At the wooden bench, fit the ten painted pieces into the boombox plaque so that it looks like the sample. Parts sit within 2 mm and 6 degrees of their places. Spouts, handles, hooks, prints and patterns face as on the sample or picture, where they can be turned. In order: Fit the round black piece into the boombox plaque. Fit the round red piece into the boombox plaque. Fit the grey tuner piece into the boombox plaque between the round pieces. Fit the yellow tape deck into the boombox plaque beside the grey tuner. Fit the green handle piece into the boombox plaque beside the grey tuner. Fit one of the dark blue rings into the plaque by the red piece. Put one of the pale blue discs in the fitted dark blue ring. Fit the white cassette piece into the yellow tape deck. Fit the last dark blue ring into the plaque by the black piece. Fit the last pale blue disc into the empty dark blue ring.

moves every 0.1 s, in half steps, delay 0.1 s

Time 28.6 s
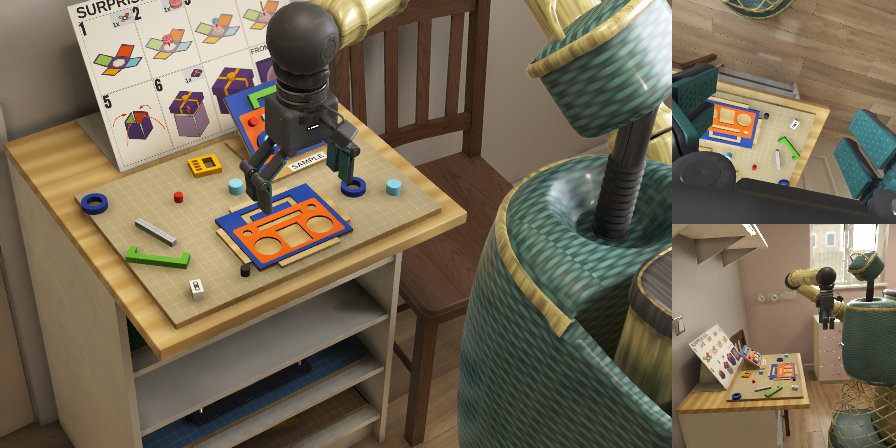C541 R495737538501600500417501444112e569685632

hold
B500500506
B500500521
R499500497 B500500537
B500500545
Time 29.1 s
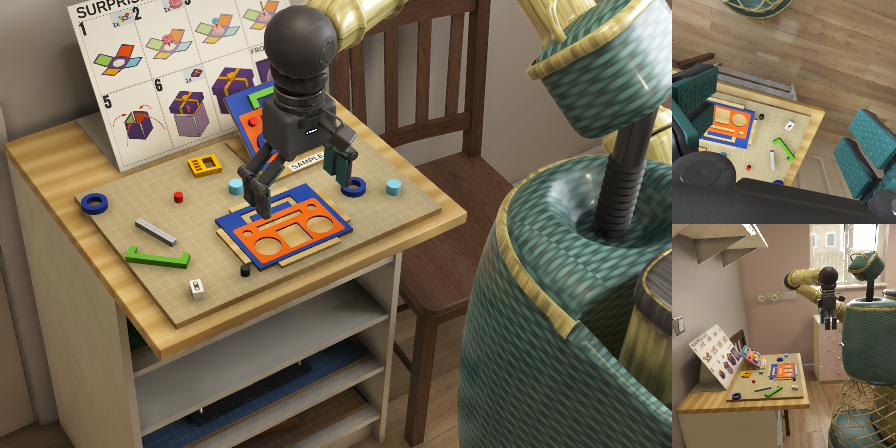C541 R493737532501600500420500440112e562685630

R499500497 B500500541
B500500526
hold
R501500503
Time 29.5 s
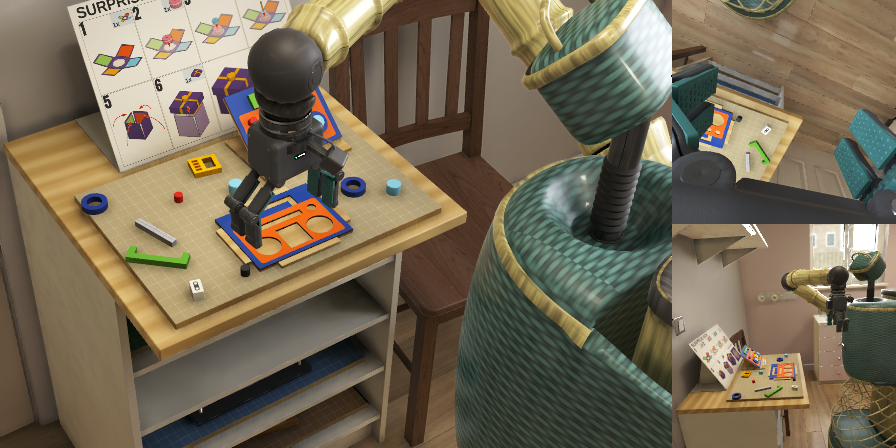C541 R491737523501600500426501433112e551685626

R501500503
hold
hold
R497508507500506500460
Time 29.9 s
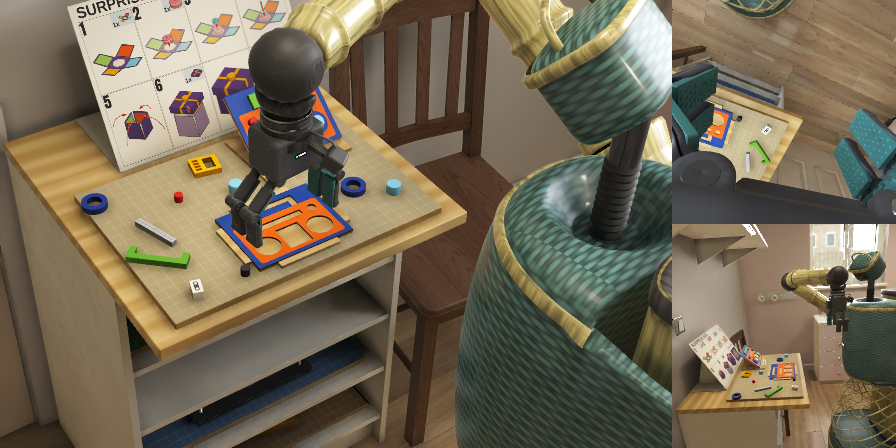C541 R491737523501600500425501433112e551685627

R493518519500512500460
R485536537500520500460
R480552552500526500460
R476566561500528500460
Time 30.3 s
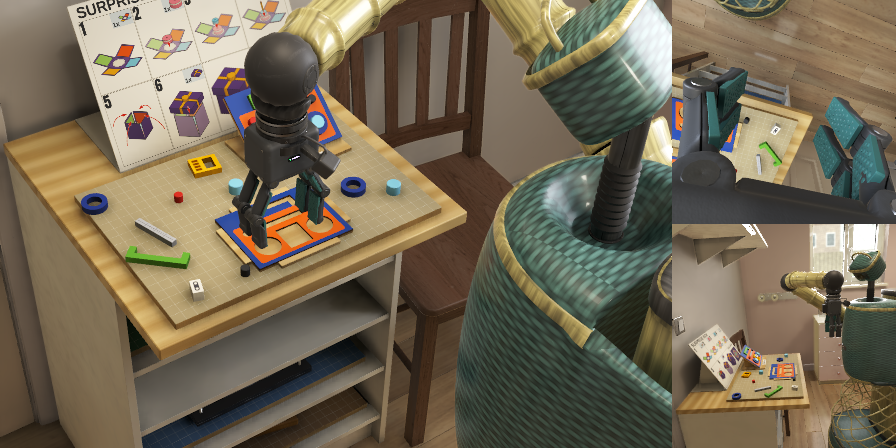C541 R488745531501600500417501445061e554688631

R474576565500528500467
R474582565500528500500
R476582566500528500500
R474582567499528502500
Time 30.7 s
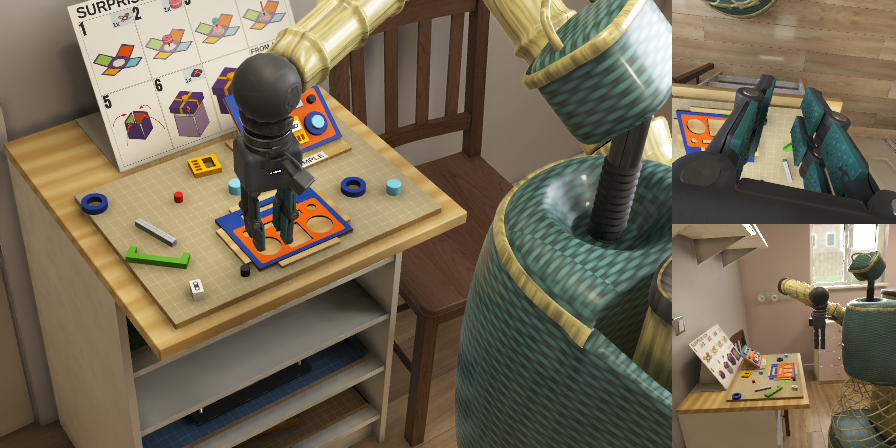C541 R483762545501600500407501464028e556695640

R473582569499528502500
R474582567500528500500
R474582565500528500500
R474580565499528502500
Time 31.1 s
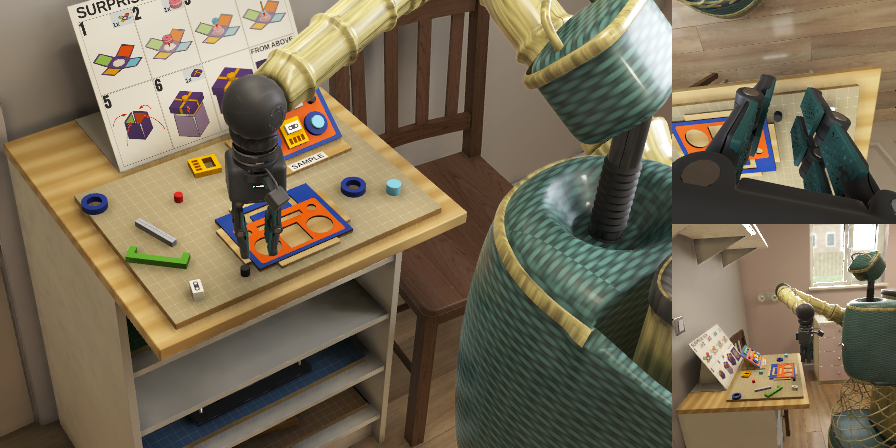C541 R478781560501600499401501484028e559704647

R474578565499528502500
R479570554500528500500
R484558541502524501500
R491540524502516501500
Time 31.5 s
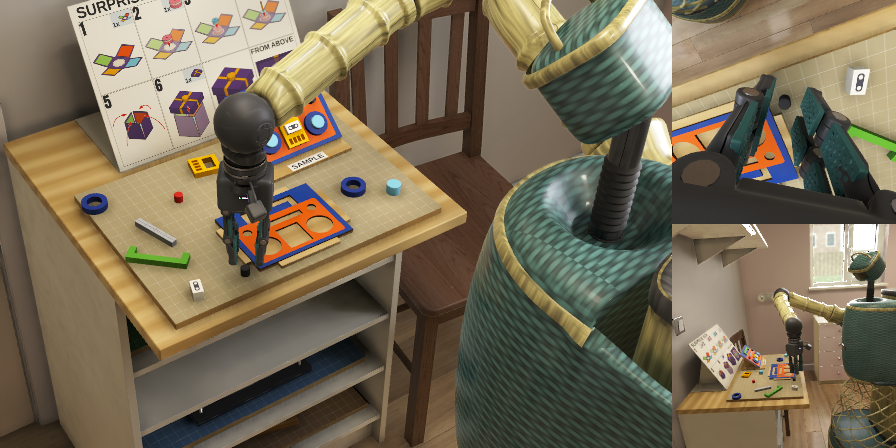C541 R473797572501600499400501504028e560711652

R496524509
R499510502
hold
hold
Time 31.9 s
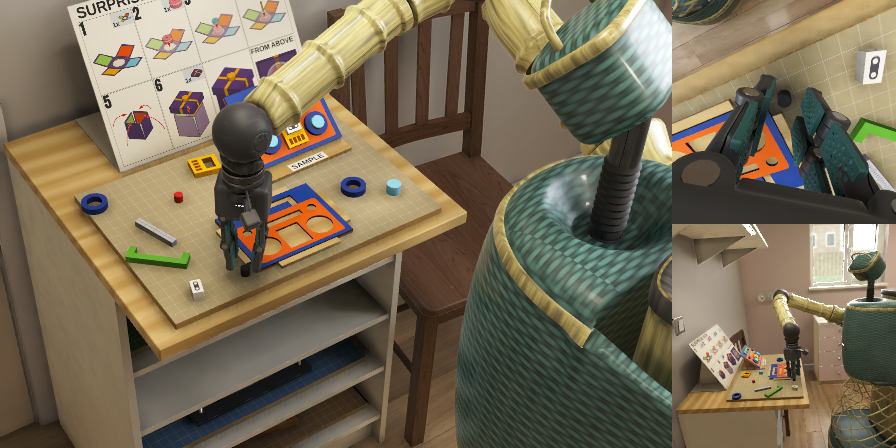C541 R473800574500600499400501507028e559712652

hold
R500500500500502500500
hold
R499498497
hold
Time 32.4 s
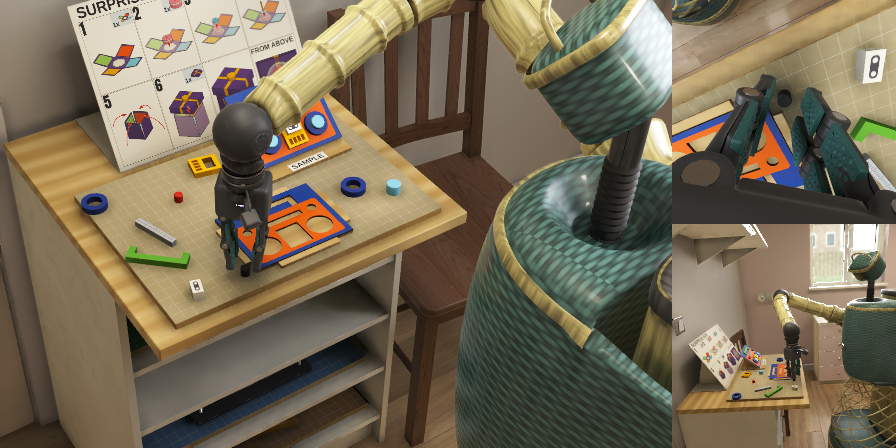C541 R473800574500600499400501508028e559712652

hold
hold
R502508501
R500514500
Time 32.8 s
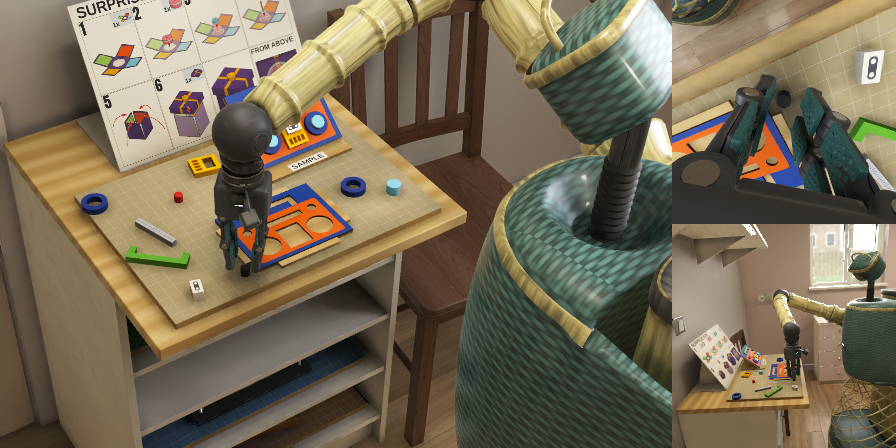C541 R473800574500600499400501508028e559712652

R500518500500498500500
R500520500
R500516500
R500508500
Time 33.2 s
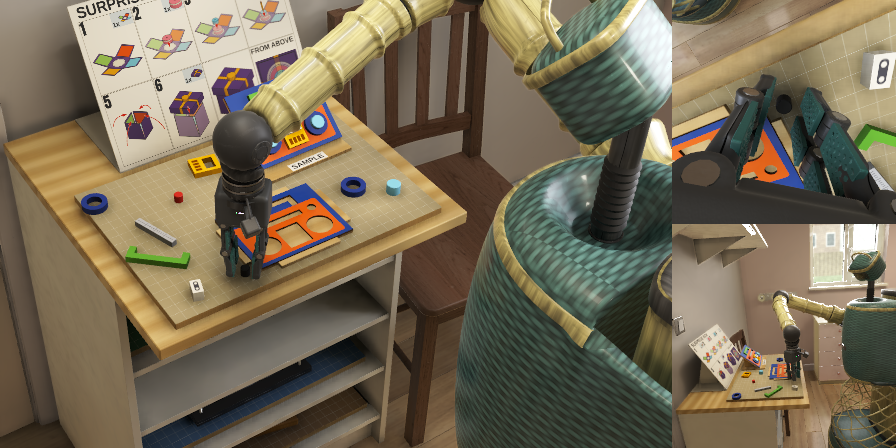C541 R473804574501600499400501507028e558714653

hold
R500502500502500501472
hold
R501500498500500500500
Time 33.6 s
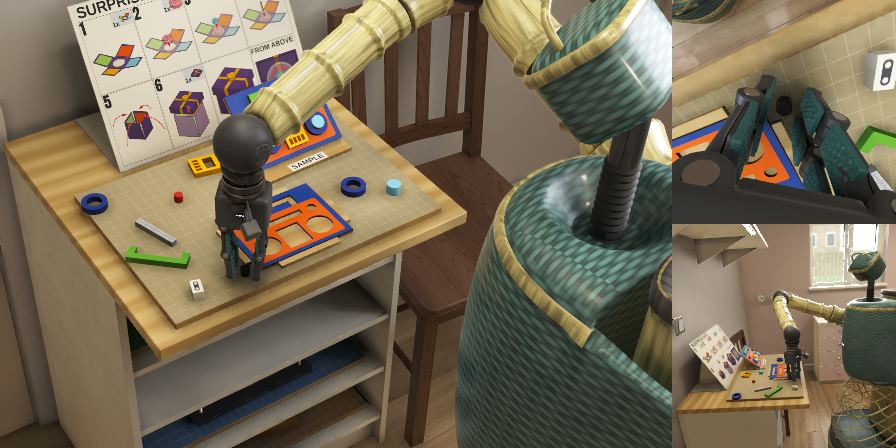C541 R473805574500600500400500507012e558714652

hold
R500498500
R499492502500502500500
R504484506500504500500
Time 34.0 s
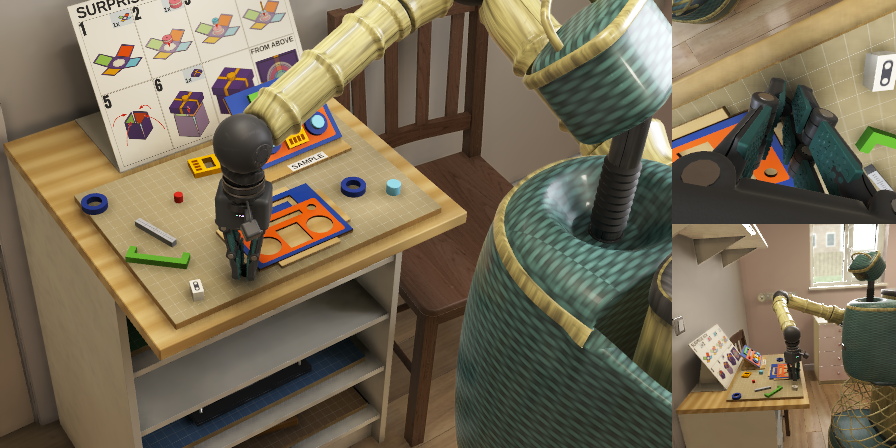C541 R473803574500600499400500508010e558713652

R515470523500510500500
R524462542500518500500
R537466564500526500500
R546480580500528500500
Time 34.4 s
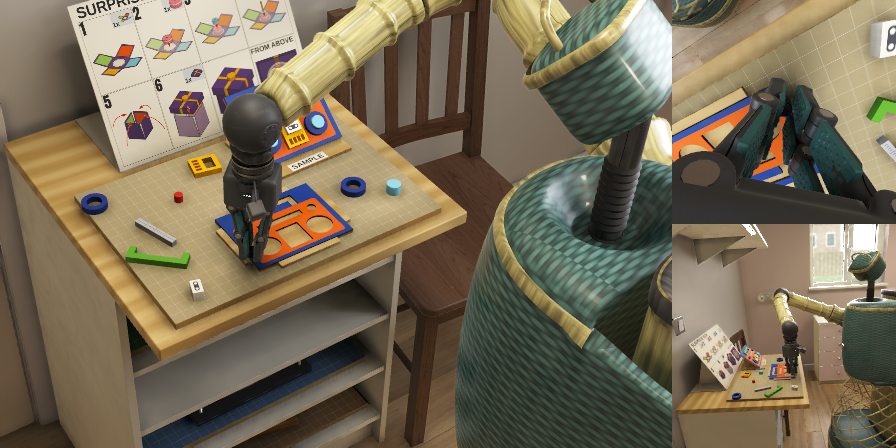C541 R478797582500600499402500521010e569709657

R552492587500528500500
R553496590501528498500
R553500590501528498500e585506540
R549506588501528498500
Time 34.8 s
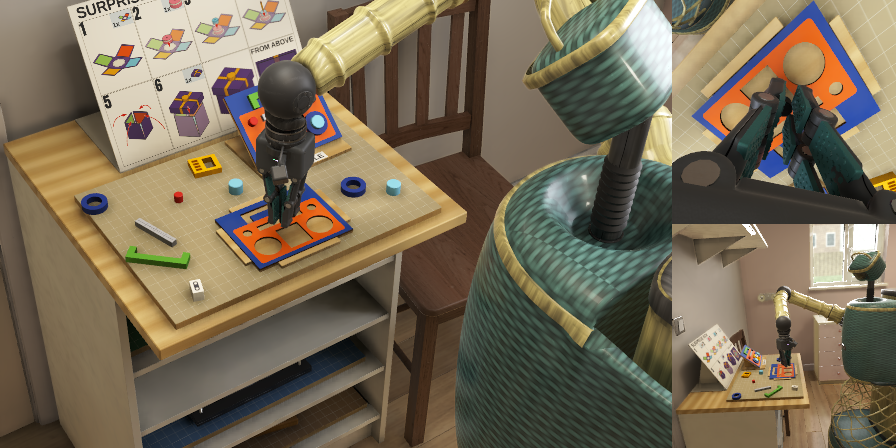C541 R490796602500600499409500541010e588709666

R542514574500526500500
R532520555500524500500
R518520531501516498500
R508516514
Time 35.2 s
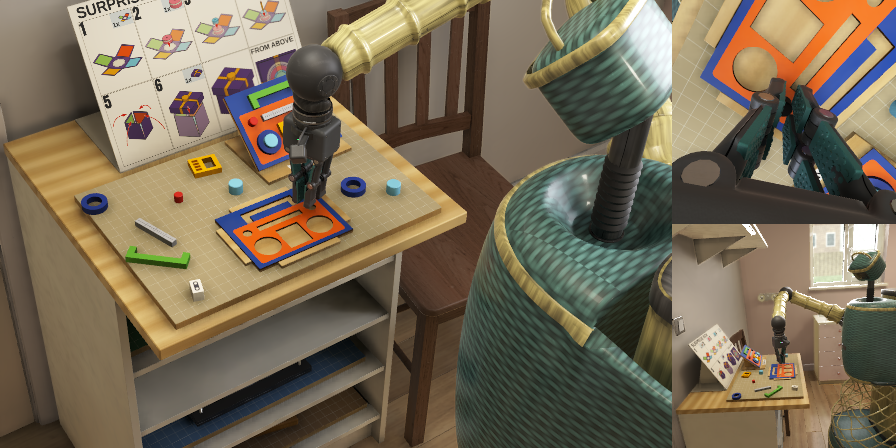C541 R498800614500600499417500556010e600711670

R500508504503502499500
R500502500
hold
hold
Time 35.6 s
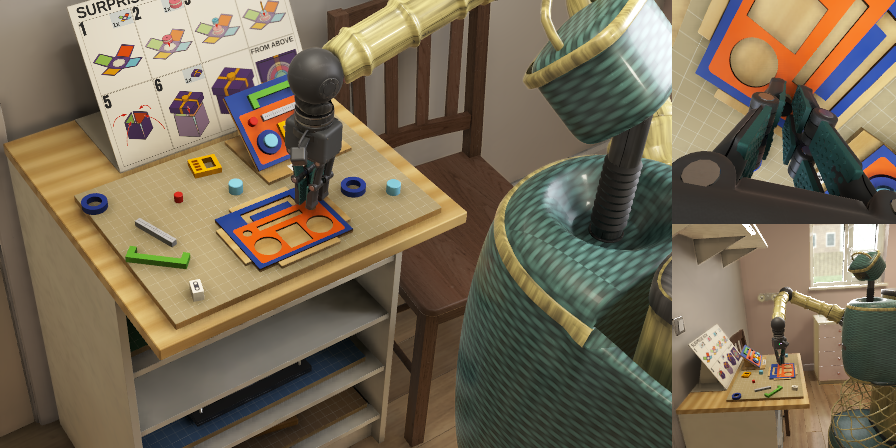C541 R498801615500600500417500556010e599711670

R500502500
R500504500499500502500
R500508500
R500508500
R501510498
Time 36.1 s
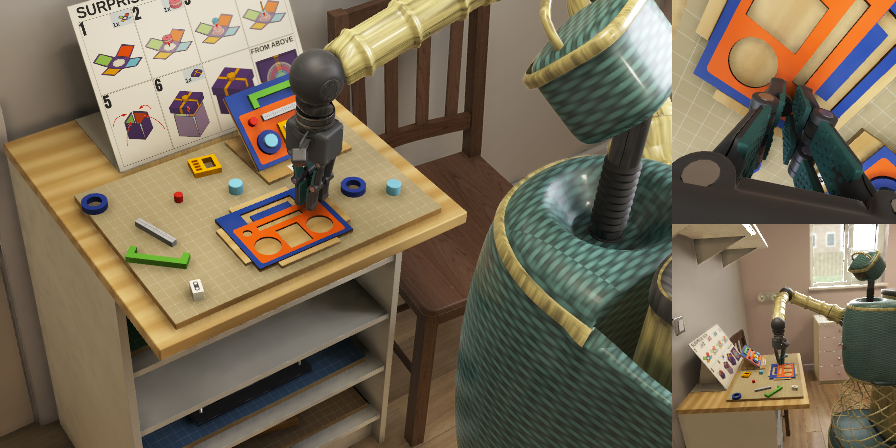C541 R498802615499600500417500556010e600712671

R499510497
hold
hold
R500500500500500500510
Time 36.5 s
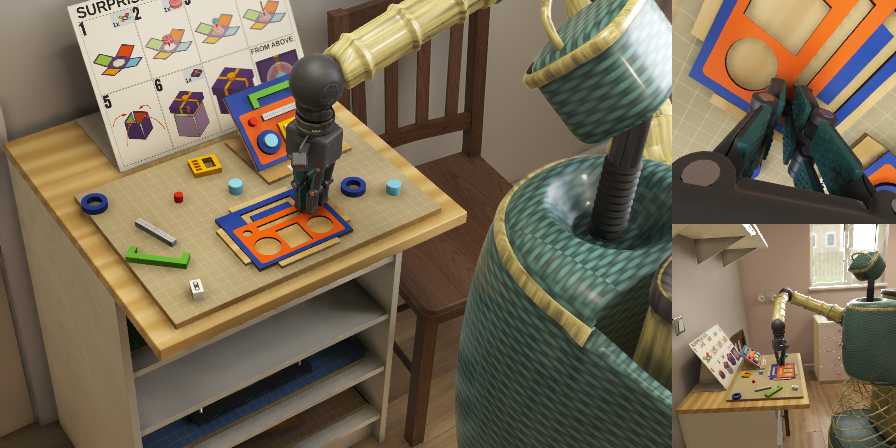C541 R498804615499600500417500556010e599712671

R500500500500500500507
hold
hold
hold
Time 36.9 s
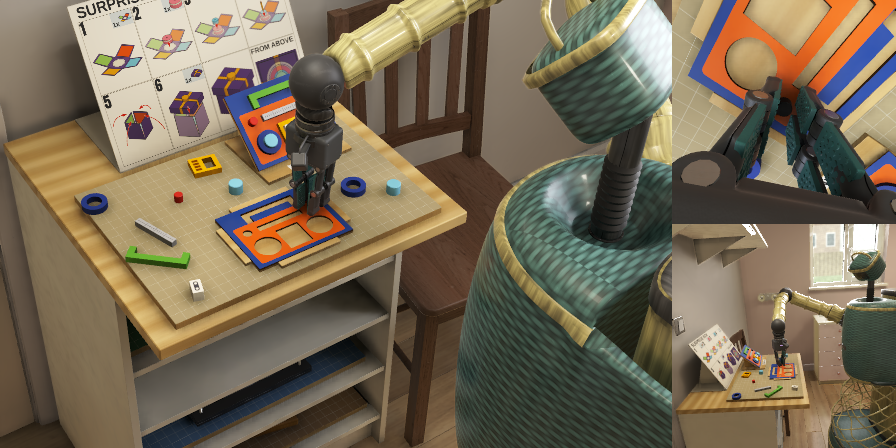C541 R498804615499600499417500556017e599712671

hold
R500492500
R500484500
R498472499500502500500
R490466498500506500510
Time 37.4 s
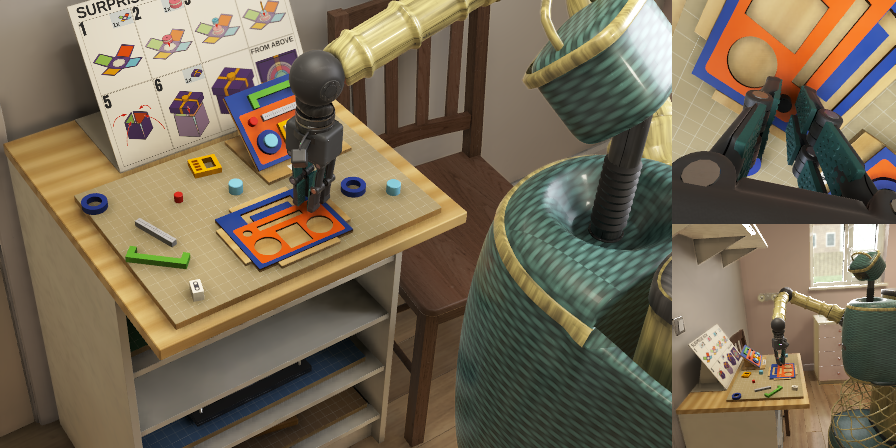C541 R498801615499600499418500557017e600711671

R468472500500514500500
R444482502500524500500
R418494502498530499500
R400498504500534500500
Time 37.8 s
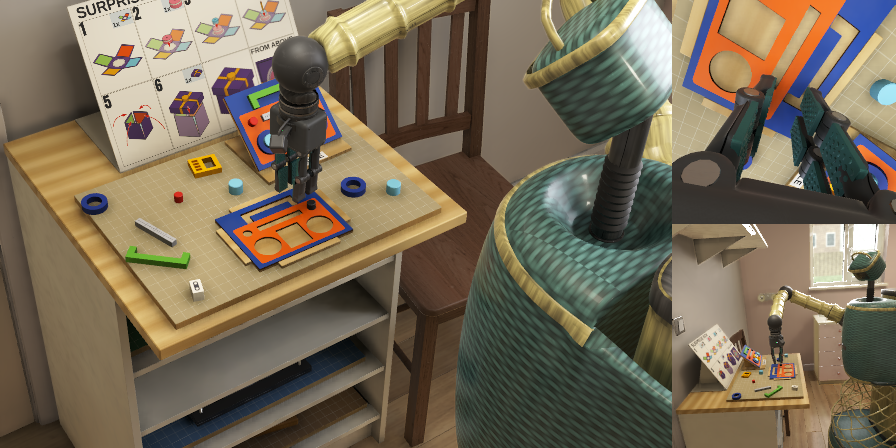C541 R486796615499600499428500569027e591708667

R393500503500534500500
R392500503500532500500e413510464
R392502503502534501500e412514461
R392504503502534501500
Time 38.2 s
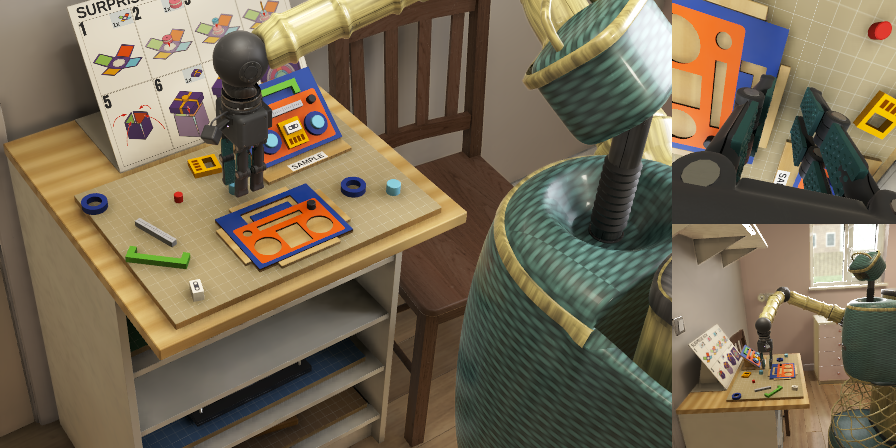C541 R463796617500600499448501585027e572710659

R396508502501534503500
R407516502501532503500
R433518502501526503500
R459514501501518503500
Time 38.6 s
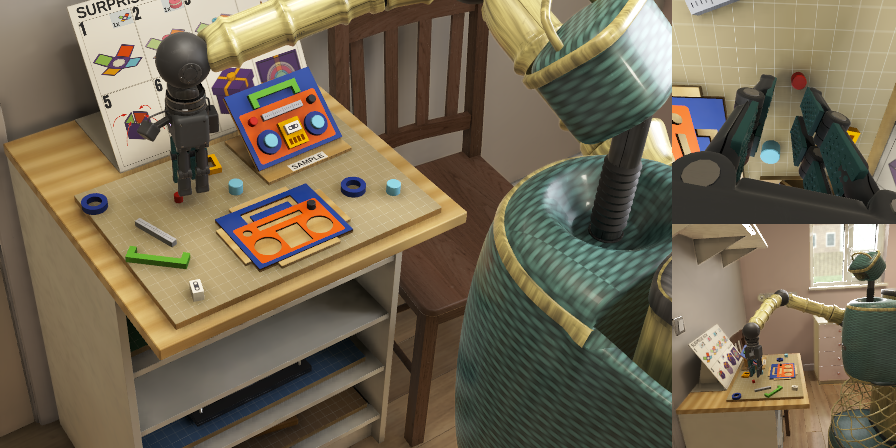C541 R443799617500600500469500595027e556714651

R482506502501510503500
hold
hold
hold
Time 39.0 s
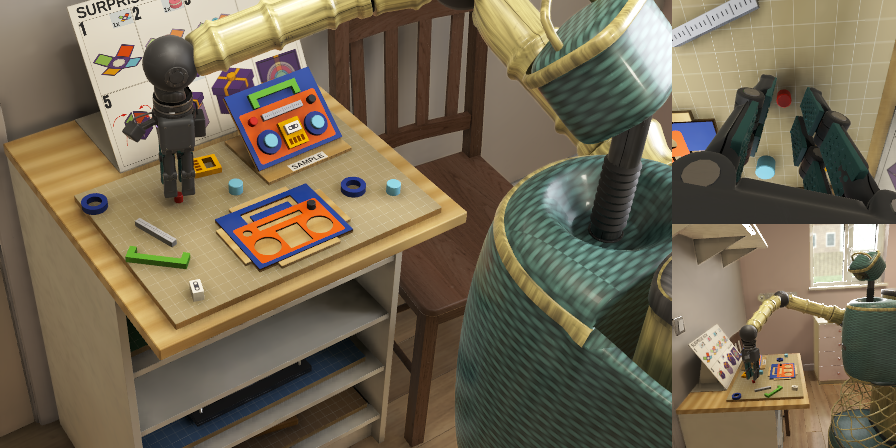C541 R441800618499600500473500596027e554714650

R500508500
R498514499
R498520499
R500520500
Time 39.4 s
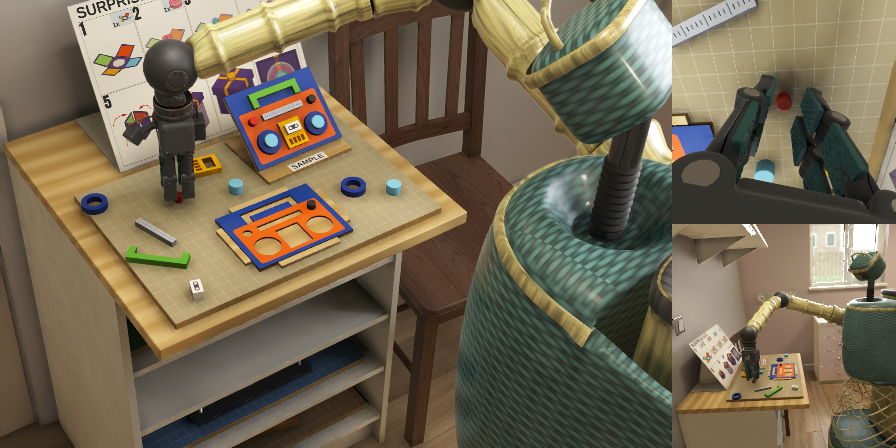C541 R441803618499600500473500596027e554716650

R501516498
R500508500
R500502500
R500500500500500500473
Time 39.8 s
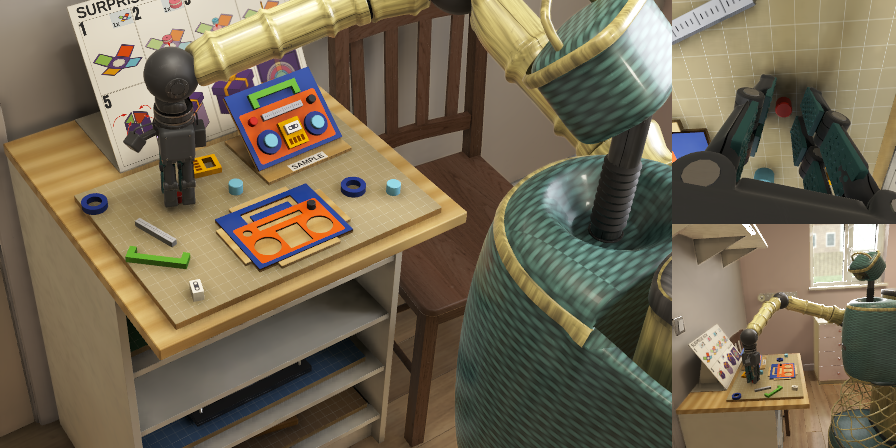C541 R441805618499600500473500596027e553717650

hold
hold
hold
R501498498
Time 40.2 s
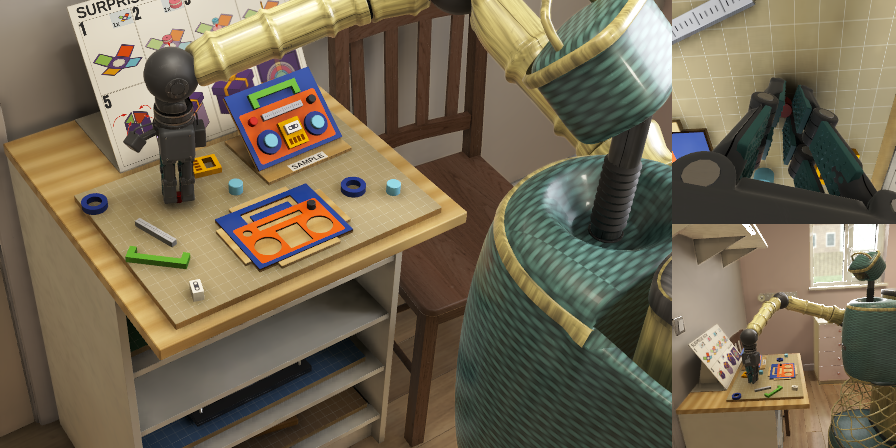C541 R441805618499600500473500596010e553717650

R503492497500502500500
R506484496500504500500
R523470485500514500500
R543462472500524500500
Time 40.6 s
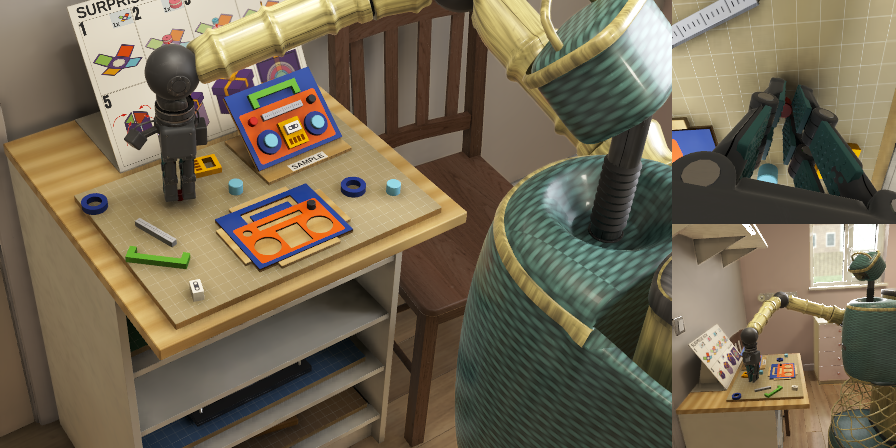C541 R443802616499600500478500598010e555714650

R564466456500530500500
R579478445498534499500
R587492442499536497500
R587502442499534497500
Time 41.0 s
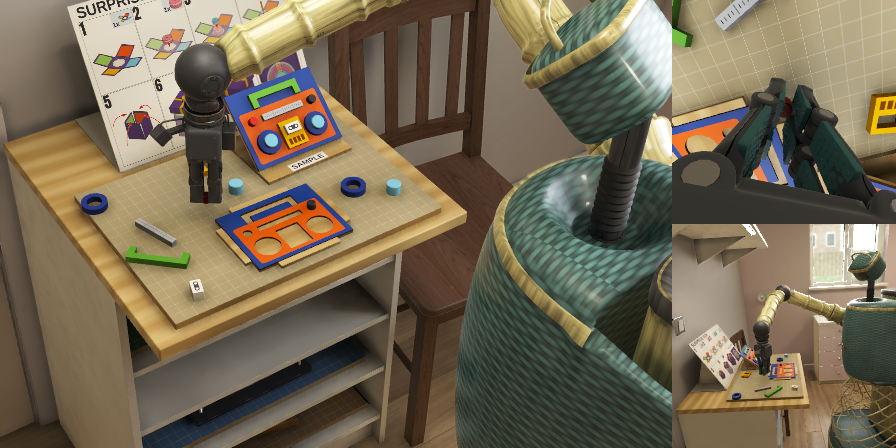C541 R459797605499600501503499600010e565702651

R573514451499532497500
R556524462498530499500
R535524477498520499500
R514514491500510500500
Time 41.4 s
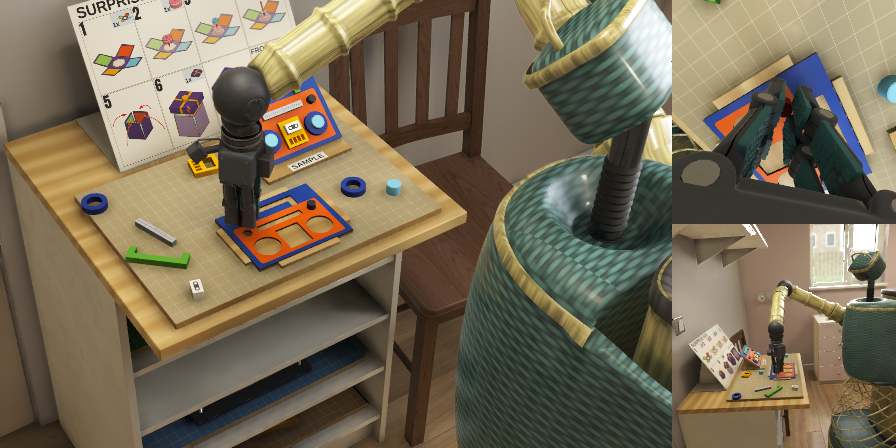C541 R471800597499600501523499597010e569697651

R503508497
hold
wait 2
R501502498
R501504498501500498500
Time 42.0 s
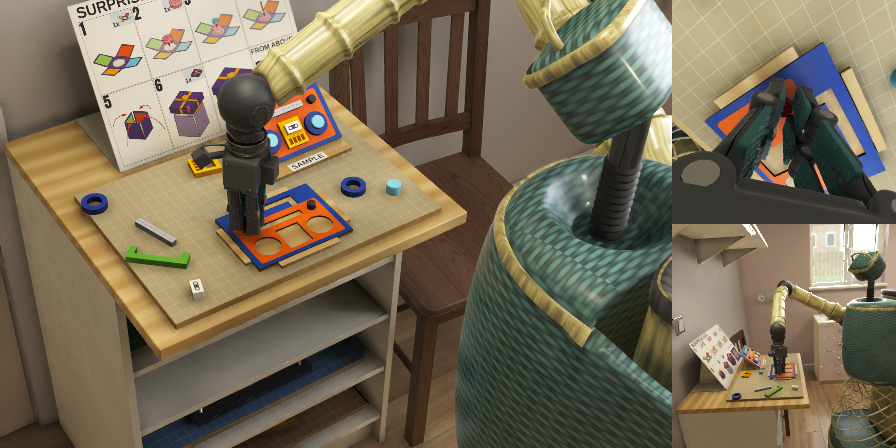C541 R472802596499600501525499597010e569697650

R500508500
R500508500
R500508500
R500508500
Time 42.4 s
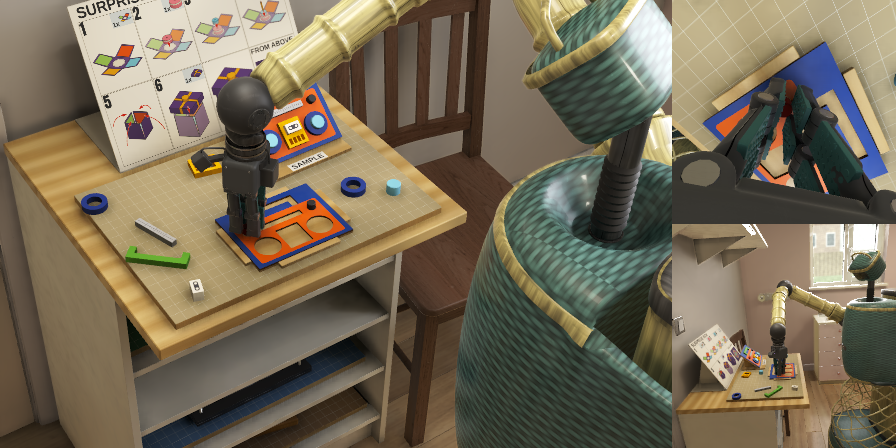C541 R472803596500600501525499597010e568698650

hold
hold
hold
R500500500500500500510
R500500500500500500508
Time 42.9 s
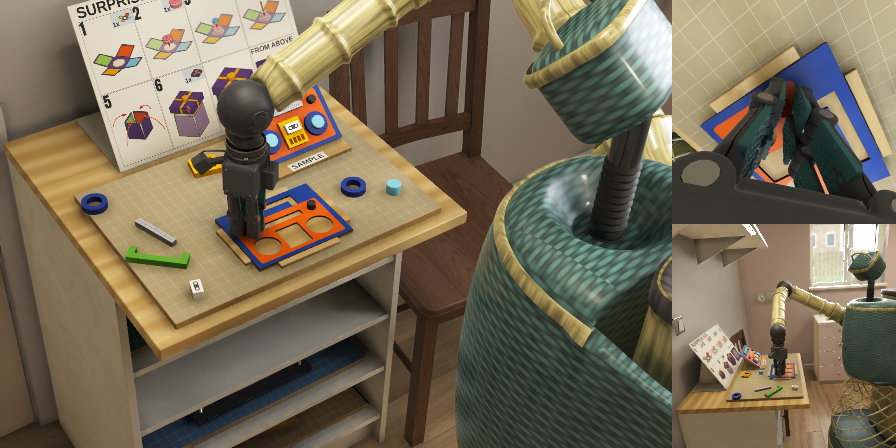C541 R472804596500600501525499597011e568698650

hold
hold
hold
hold
R501492498
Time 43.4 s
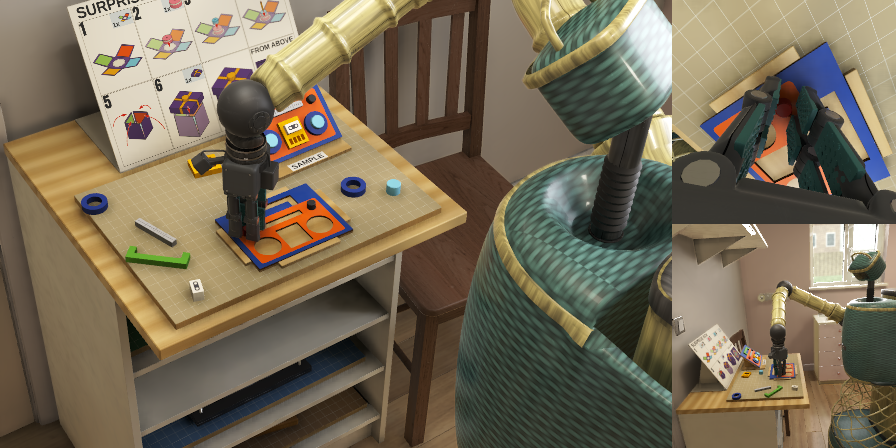C541 R472804596500600501525499597019e568698650

R498482499
R490466498500504500500
R475458499500510500505
R452464496500516500500
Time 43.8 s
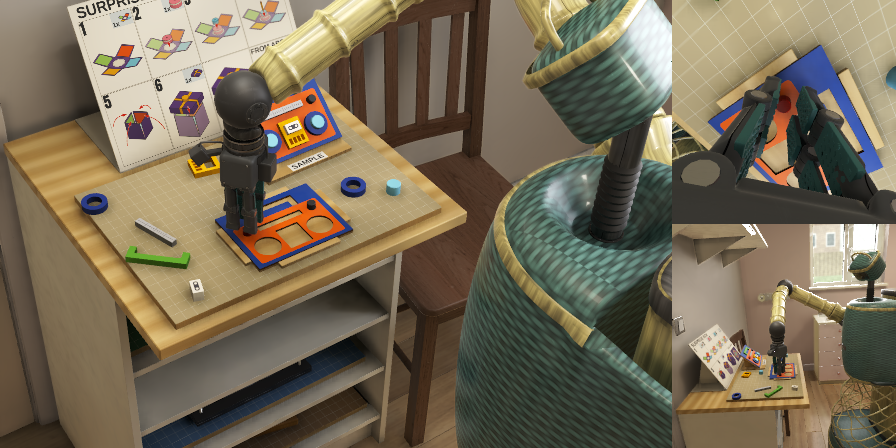C541 R470798596500600501528499596020e568695649

R431474496500520500500
R416488495500522500500
R412496495500522500500
R412504495500522500500
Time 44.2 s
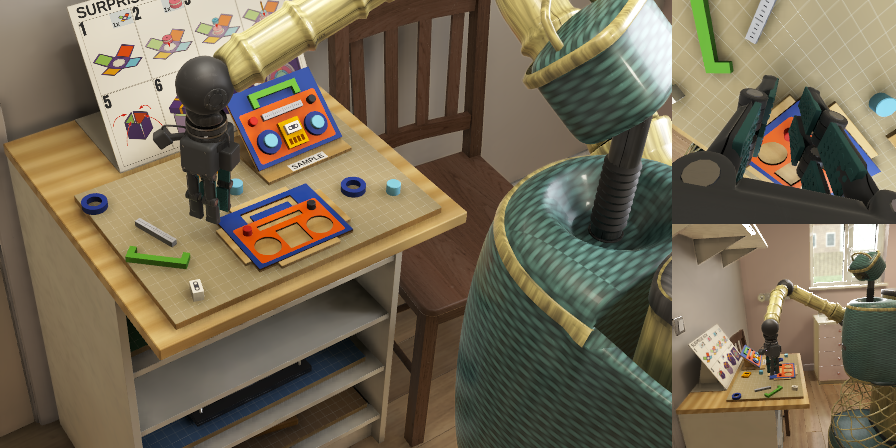C541 R452794596500600501543499590024e556697641

R413508496499522502500
R424518496501522503500
R443526497502520501500
R467524498502512501500
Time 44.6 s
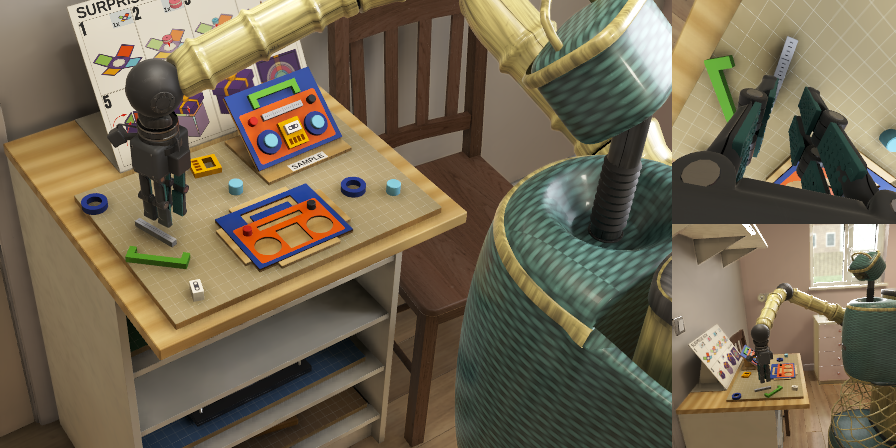C541 R436798595501600501557499582024e544703633

R486518499501506503500
R497508501
hold
R500500500
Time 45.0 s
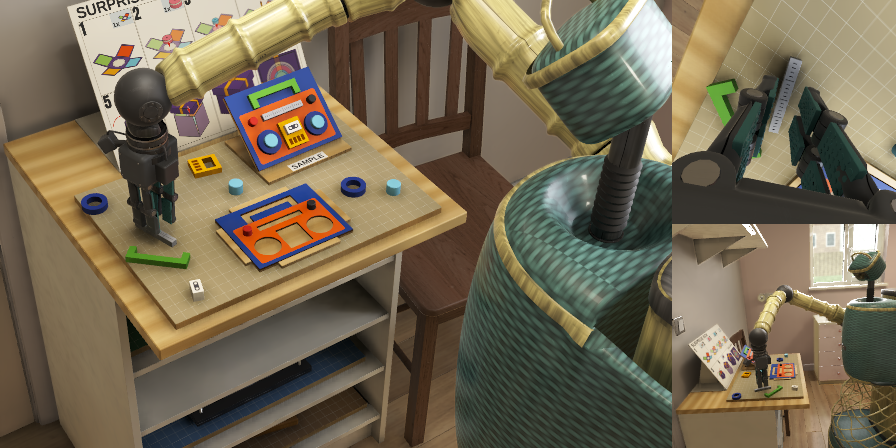C541 R434800595500600502559499581024e542704633

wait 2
R500508500
R500516500
R500522500
R500522500
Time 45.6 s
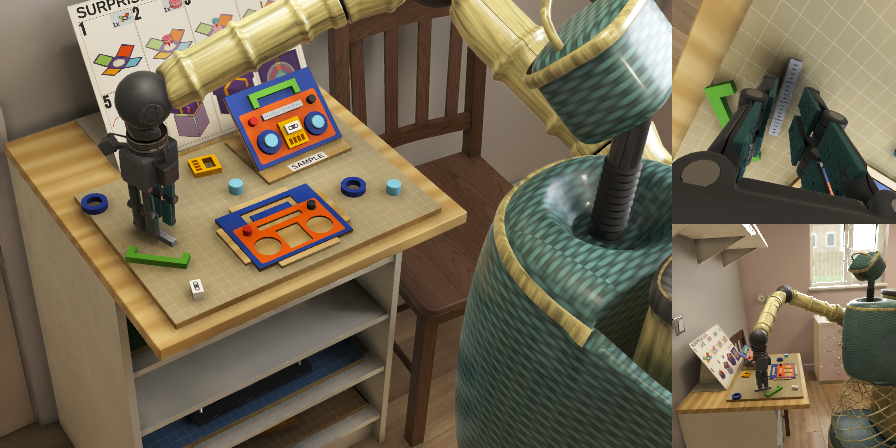C541 R434803595500600502559499581024e541705633

R501516498
R501510498
hold
hold
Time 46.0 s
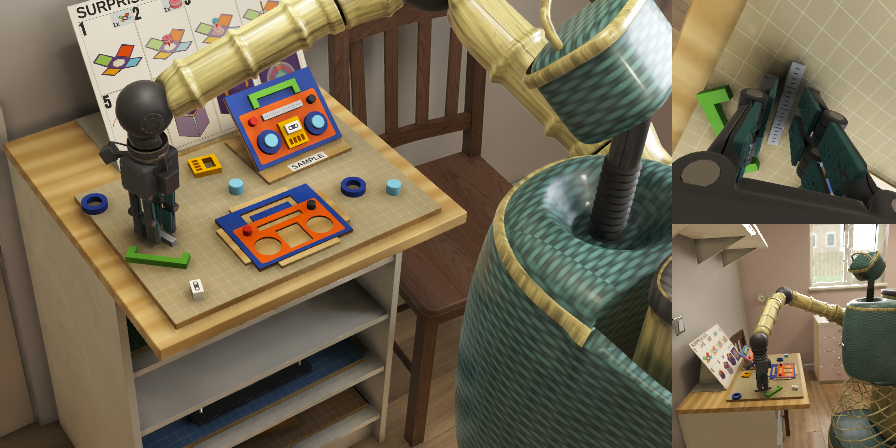C541 R434806595500600502559499581024e541706633

R500500500498500499483
hold
hold
hold
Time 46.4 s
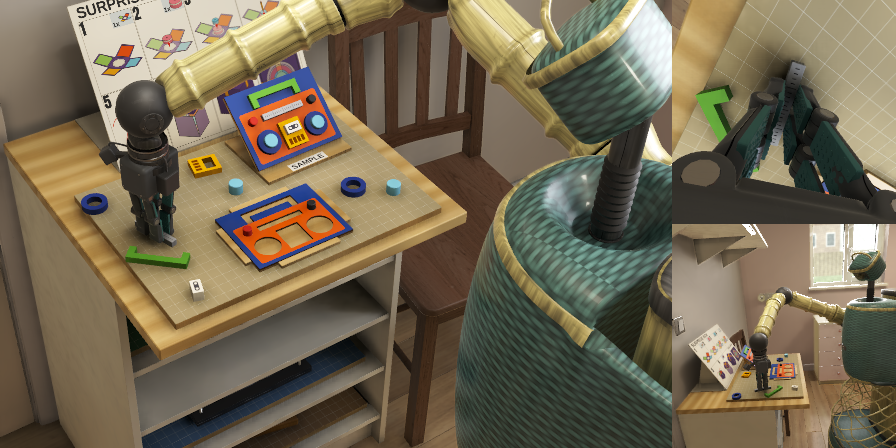C541 R434806595500600501559499581011e541707633

R500498500
R502492501
R504482500500496500500
R514466501500484500500
R526456506500474500500
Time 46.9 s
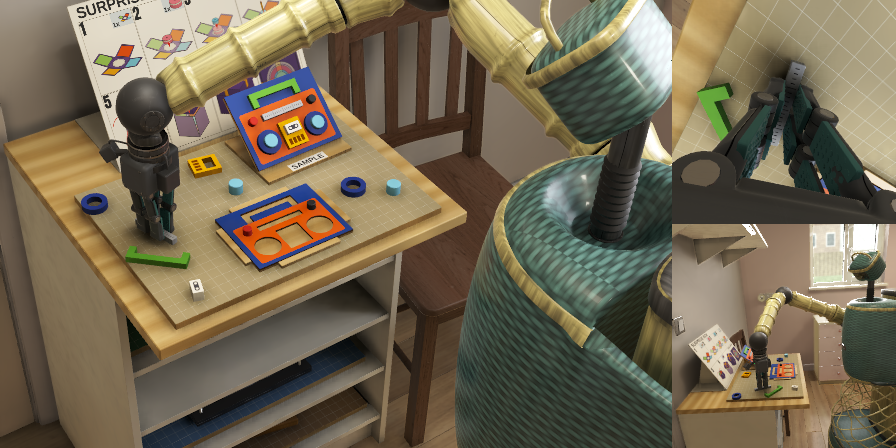C541 R435803595500600501557499582011e543705634

R539458509500468500500
R551470512501464498500
R555484513501464498500
R555494513500464500500
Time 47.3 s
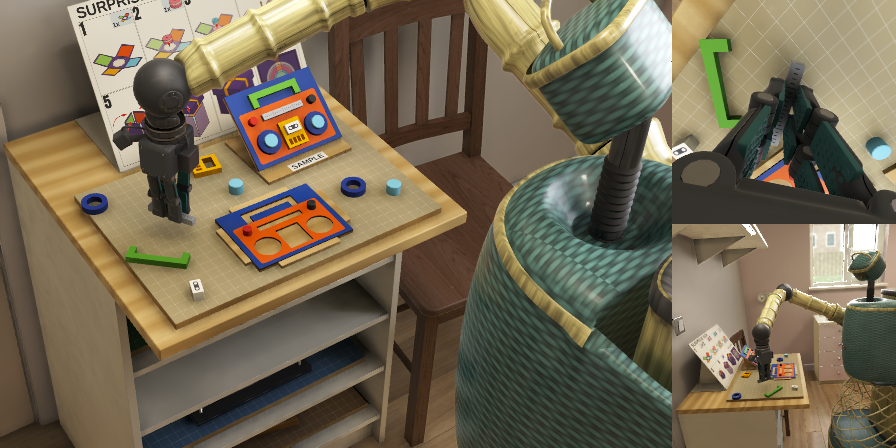C541 R446795598500600501532499595011e552701641

R556500511500462500500
R558500512498462499500
R558498512499464497500
R555498513501464498500
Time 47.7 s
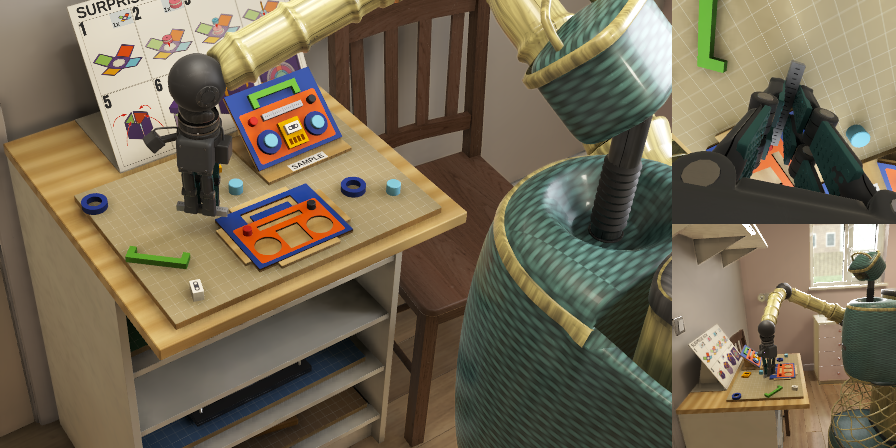C541 R457795600499600500507500600011e563701649

R555500513500464500500
R556500511500464500500
R555500513501462498500
R556500511501462498500
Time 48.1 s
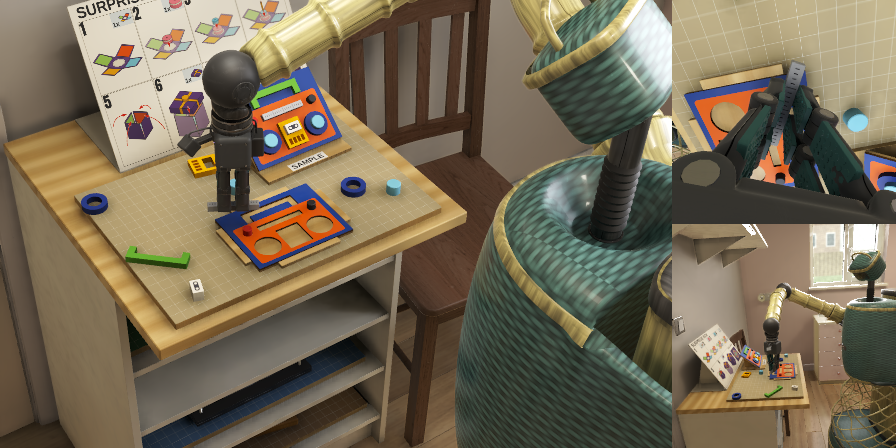C541 R469795602499600501479499598011e573702656

R556504511498464499500
R555510513498464499500
R545522511501466498500
R534530507501470498500
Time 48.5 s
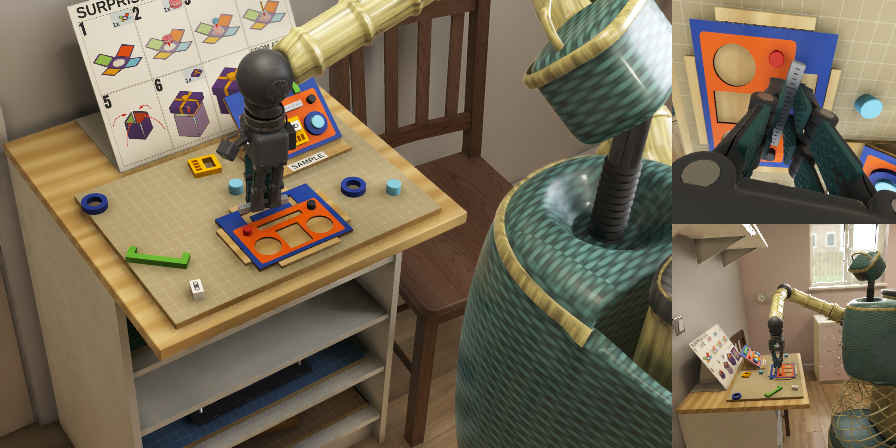C541 R481797605499600500453500588011e583705662

R520528504500480500500
R510520502500490500500
R502508501
hold
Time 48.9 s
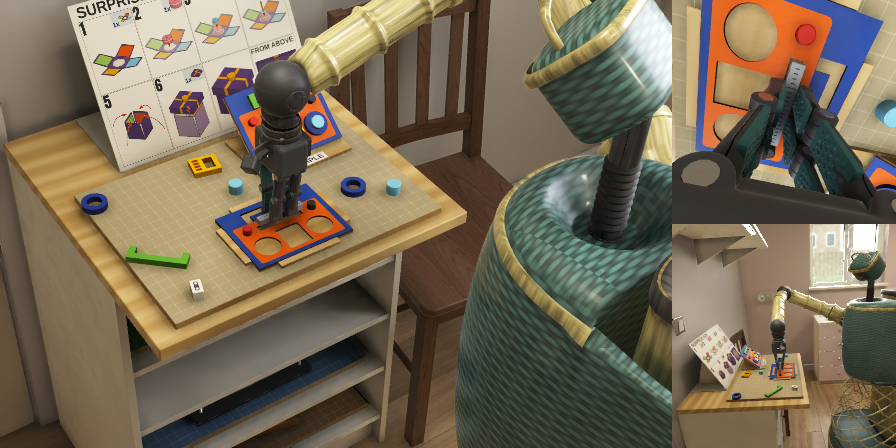C541 R485802605500600500442500581011e584708664

R499500497500500500500
R500500500
R500500500
R500502500498500499500
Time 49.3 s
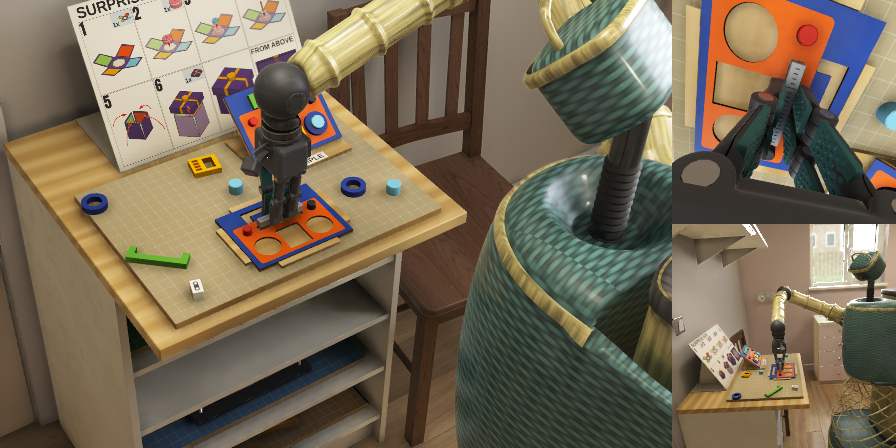C541 R485802605500600500442500581011e584708664

R500504500
R500506500498500499500
R500508500
R500510500
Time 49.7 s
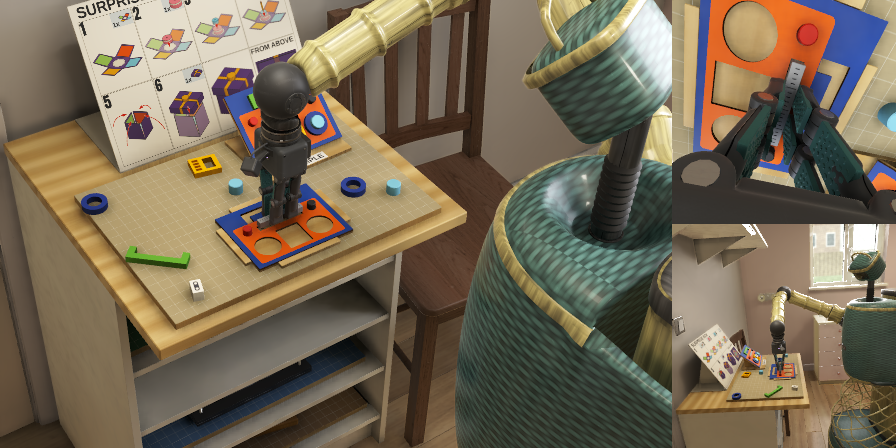C541 R485803605500600499442501581011e584709664

R500510500
R501506498
hold
hold
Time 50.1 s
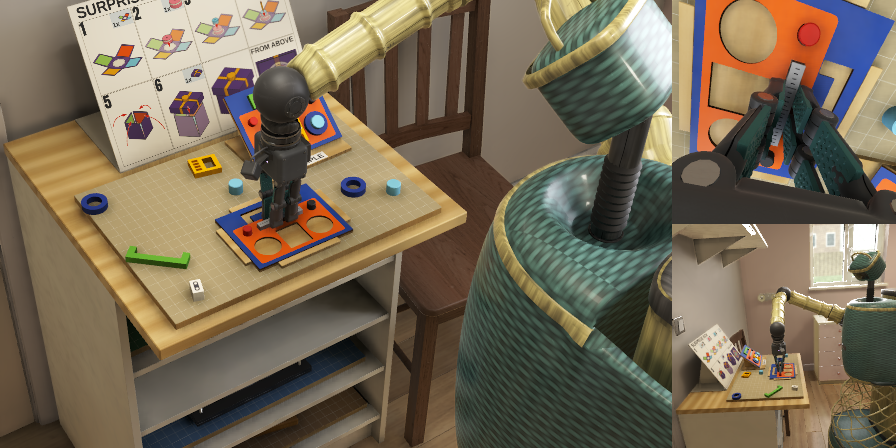C541 R485805605500600499442501581011e583709664

hold
R500500500500500500510
R500500500500500500508
hold
hold
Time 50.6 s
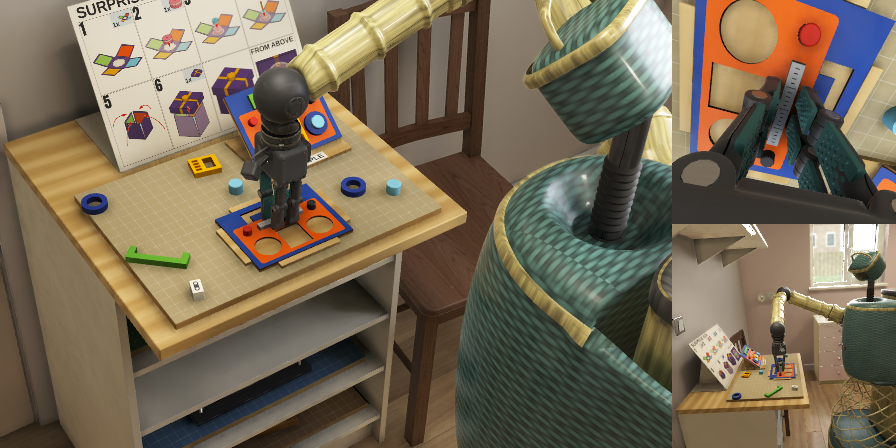C541 R485805605500600499442501581019e583709664

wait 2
R497492501
R494482504
R480466518500504500500
R463456535500508500535
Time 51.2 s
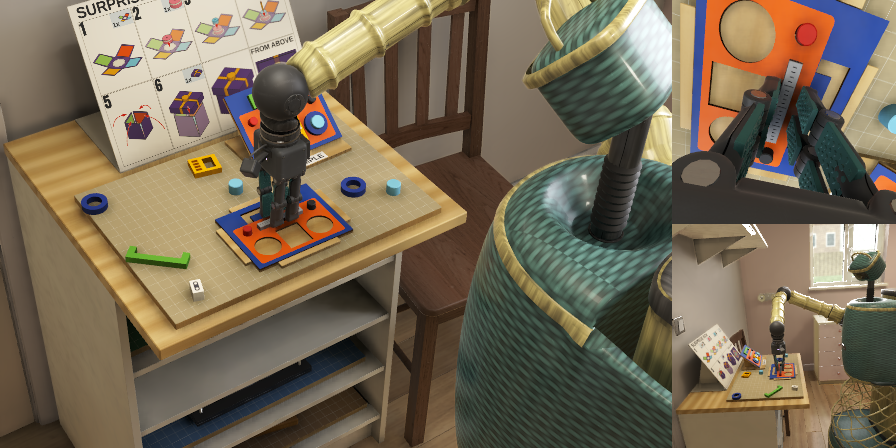C541 R484802606500600499442501582019e584708664

R445460552500510500500
R431472565502510501500
R422486573502510501500
R419496576502510501500
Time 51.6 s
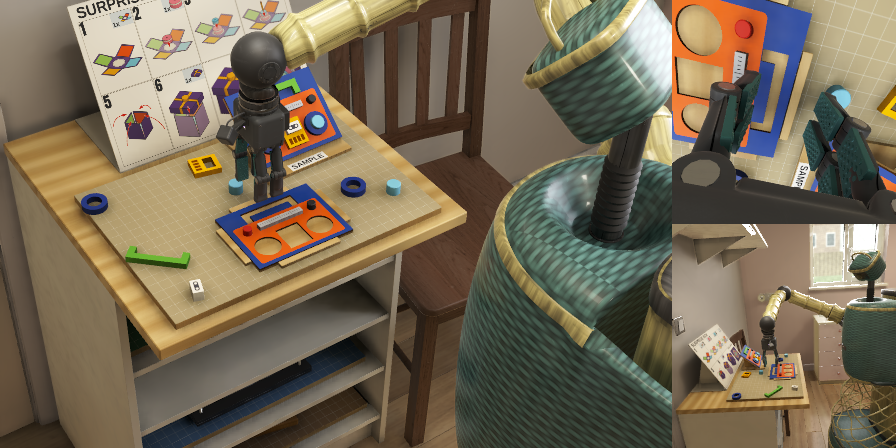C541 R471794619500600499448501586054e579709662

R421504574502510501500
R425508571502510501500
R435516561502508501500
R451526548502508501500
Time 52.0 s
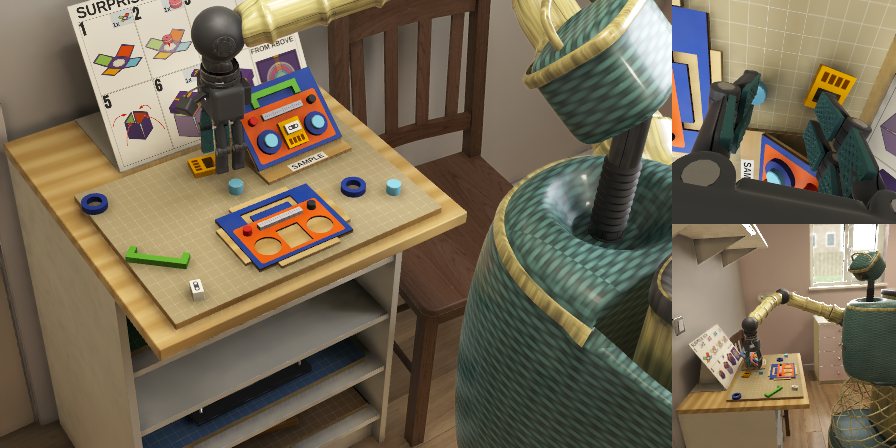C541 R455795635501600499455501589054e569714660

R472524528503506503500
R487518512
R497508503
R498504499
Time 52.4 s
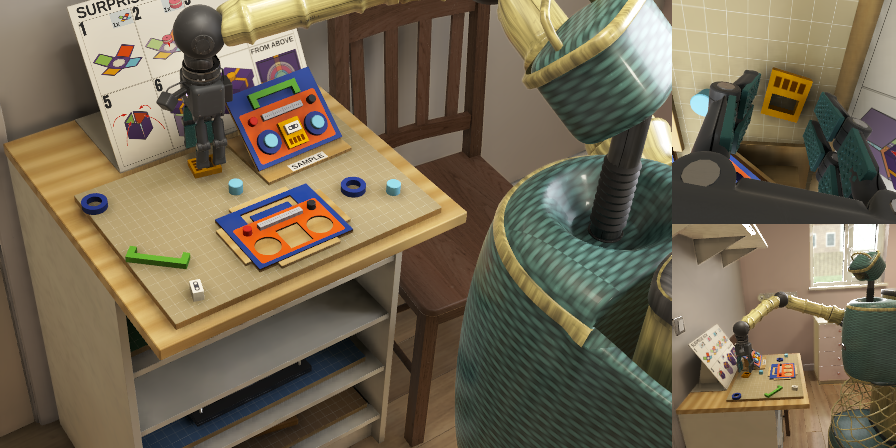C541 R450800641500600500458500591054e566717659

R501500498500500500500
R501500498
hold
R500508500
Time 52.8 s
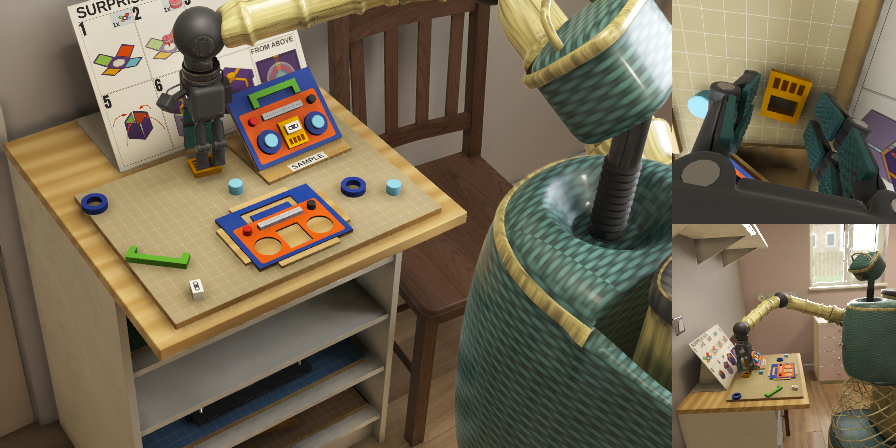C541 R450800641500600500458500591054e566717659

R500516500
R498520499
R498522499
R501518498
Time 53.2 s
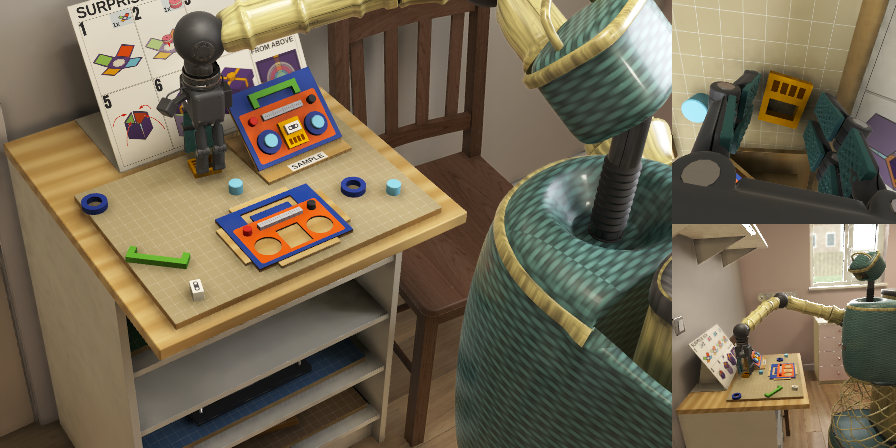C541 R449804641500600500458500591054e566719659

R501510498
hold
R500500500500500500479
hold
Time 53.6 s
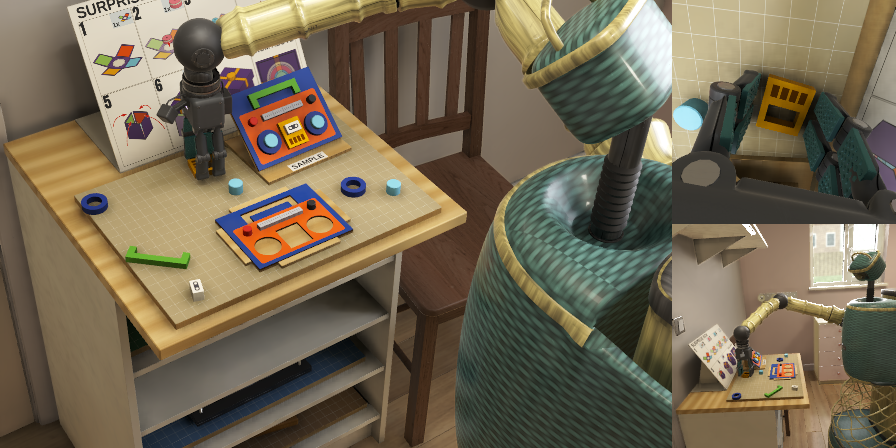C541 R450806641500600500458500591050e565720660

hold
hold
hold
R501492498
R501482496500496500500
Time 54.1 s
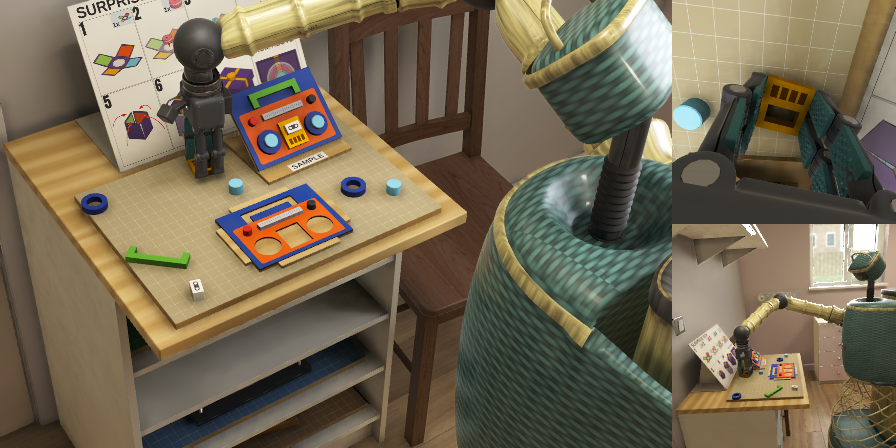C541 R450805641500600500458500591042e566719660

R508470490500484500500
R517464483500474500500
R527468474501466498500
R531478469501462498500
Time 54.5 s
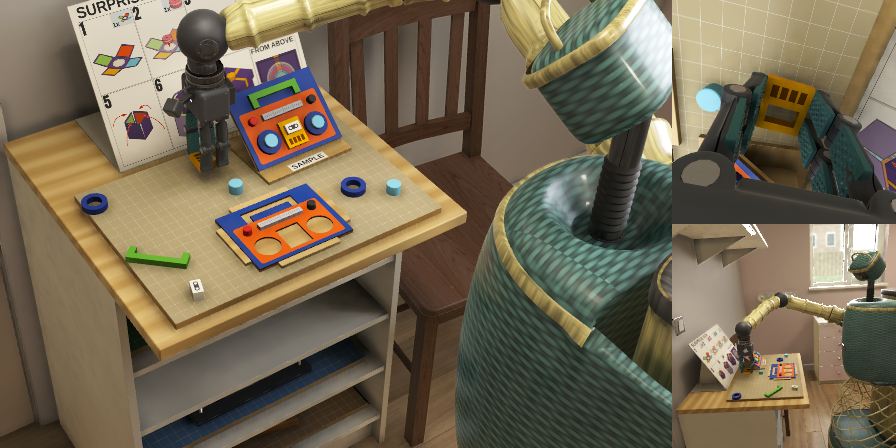C541 R453798637500600500442500582042e569716660

R533488466500462500500
R534496464498462499500
R535500464499462497500
R535502464501462498500
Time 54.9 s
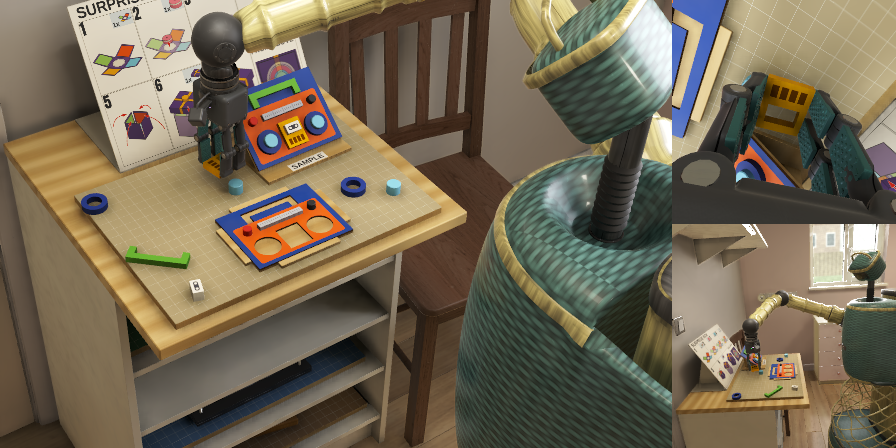C541 R460797629500600500421500562042e574715662

R534500464500460500500
R535498464498460499500
R535500464498462499500
R534500464500462500500
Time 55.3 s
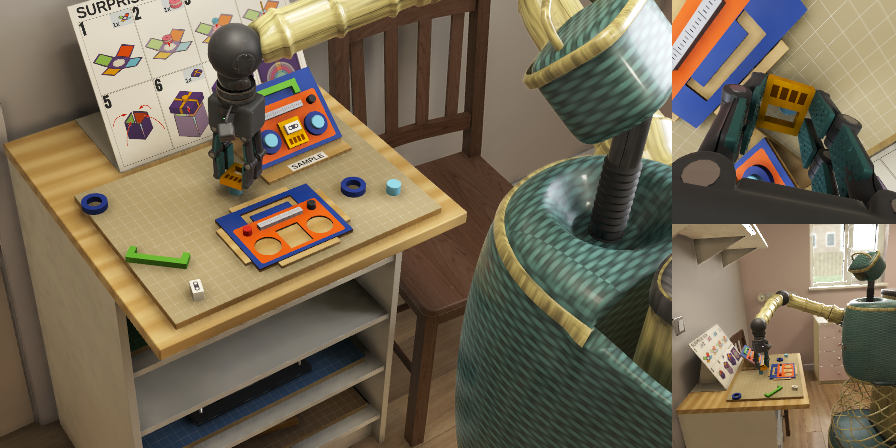C541 R468797621500600499407500536042e578715664

R534500464501462498500
R535498464501462498500
R535500466498462499500
R535500464498462499500
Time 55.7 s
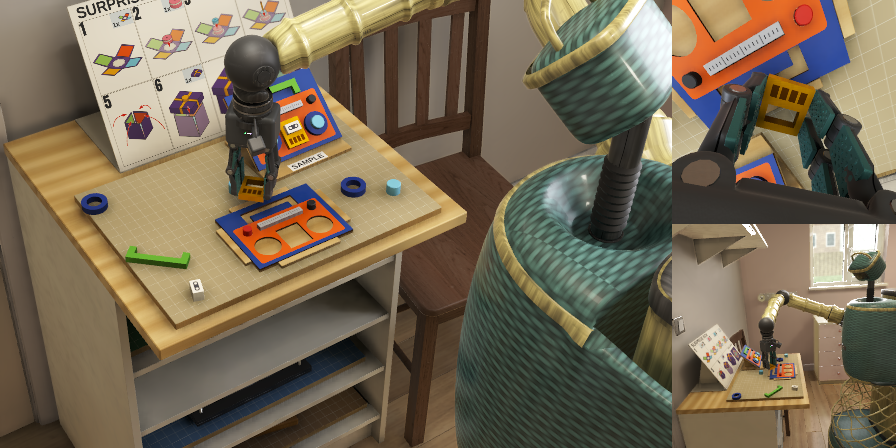C541 R475797614500600500400500507042e581715666

R534500464498462499500
R534500464500460500500
R535500464500460500500e510512508
R535500464500462500500
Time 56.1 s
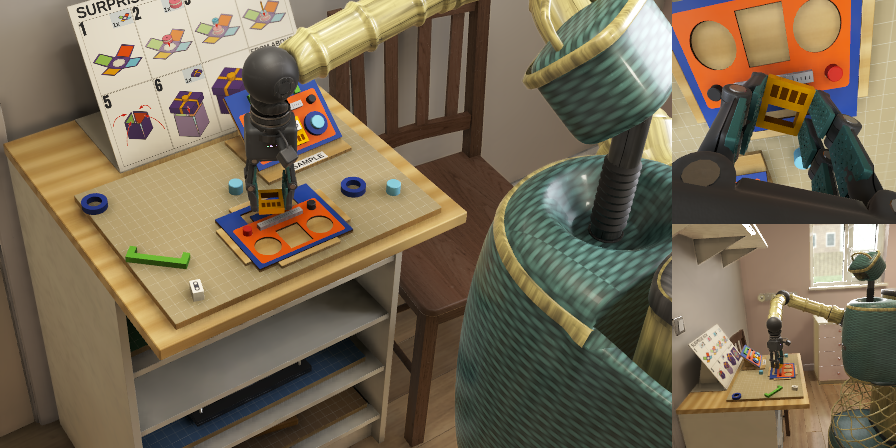C541 R484797605500600499404500474042e584717667

R533502466499462497500
R531504465499462497500
R527514470498464499500
R523522479500468500500
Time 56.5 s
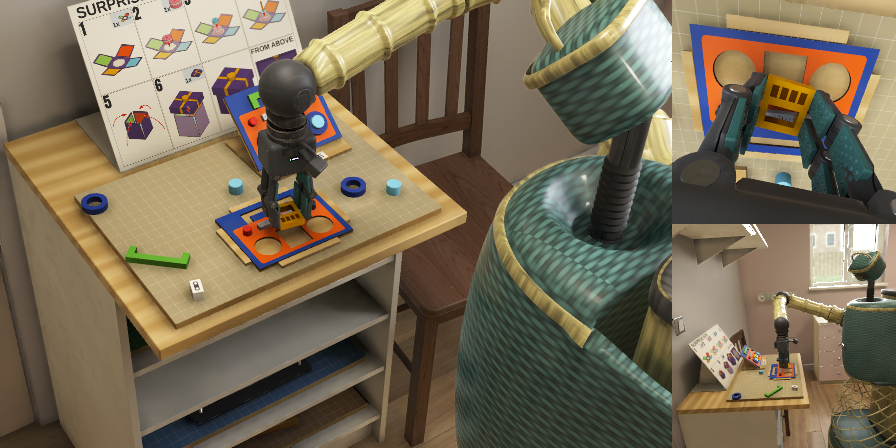C541 R490799598501600499415500448042e585718668

R513522488500478500500
R505514493500490500500
R501508496
hold
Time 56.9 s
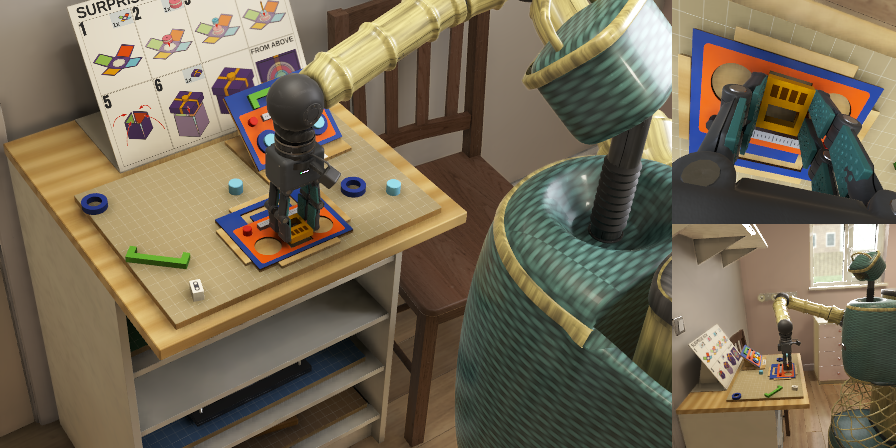C541 R491802596501600499419500442042e584720669

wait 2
R500502500
R500504500
R500506500
R500508500
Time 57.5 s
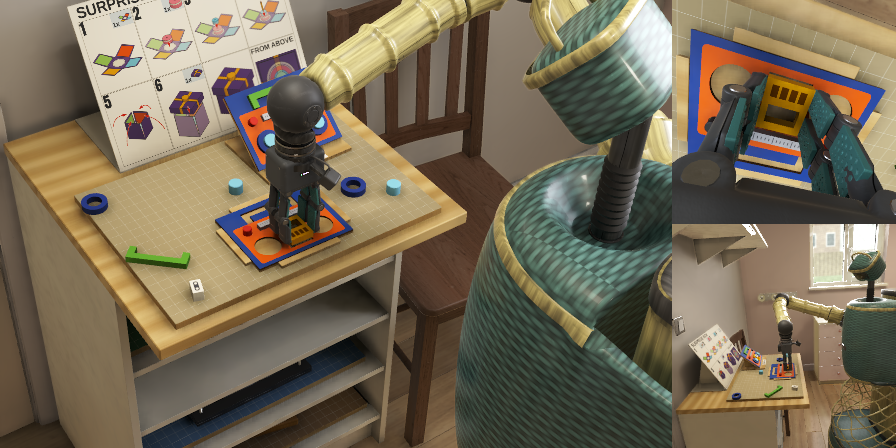C541 R491803597501600499419500442042e584721669

R501510498
R499510497
R498506499
hold
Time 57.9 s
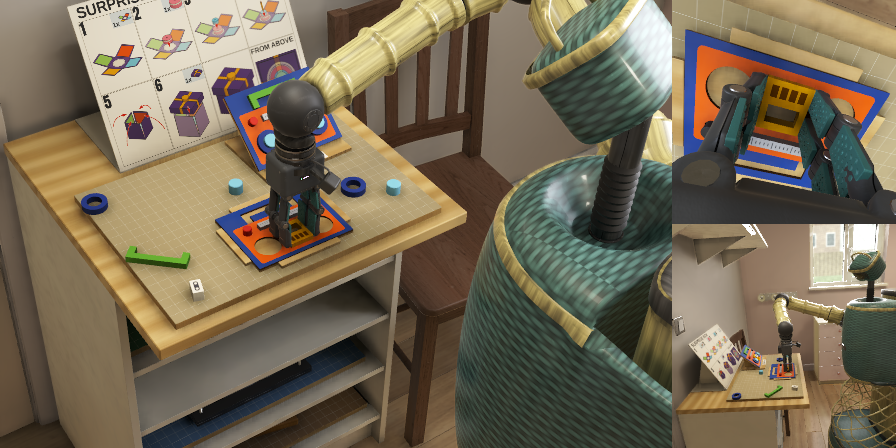C541 R491804596501600499419501442042e583722669

hold
R500502500500500500510
R500500500500500500508
hold
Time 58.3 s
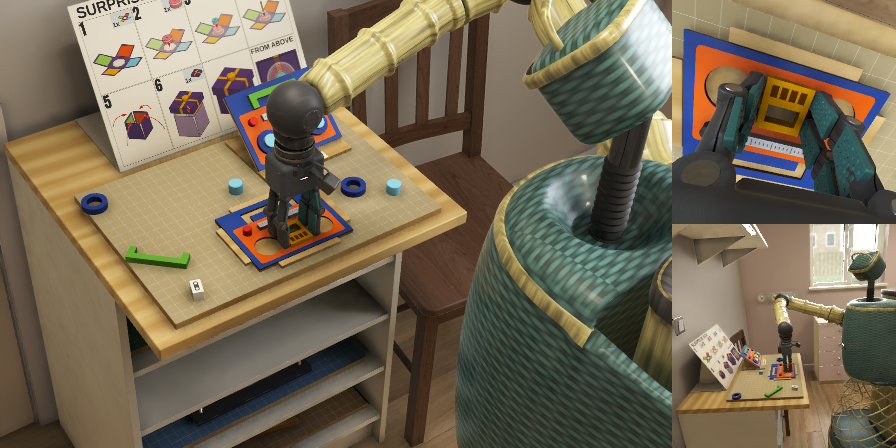C541 R491805596501600499419500442050e584722669

hold
hold
R500500500
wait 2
R498492499500498500500
R493482497500496500500
R476466491500486500500
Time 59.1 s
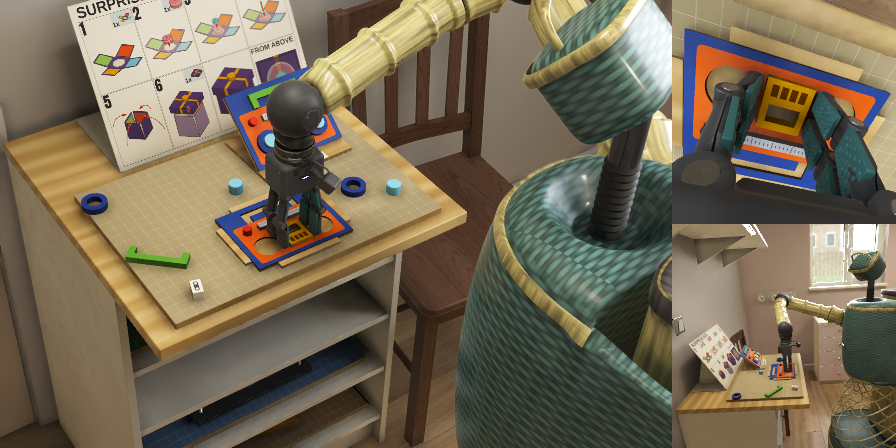C541 R491803596501600499419500441050e583721669

R455456482500474500474
R432460476500468500500
R415474469500464500500
R406488465500462500500
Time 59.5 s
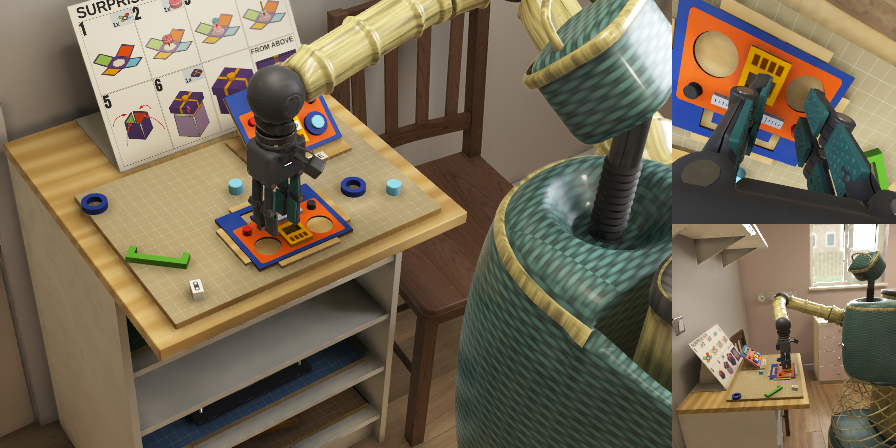C541 R480795593502600499432500427024e572719663

R406496465500462500500
R406500465502464501500
R404502465501464503500
R404504465499462502500
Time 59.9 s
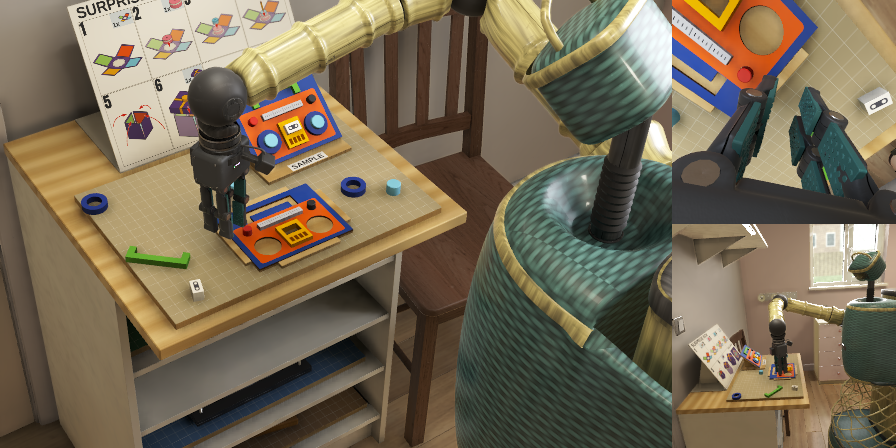C541 R459794585503600499455501410024e553723652

R407508468499462502500
R422518474501466503500
R440526479501470503500
R464524488499480502500
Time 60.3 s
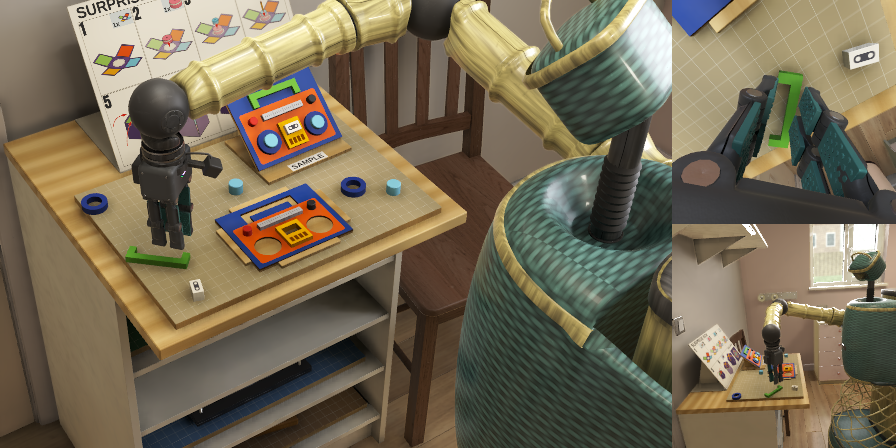C541 R439798579503600499484500401024e539728642

R484518496499490502500
R497508501
hold
hold
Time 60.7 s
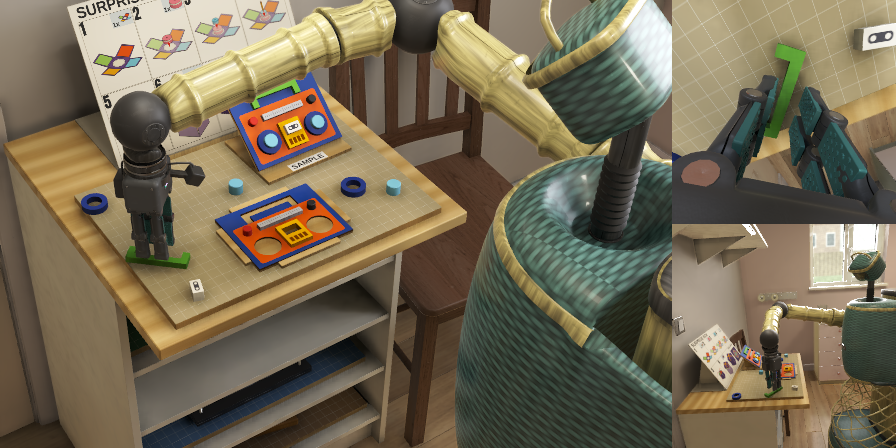C541 R437800578502600499488499401024e538730641

hold
R500508500
R500516500
R498522499
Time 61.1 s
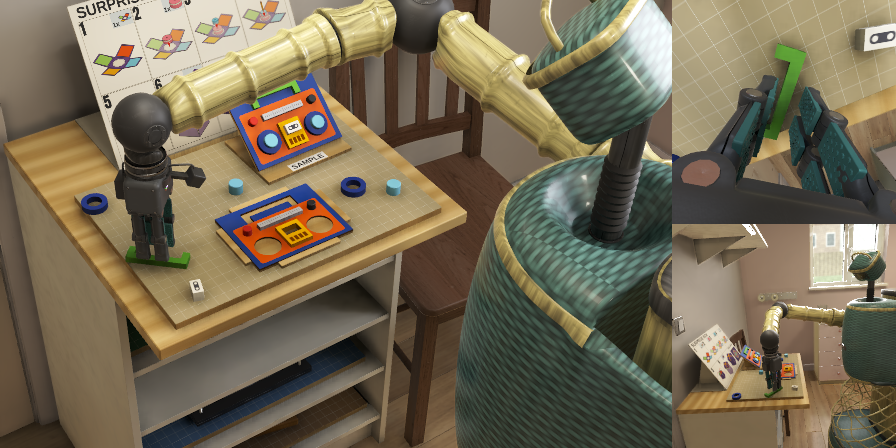C541 R437802578502600499488500401024e538731641

R499522497
R501518498
R500510500
hold
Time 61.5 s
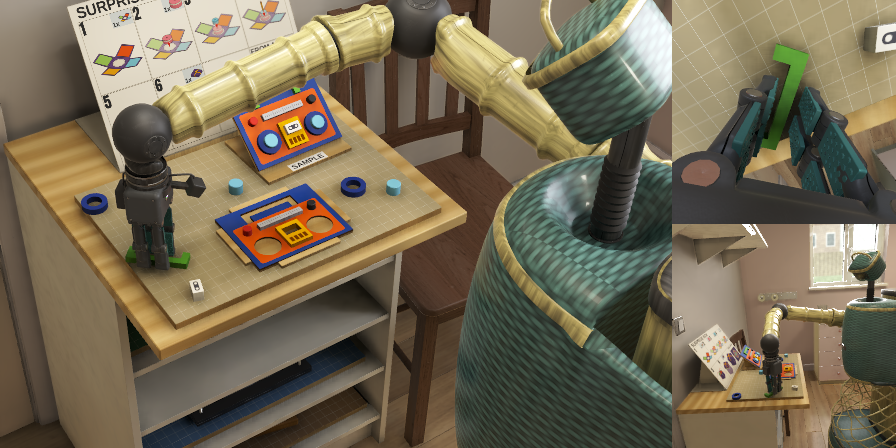C541 R437806578502600499488499401024e537733642

hold
R501500498502500501482
hold
R500500500500500500500
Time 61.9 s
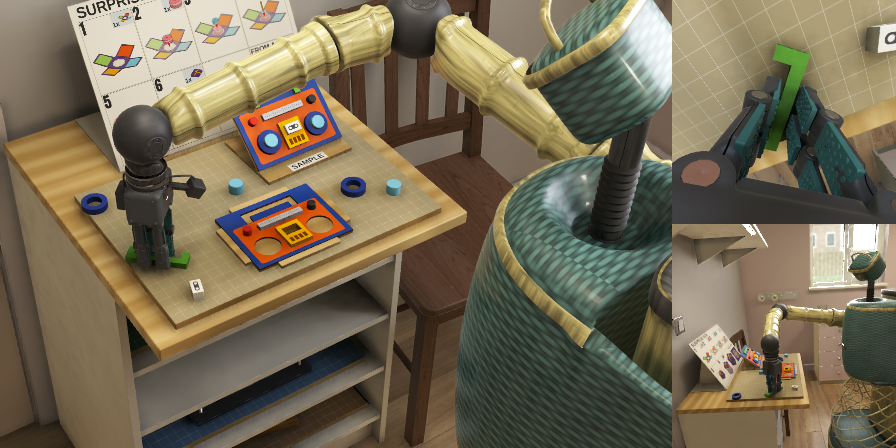C541 R437806578502600500488500401011e537733641

hold
R500498500
R502492501
R502482501500504500500
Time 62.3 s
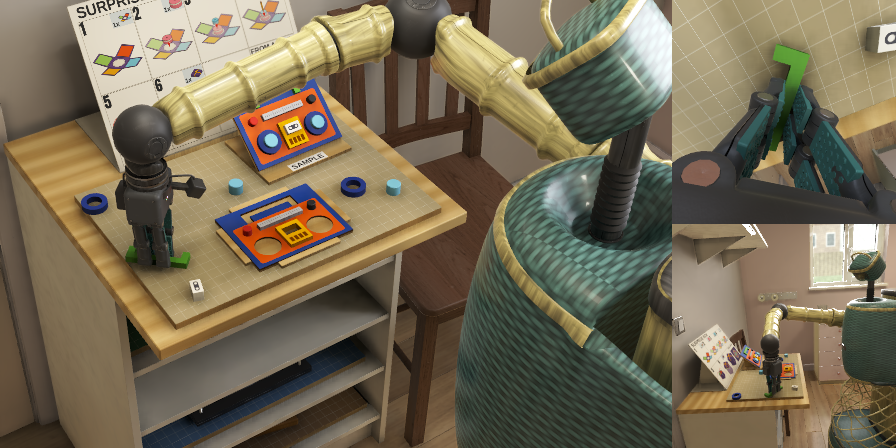C541 R437805578502600500488500401011e537732642

R507470505500516500500
R512462509500526500500
R518468514500534500500e520482514
R522478520500538500500
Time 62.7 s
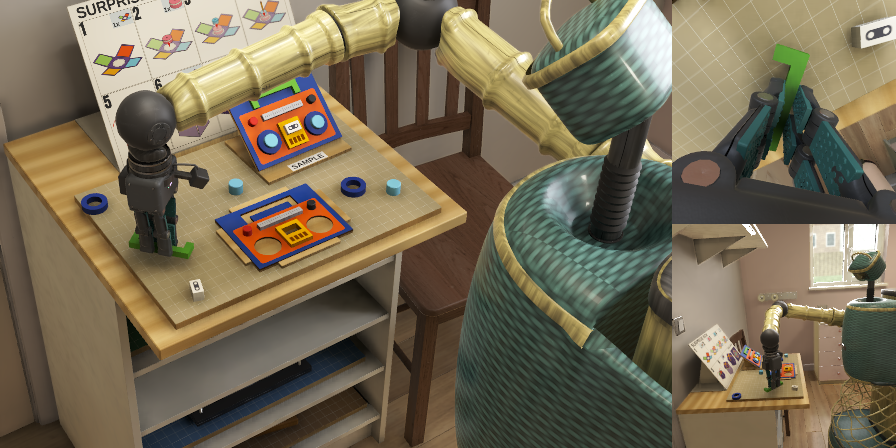C541 R440798580501600500471500404011e540728643

R524492522500538500500
R524496522500538500500
R524500520501538498500
R524498520501538498500
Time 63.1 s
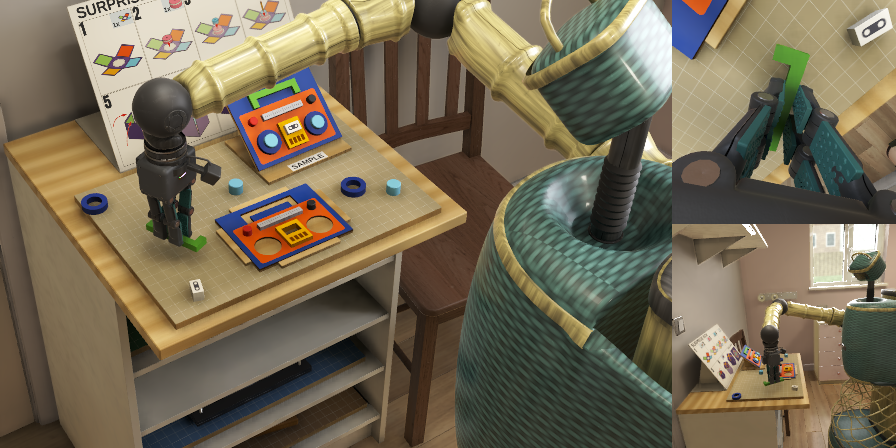C541 R445797585502600500442501419011e546725647

R524500520500538500500
R524500520500540500500
R524500522500538500500
R522498521500538500500
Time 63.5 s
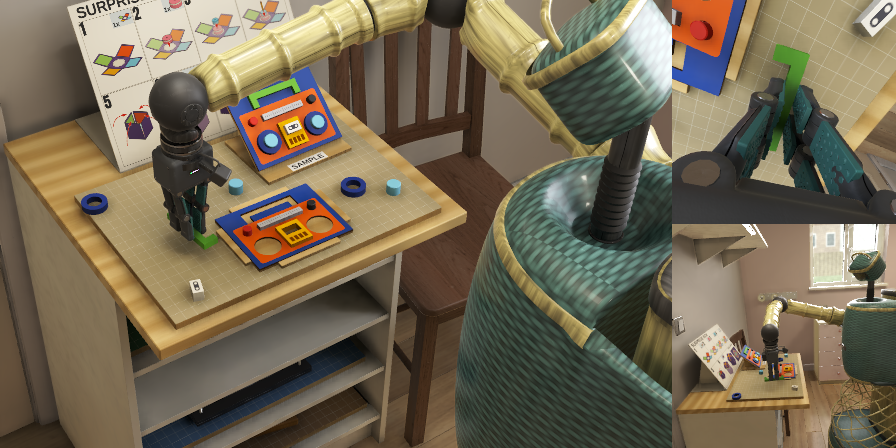C541 R450797589501600500423501437011e552722651

R524498520500538500500
R524500520500538500500
R524500520500538500500
R524500520501538498500
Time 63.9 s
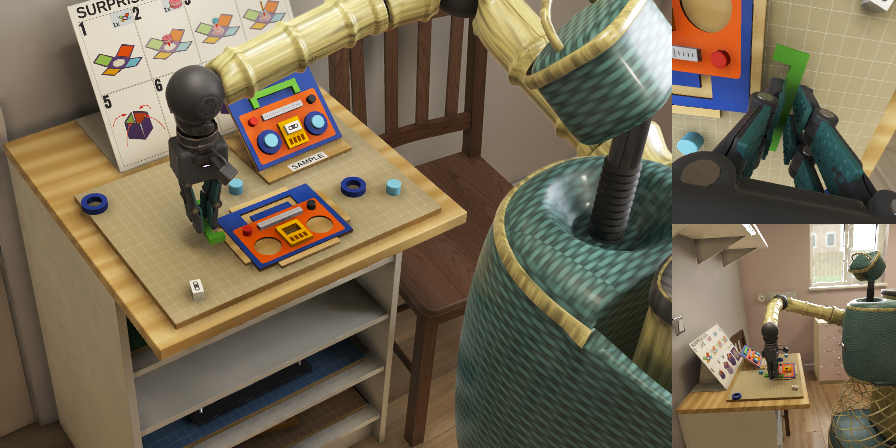C541 R455797594500600500408500462011e557720654

R524498520501538498500
R524500520500538500500
R524500522500538500500
R524500522500538500500
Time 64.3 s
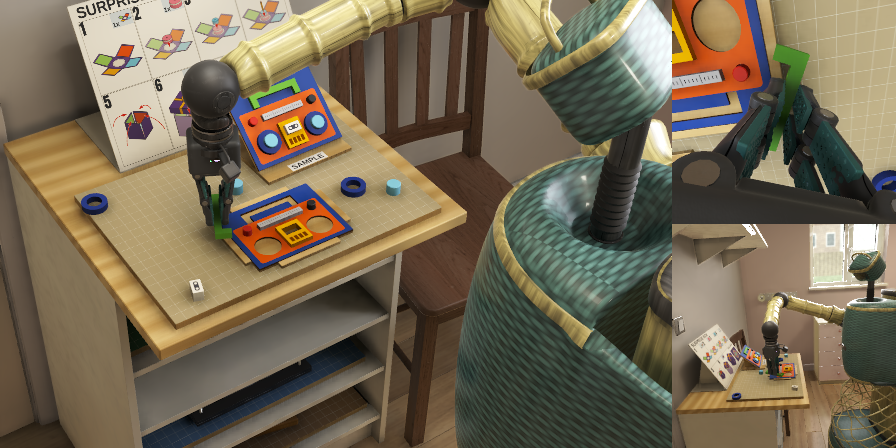C541 R461797598501600500401501490011e563716657

R524498520500538500500
R524498520500538500500
R524500520500538500500
R524500520500538500500
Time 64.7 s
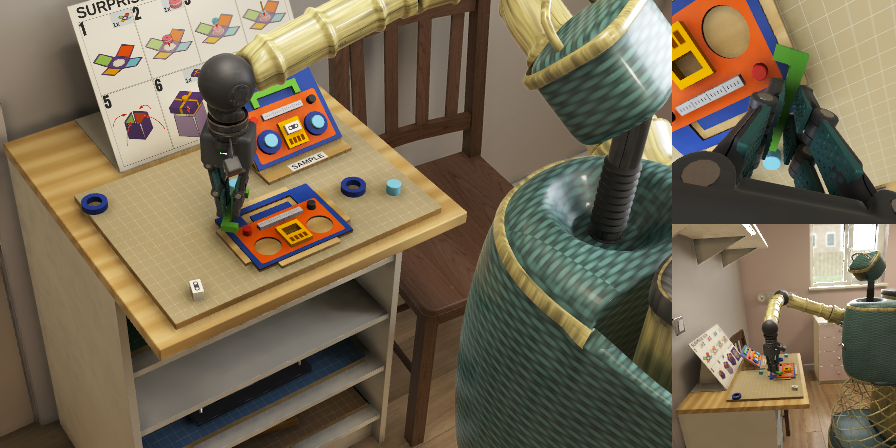C541 R467797603500600500403500523011e569713659

R524498522500538500500
R524498520500538500500
R524500520500540500500
R522500520500538500500
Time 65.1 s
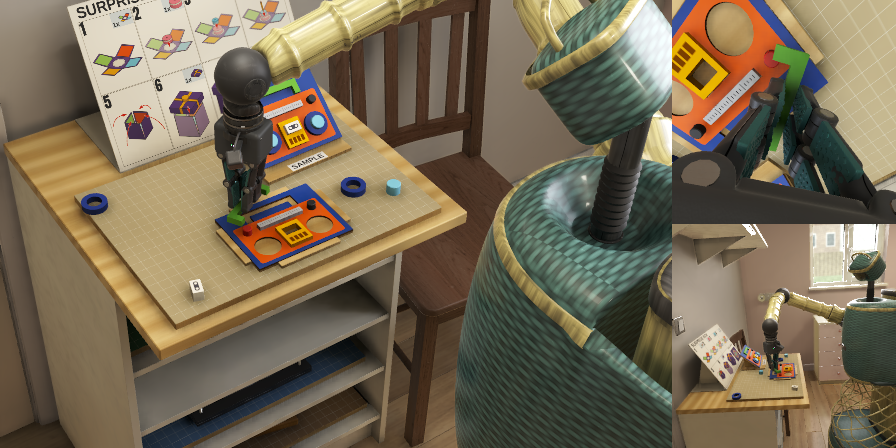C541 R472797607500600500412500547011e575710661

R524502520500538500500
R524504522500538500500
R522514520498538499500
R519522516498538499500
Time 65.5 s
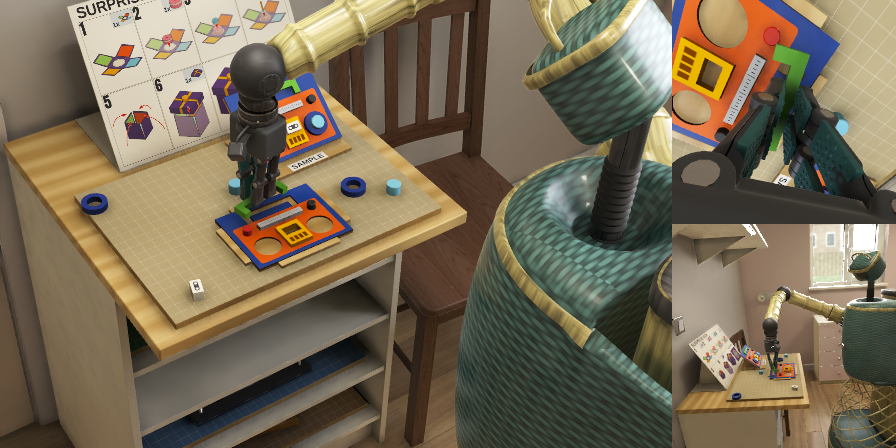C541 R477799612500600500429500570011e581708663

R515520512500530500500
R510514508500520500500e507504505
R503508503500512500500e502506505
hold
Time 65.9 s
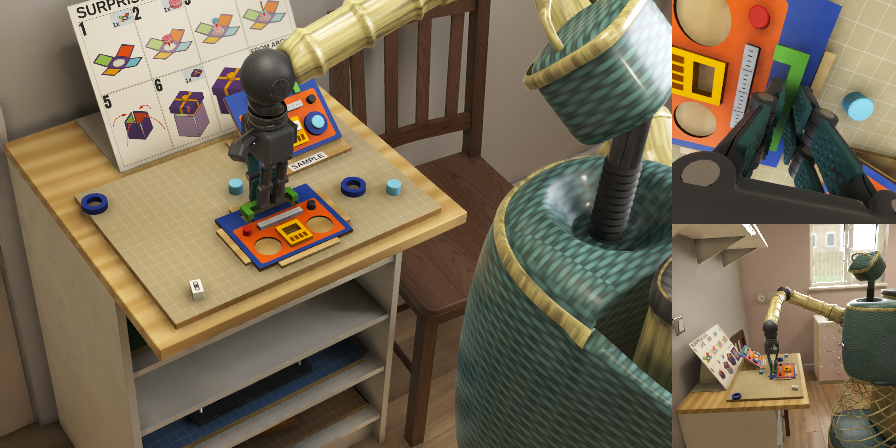C541 R479802614500600499442500581011e583709664

hold
hold
R500502500
R500504500
R500506500
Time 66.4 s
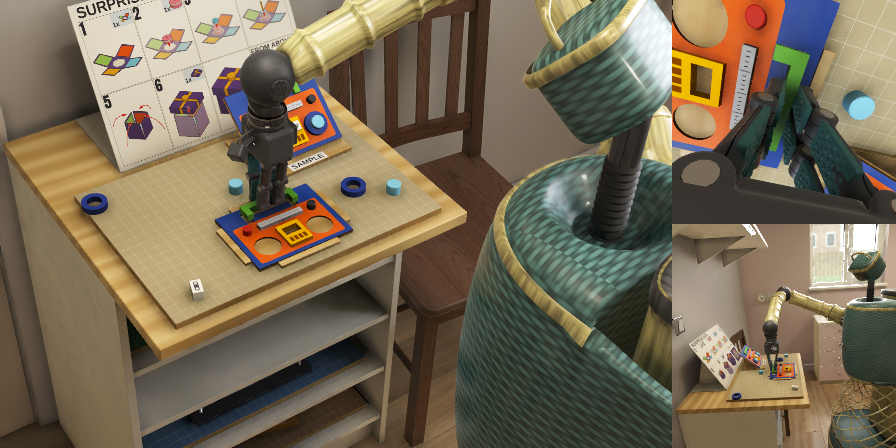C541 R479802614500600499442500582011e583709664

R501508498
R501510498
R500510500
hold
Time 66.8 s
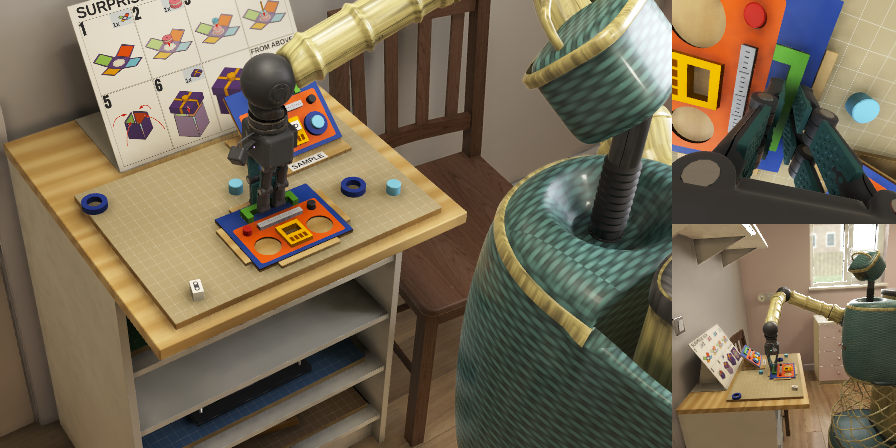C541 R479804614500600500442500582011e582710664

R500502500
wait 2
R500500500500500500510
R500500500500500500508
hold
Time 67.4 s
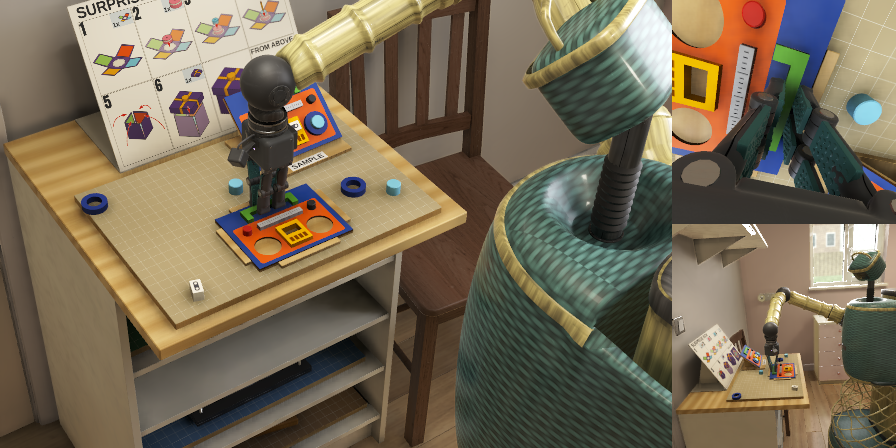C541 R479805614500600499442500582017e582710664

hold
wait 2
R496492499
R492482499
R473470498
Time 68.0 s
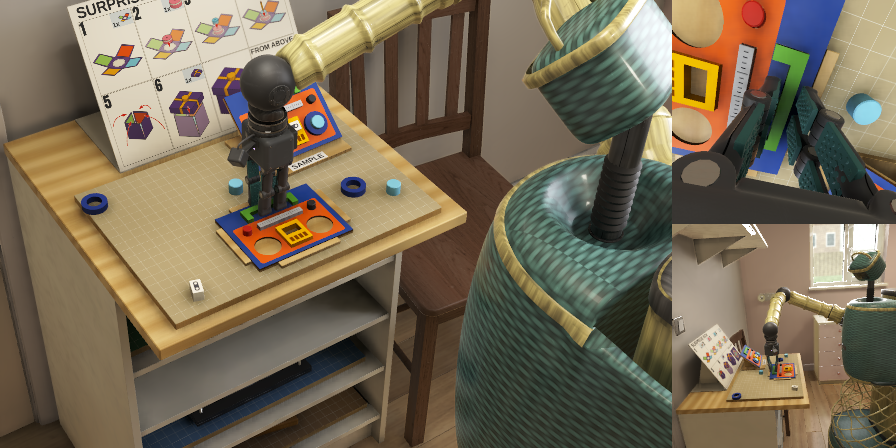C541 R479804614500600499442500582019e582709664

R450464496
R422470495
R403480494500500500537
R394492495
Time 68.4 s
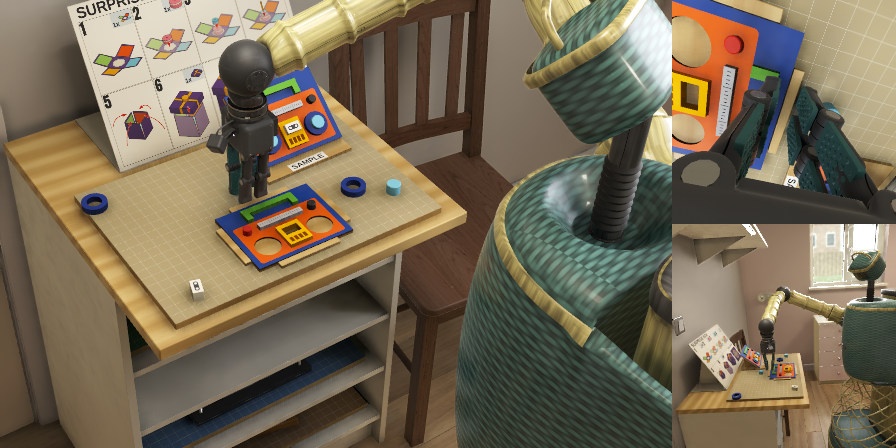C541 R466797613500600499442501582019e571709658

R393498494
R393500494
R391500494
R390500496
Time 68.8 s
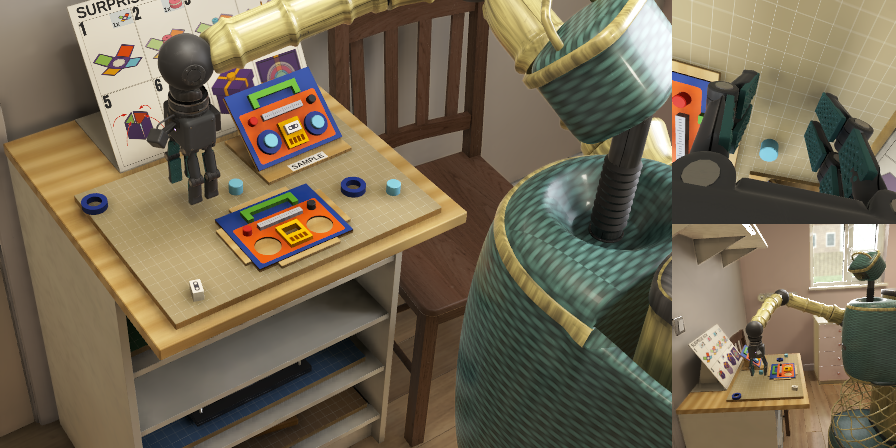C541 R442796613501600499442501582056e552714648

R393502494
R393502494
R396504496
R412510495
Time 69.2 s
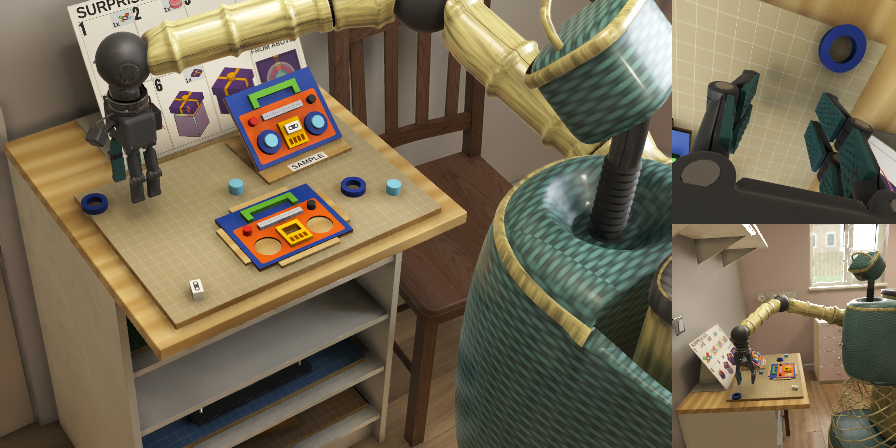C541 R416797612501600499442501582056e533723633

R432518497
R460516499503498503500
R480514501
hold
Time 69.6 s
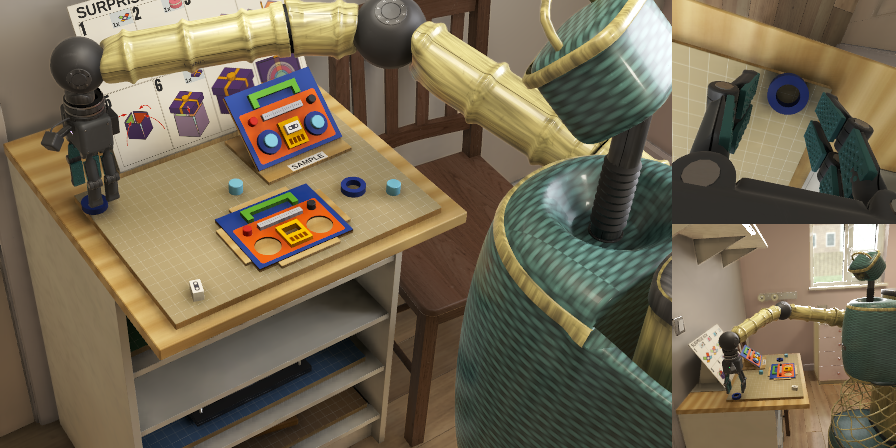C541 R406800612500600500441500581056e525729625

hold
hold
R501508498
R501516498
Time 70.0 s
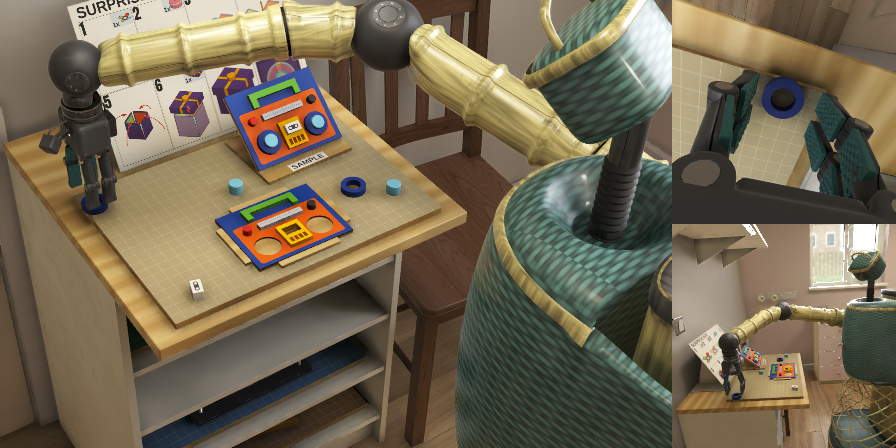C541 R406801612499600500441500581056e525729626

R500522500
R500522500
R503516499
R503508499
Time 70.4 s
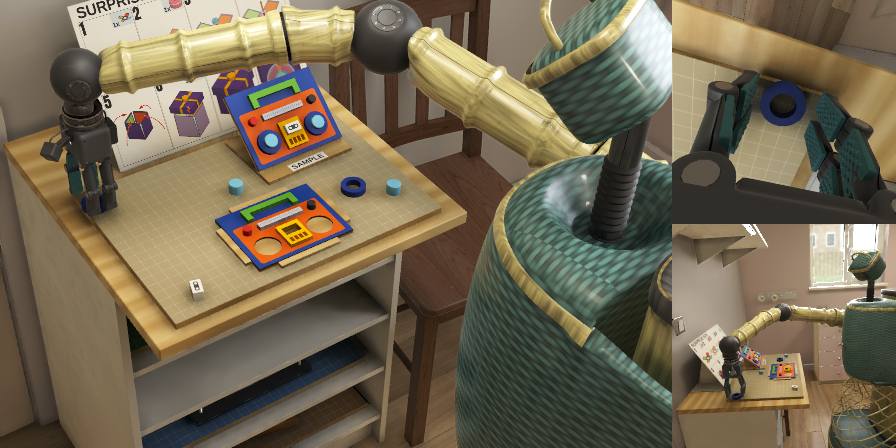C541 R406805612499600500441500581056e525731626

R500502500
hold
R500500500500500500478
hold
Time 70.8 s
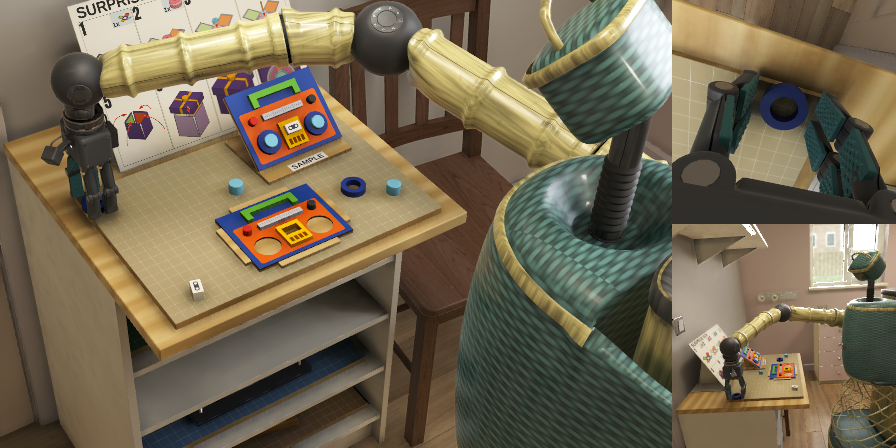C541 R406806612499600500441500581053e525731626

hold
hold
R500496500
R503488499
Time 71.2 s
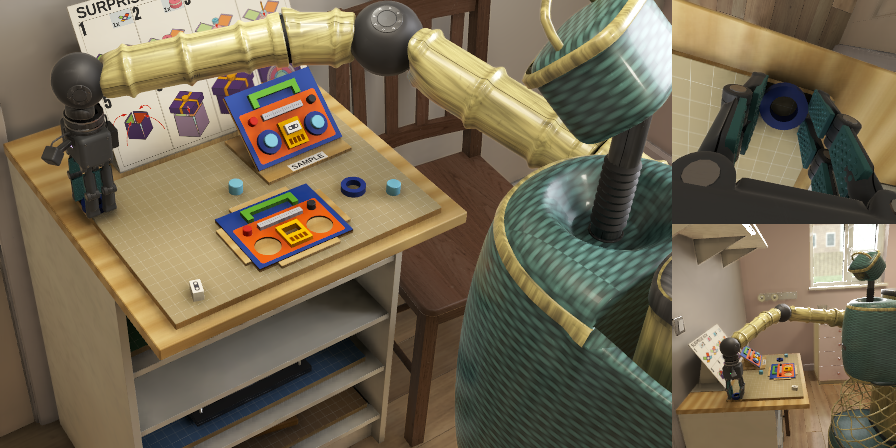C541 R406805612499600500441500581041e525731626

R517476496500500500490
R537464489
R562462484
R585472475500498500500
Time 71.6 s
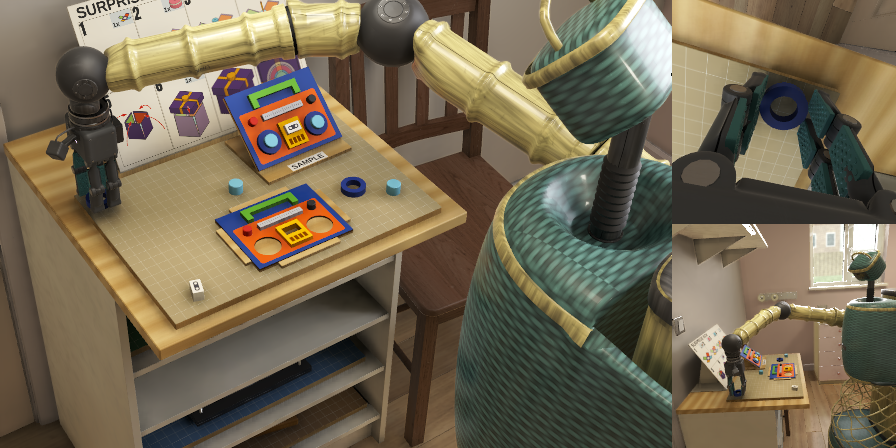C541 R412800610499600500441499581041e531724632

R597484471
R603494472499498497500
R604498470497498497500
R604500470497498497500
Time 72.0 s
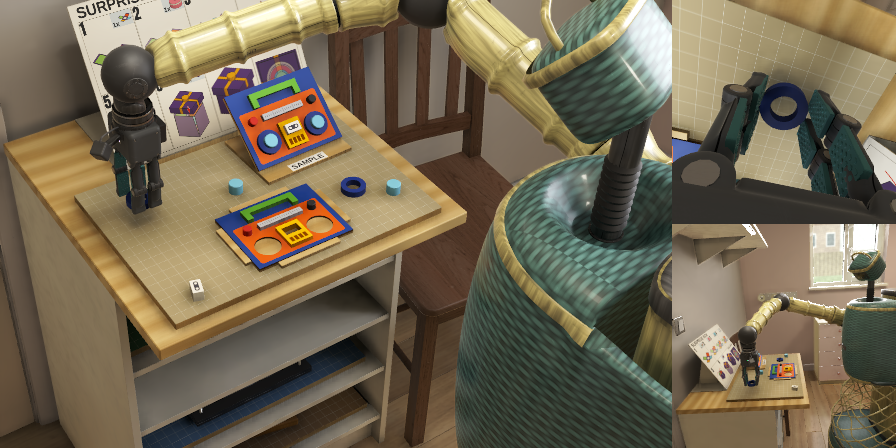C541 R435797603499600501440499580041e547715643

R604500470499498497500
R604500470499498497500
R606500471499498497500
R606500471499498497500
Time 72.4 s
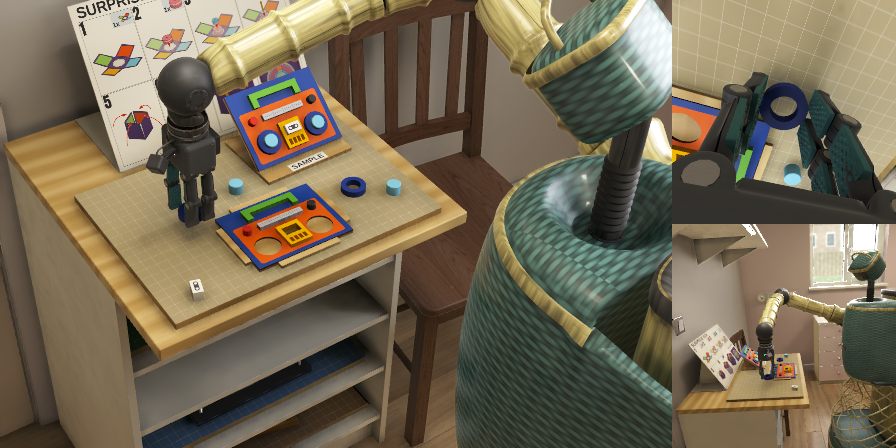C541 R458797596499600500439499579041e561708651

R601502473
R595504473499498497500
R578510477
R552518484
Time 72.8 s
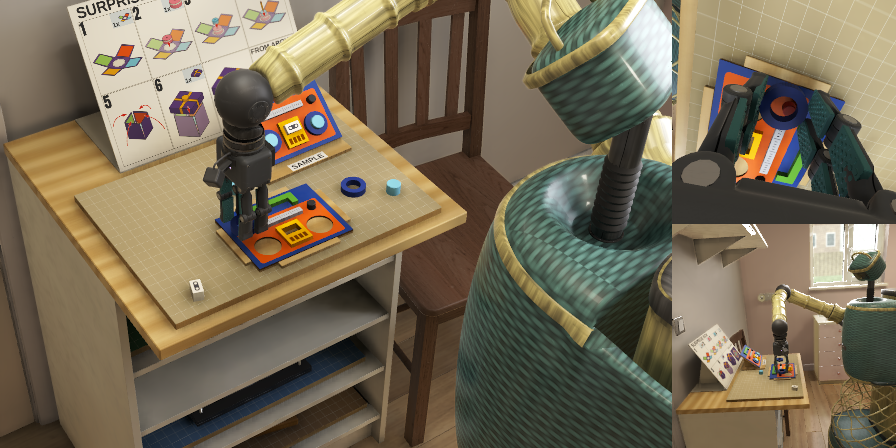C541 R478798590499600500438499578041e572703656

R527524491
R510520497
R503512499
hold
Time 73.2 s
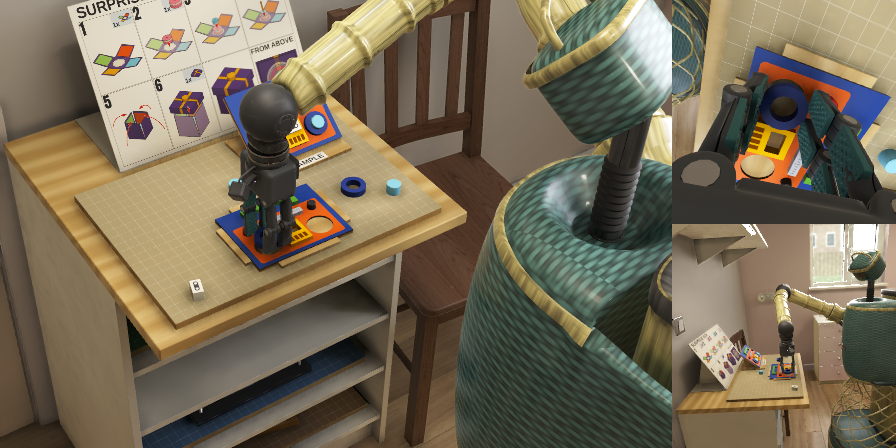C541 R481801589500600500438500578041e573704657

hold
hold
R500502500
R500506500
R498508499500498500500
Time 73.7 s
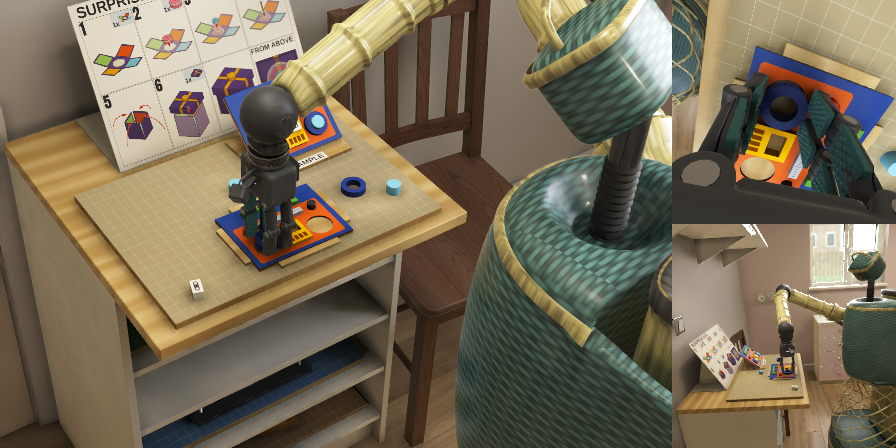C541 R481802589500600500438500578041e572705657

R498508499
R500508500
R500508500
R500506500
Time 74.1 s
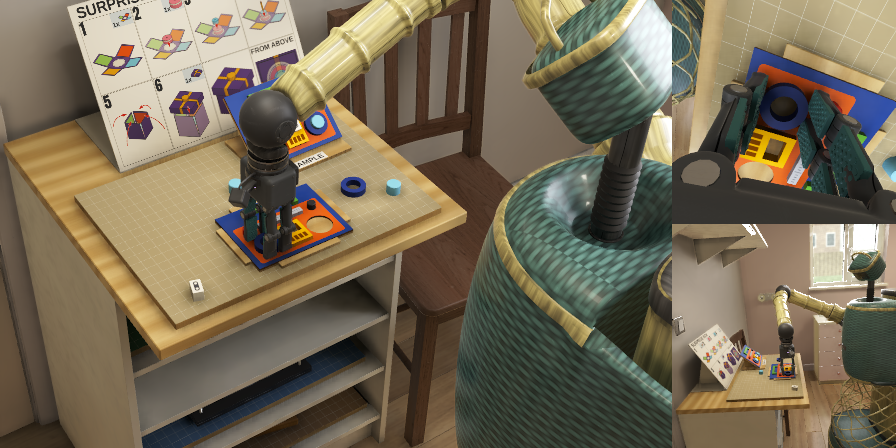C541 R481804589500600500437500578041e572706657

hold
hold
R501500498500500500510
R501500498500500500505
hold
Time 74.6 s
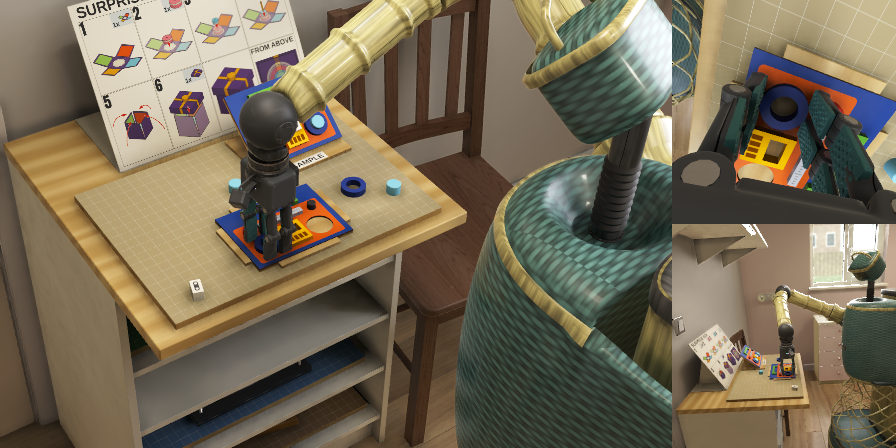C541 R481805589500600500437500578051e572706657

hold
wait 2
R500492500
R500482500
R499470502
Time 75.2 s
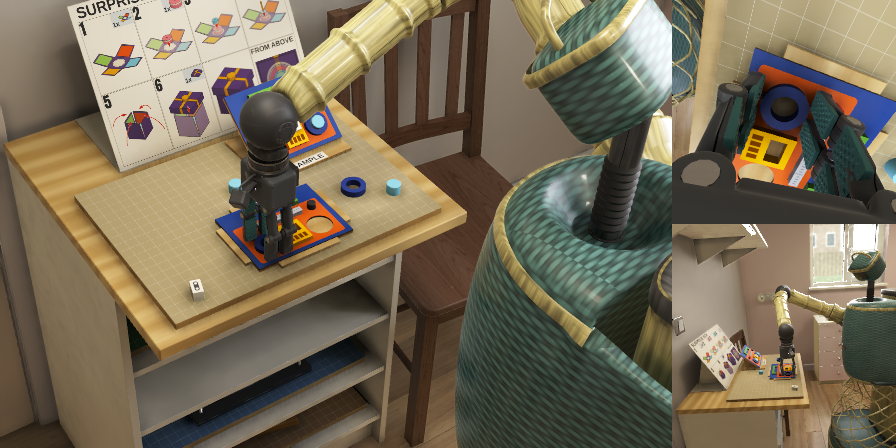C541 R481803589500600500437500578047e572705657

R496464509
R486470529500496500500
R475480553500494500491
R464490576500494500500
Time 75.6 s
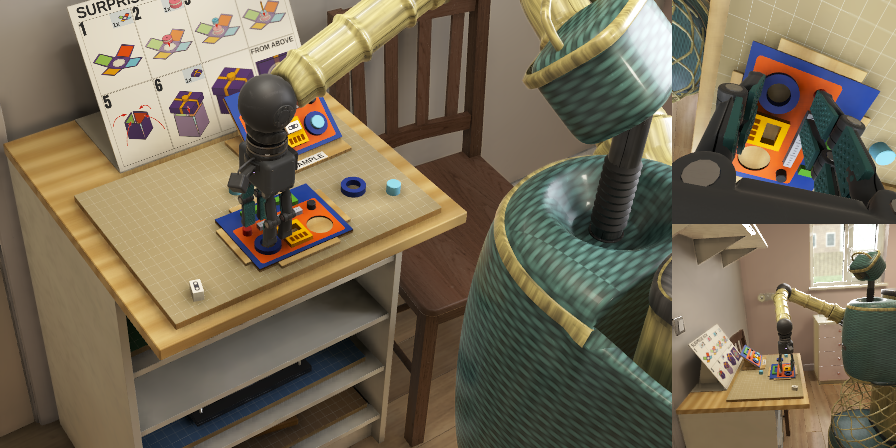C541 R479797593500600500436500577046e575704658

R455498592500492500500
R453500598500492500500
R454502596500492500500
R462506582502492501500
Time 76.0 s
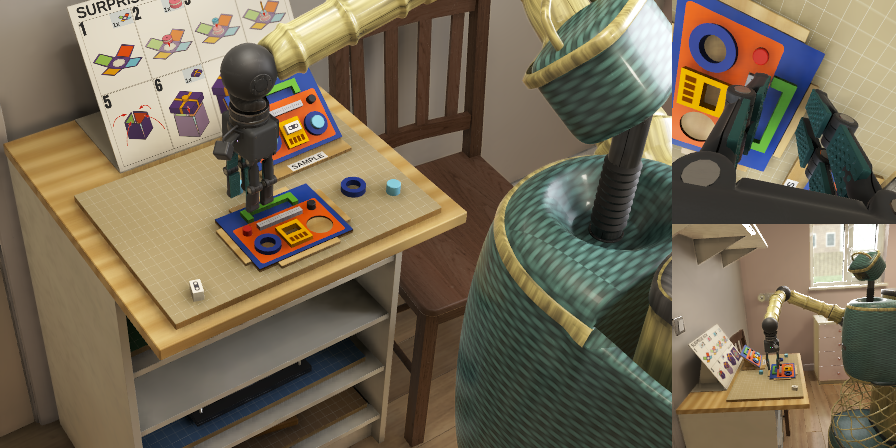C541 R470796614500600499432501573037e577710662

R471510564502494501500
R483512538502496501500
R492512516
R497506503
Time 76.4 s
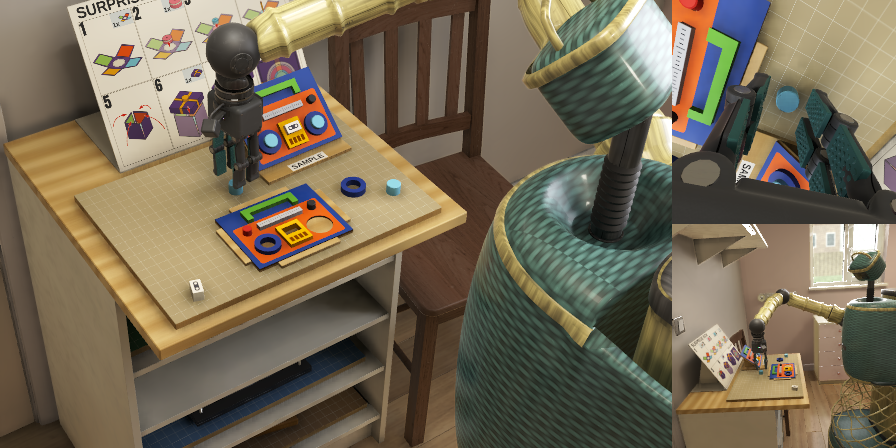C541 R465799625500600499429501570037e576713663

R500502500
hold
hold
R498504499
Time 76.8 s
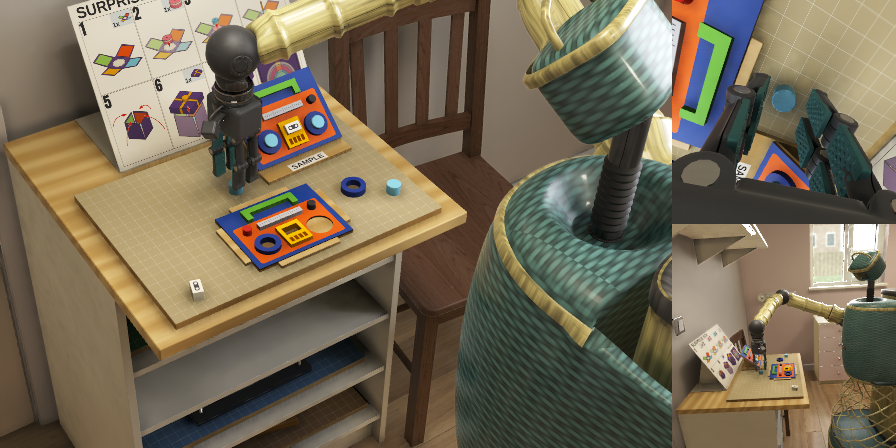C541 R465799626500600500429500570037e576713663

R499512497
R501518498
R500518500
R500512500
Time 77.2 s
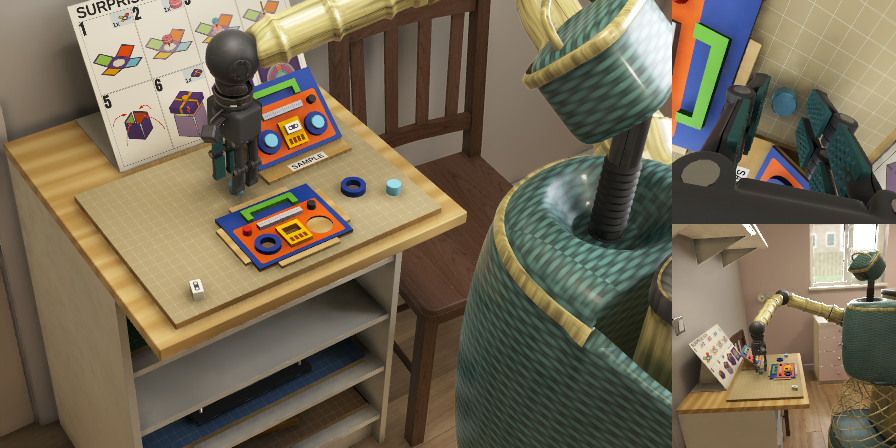C541 R465802626500600500429500570037e575715663

R500508500
hold
hold
R500500500500500500476
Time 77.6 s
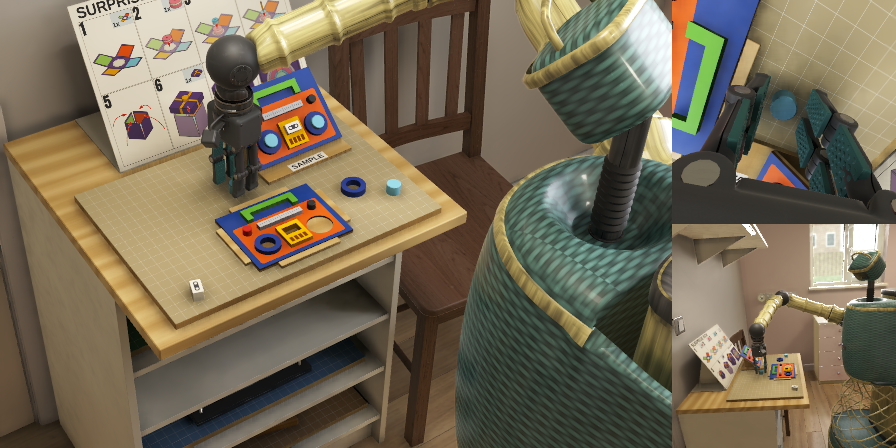C541 R465804626500600500429500570038e575715663

hold
hold
hold
R501498498
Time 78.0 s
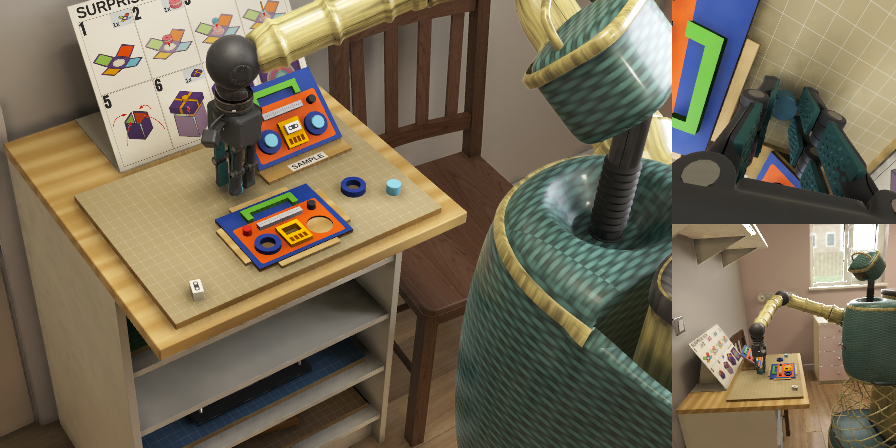C541 R465804626500600500429500570022e575715663

R501492496500498500500
R503482493500496500500
R511470477500488500500
R519462458500478500500
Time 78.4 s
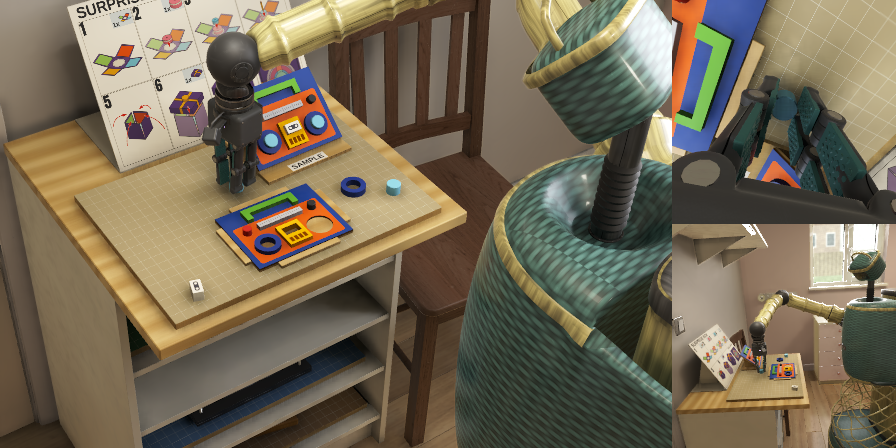C541 R466799622500600500424500565021e576714663

R530466434500472500500
R538480418500470500500
R541492411500468500500
R541498411499468497500
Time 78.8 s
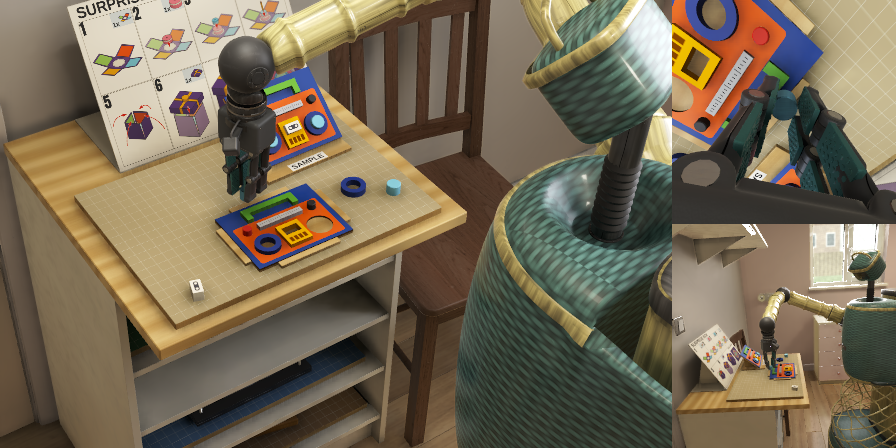C541 R473795607499600500413499549021e577709661

R539508417499470497500
R534514423498470499500
R524514443498476499500
R516510465498482499500
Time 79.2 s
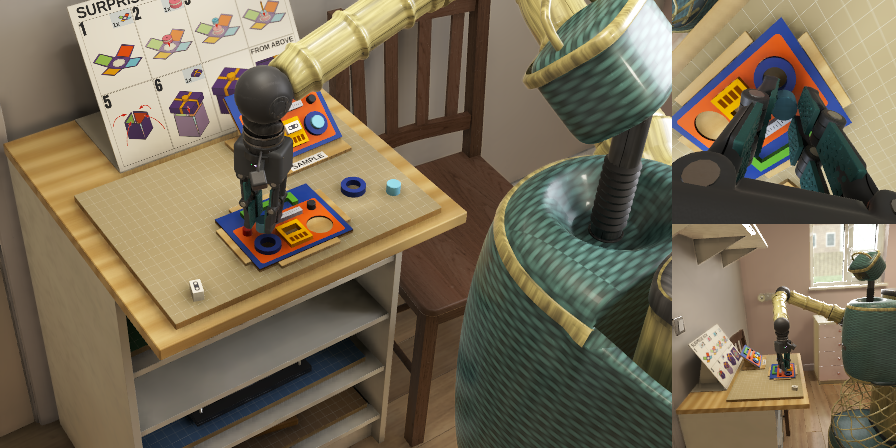C541 R480797591500600500404500529021e574708660

R508506484
hold
R500500500500500500500
hold
hold
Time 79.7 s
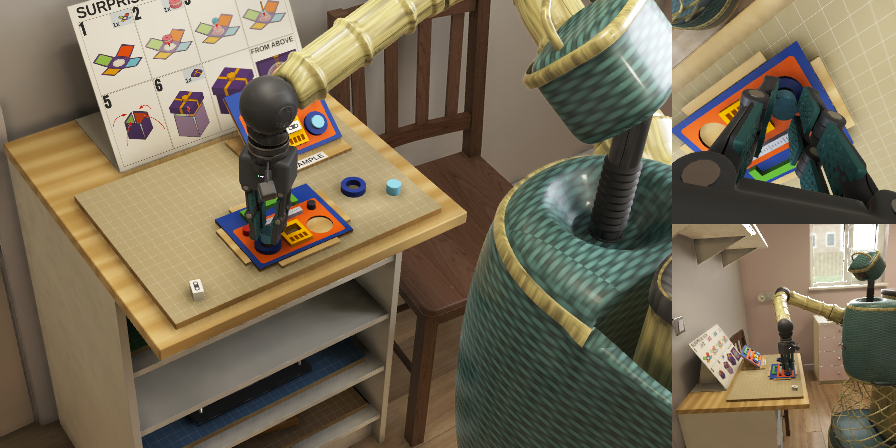C541 R481798589500600499403500525021e574709660

R498502499
R498504499
R500508500
R500508500
R500510500
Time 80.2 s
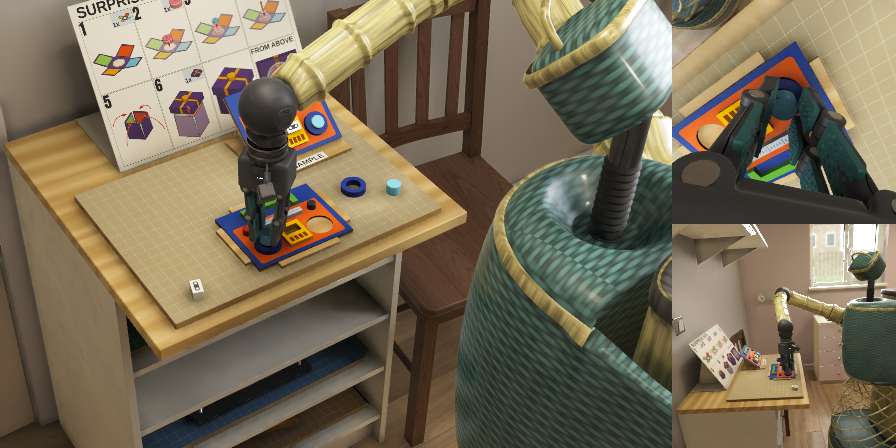C541 R481799589500600499403500525021e573710660

R500514500
R500514500
R500512500
hold
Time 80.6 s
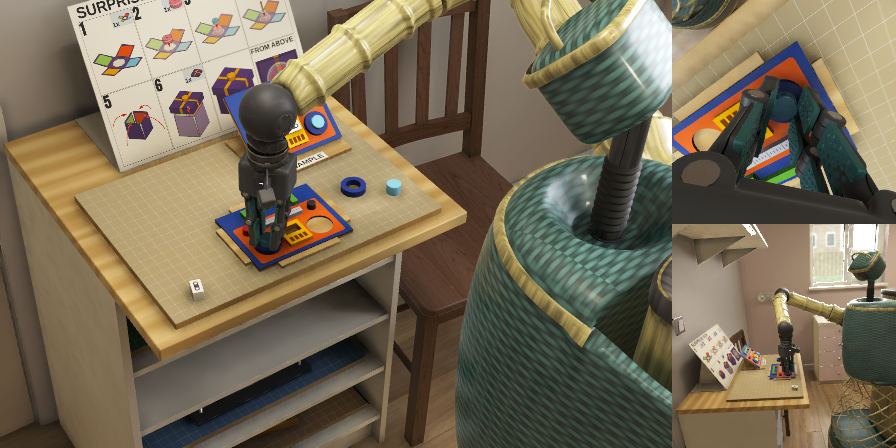C541 R481802589500600499403500525021e573711660

hold
hold
R500500500500500500510
R500500500500500500508
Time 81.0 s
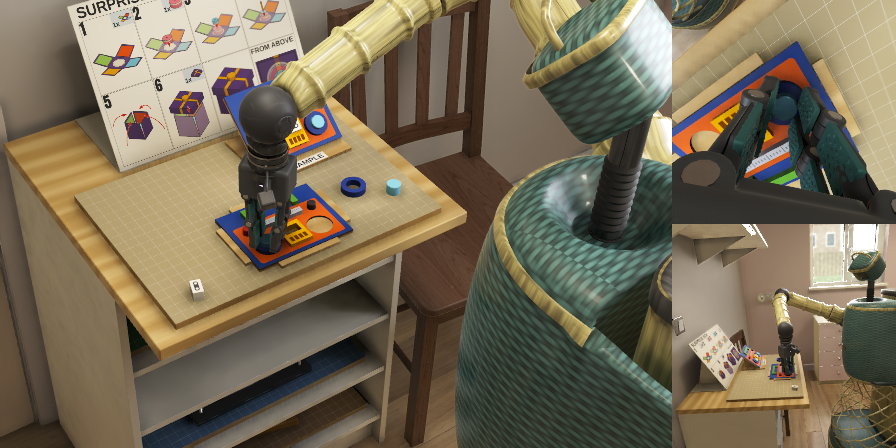C541 R481802589500600499403500525022e573711660

hold
hold
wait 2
R501494498
R499486497500498500500
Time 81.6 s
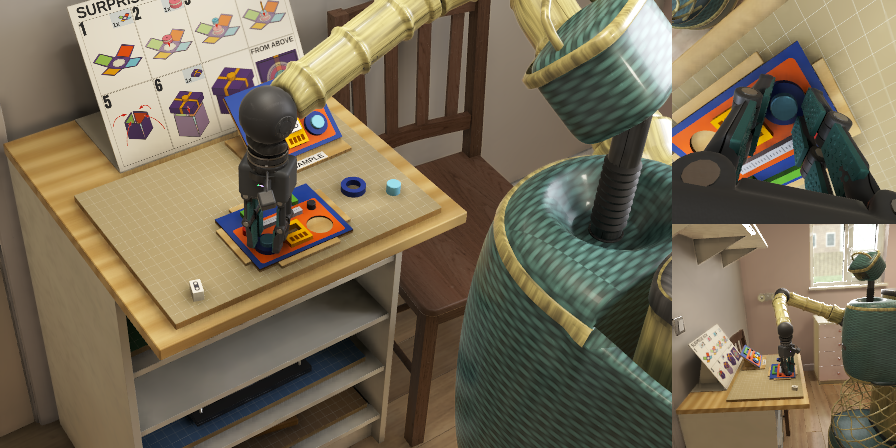C541 R481802589500600499403500525030e573711660

R491476490500492500500
R481470477500484500500
R461476457500472500500
R447488438500464500500
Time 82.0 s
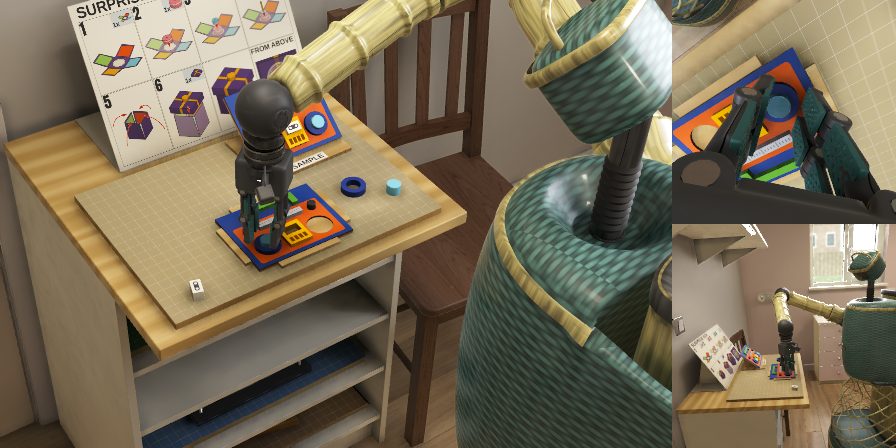C541 R476797584500600499401500512030e568710657

R436498428500464500500
R431500424502462501500
R435504425502462501500
R441508432499464502500
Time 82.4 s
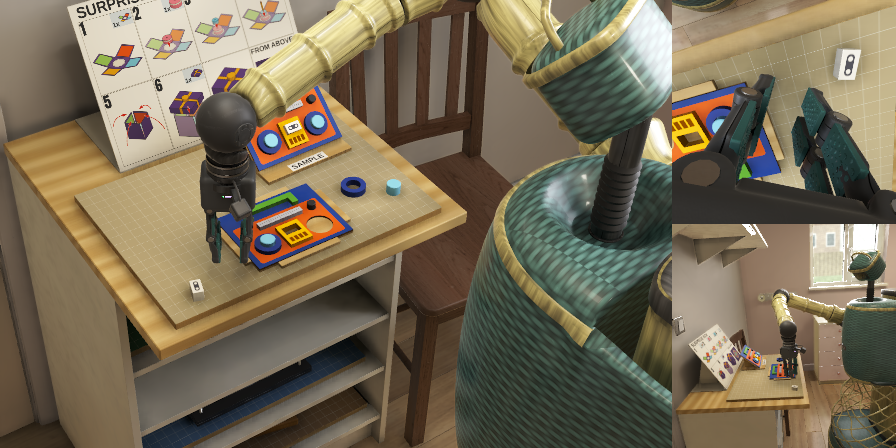C541 R464796570501600500401501487030e550713646

R457512451499470502500
R474514473499478502500
R488508487499488502500
hold
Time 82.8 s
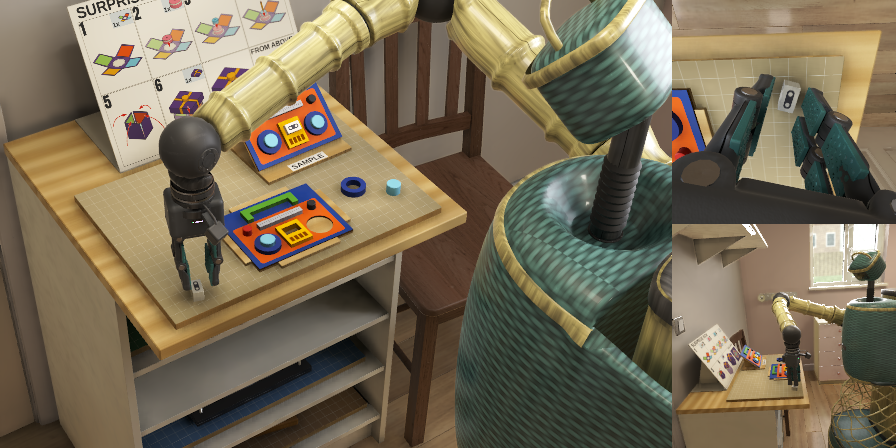C541 R455799561501600499405500468030e542716640

hold
hold
R500506500
R500512500
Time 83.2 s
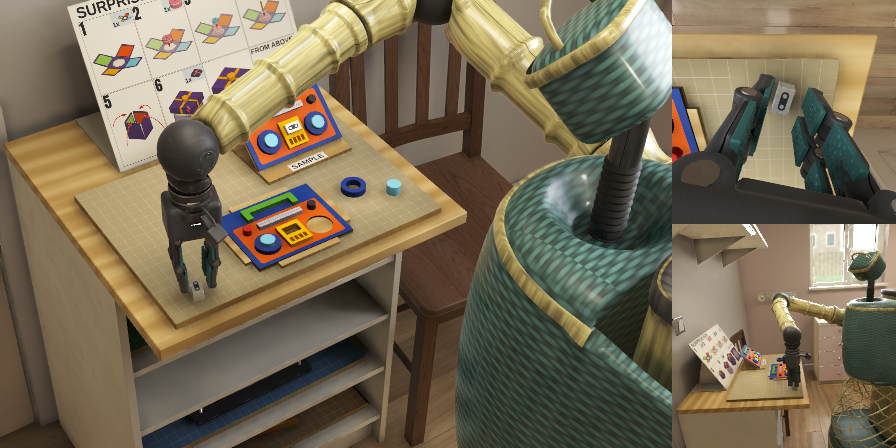C541 R455799561500600499406500467030e542717640

R500518500
R502518501
R502514501
R500506500
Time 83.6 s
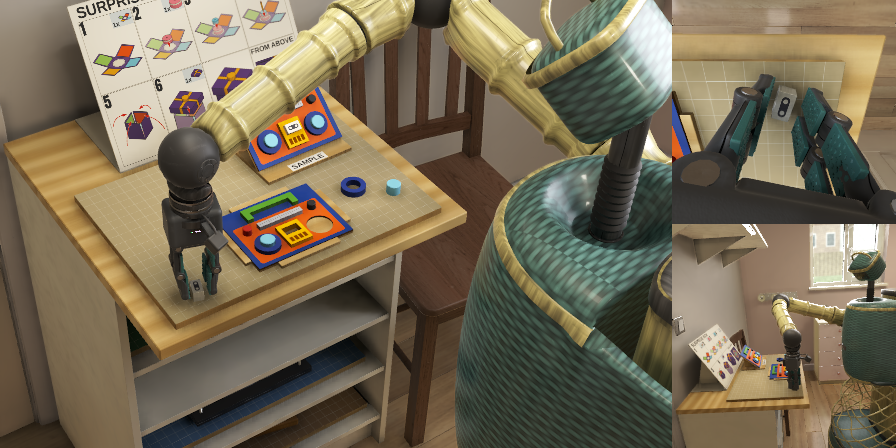C541 R455803561500600499406500467030e542718641

hold
R500500500500500500480
R500500500
hold
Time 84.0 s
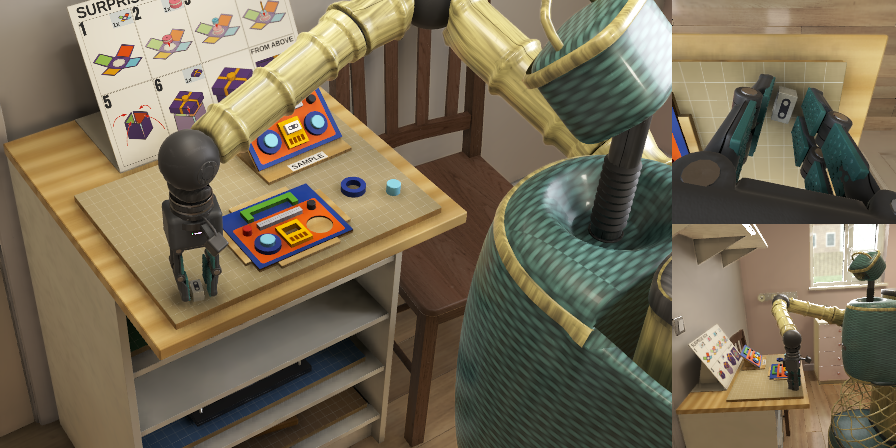C541 R455803561500600499406500467018e542719641

hold
hold
R502492501500502500500
R503482503500506500500
R509470510501516498500
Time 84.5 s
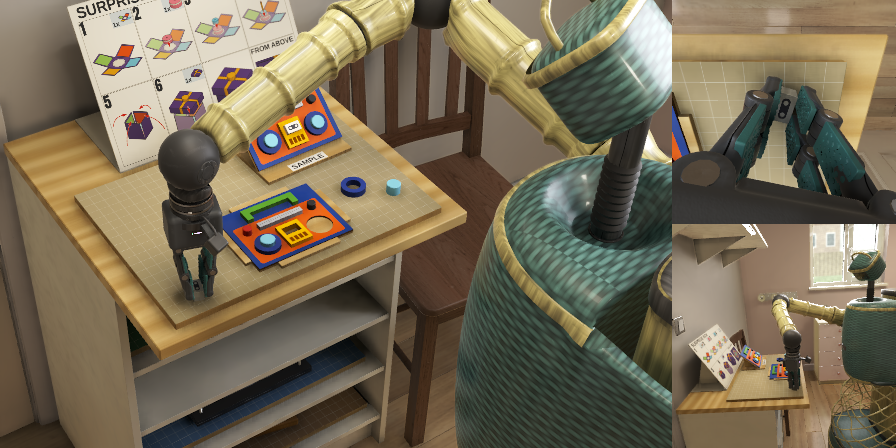C541 R455802561500600499405500468017e542717641

R519464518501526498500
R528468528500532500500
R535478537500536500500
R538490541500538500500
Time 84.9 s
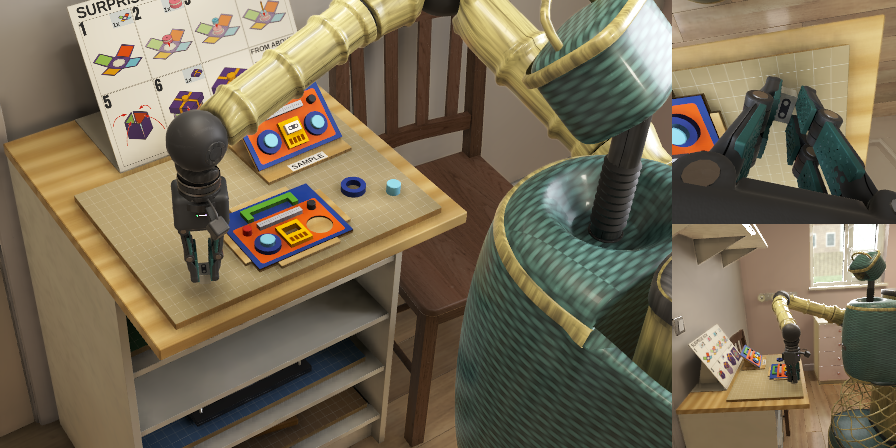C541 R460795566500600499401500488017e550711644

R537498542500538500500e544488530
R537500542501538498500
R540500541501538498500
R538500541500536500500
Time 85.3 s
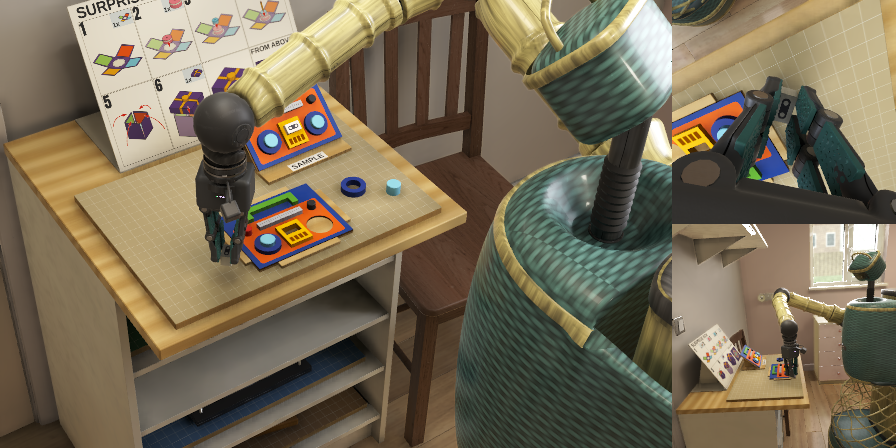C541 R470795576500600499402500521017e560708651

R538498541500538500500
R540498541500538500500
R538500541500538500500
R538500541501538498500
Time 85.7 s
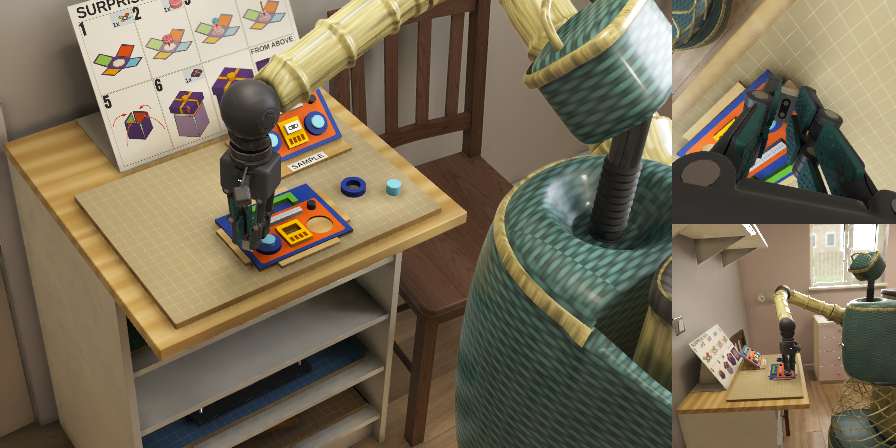C541 R477795584499600500410500544017e571704656

R537500542501538498500
R537500542500538500500
R538502541500536500500
R533508532500534500500
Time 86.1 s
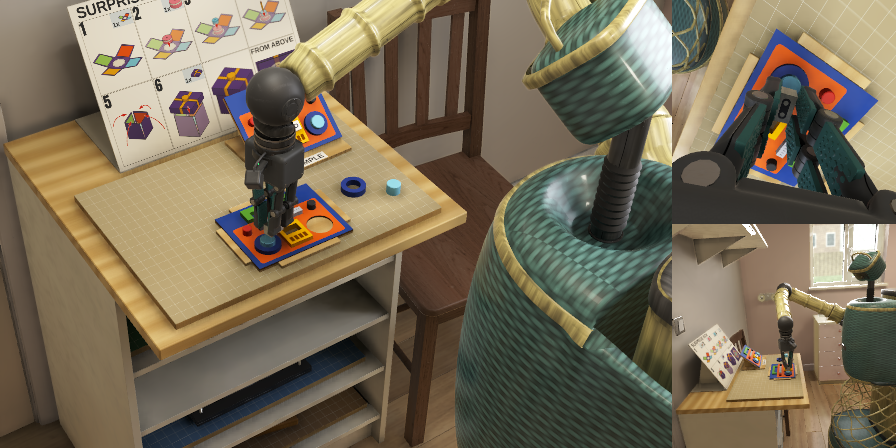C541 R486795593499600500427500568017e581701660

R523512524500532500500
R513512516501522498500
R506508507501510498500
R502506501
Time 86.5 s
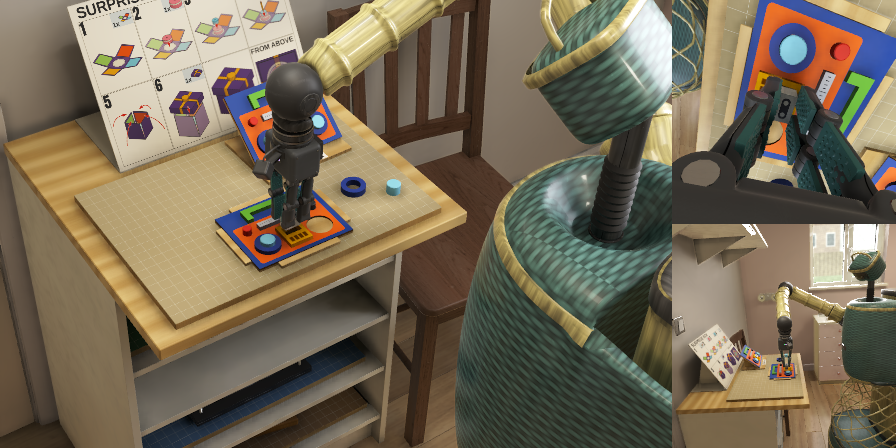C541 R490797598500600500442500581017e585701661

hold
hold
hold
R500502500499500502500
R500506500
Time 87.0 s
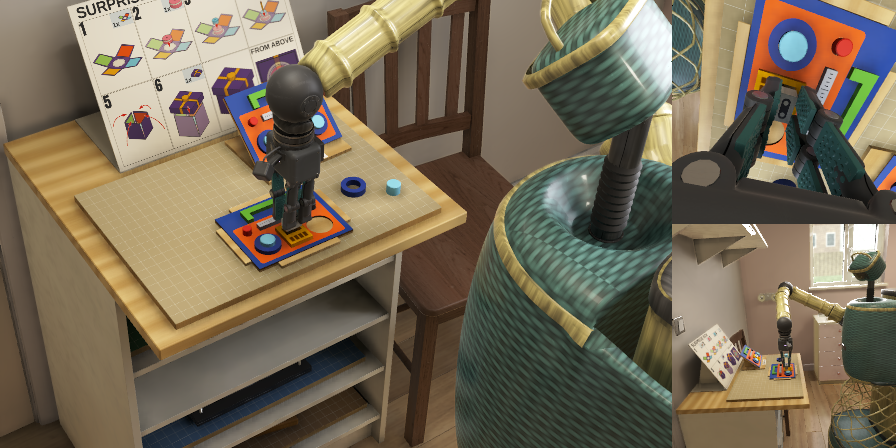C541 R490798598500600500442500582017e585701661

R500508500
R500508500
R500510500
R500512500
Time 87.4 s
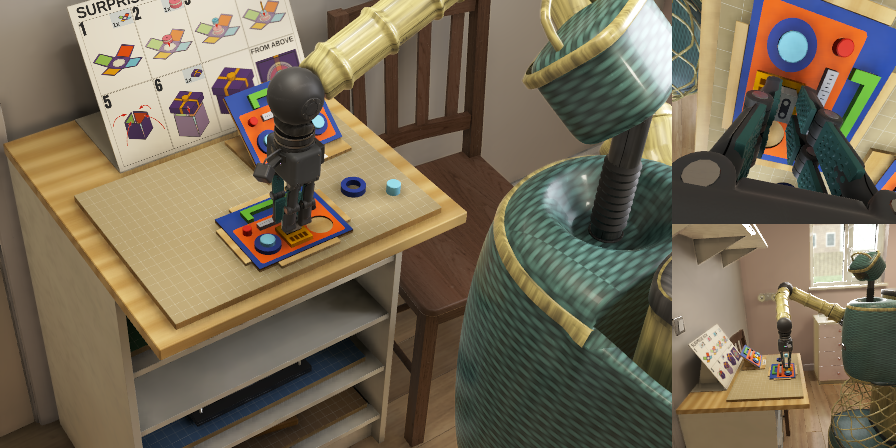C541 R490800598499600500442500582017e585702661

R500514500
R501512498
R501508498
hold
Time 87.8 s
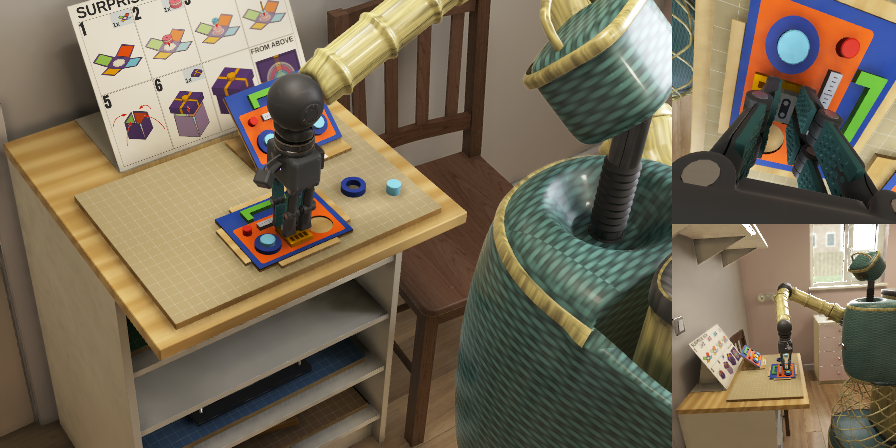C541 R490802598499600500442500582017e584703661

hold
R498502499500500500510
R498500499500500500507
R500500500
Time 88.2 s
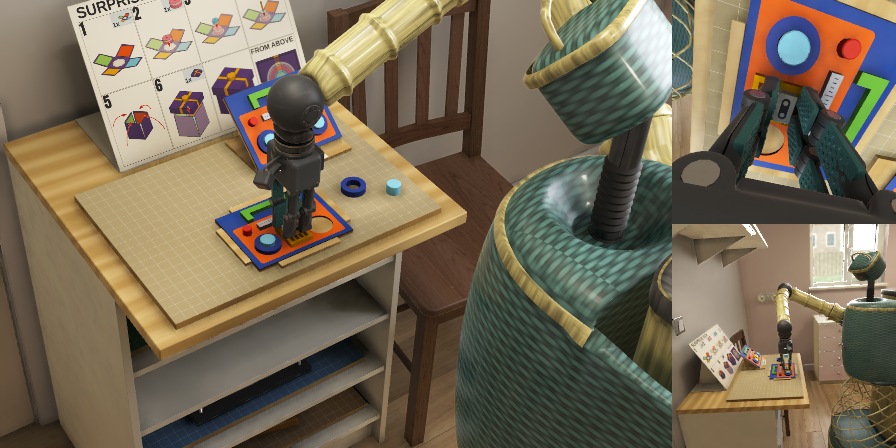C541 R490803598499600500442500582027e584703661

hold
hold
hold
R500492500
R505484504
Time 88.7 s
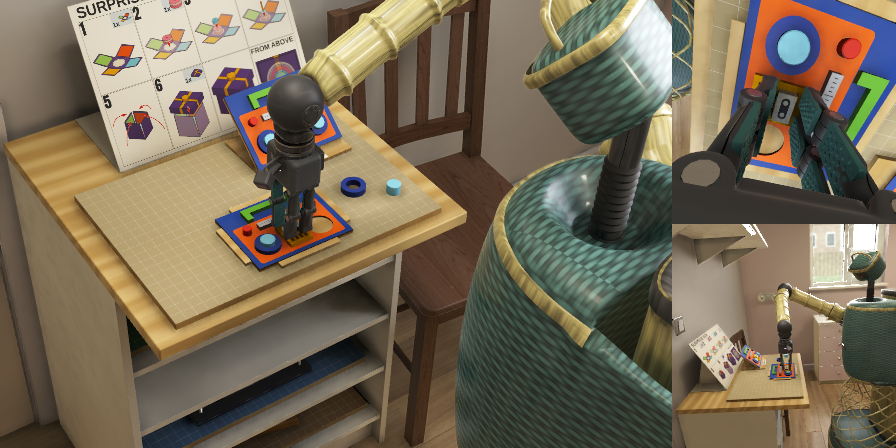C541 R490802598499600500442500582024e584702661

R516476519
R528472537500500500532
R544476558
R554486571e586514534
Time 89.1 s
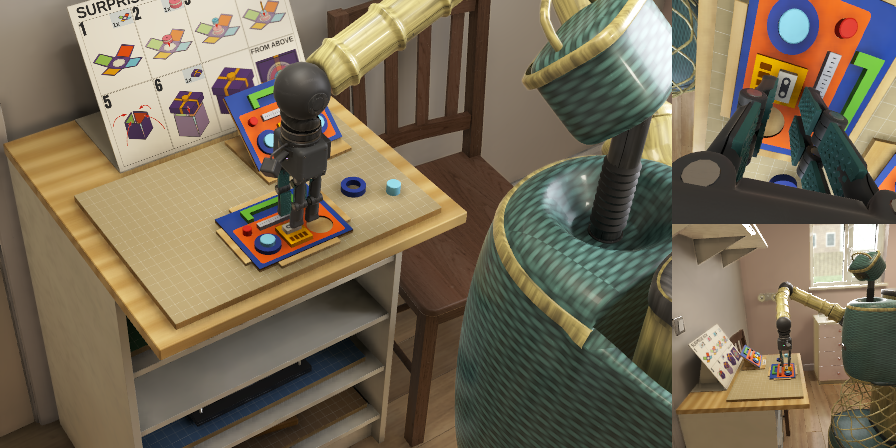C541 R495797604499600500442500581030e595701664

R559496579
R561504580
R556510576
R550514565
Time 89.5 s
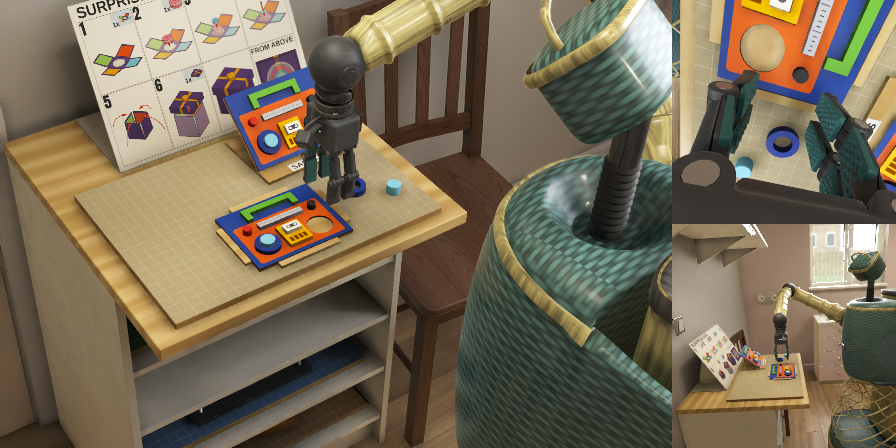C541 R508797621499600499442500582056e615706671

R537516549
R522512530
R508506512
R501502503
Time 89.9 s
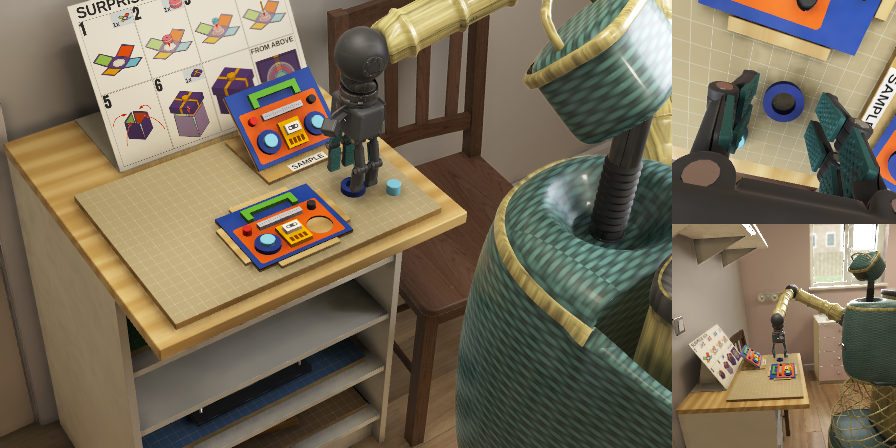C541 R515800630499600499442500581056e623708673

R500500500
hold
hold
R498506499
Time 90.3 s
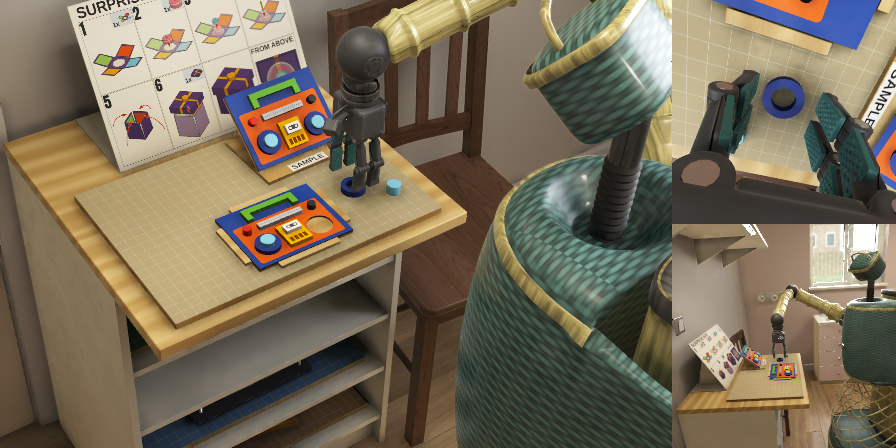C541 R516800630499600500442500582056e623708673

R500516500
R500522500
R501524498
R499516497
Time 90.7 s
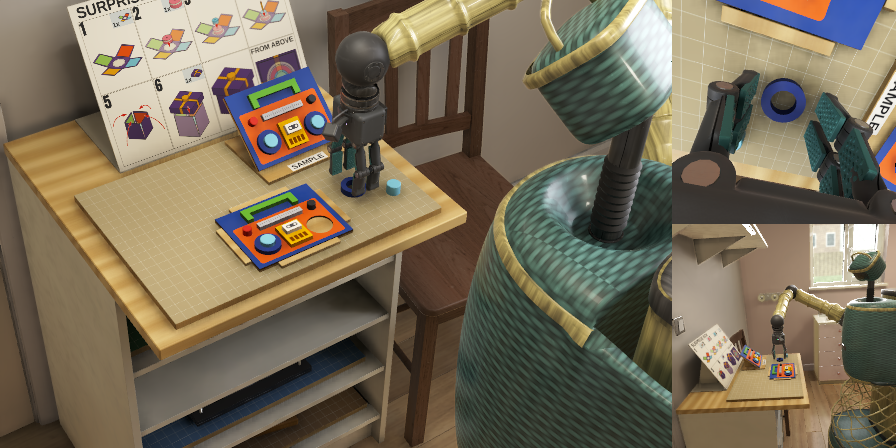C541 R516804630499600500442500582056e622710673

R498508499
R500502500
hold
R500500500500498500478
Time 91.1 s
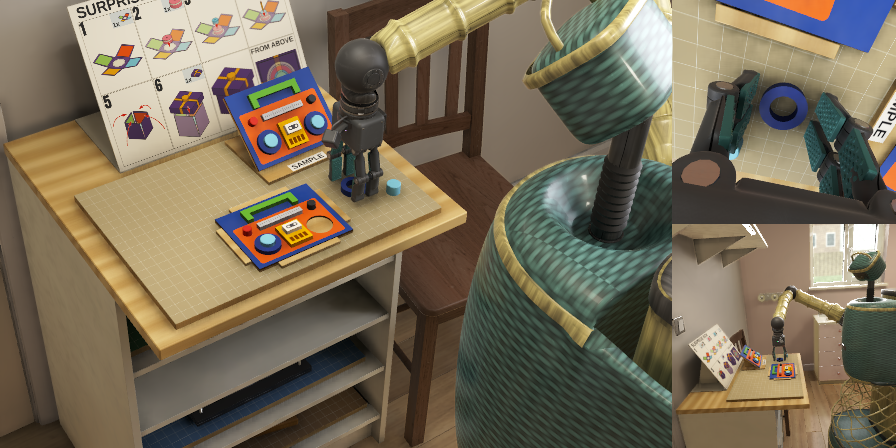C541 R516805630499600500442500582056e622710674

hold
hold
hold
R499498497
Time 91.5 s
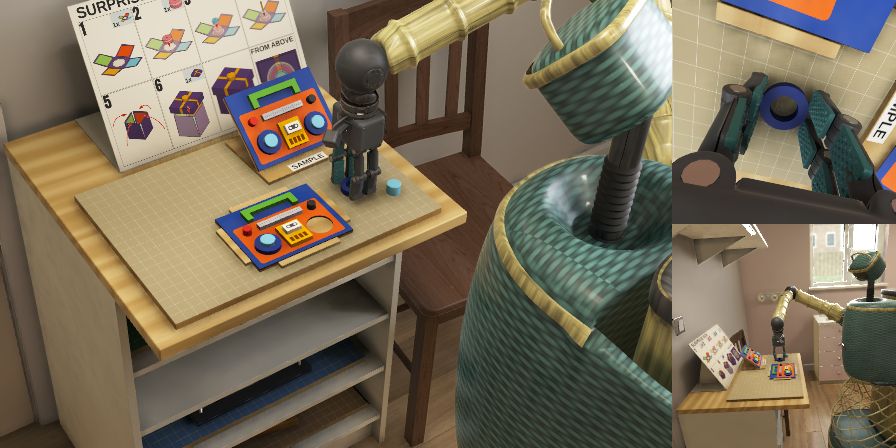C541 R516806630499600500441500581042e622711674

R499490497
R496480494501502498500
R490466477500502500490
R478458457500502500500
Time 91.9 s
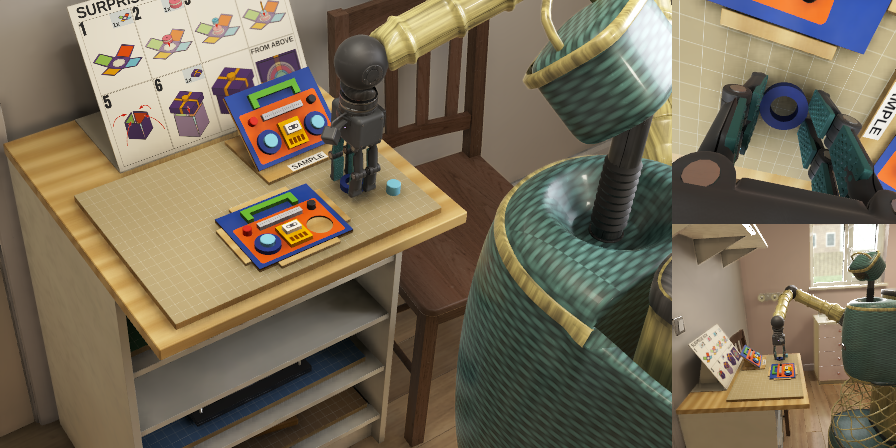C541 R514801628499600500442500582042e621708672

R467466436500504500500
R460482420500504500500e429478479
R457506417500504500500
R463526425500504500500
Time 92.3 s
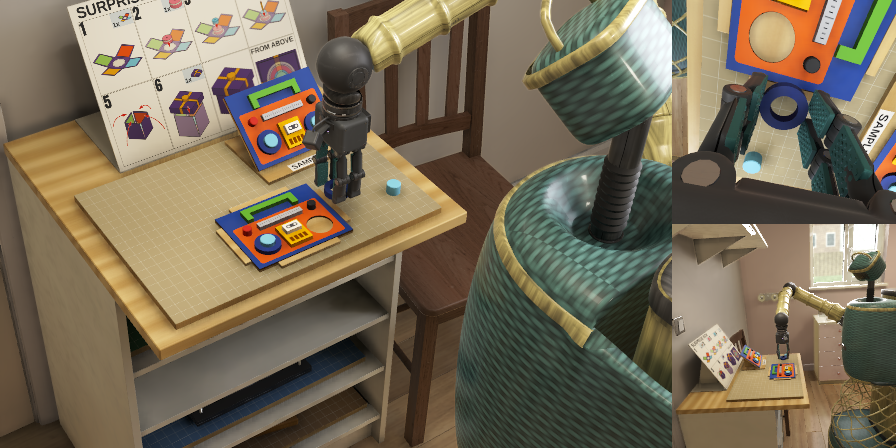C541 R505798610500600500445500583042e606702668

R472528446
R483520466497502501500
R493508484497502501500
hold
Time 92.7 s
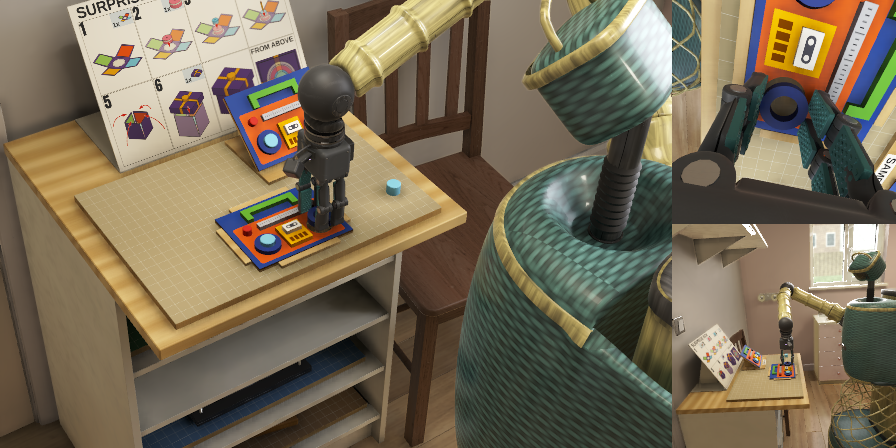C541 R502802604500600500446500584042e597702666

R500500500
R498500499
R500500500
R500502500
R500506500
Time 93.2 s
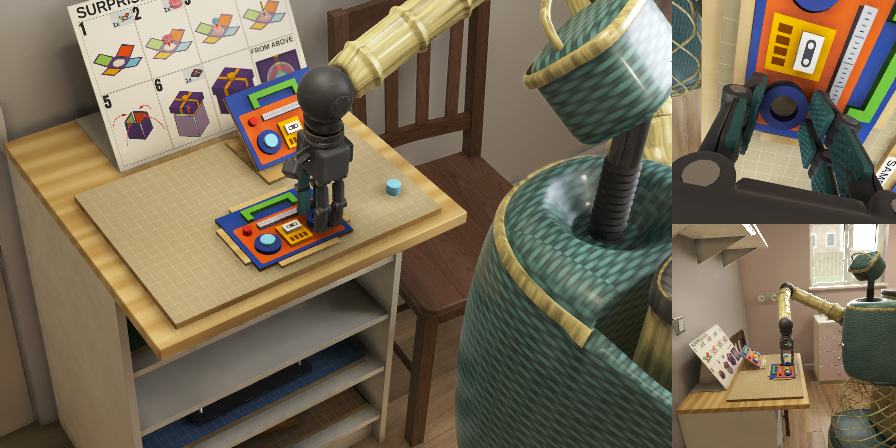C541 R502802604500600500446500584042e597703666

R500508500
R500508500
R501508498
R499510497
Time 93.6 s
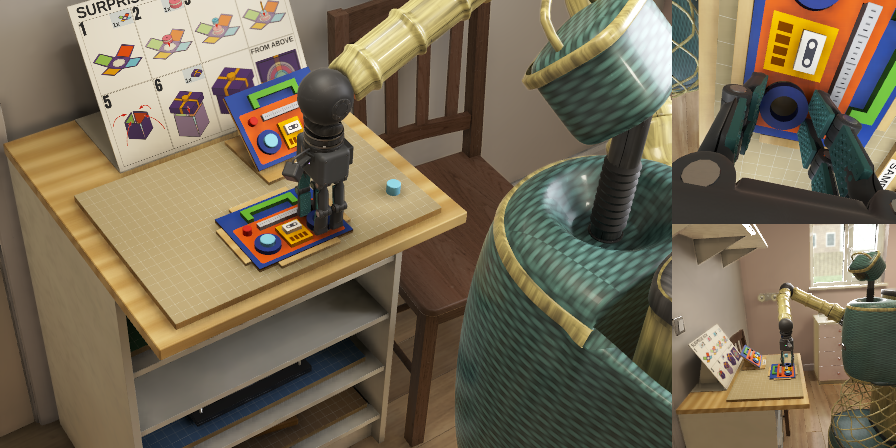C541 R502804604500600500446500584042e596703666

hold
R500502500
hold
hold
R500502500500500500510
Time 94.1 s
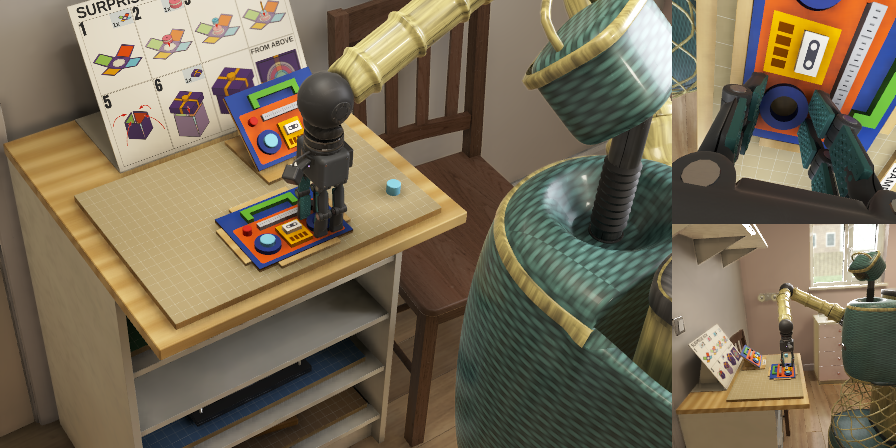C541 R502805604500600500446500584042e596704666

R501502498500500500505
R501500498
hold
hold
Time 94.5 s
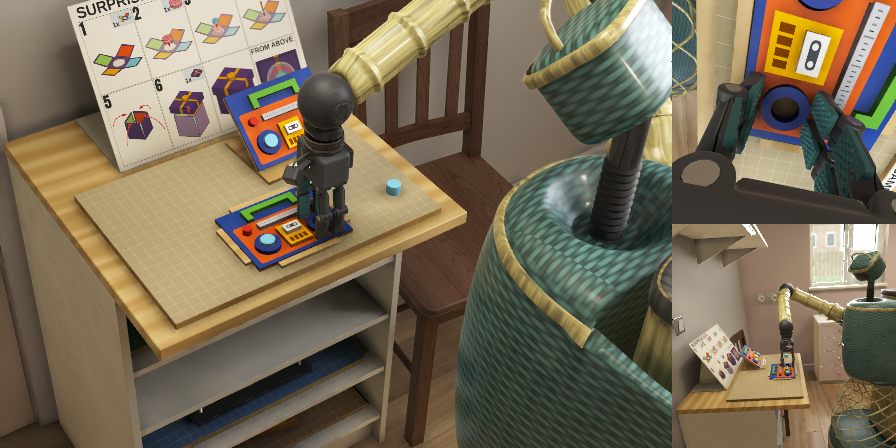C541 R502805604500600500446500584047e596704666

hold
R500492500
R500482500
R502470501
R509464506
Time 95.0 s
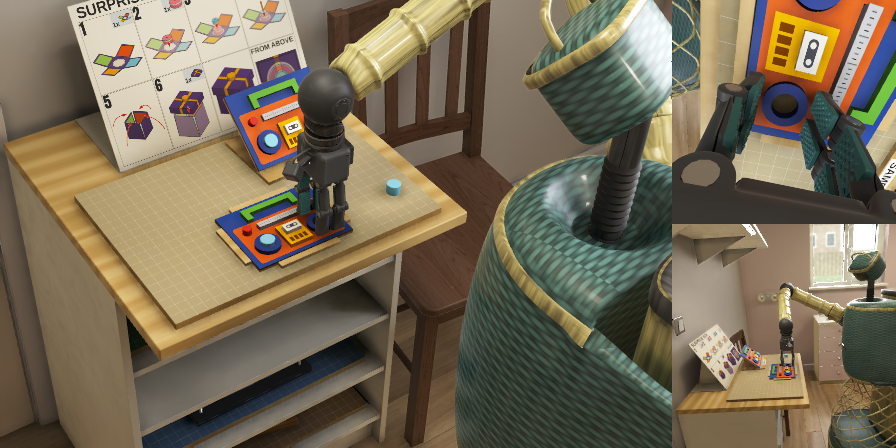C541 R502801604500600500446500584047e597702666

R524468520500498500500
R544480536500496500490
R564490555
R579498567500498500500e608522527
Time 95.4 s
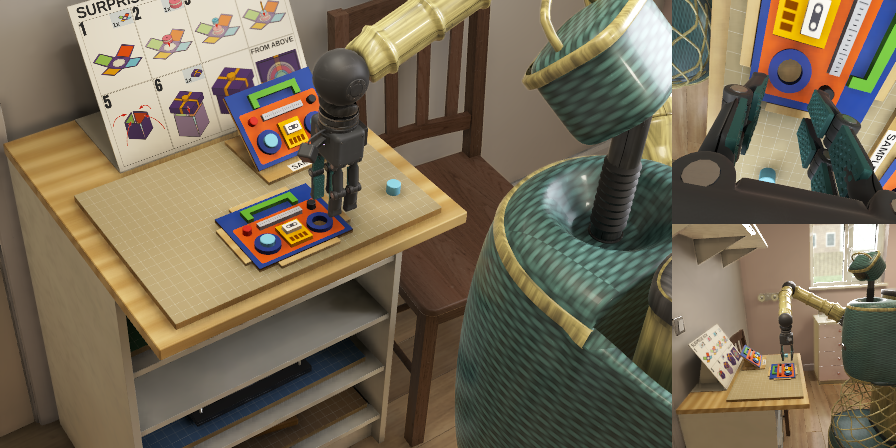C541 R511796611499600500445500583037e611701668

R584500571500496500500e616530526
R580500570501496498500e612528520
R569504559
R552508544501498498500
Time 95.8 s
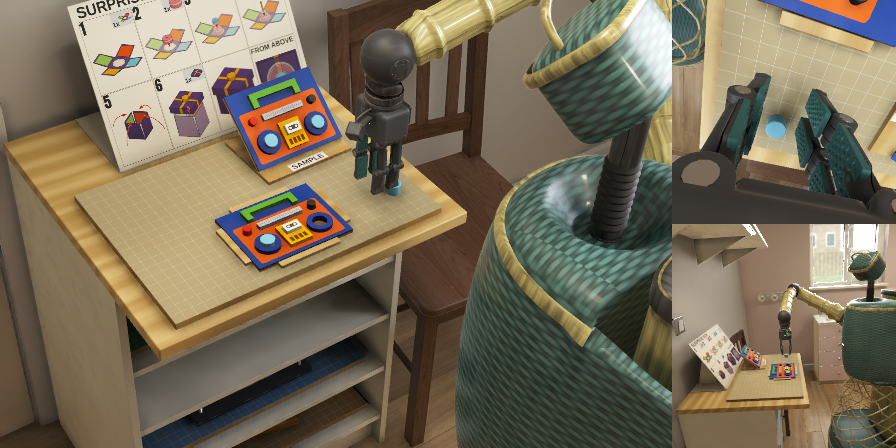C541 R528796626499600499443500582037e635708673

R530512527
R513512511
R503508503
hold
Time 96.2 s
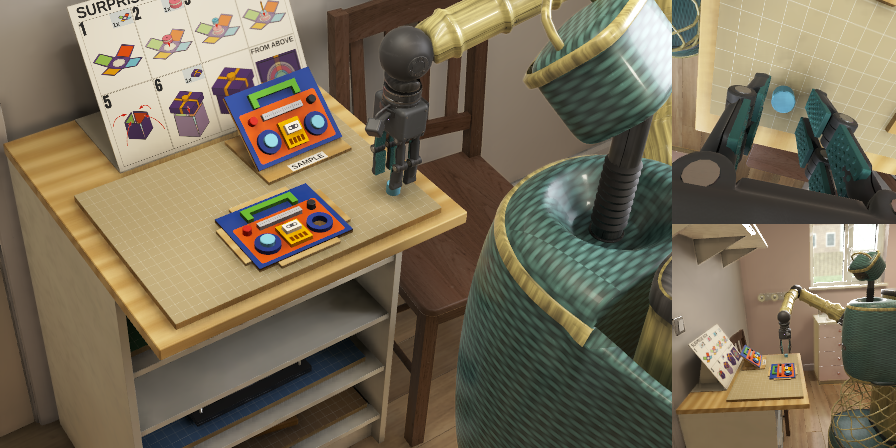C541 R533799629500600499442500582037e641710673

hold
R499500497500498500500
hold
hold
R500506500
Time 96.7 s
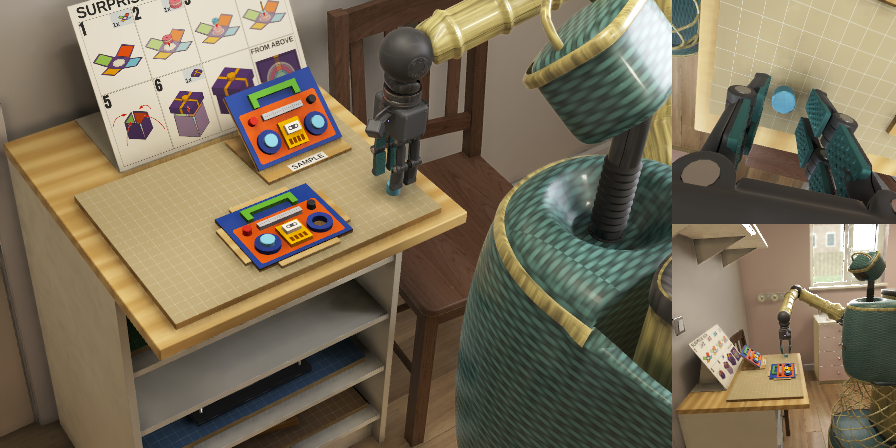C541 R533799629500600499441500581037e641710673

R502512501
R502516501
R500518500
R498514499
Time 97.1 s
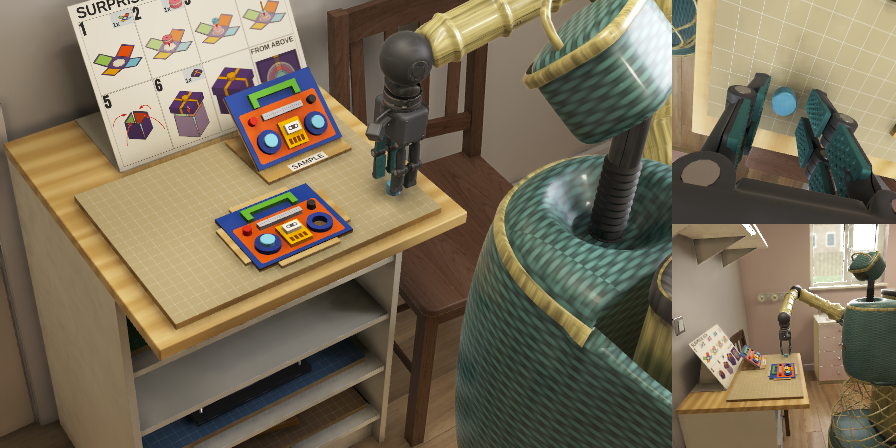C541 R533802629500600499441500581037e640711674

R498508499
hold
hold
R500500500500500500477
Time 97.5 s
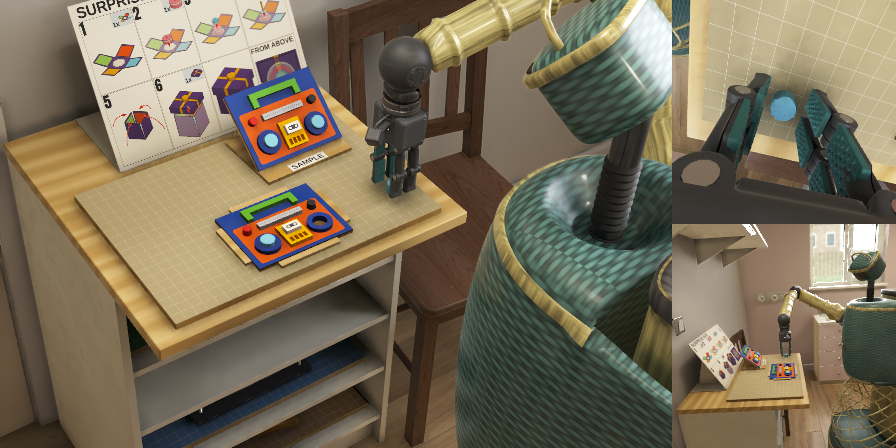C541 R533803629500600499441500581037e640712674

hold
hold
hold
R501498498
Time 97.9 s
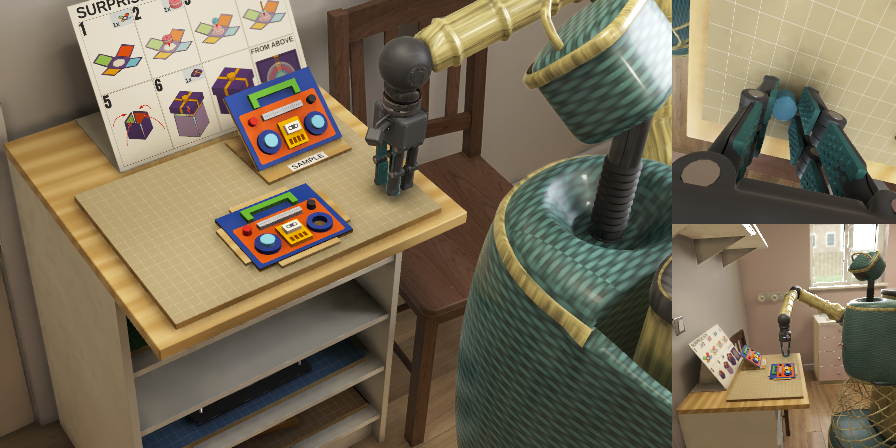C541 R533803630500600499441500581022e640712674

R499492497
R494484493
R481470484
R465462469
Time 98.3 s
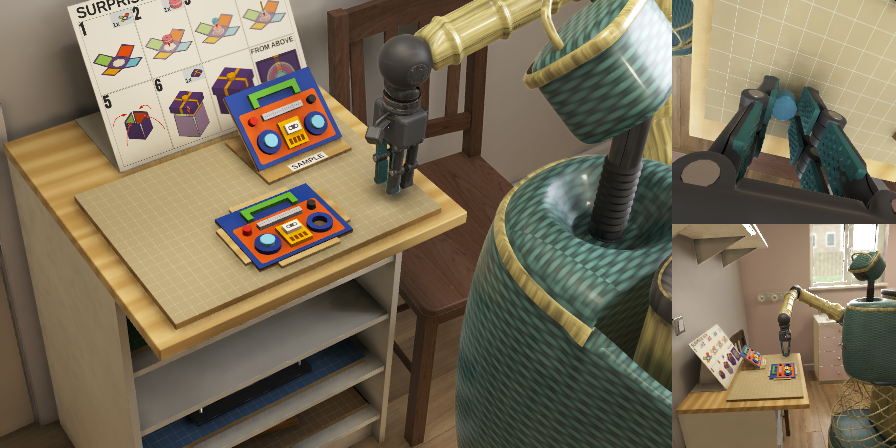C541 R532801629500600499442500581022e638709673

R445468453
R429478440e406474487
R424492436
R423500438
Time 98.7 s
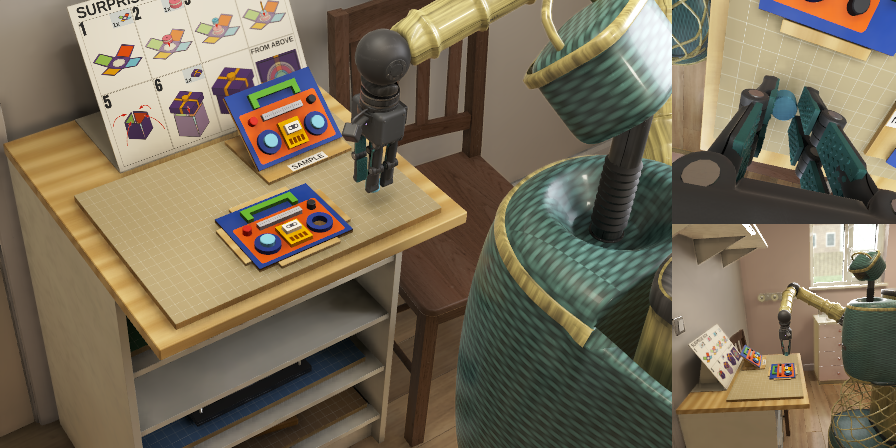C541 R519795618500600500441500581022e619703670

R430508438
R436512445
R453514460
R471510476
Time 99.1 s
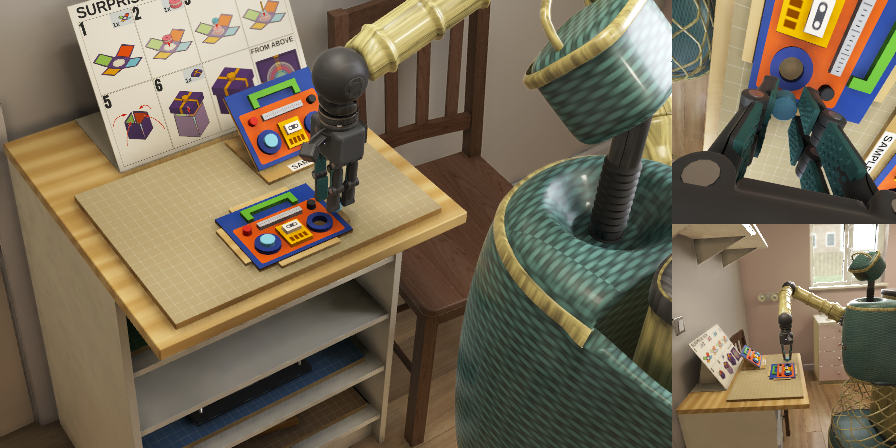C541 R504797606500600500441500581022e600701666

R487506489
R495502496
hold
R502500501
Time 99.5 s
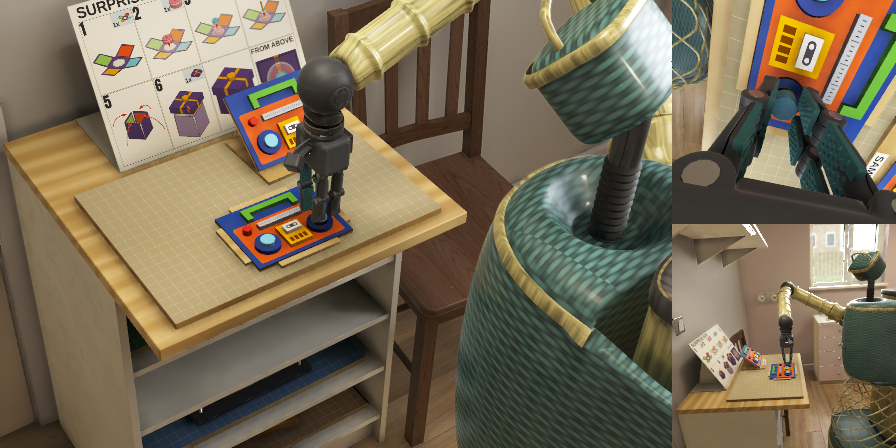C541 R501798604500600500441500581022e598701665

hold
R500502500
R500504500
R500508500
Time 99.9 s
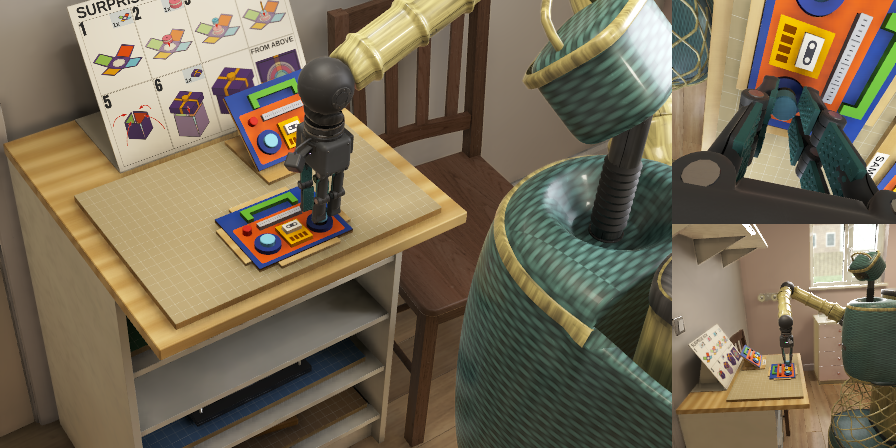C541 R502798604500600500441500581022e598701665

R500510500
R500512500
R500512500
R500512500
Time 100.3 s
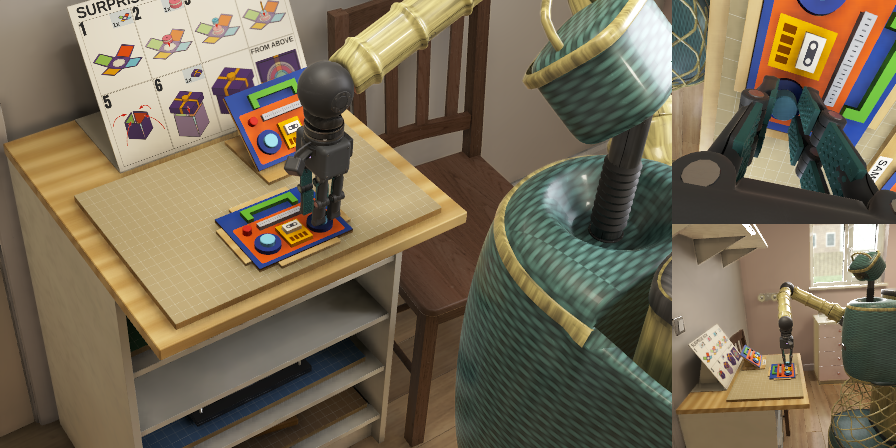C541 R502801604500600500442500581022e597702666

R498512499
hold
R500502500
hold
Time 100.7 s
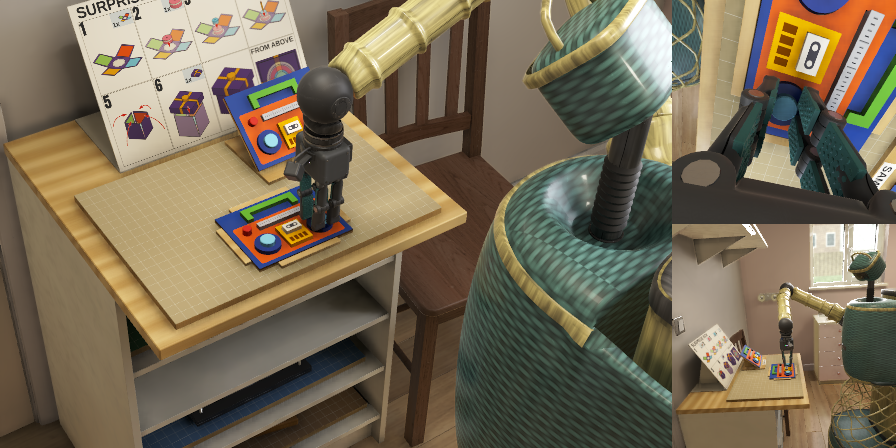C541 R502802604500600500442500581022e596703666

hold
R500502500500500500510
R500500500500500500508
hold
hold
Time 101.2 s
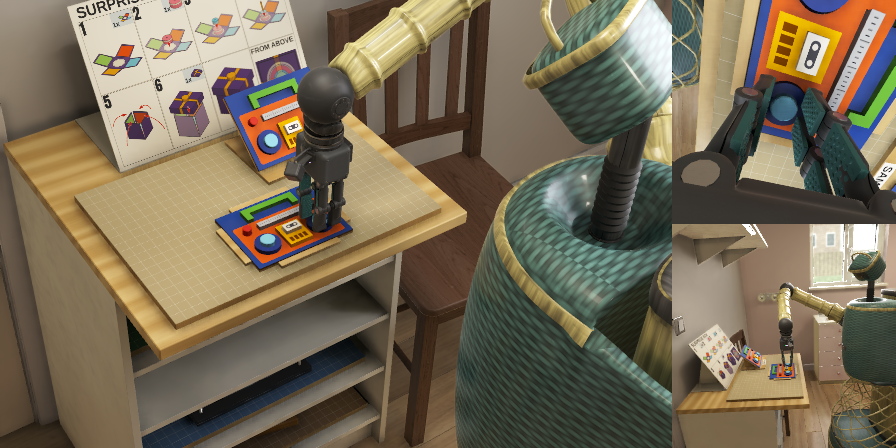C541 R502803604500600499442500581030e597703666

hold
hold
R493486495
R485468490
R471442482e484480485
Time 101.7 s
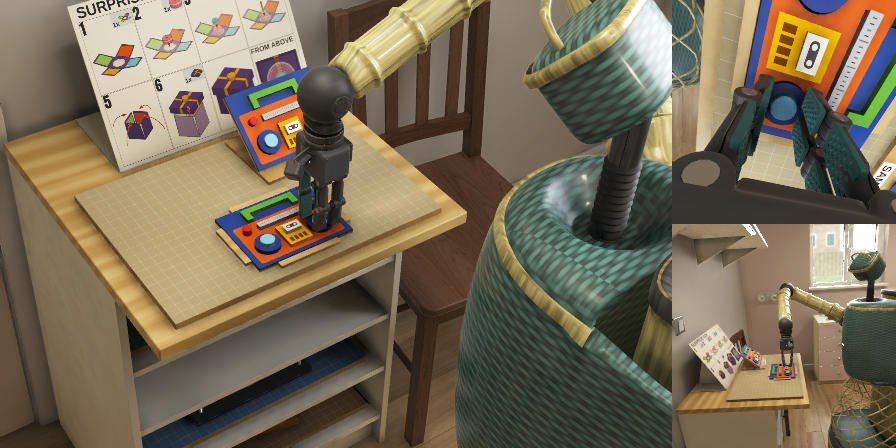C541 R501800604500600499442500581030e596701665

R460424476500500500540e477472476
R452412470500500500540e471464469
R450408468500500500540e468462466
R456408474500500500540e476462467
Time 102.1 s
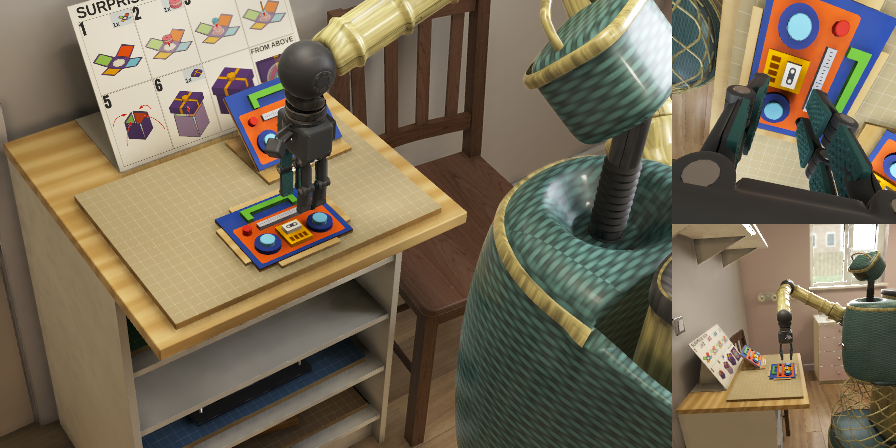C541 R492783598500600500442500581061e590694659

R467416481500500500540e484466470
R481438488500500500528e493476480
R491460494e500486489
R498482499e501494496
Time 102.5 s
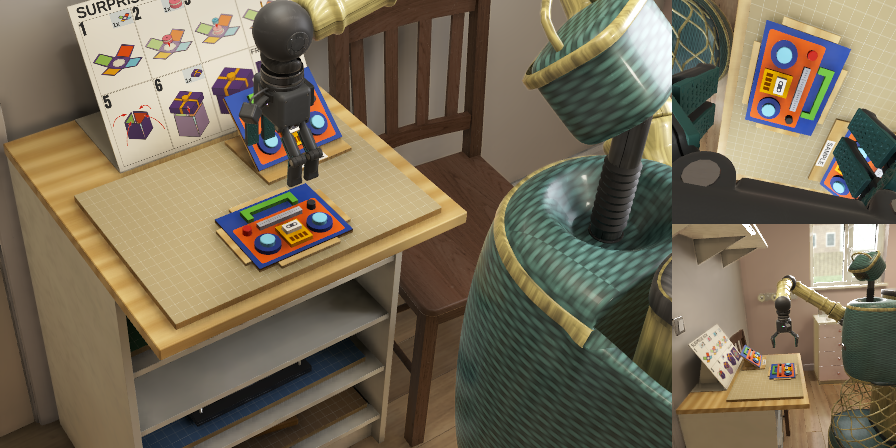C541 R485767595500600500442500581112e588688654

R500494500e500498500
hold
hold
hold
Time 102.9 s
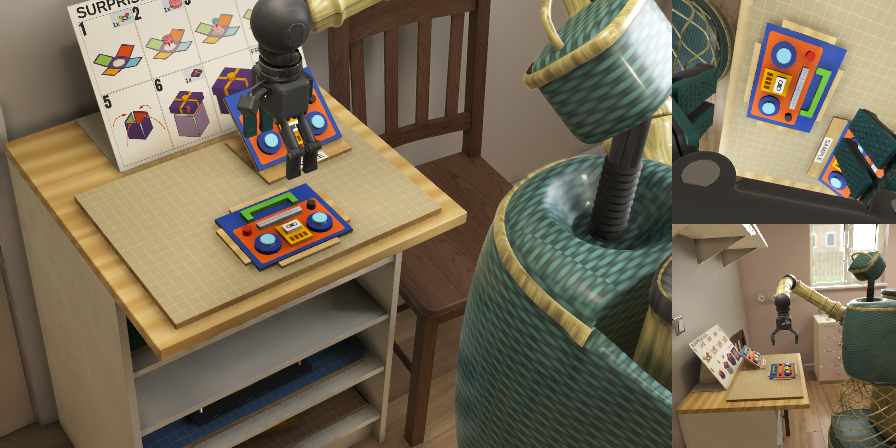C541 R485766595500600500442500581112e588688654

hold
hold
hold
hold
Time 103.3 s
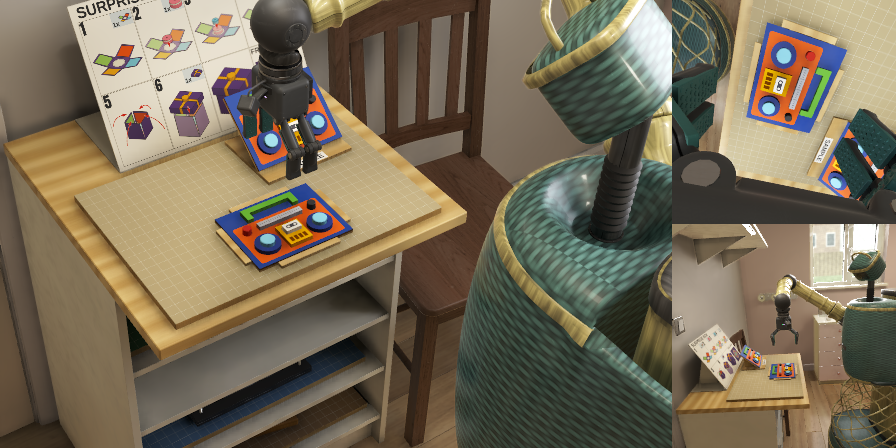C541 R485766595500600500442500581112e588688654

hold
hold
hold
hold
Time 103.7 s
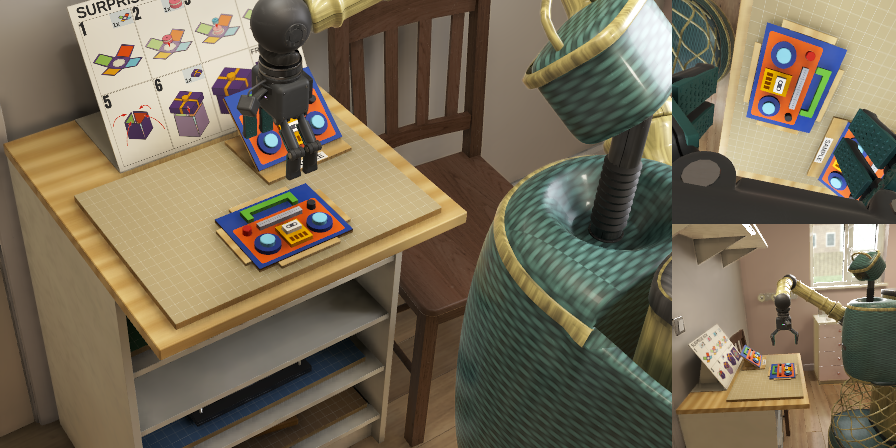C541 R485766595500600500442500581112e588688654

done
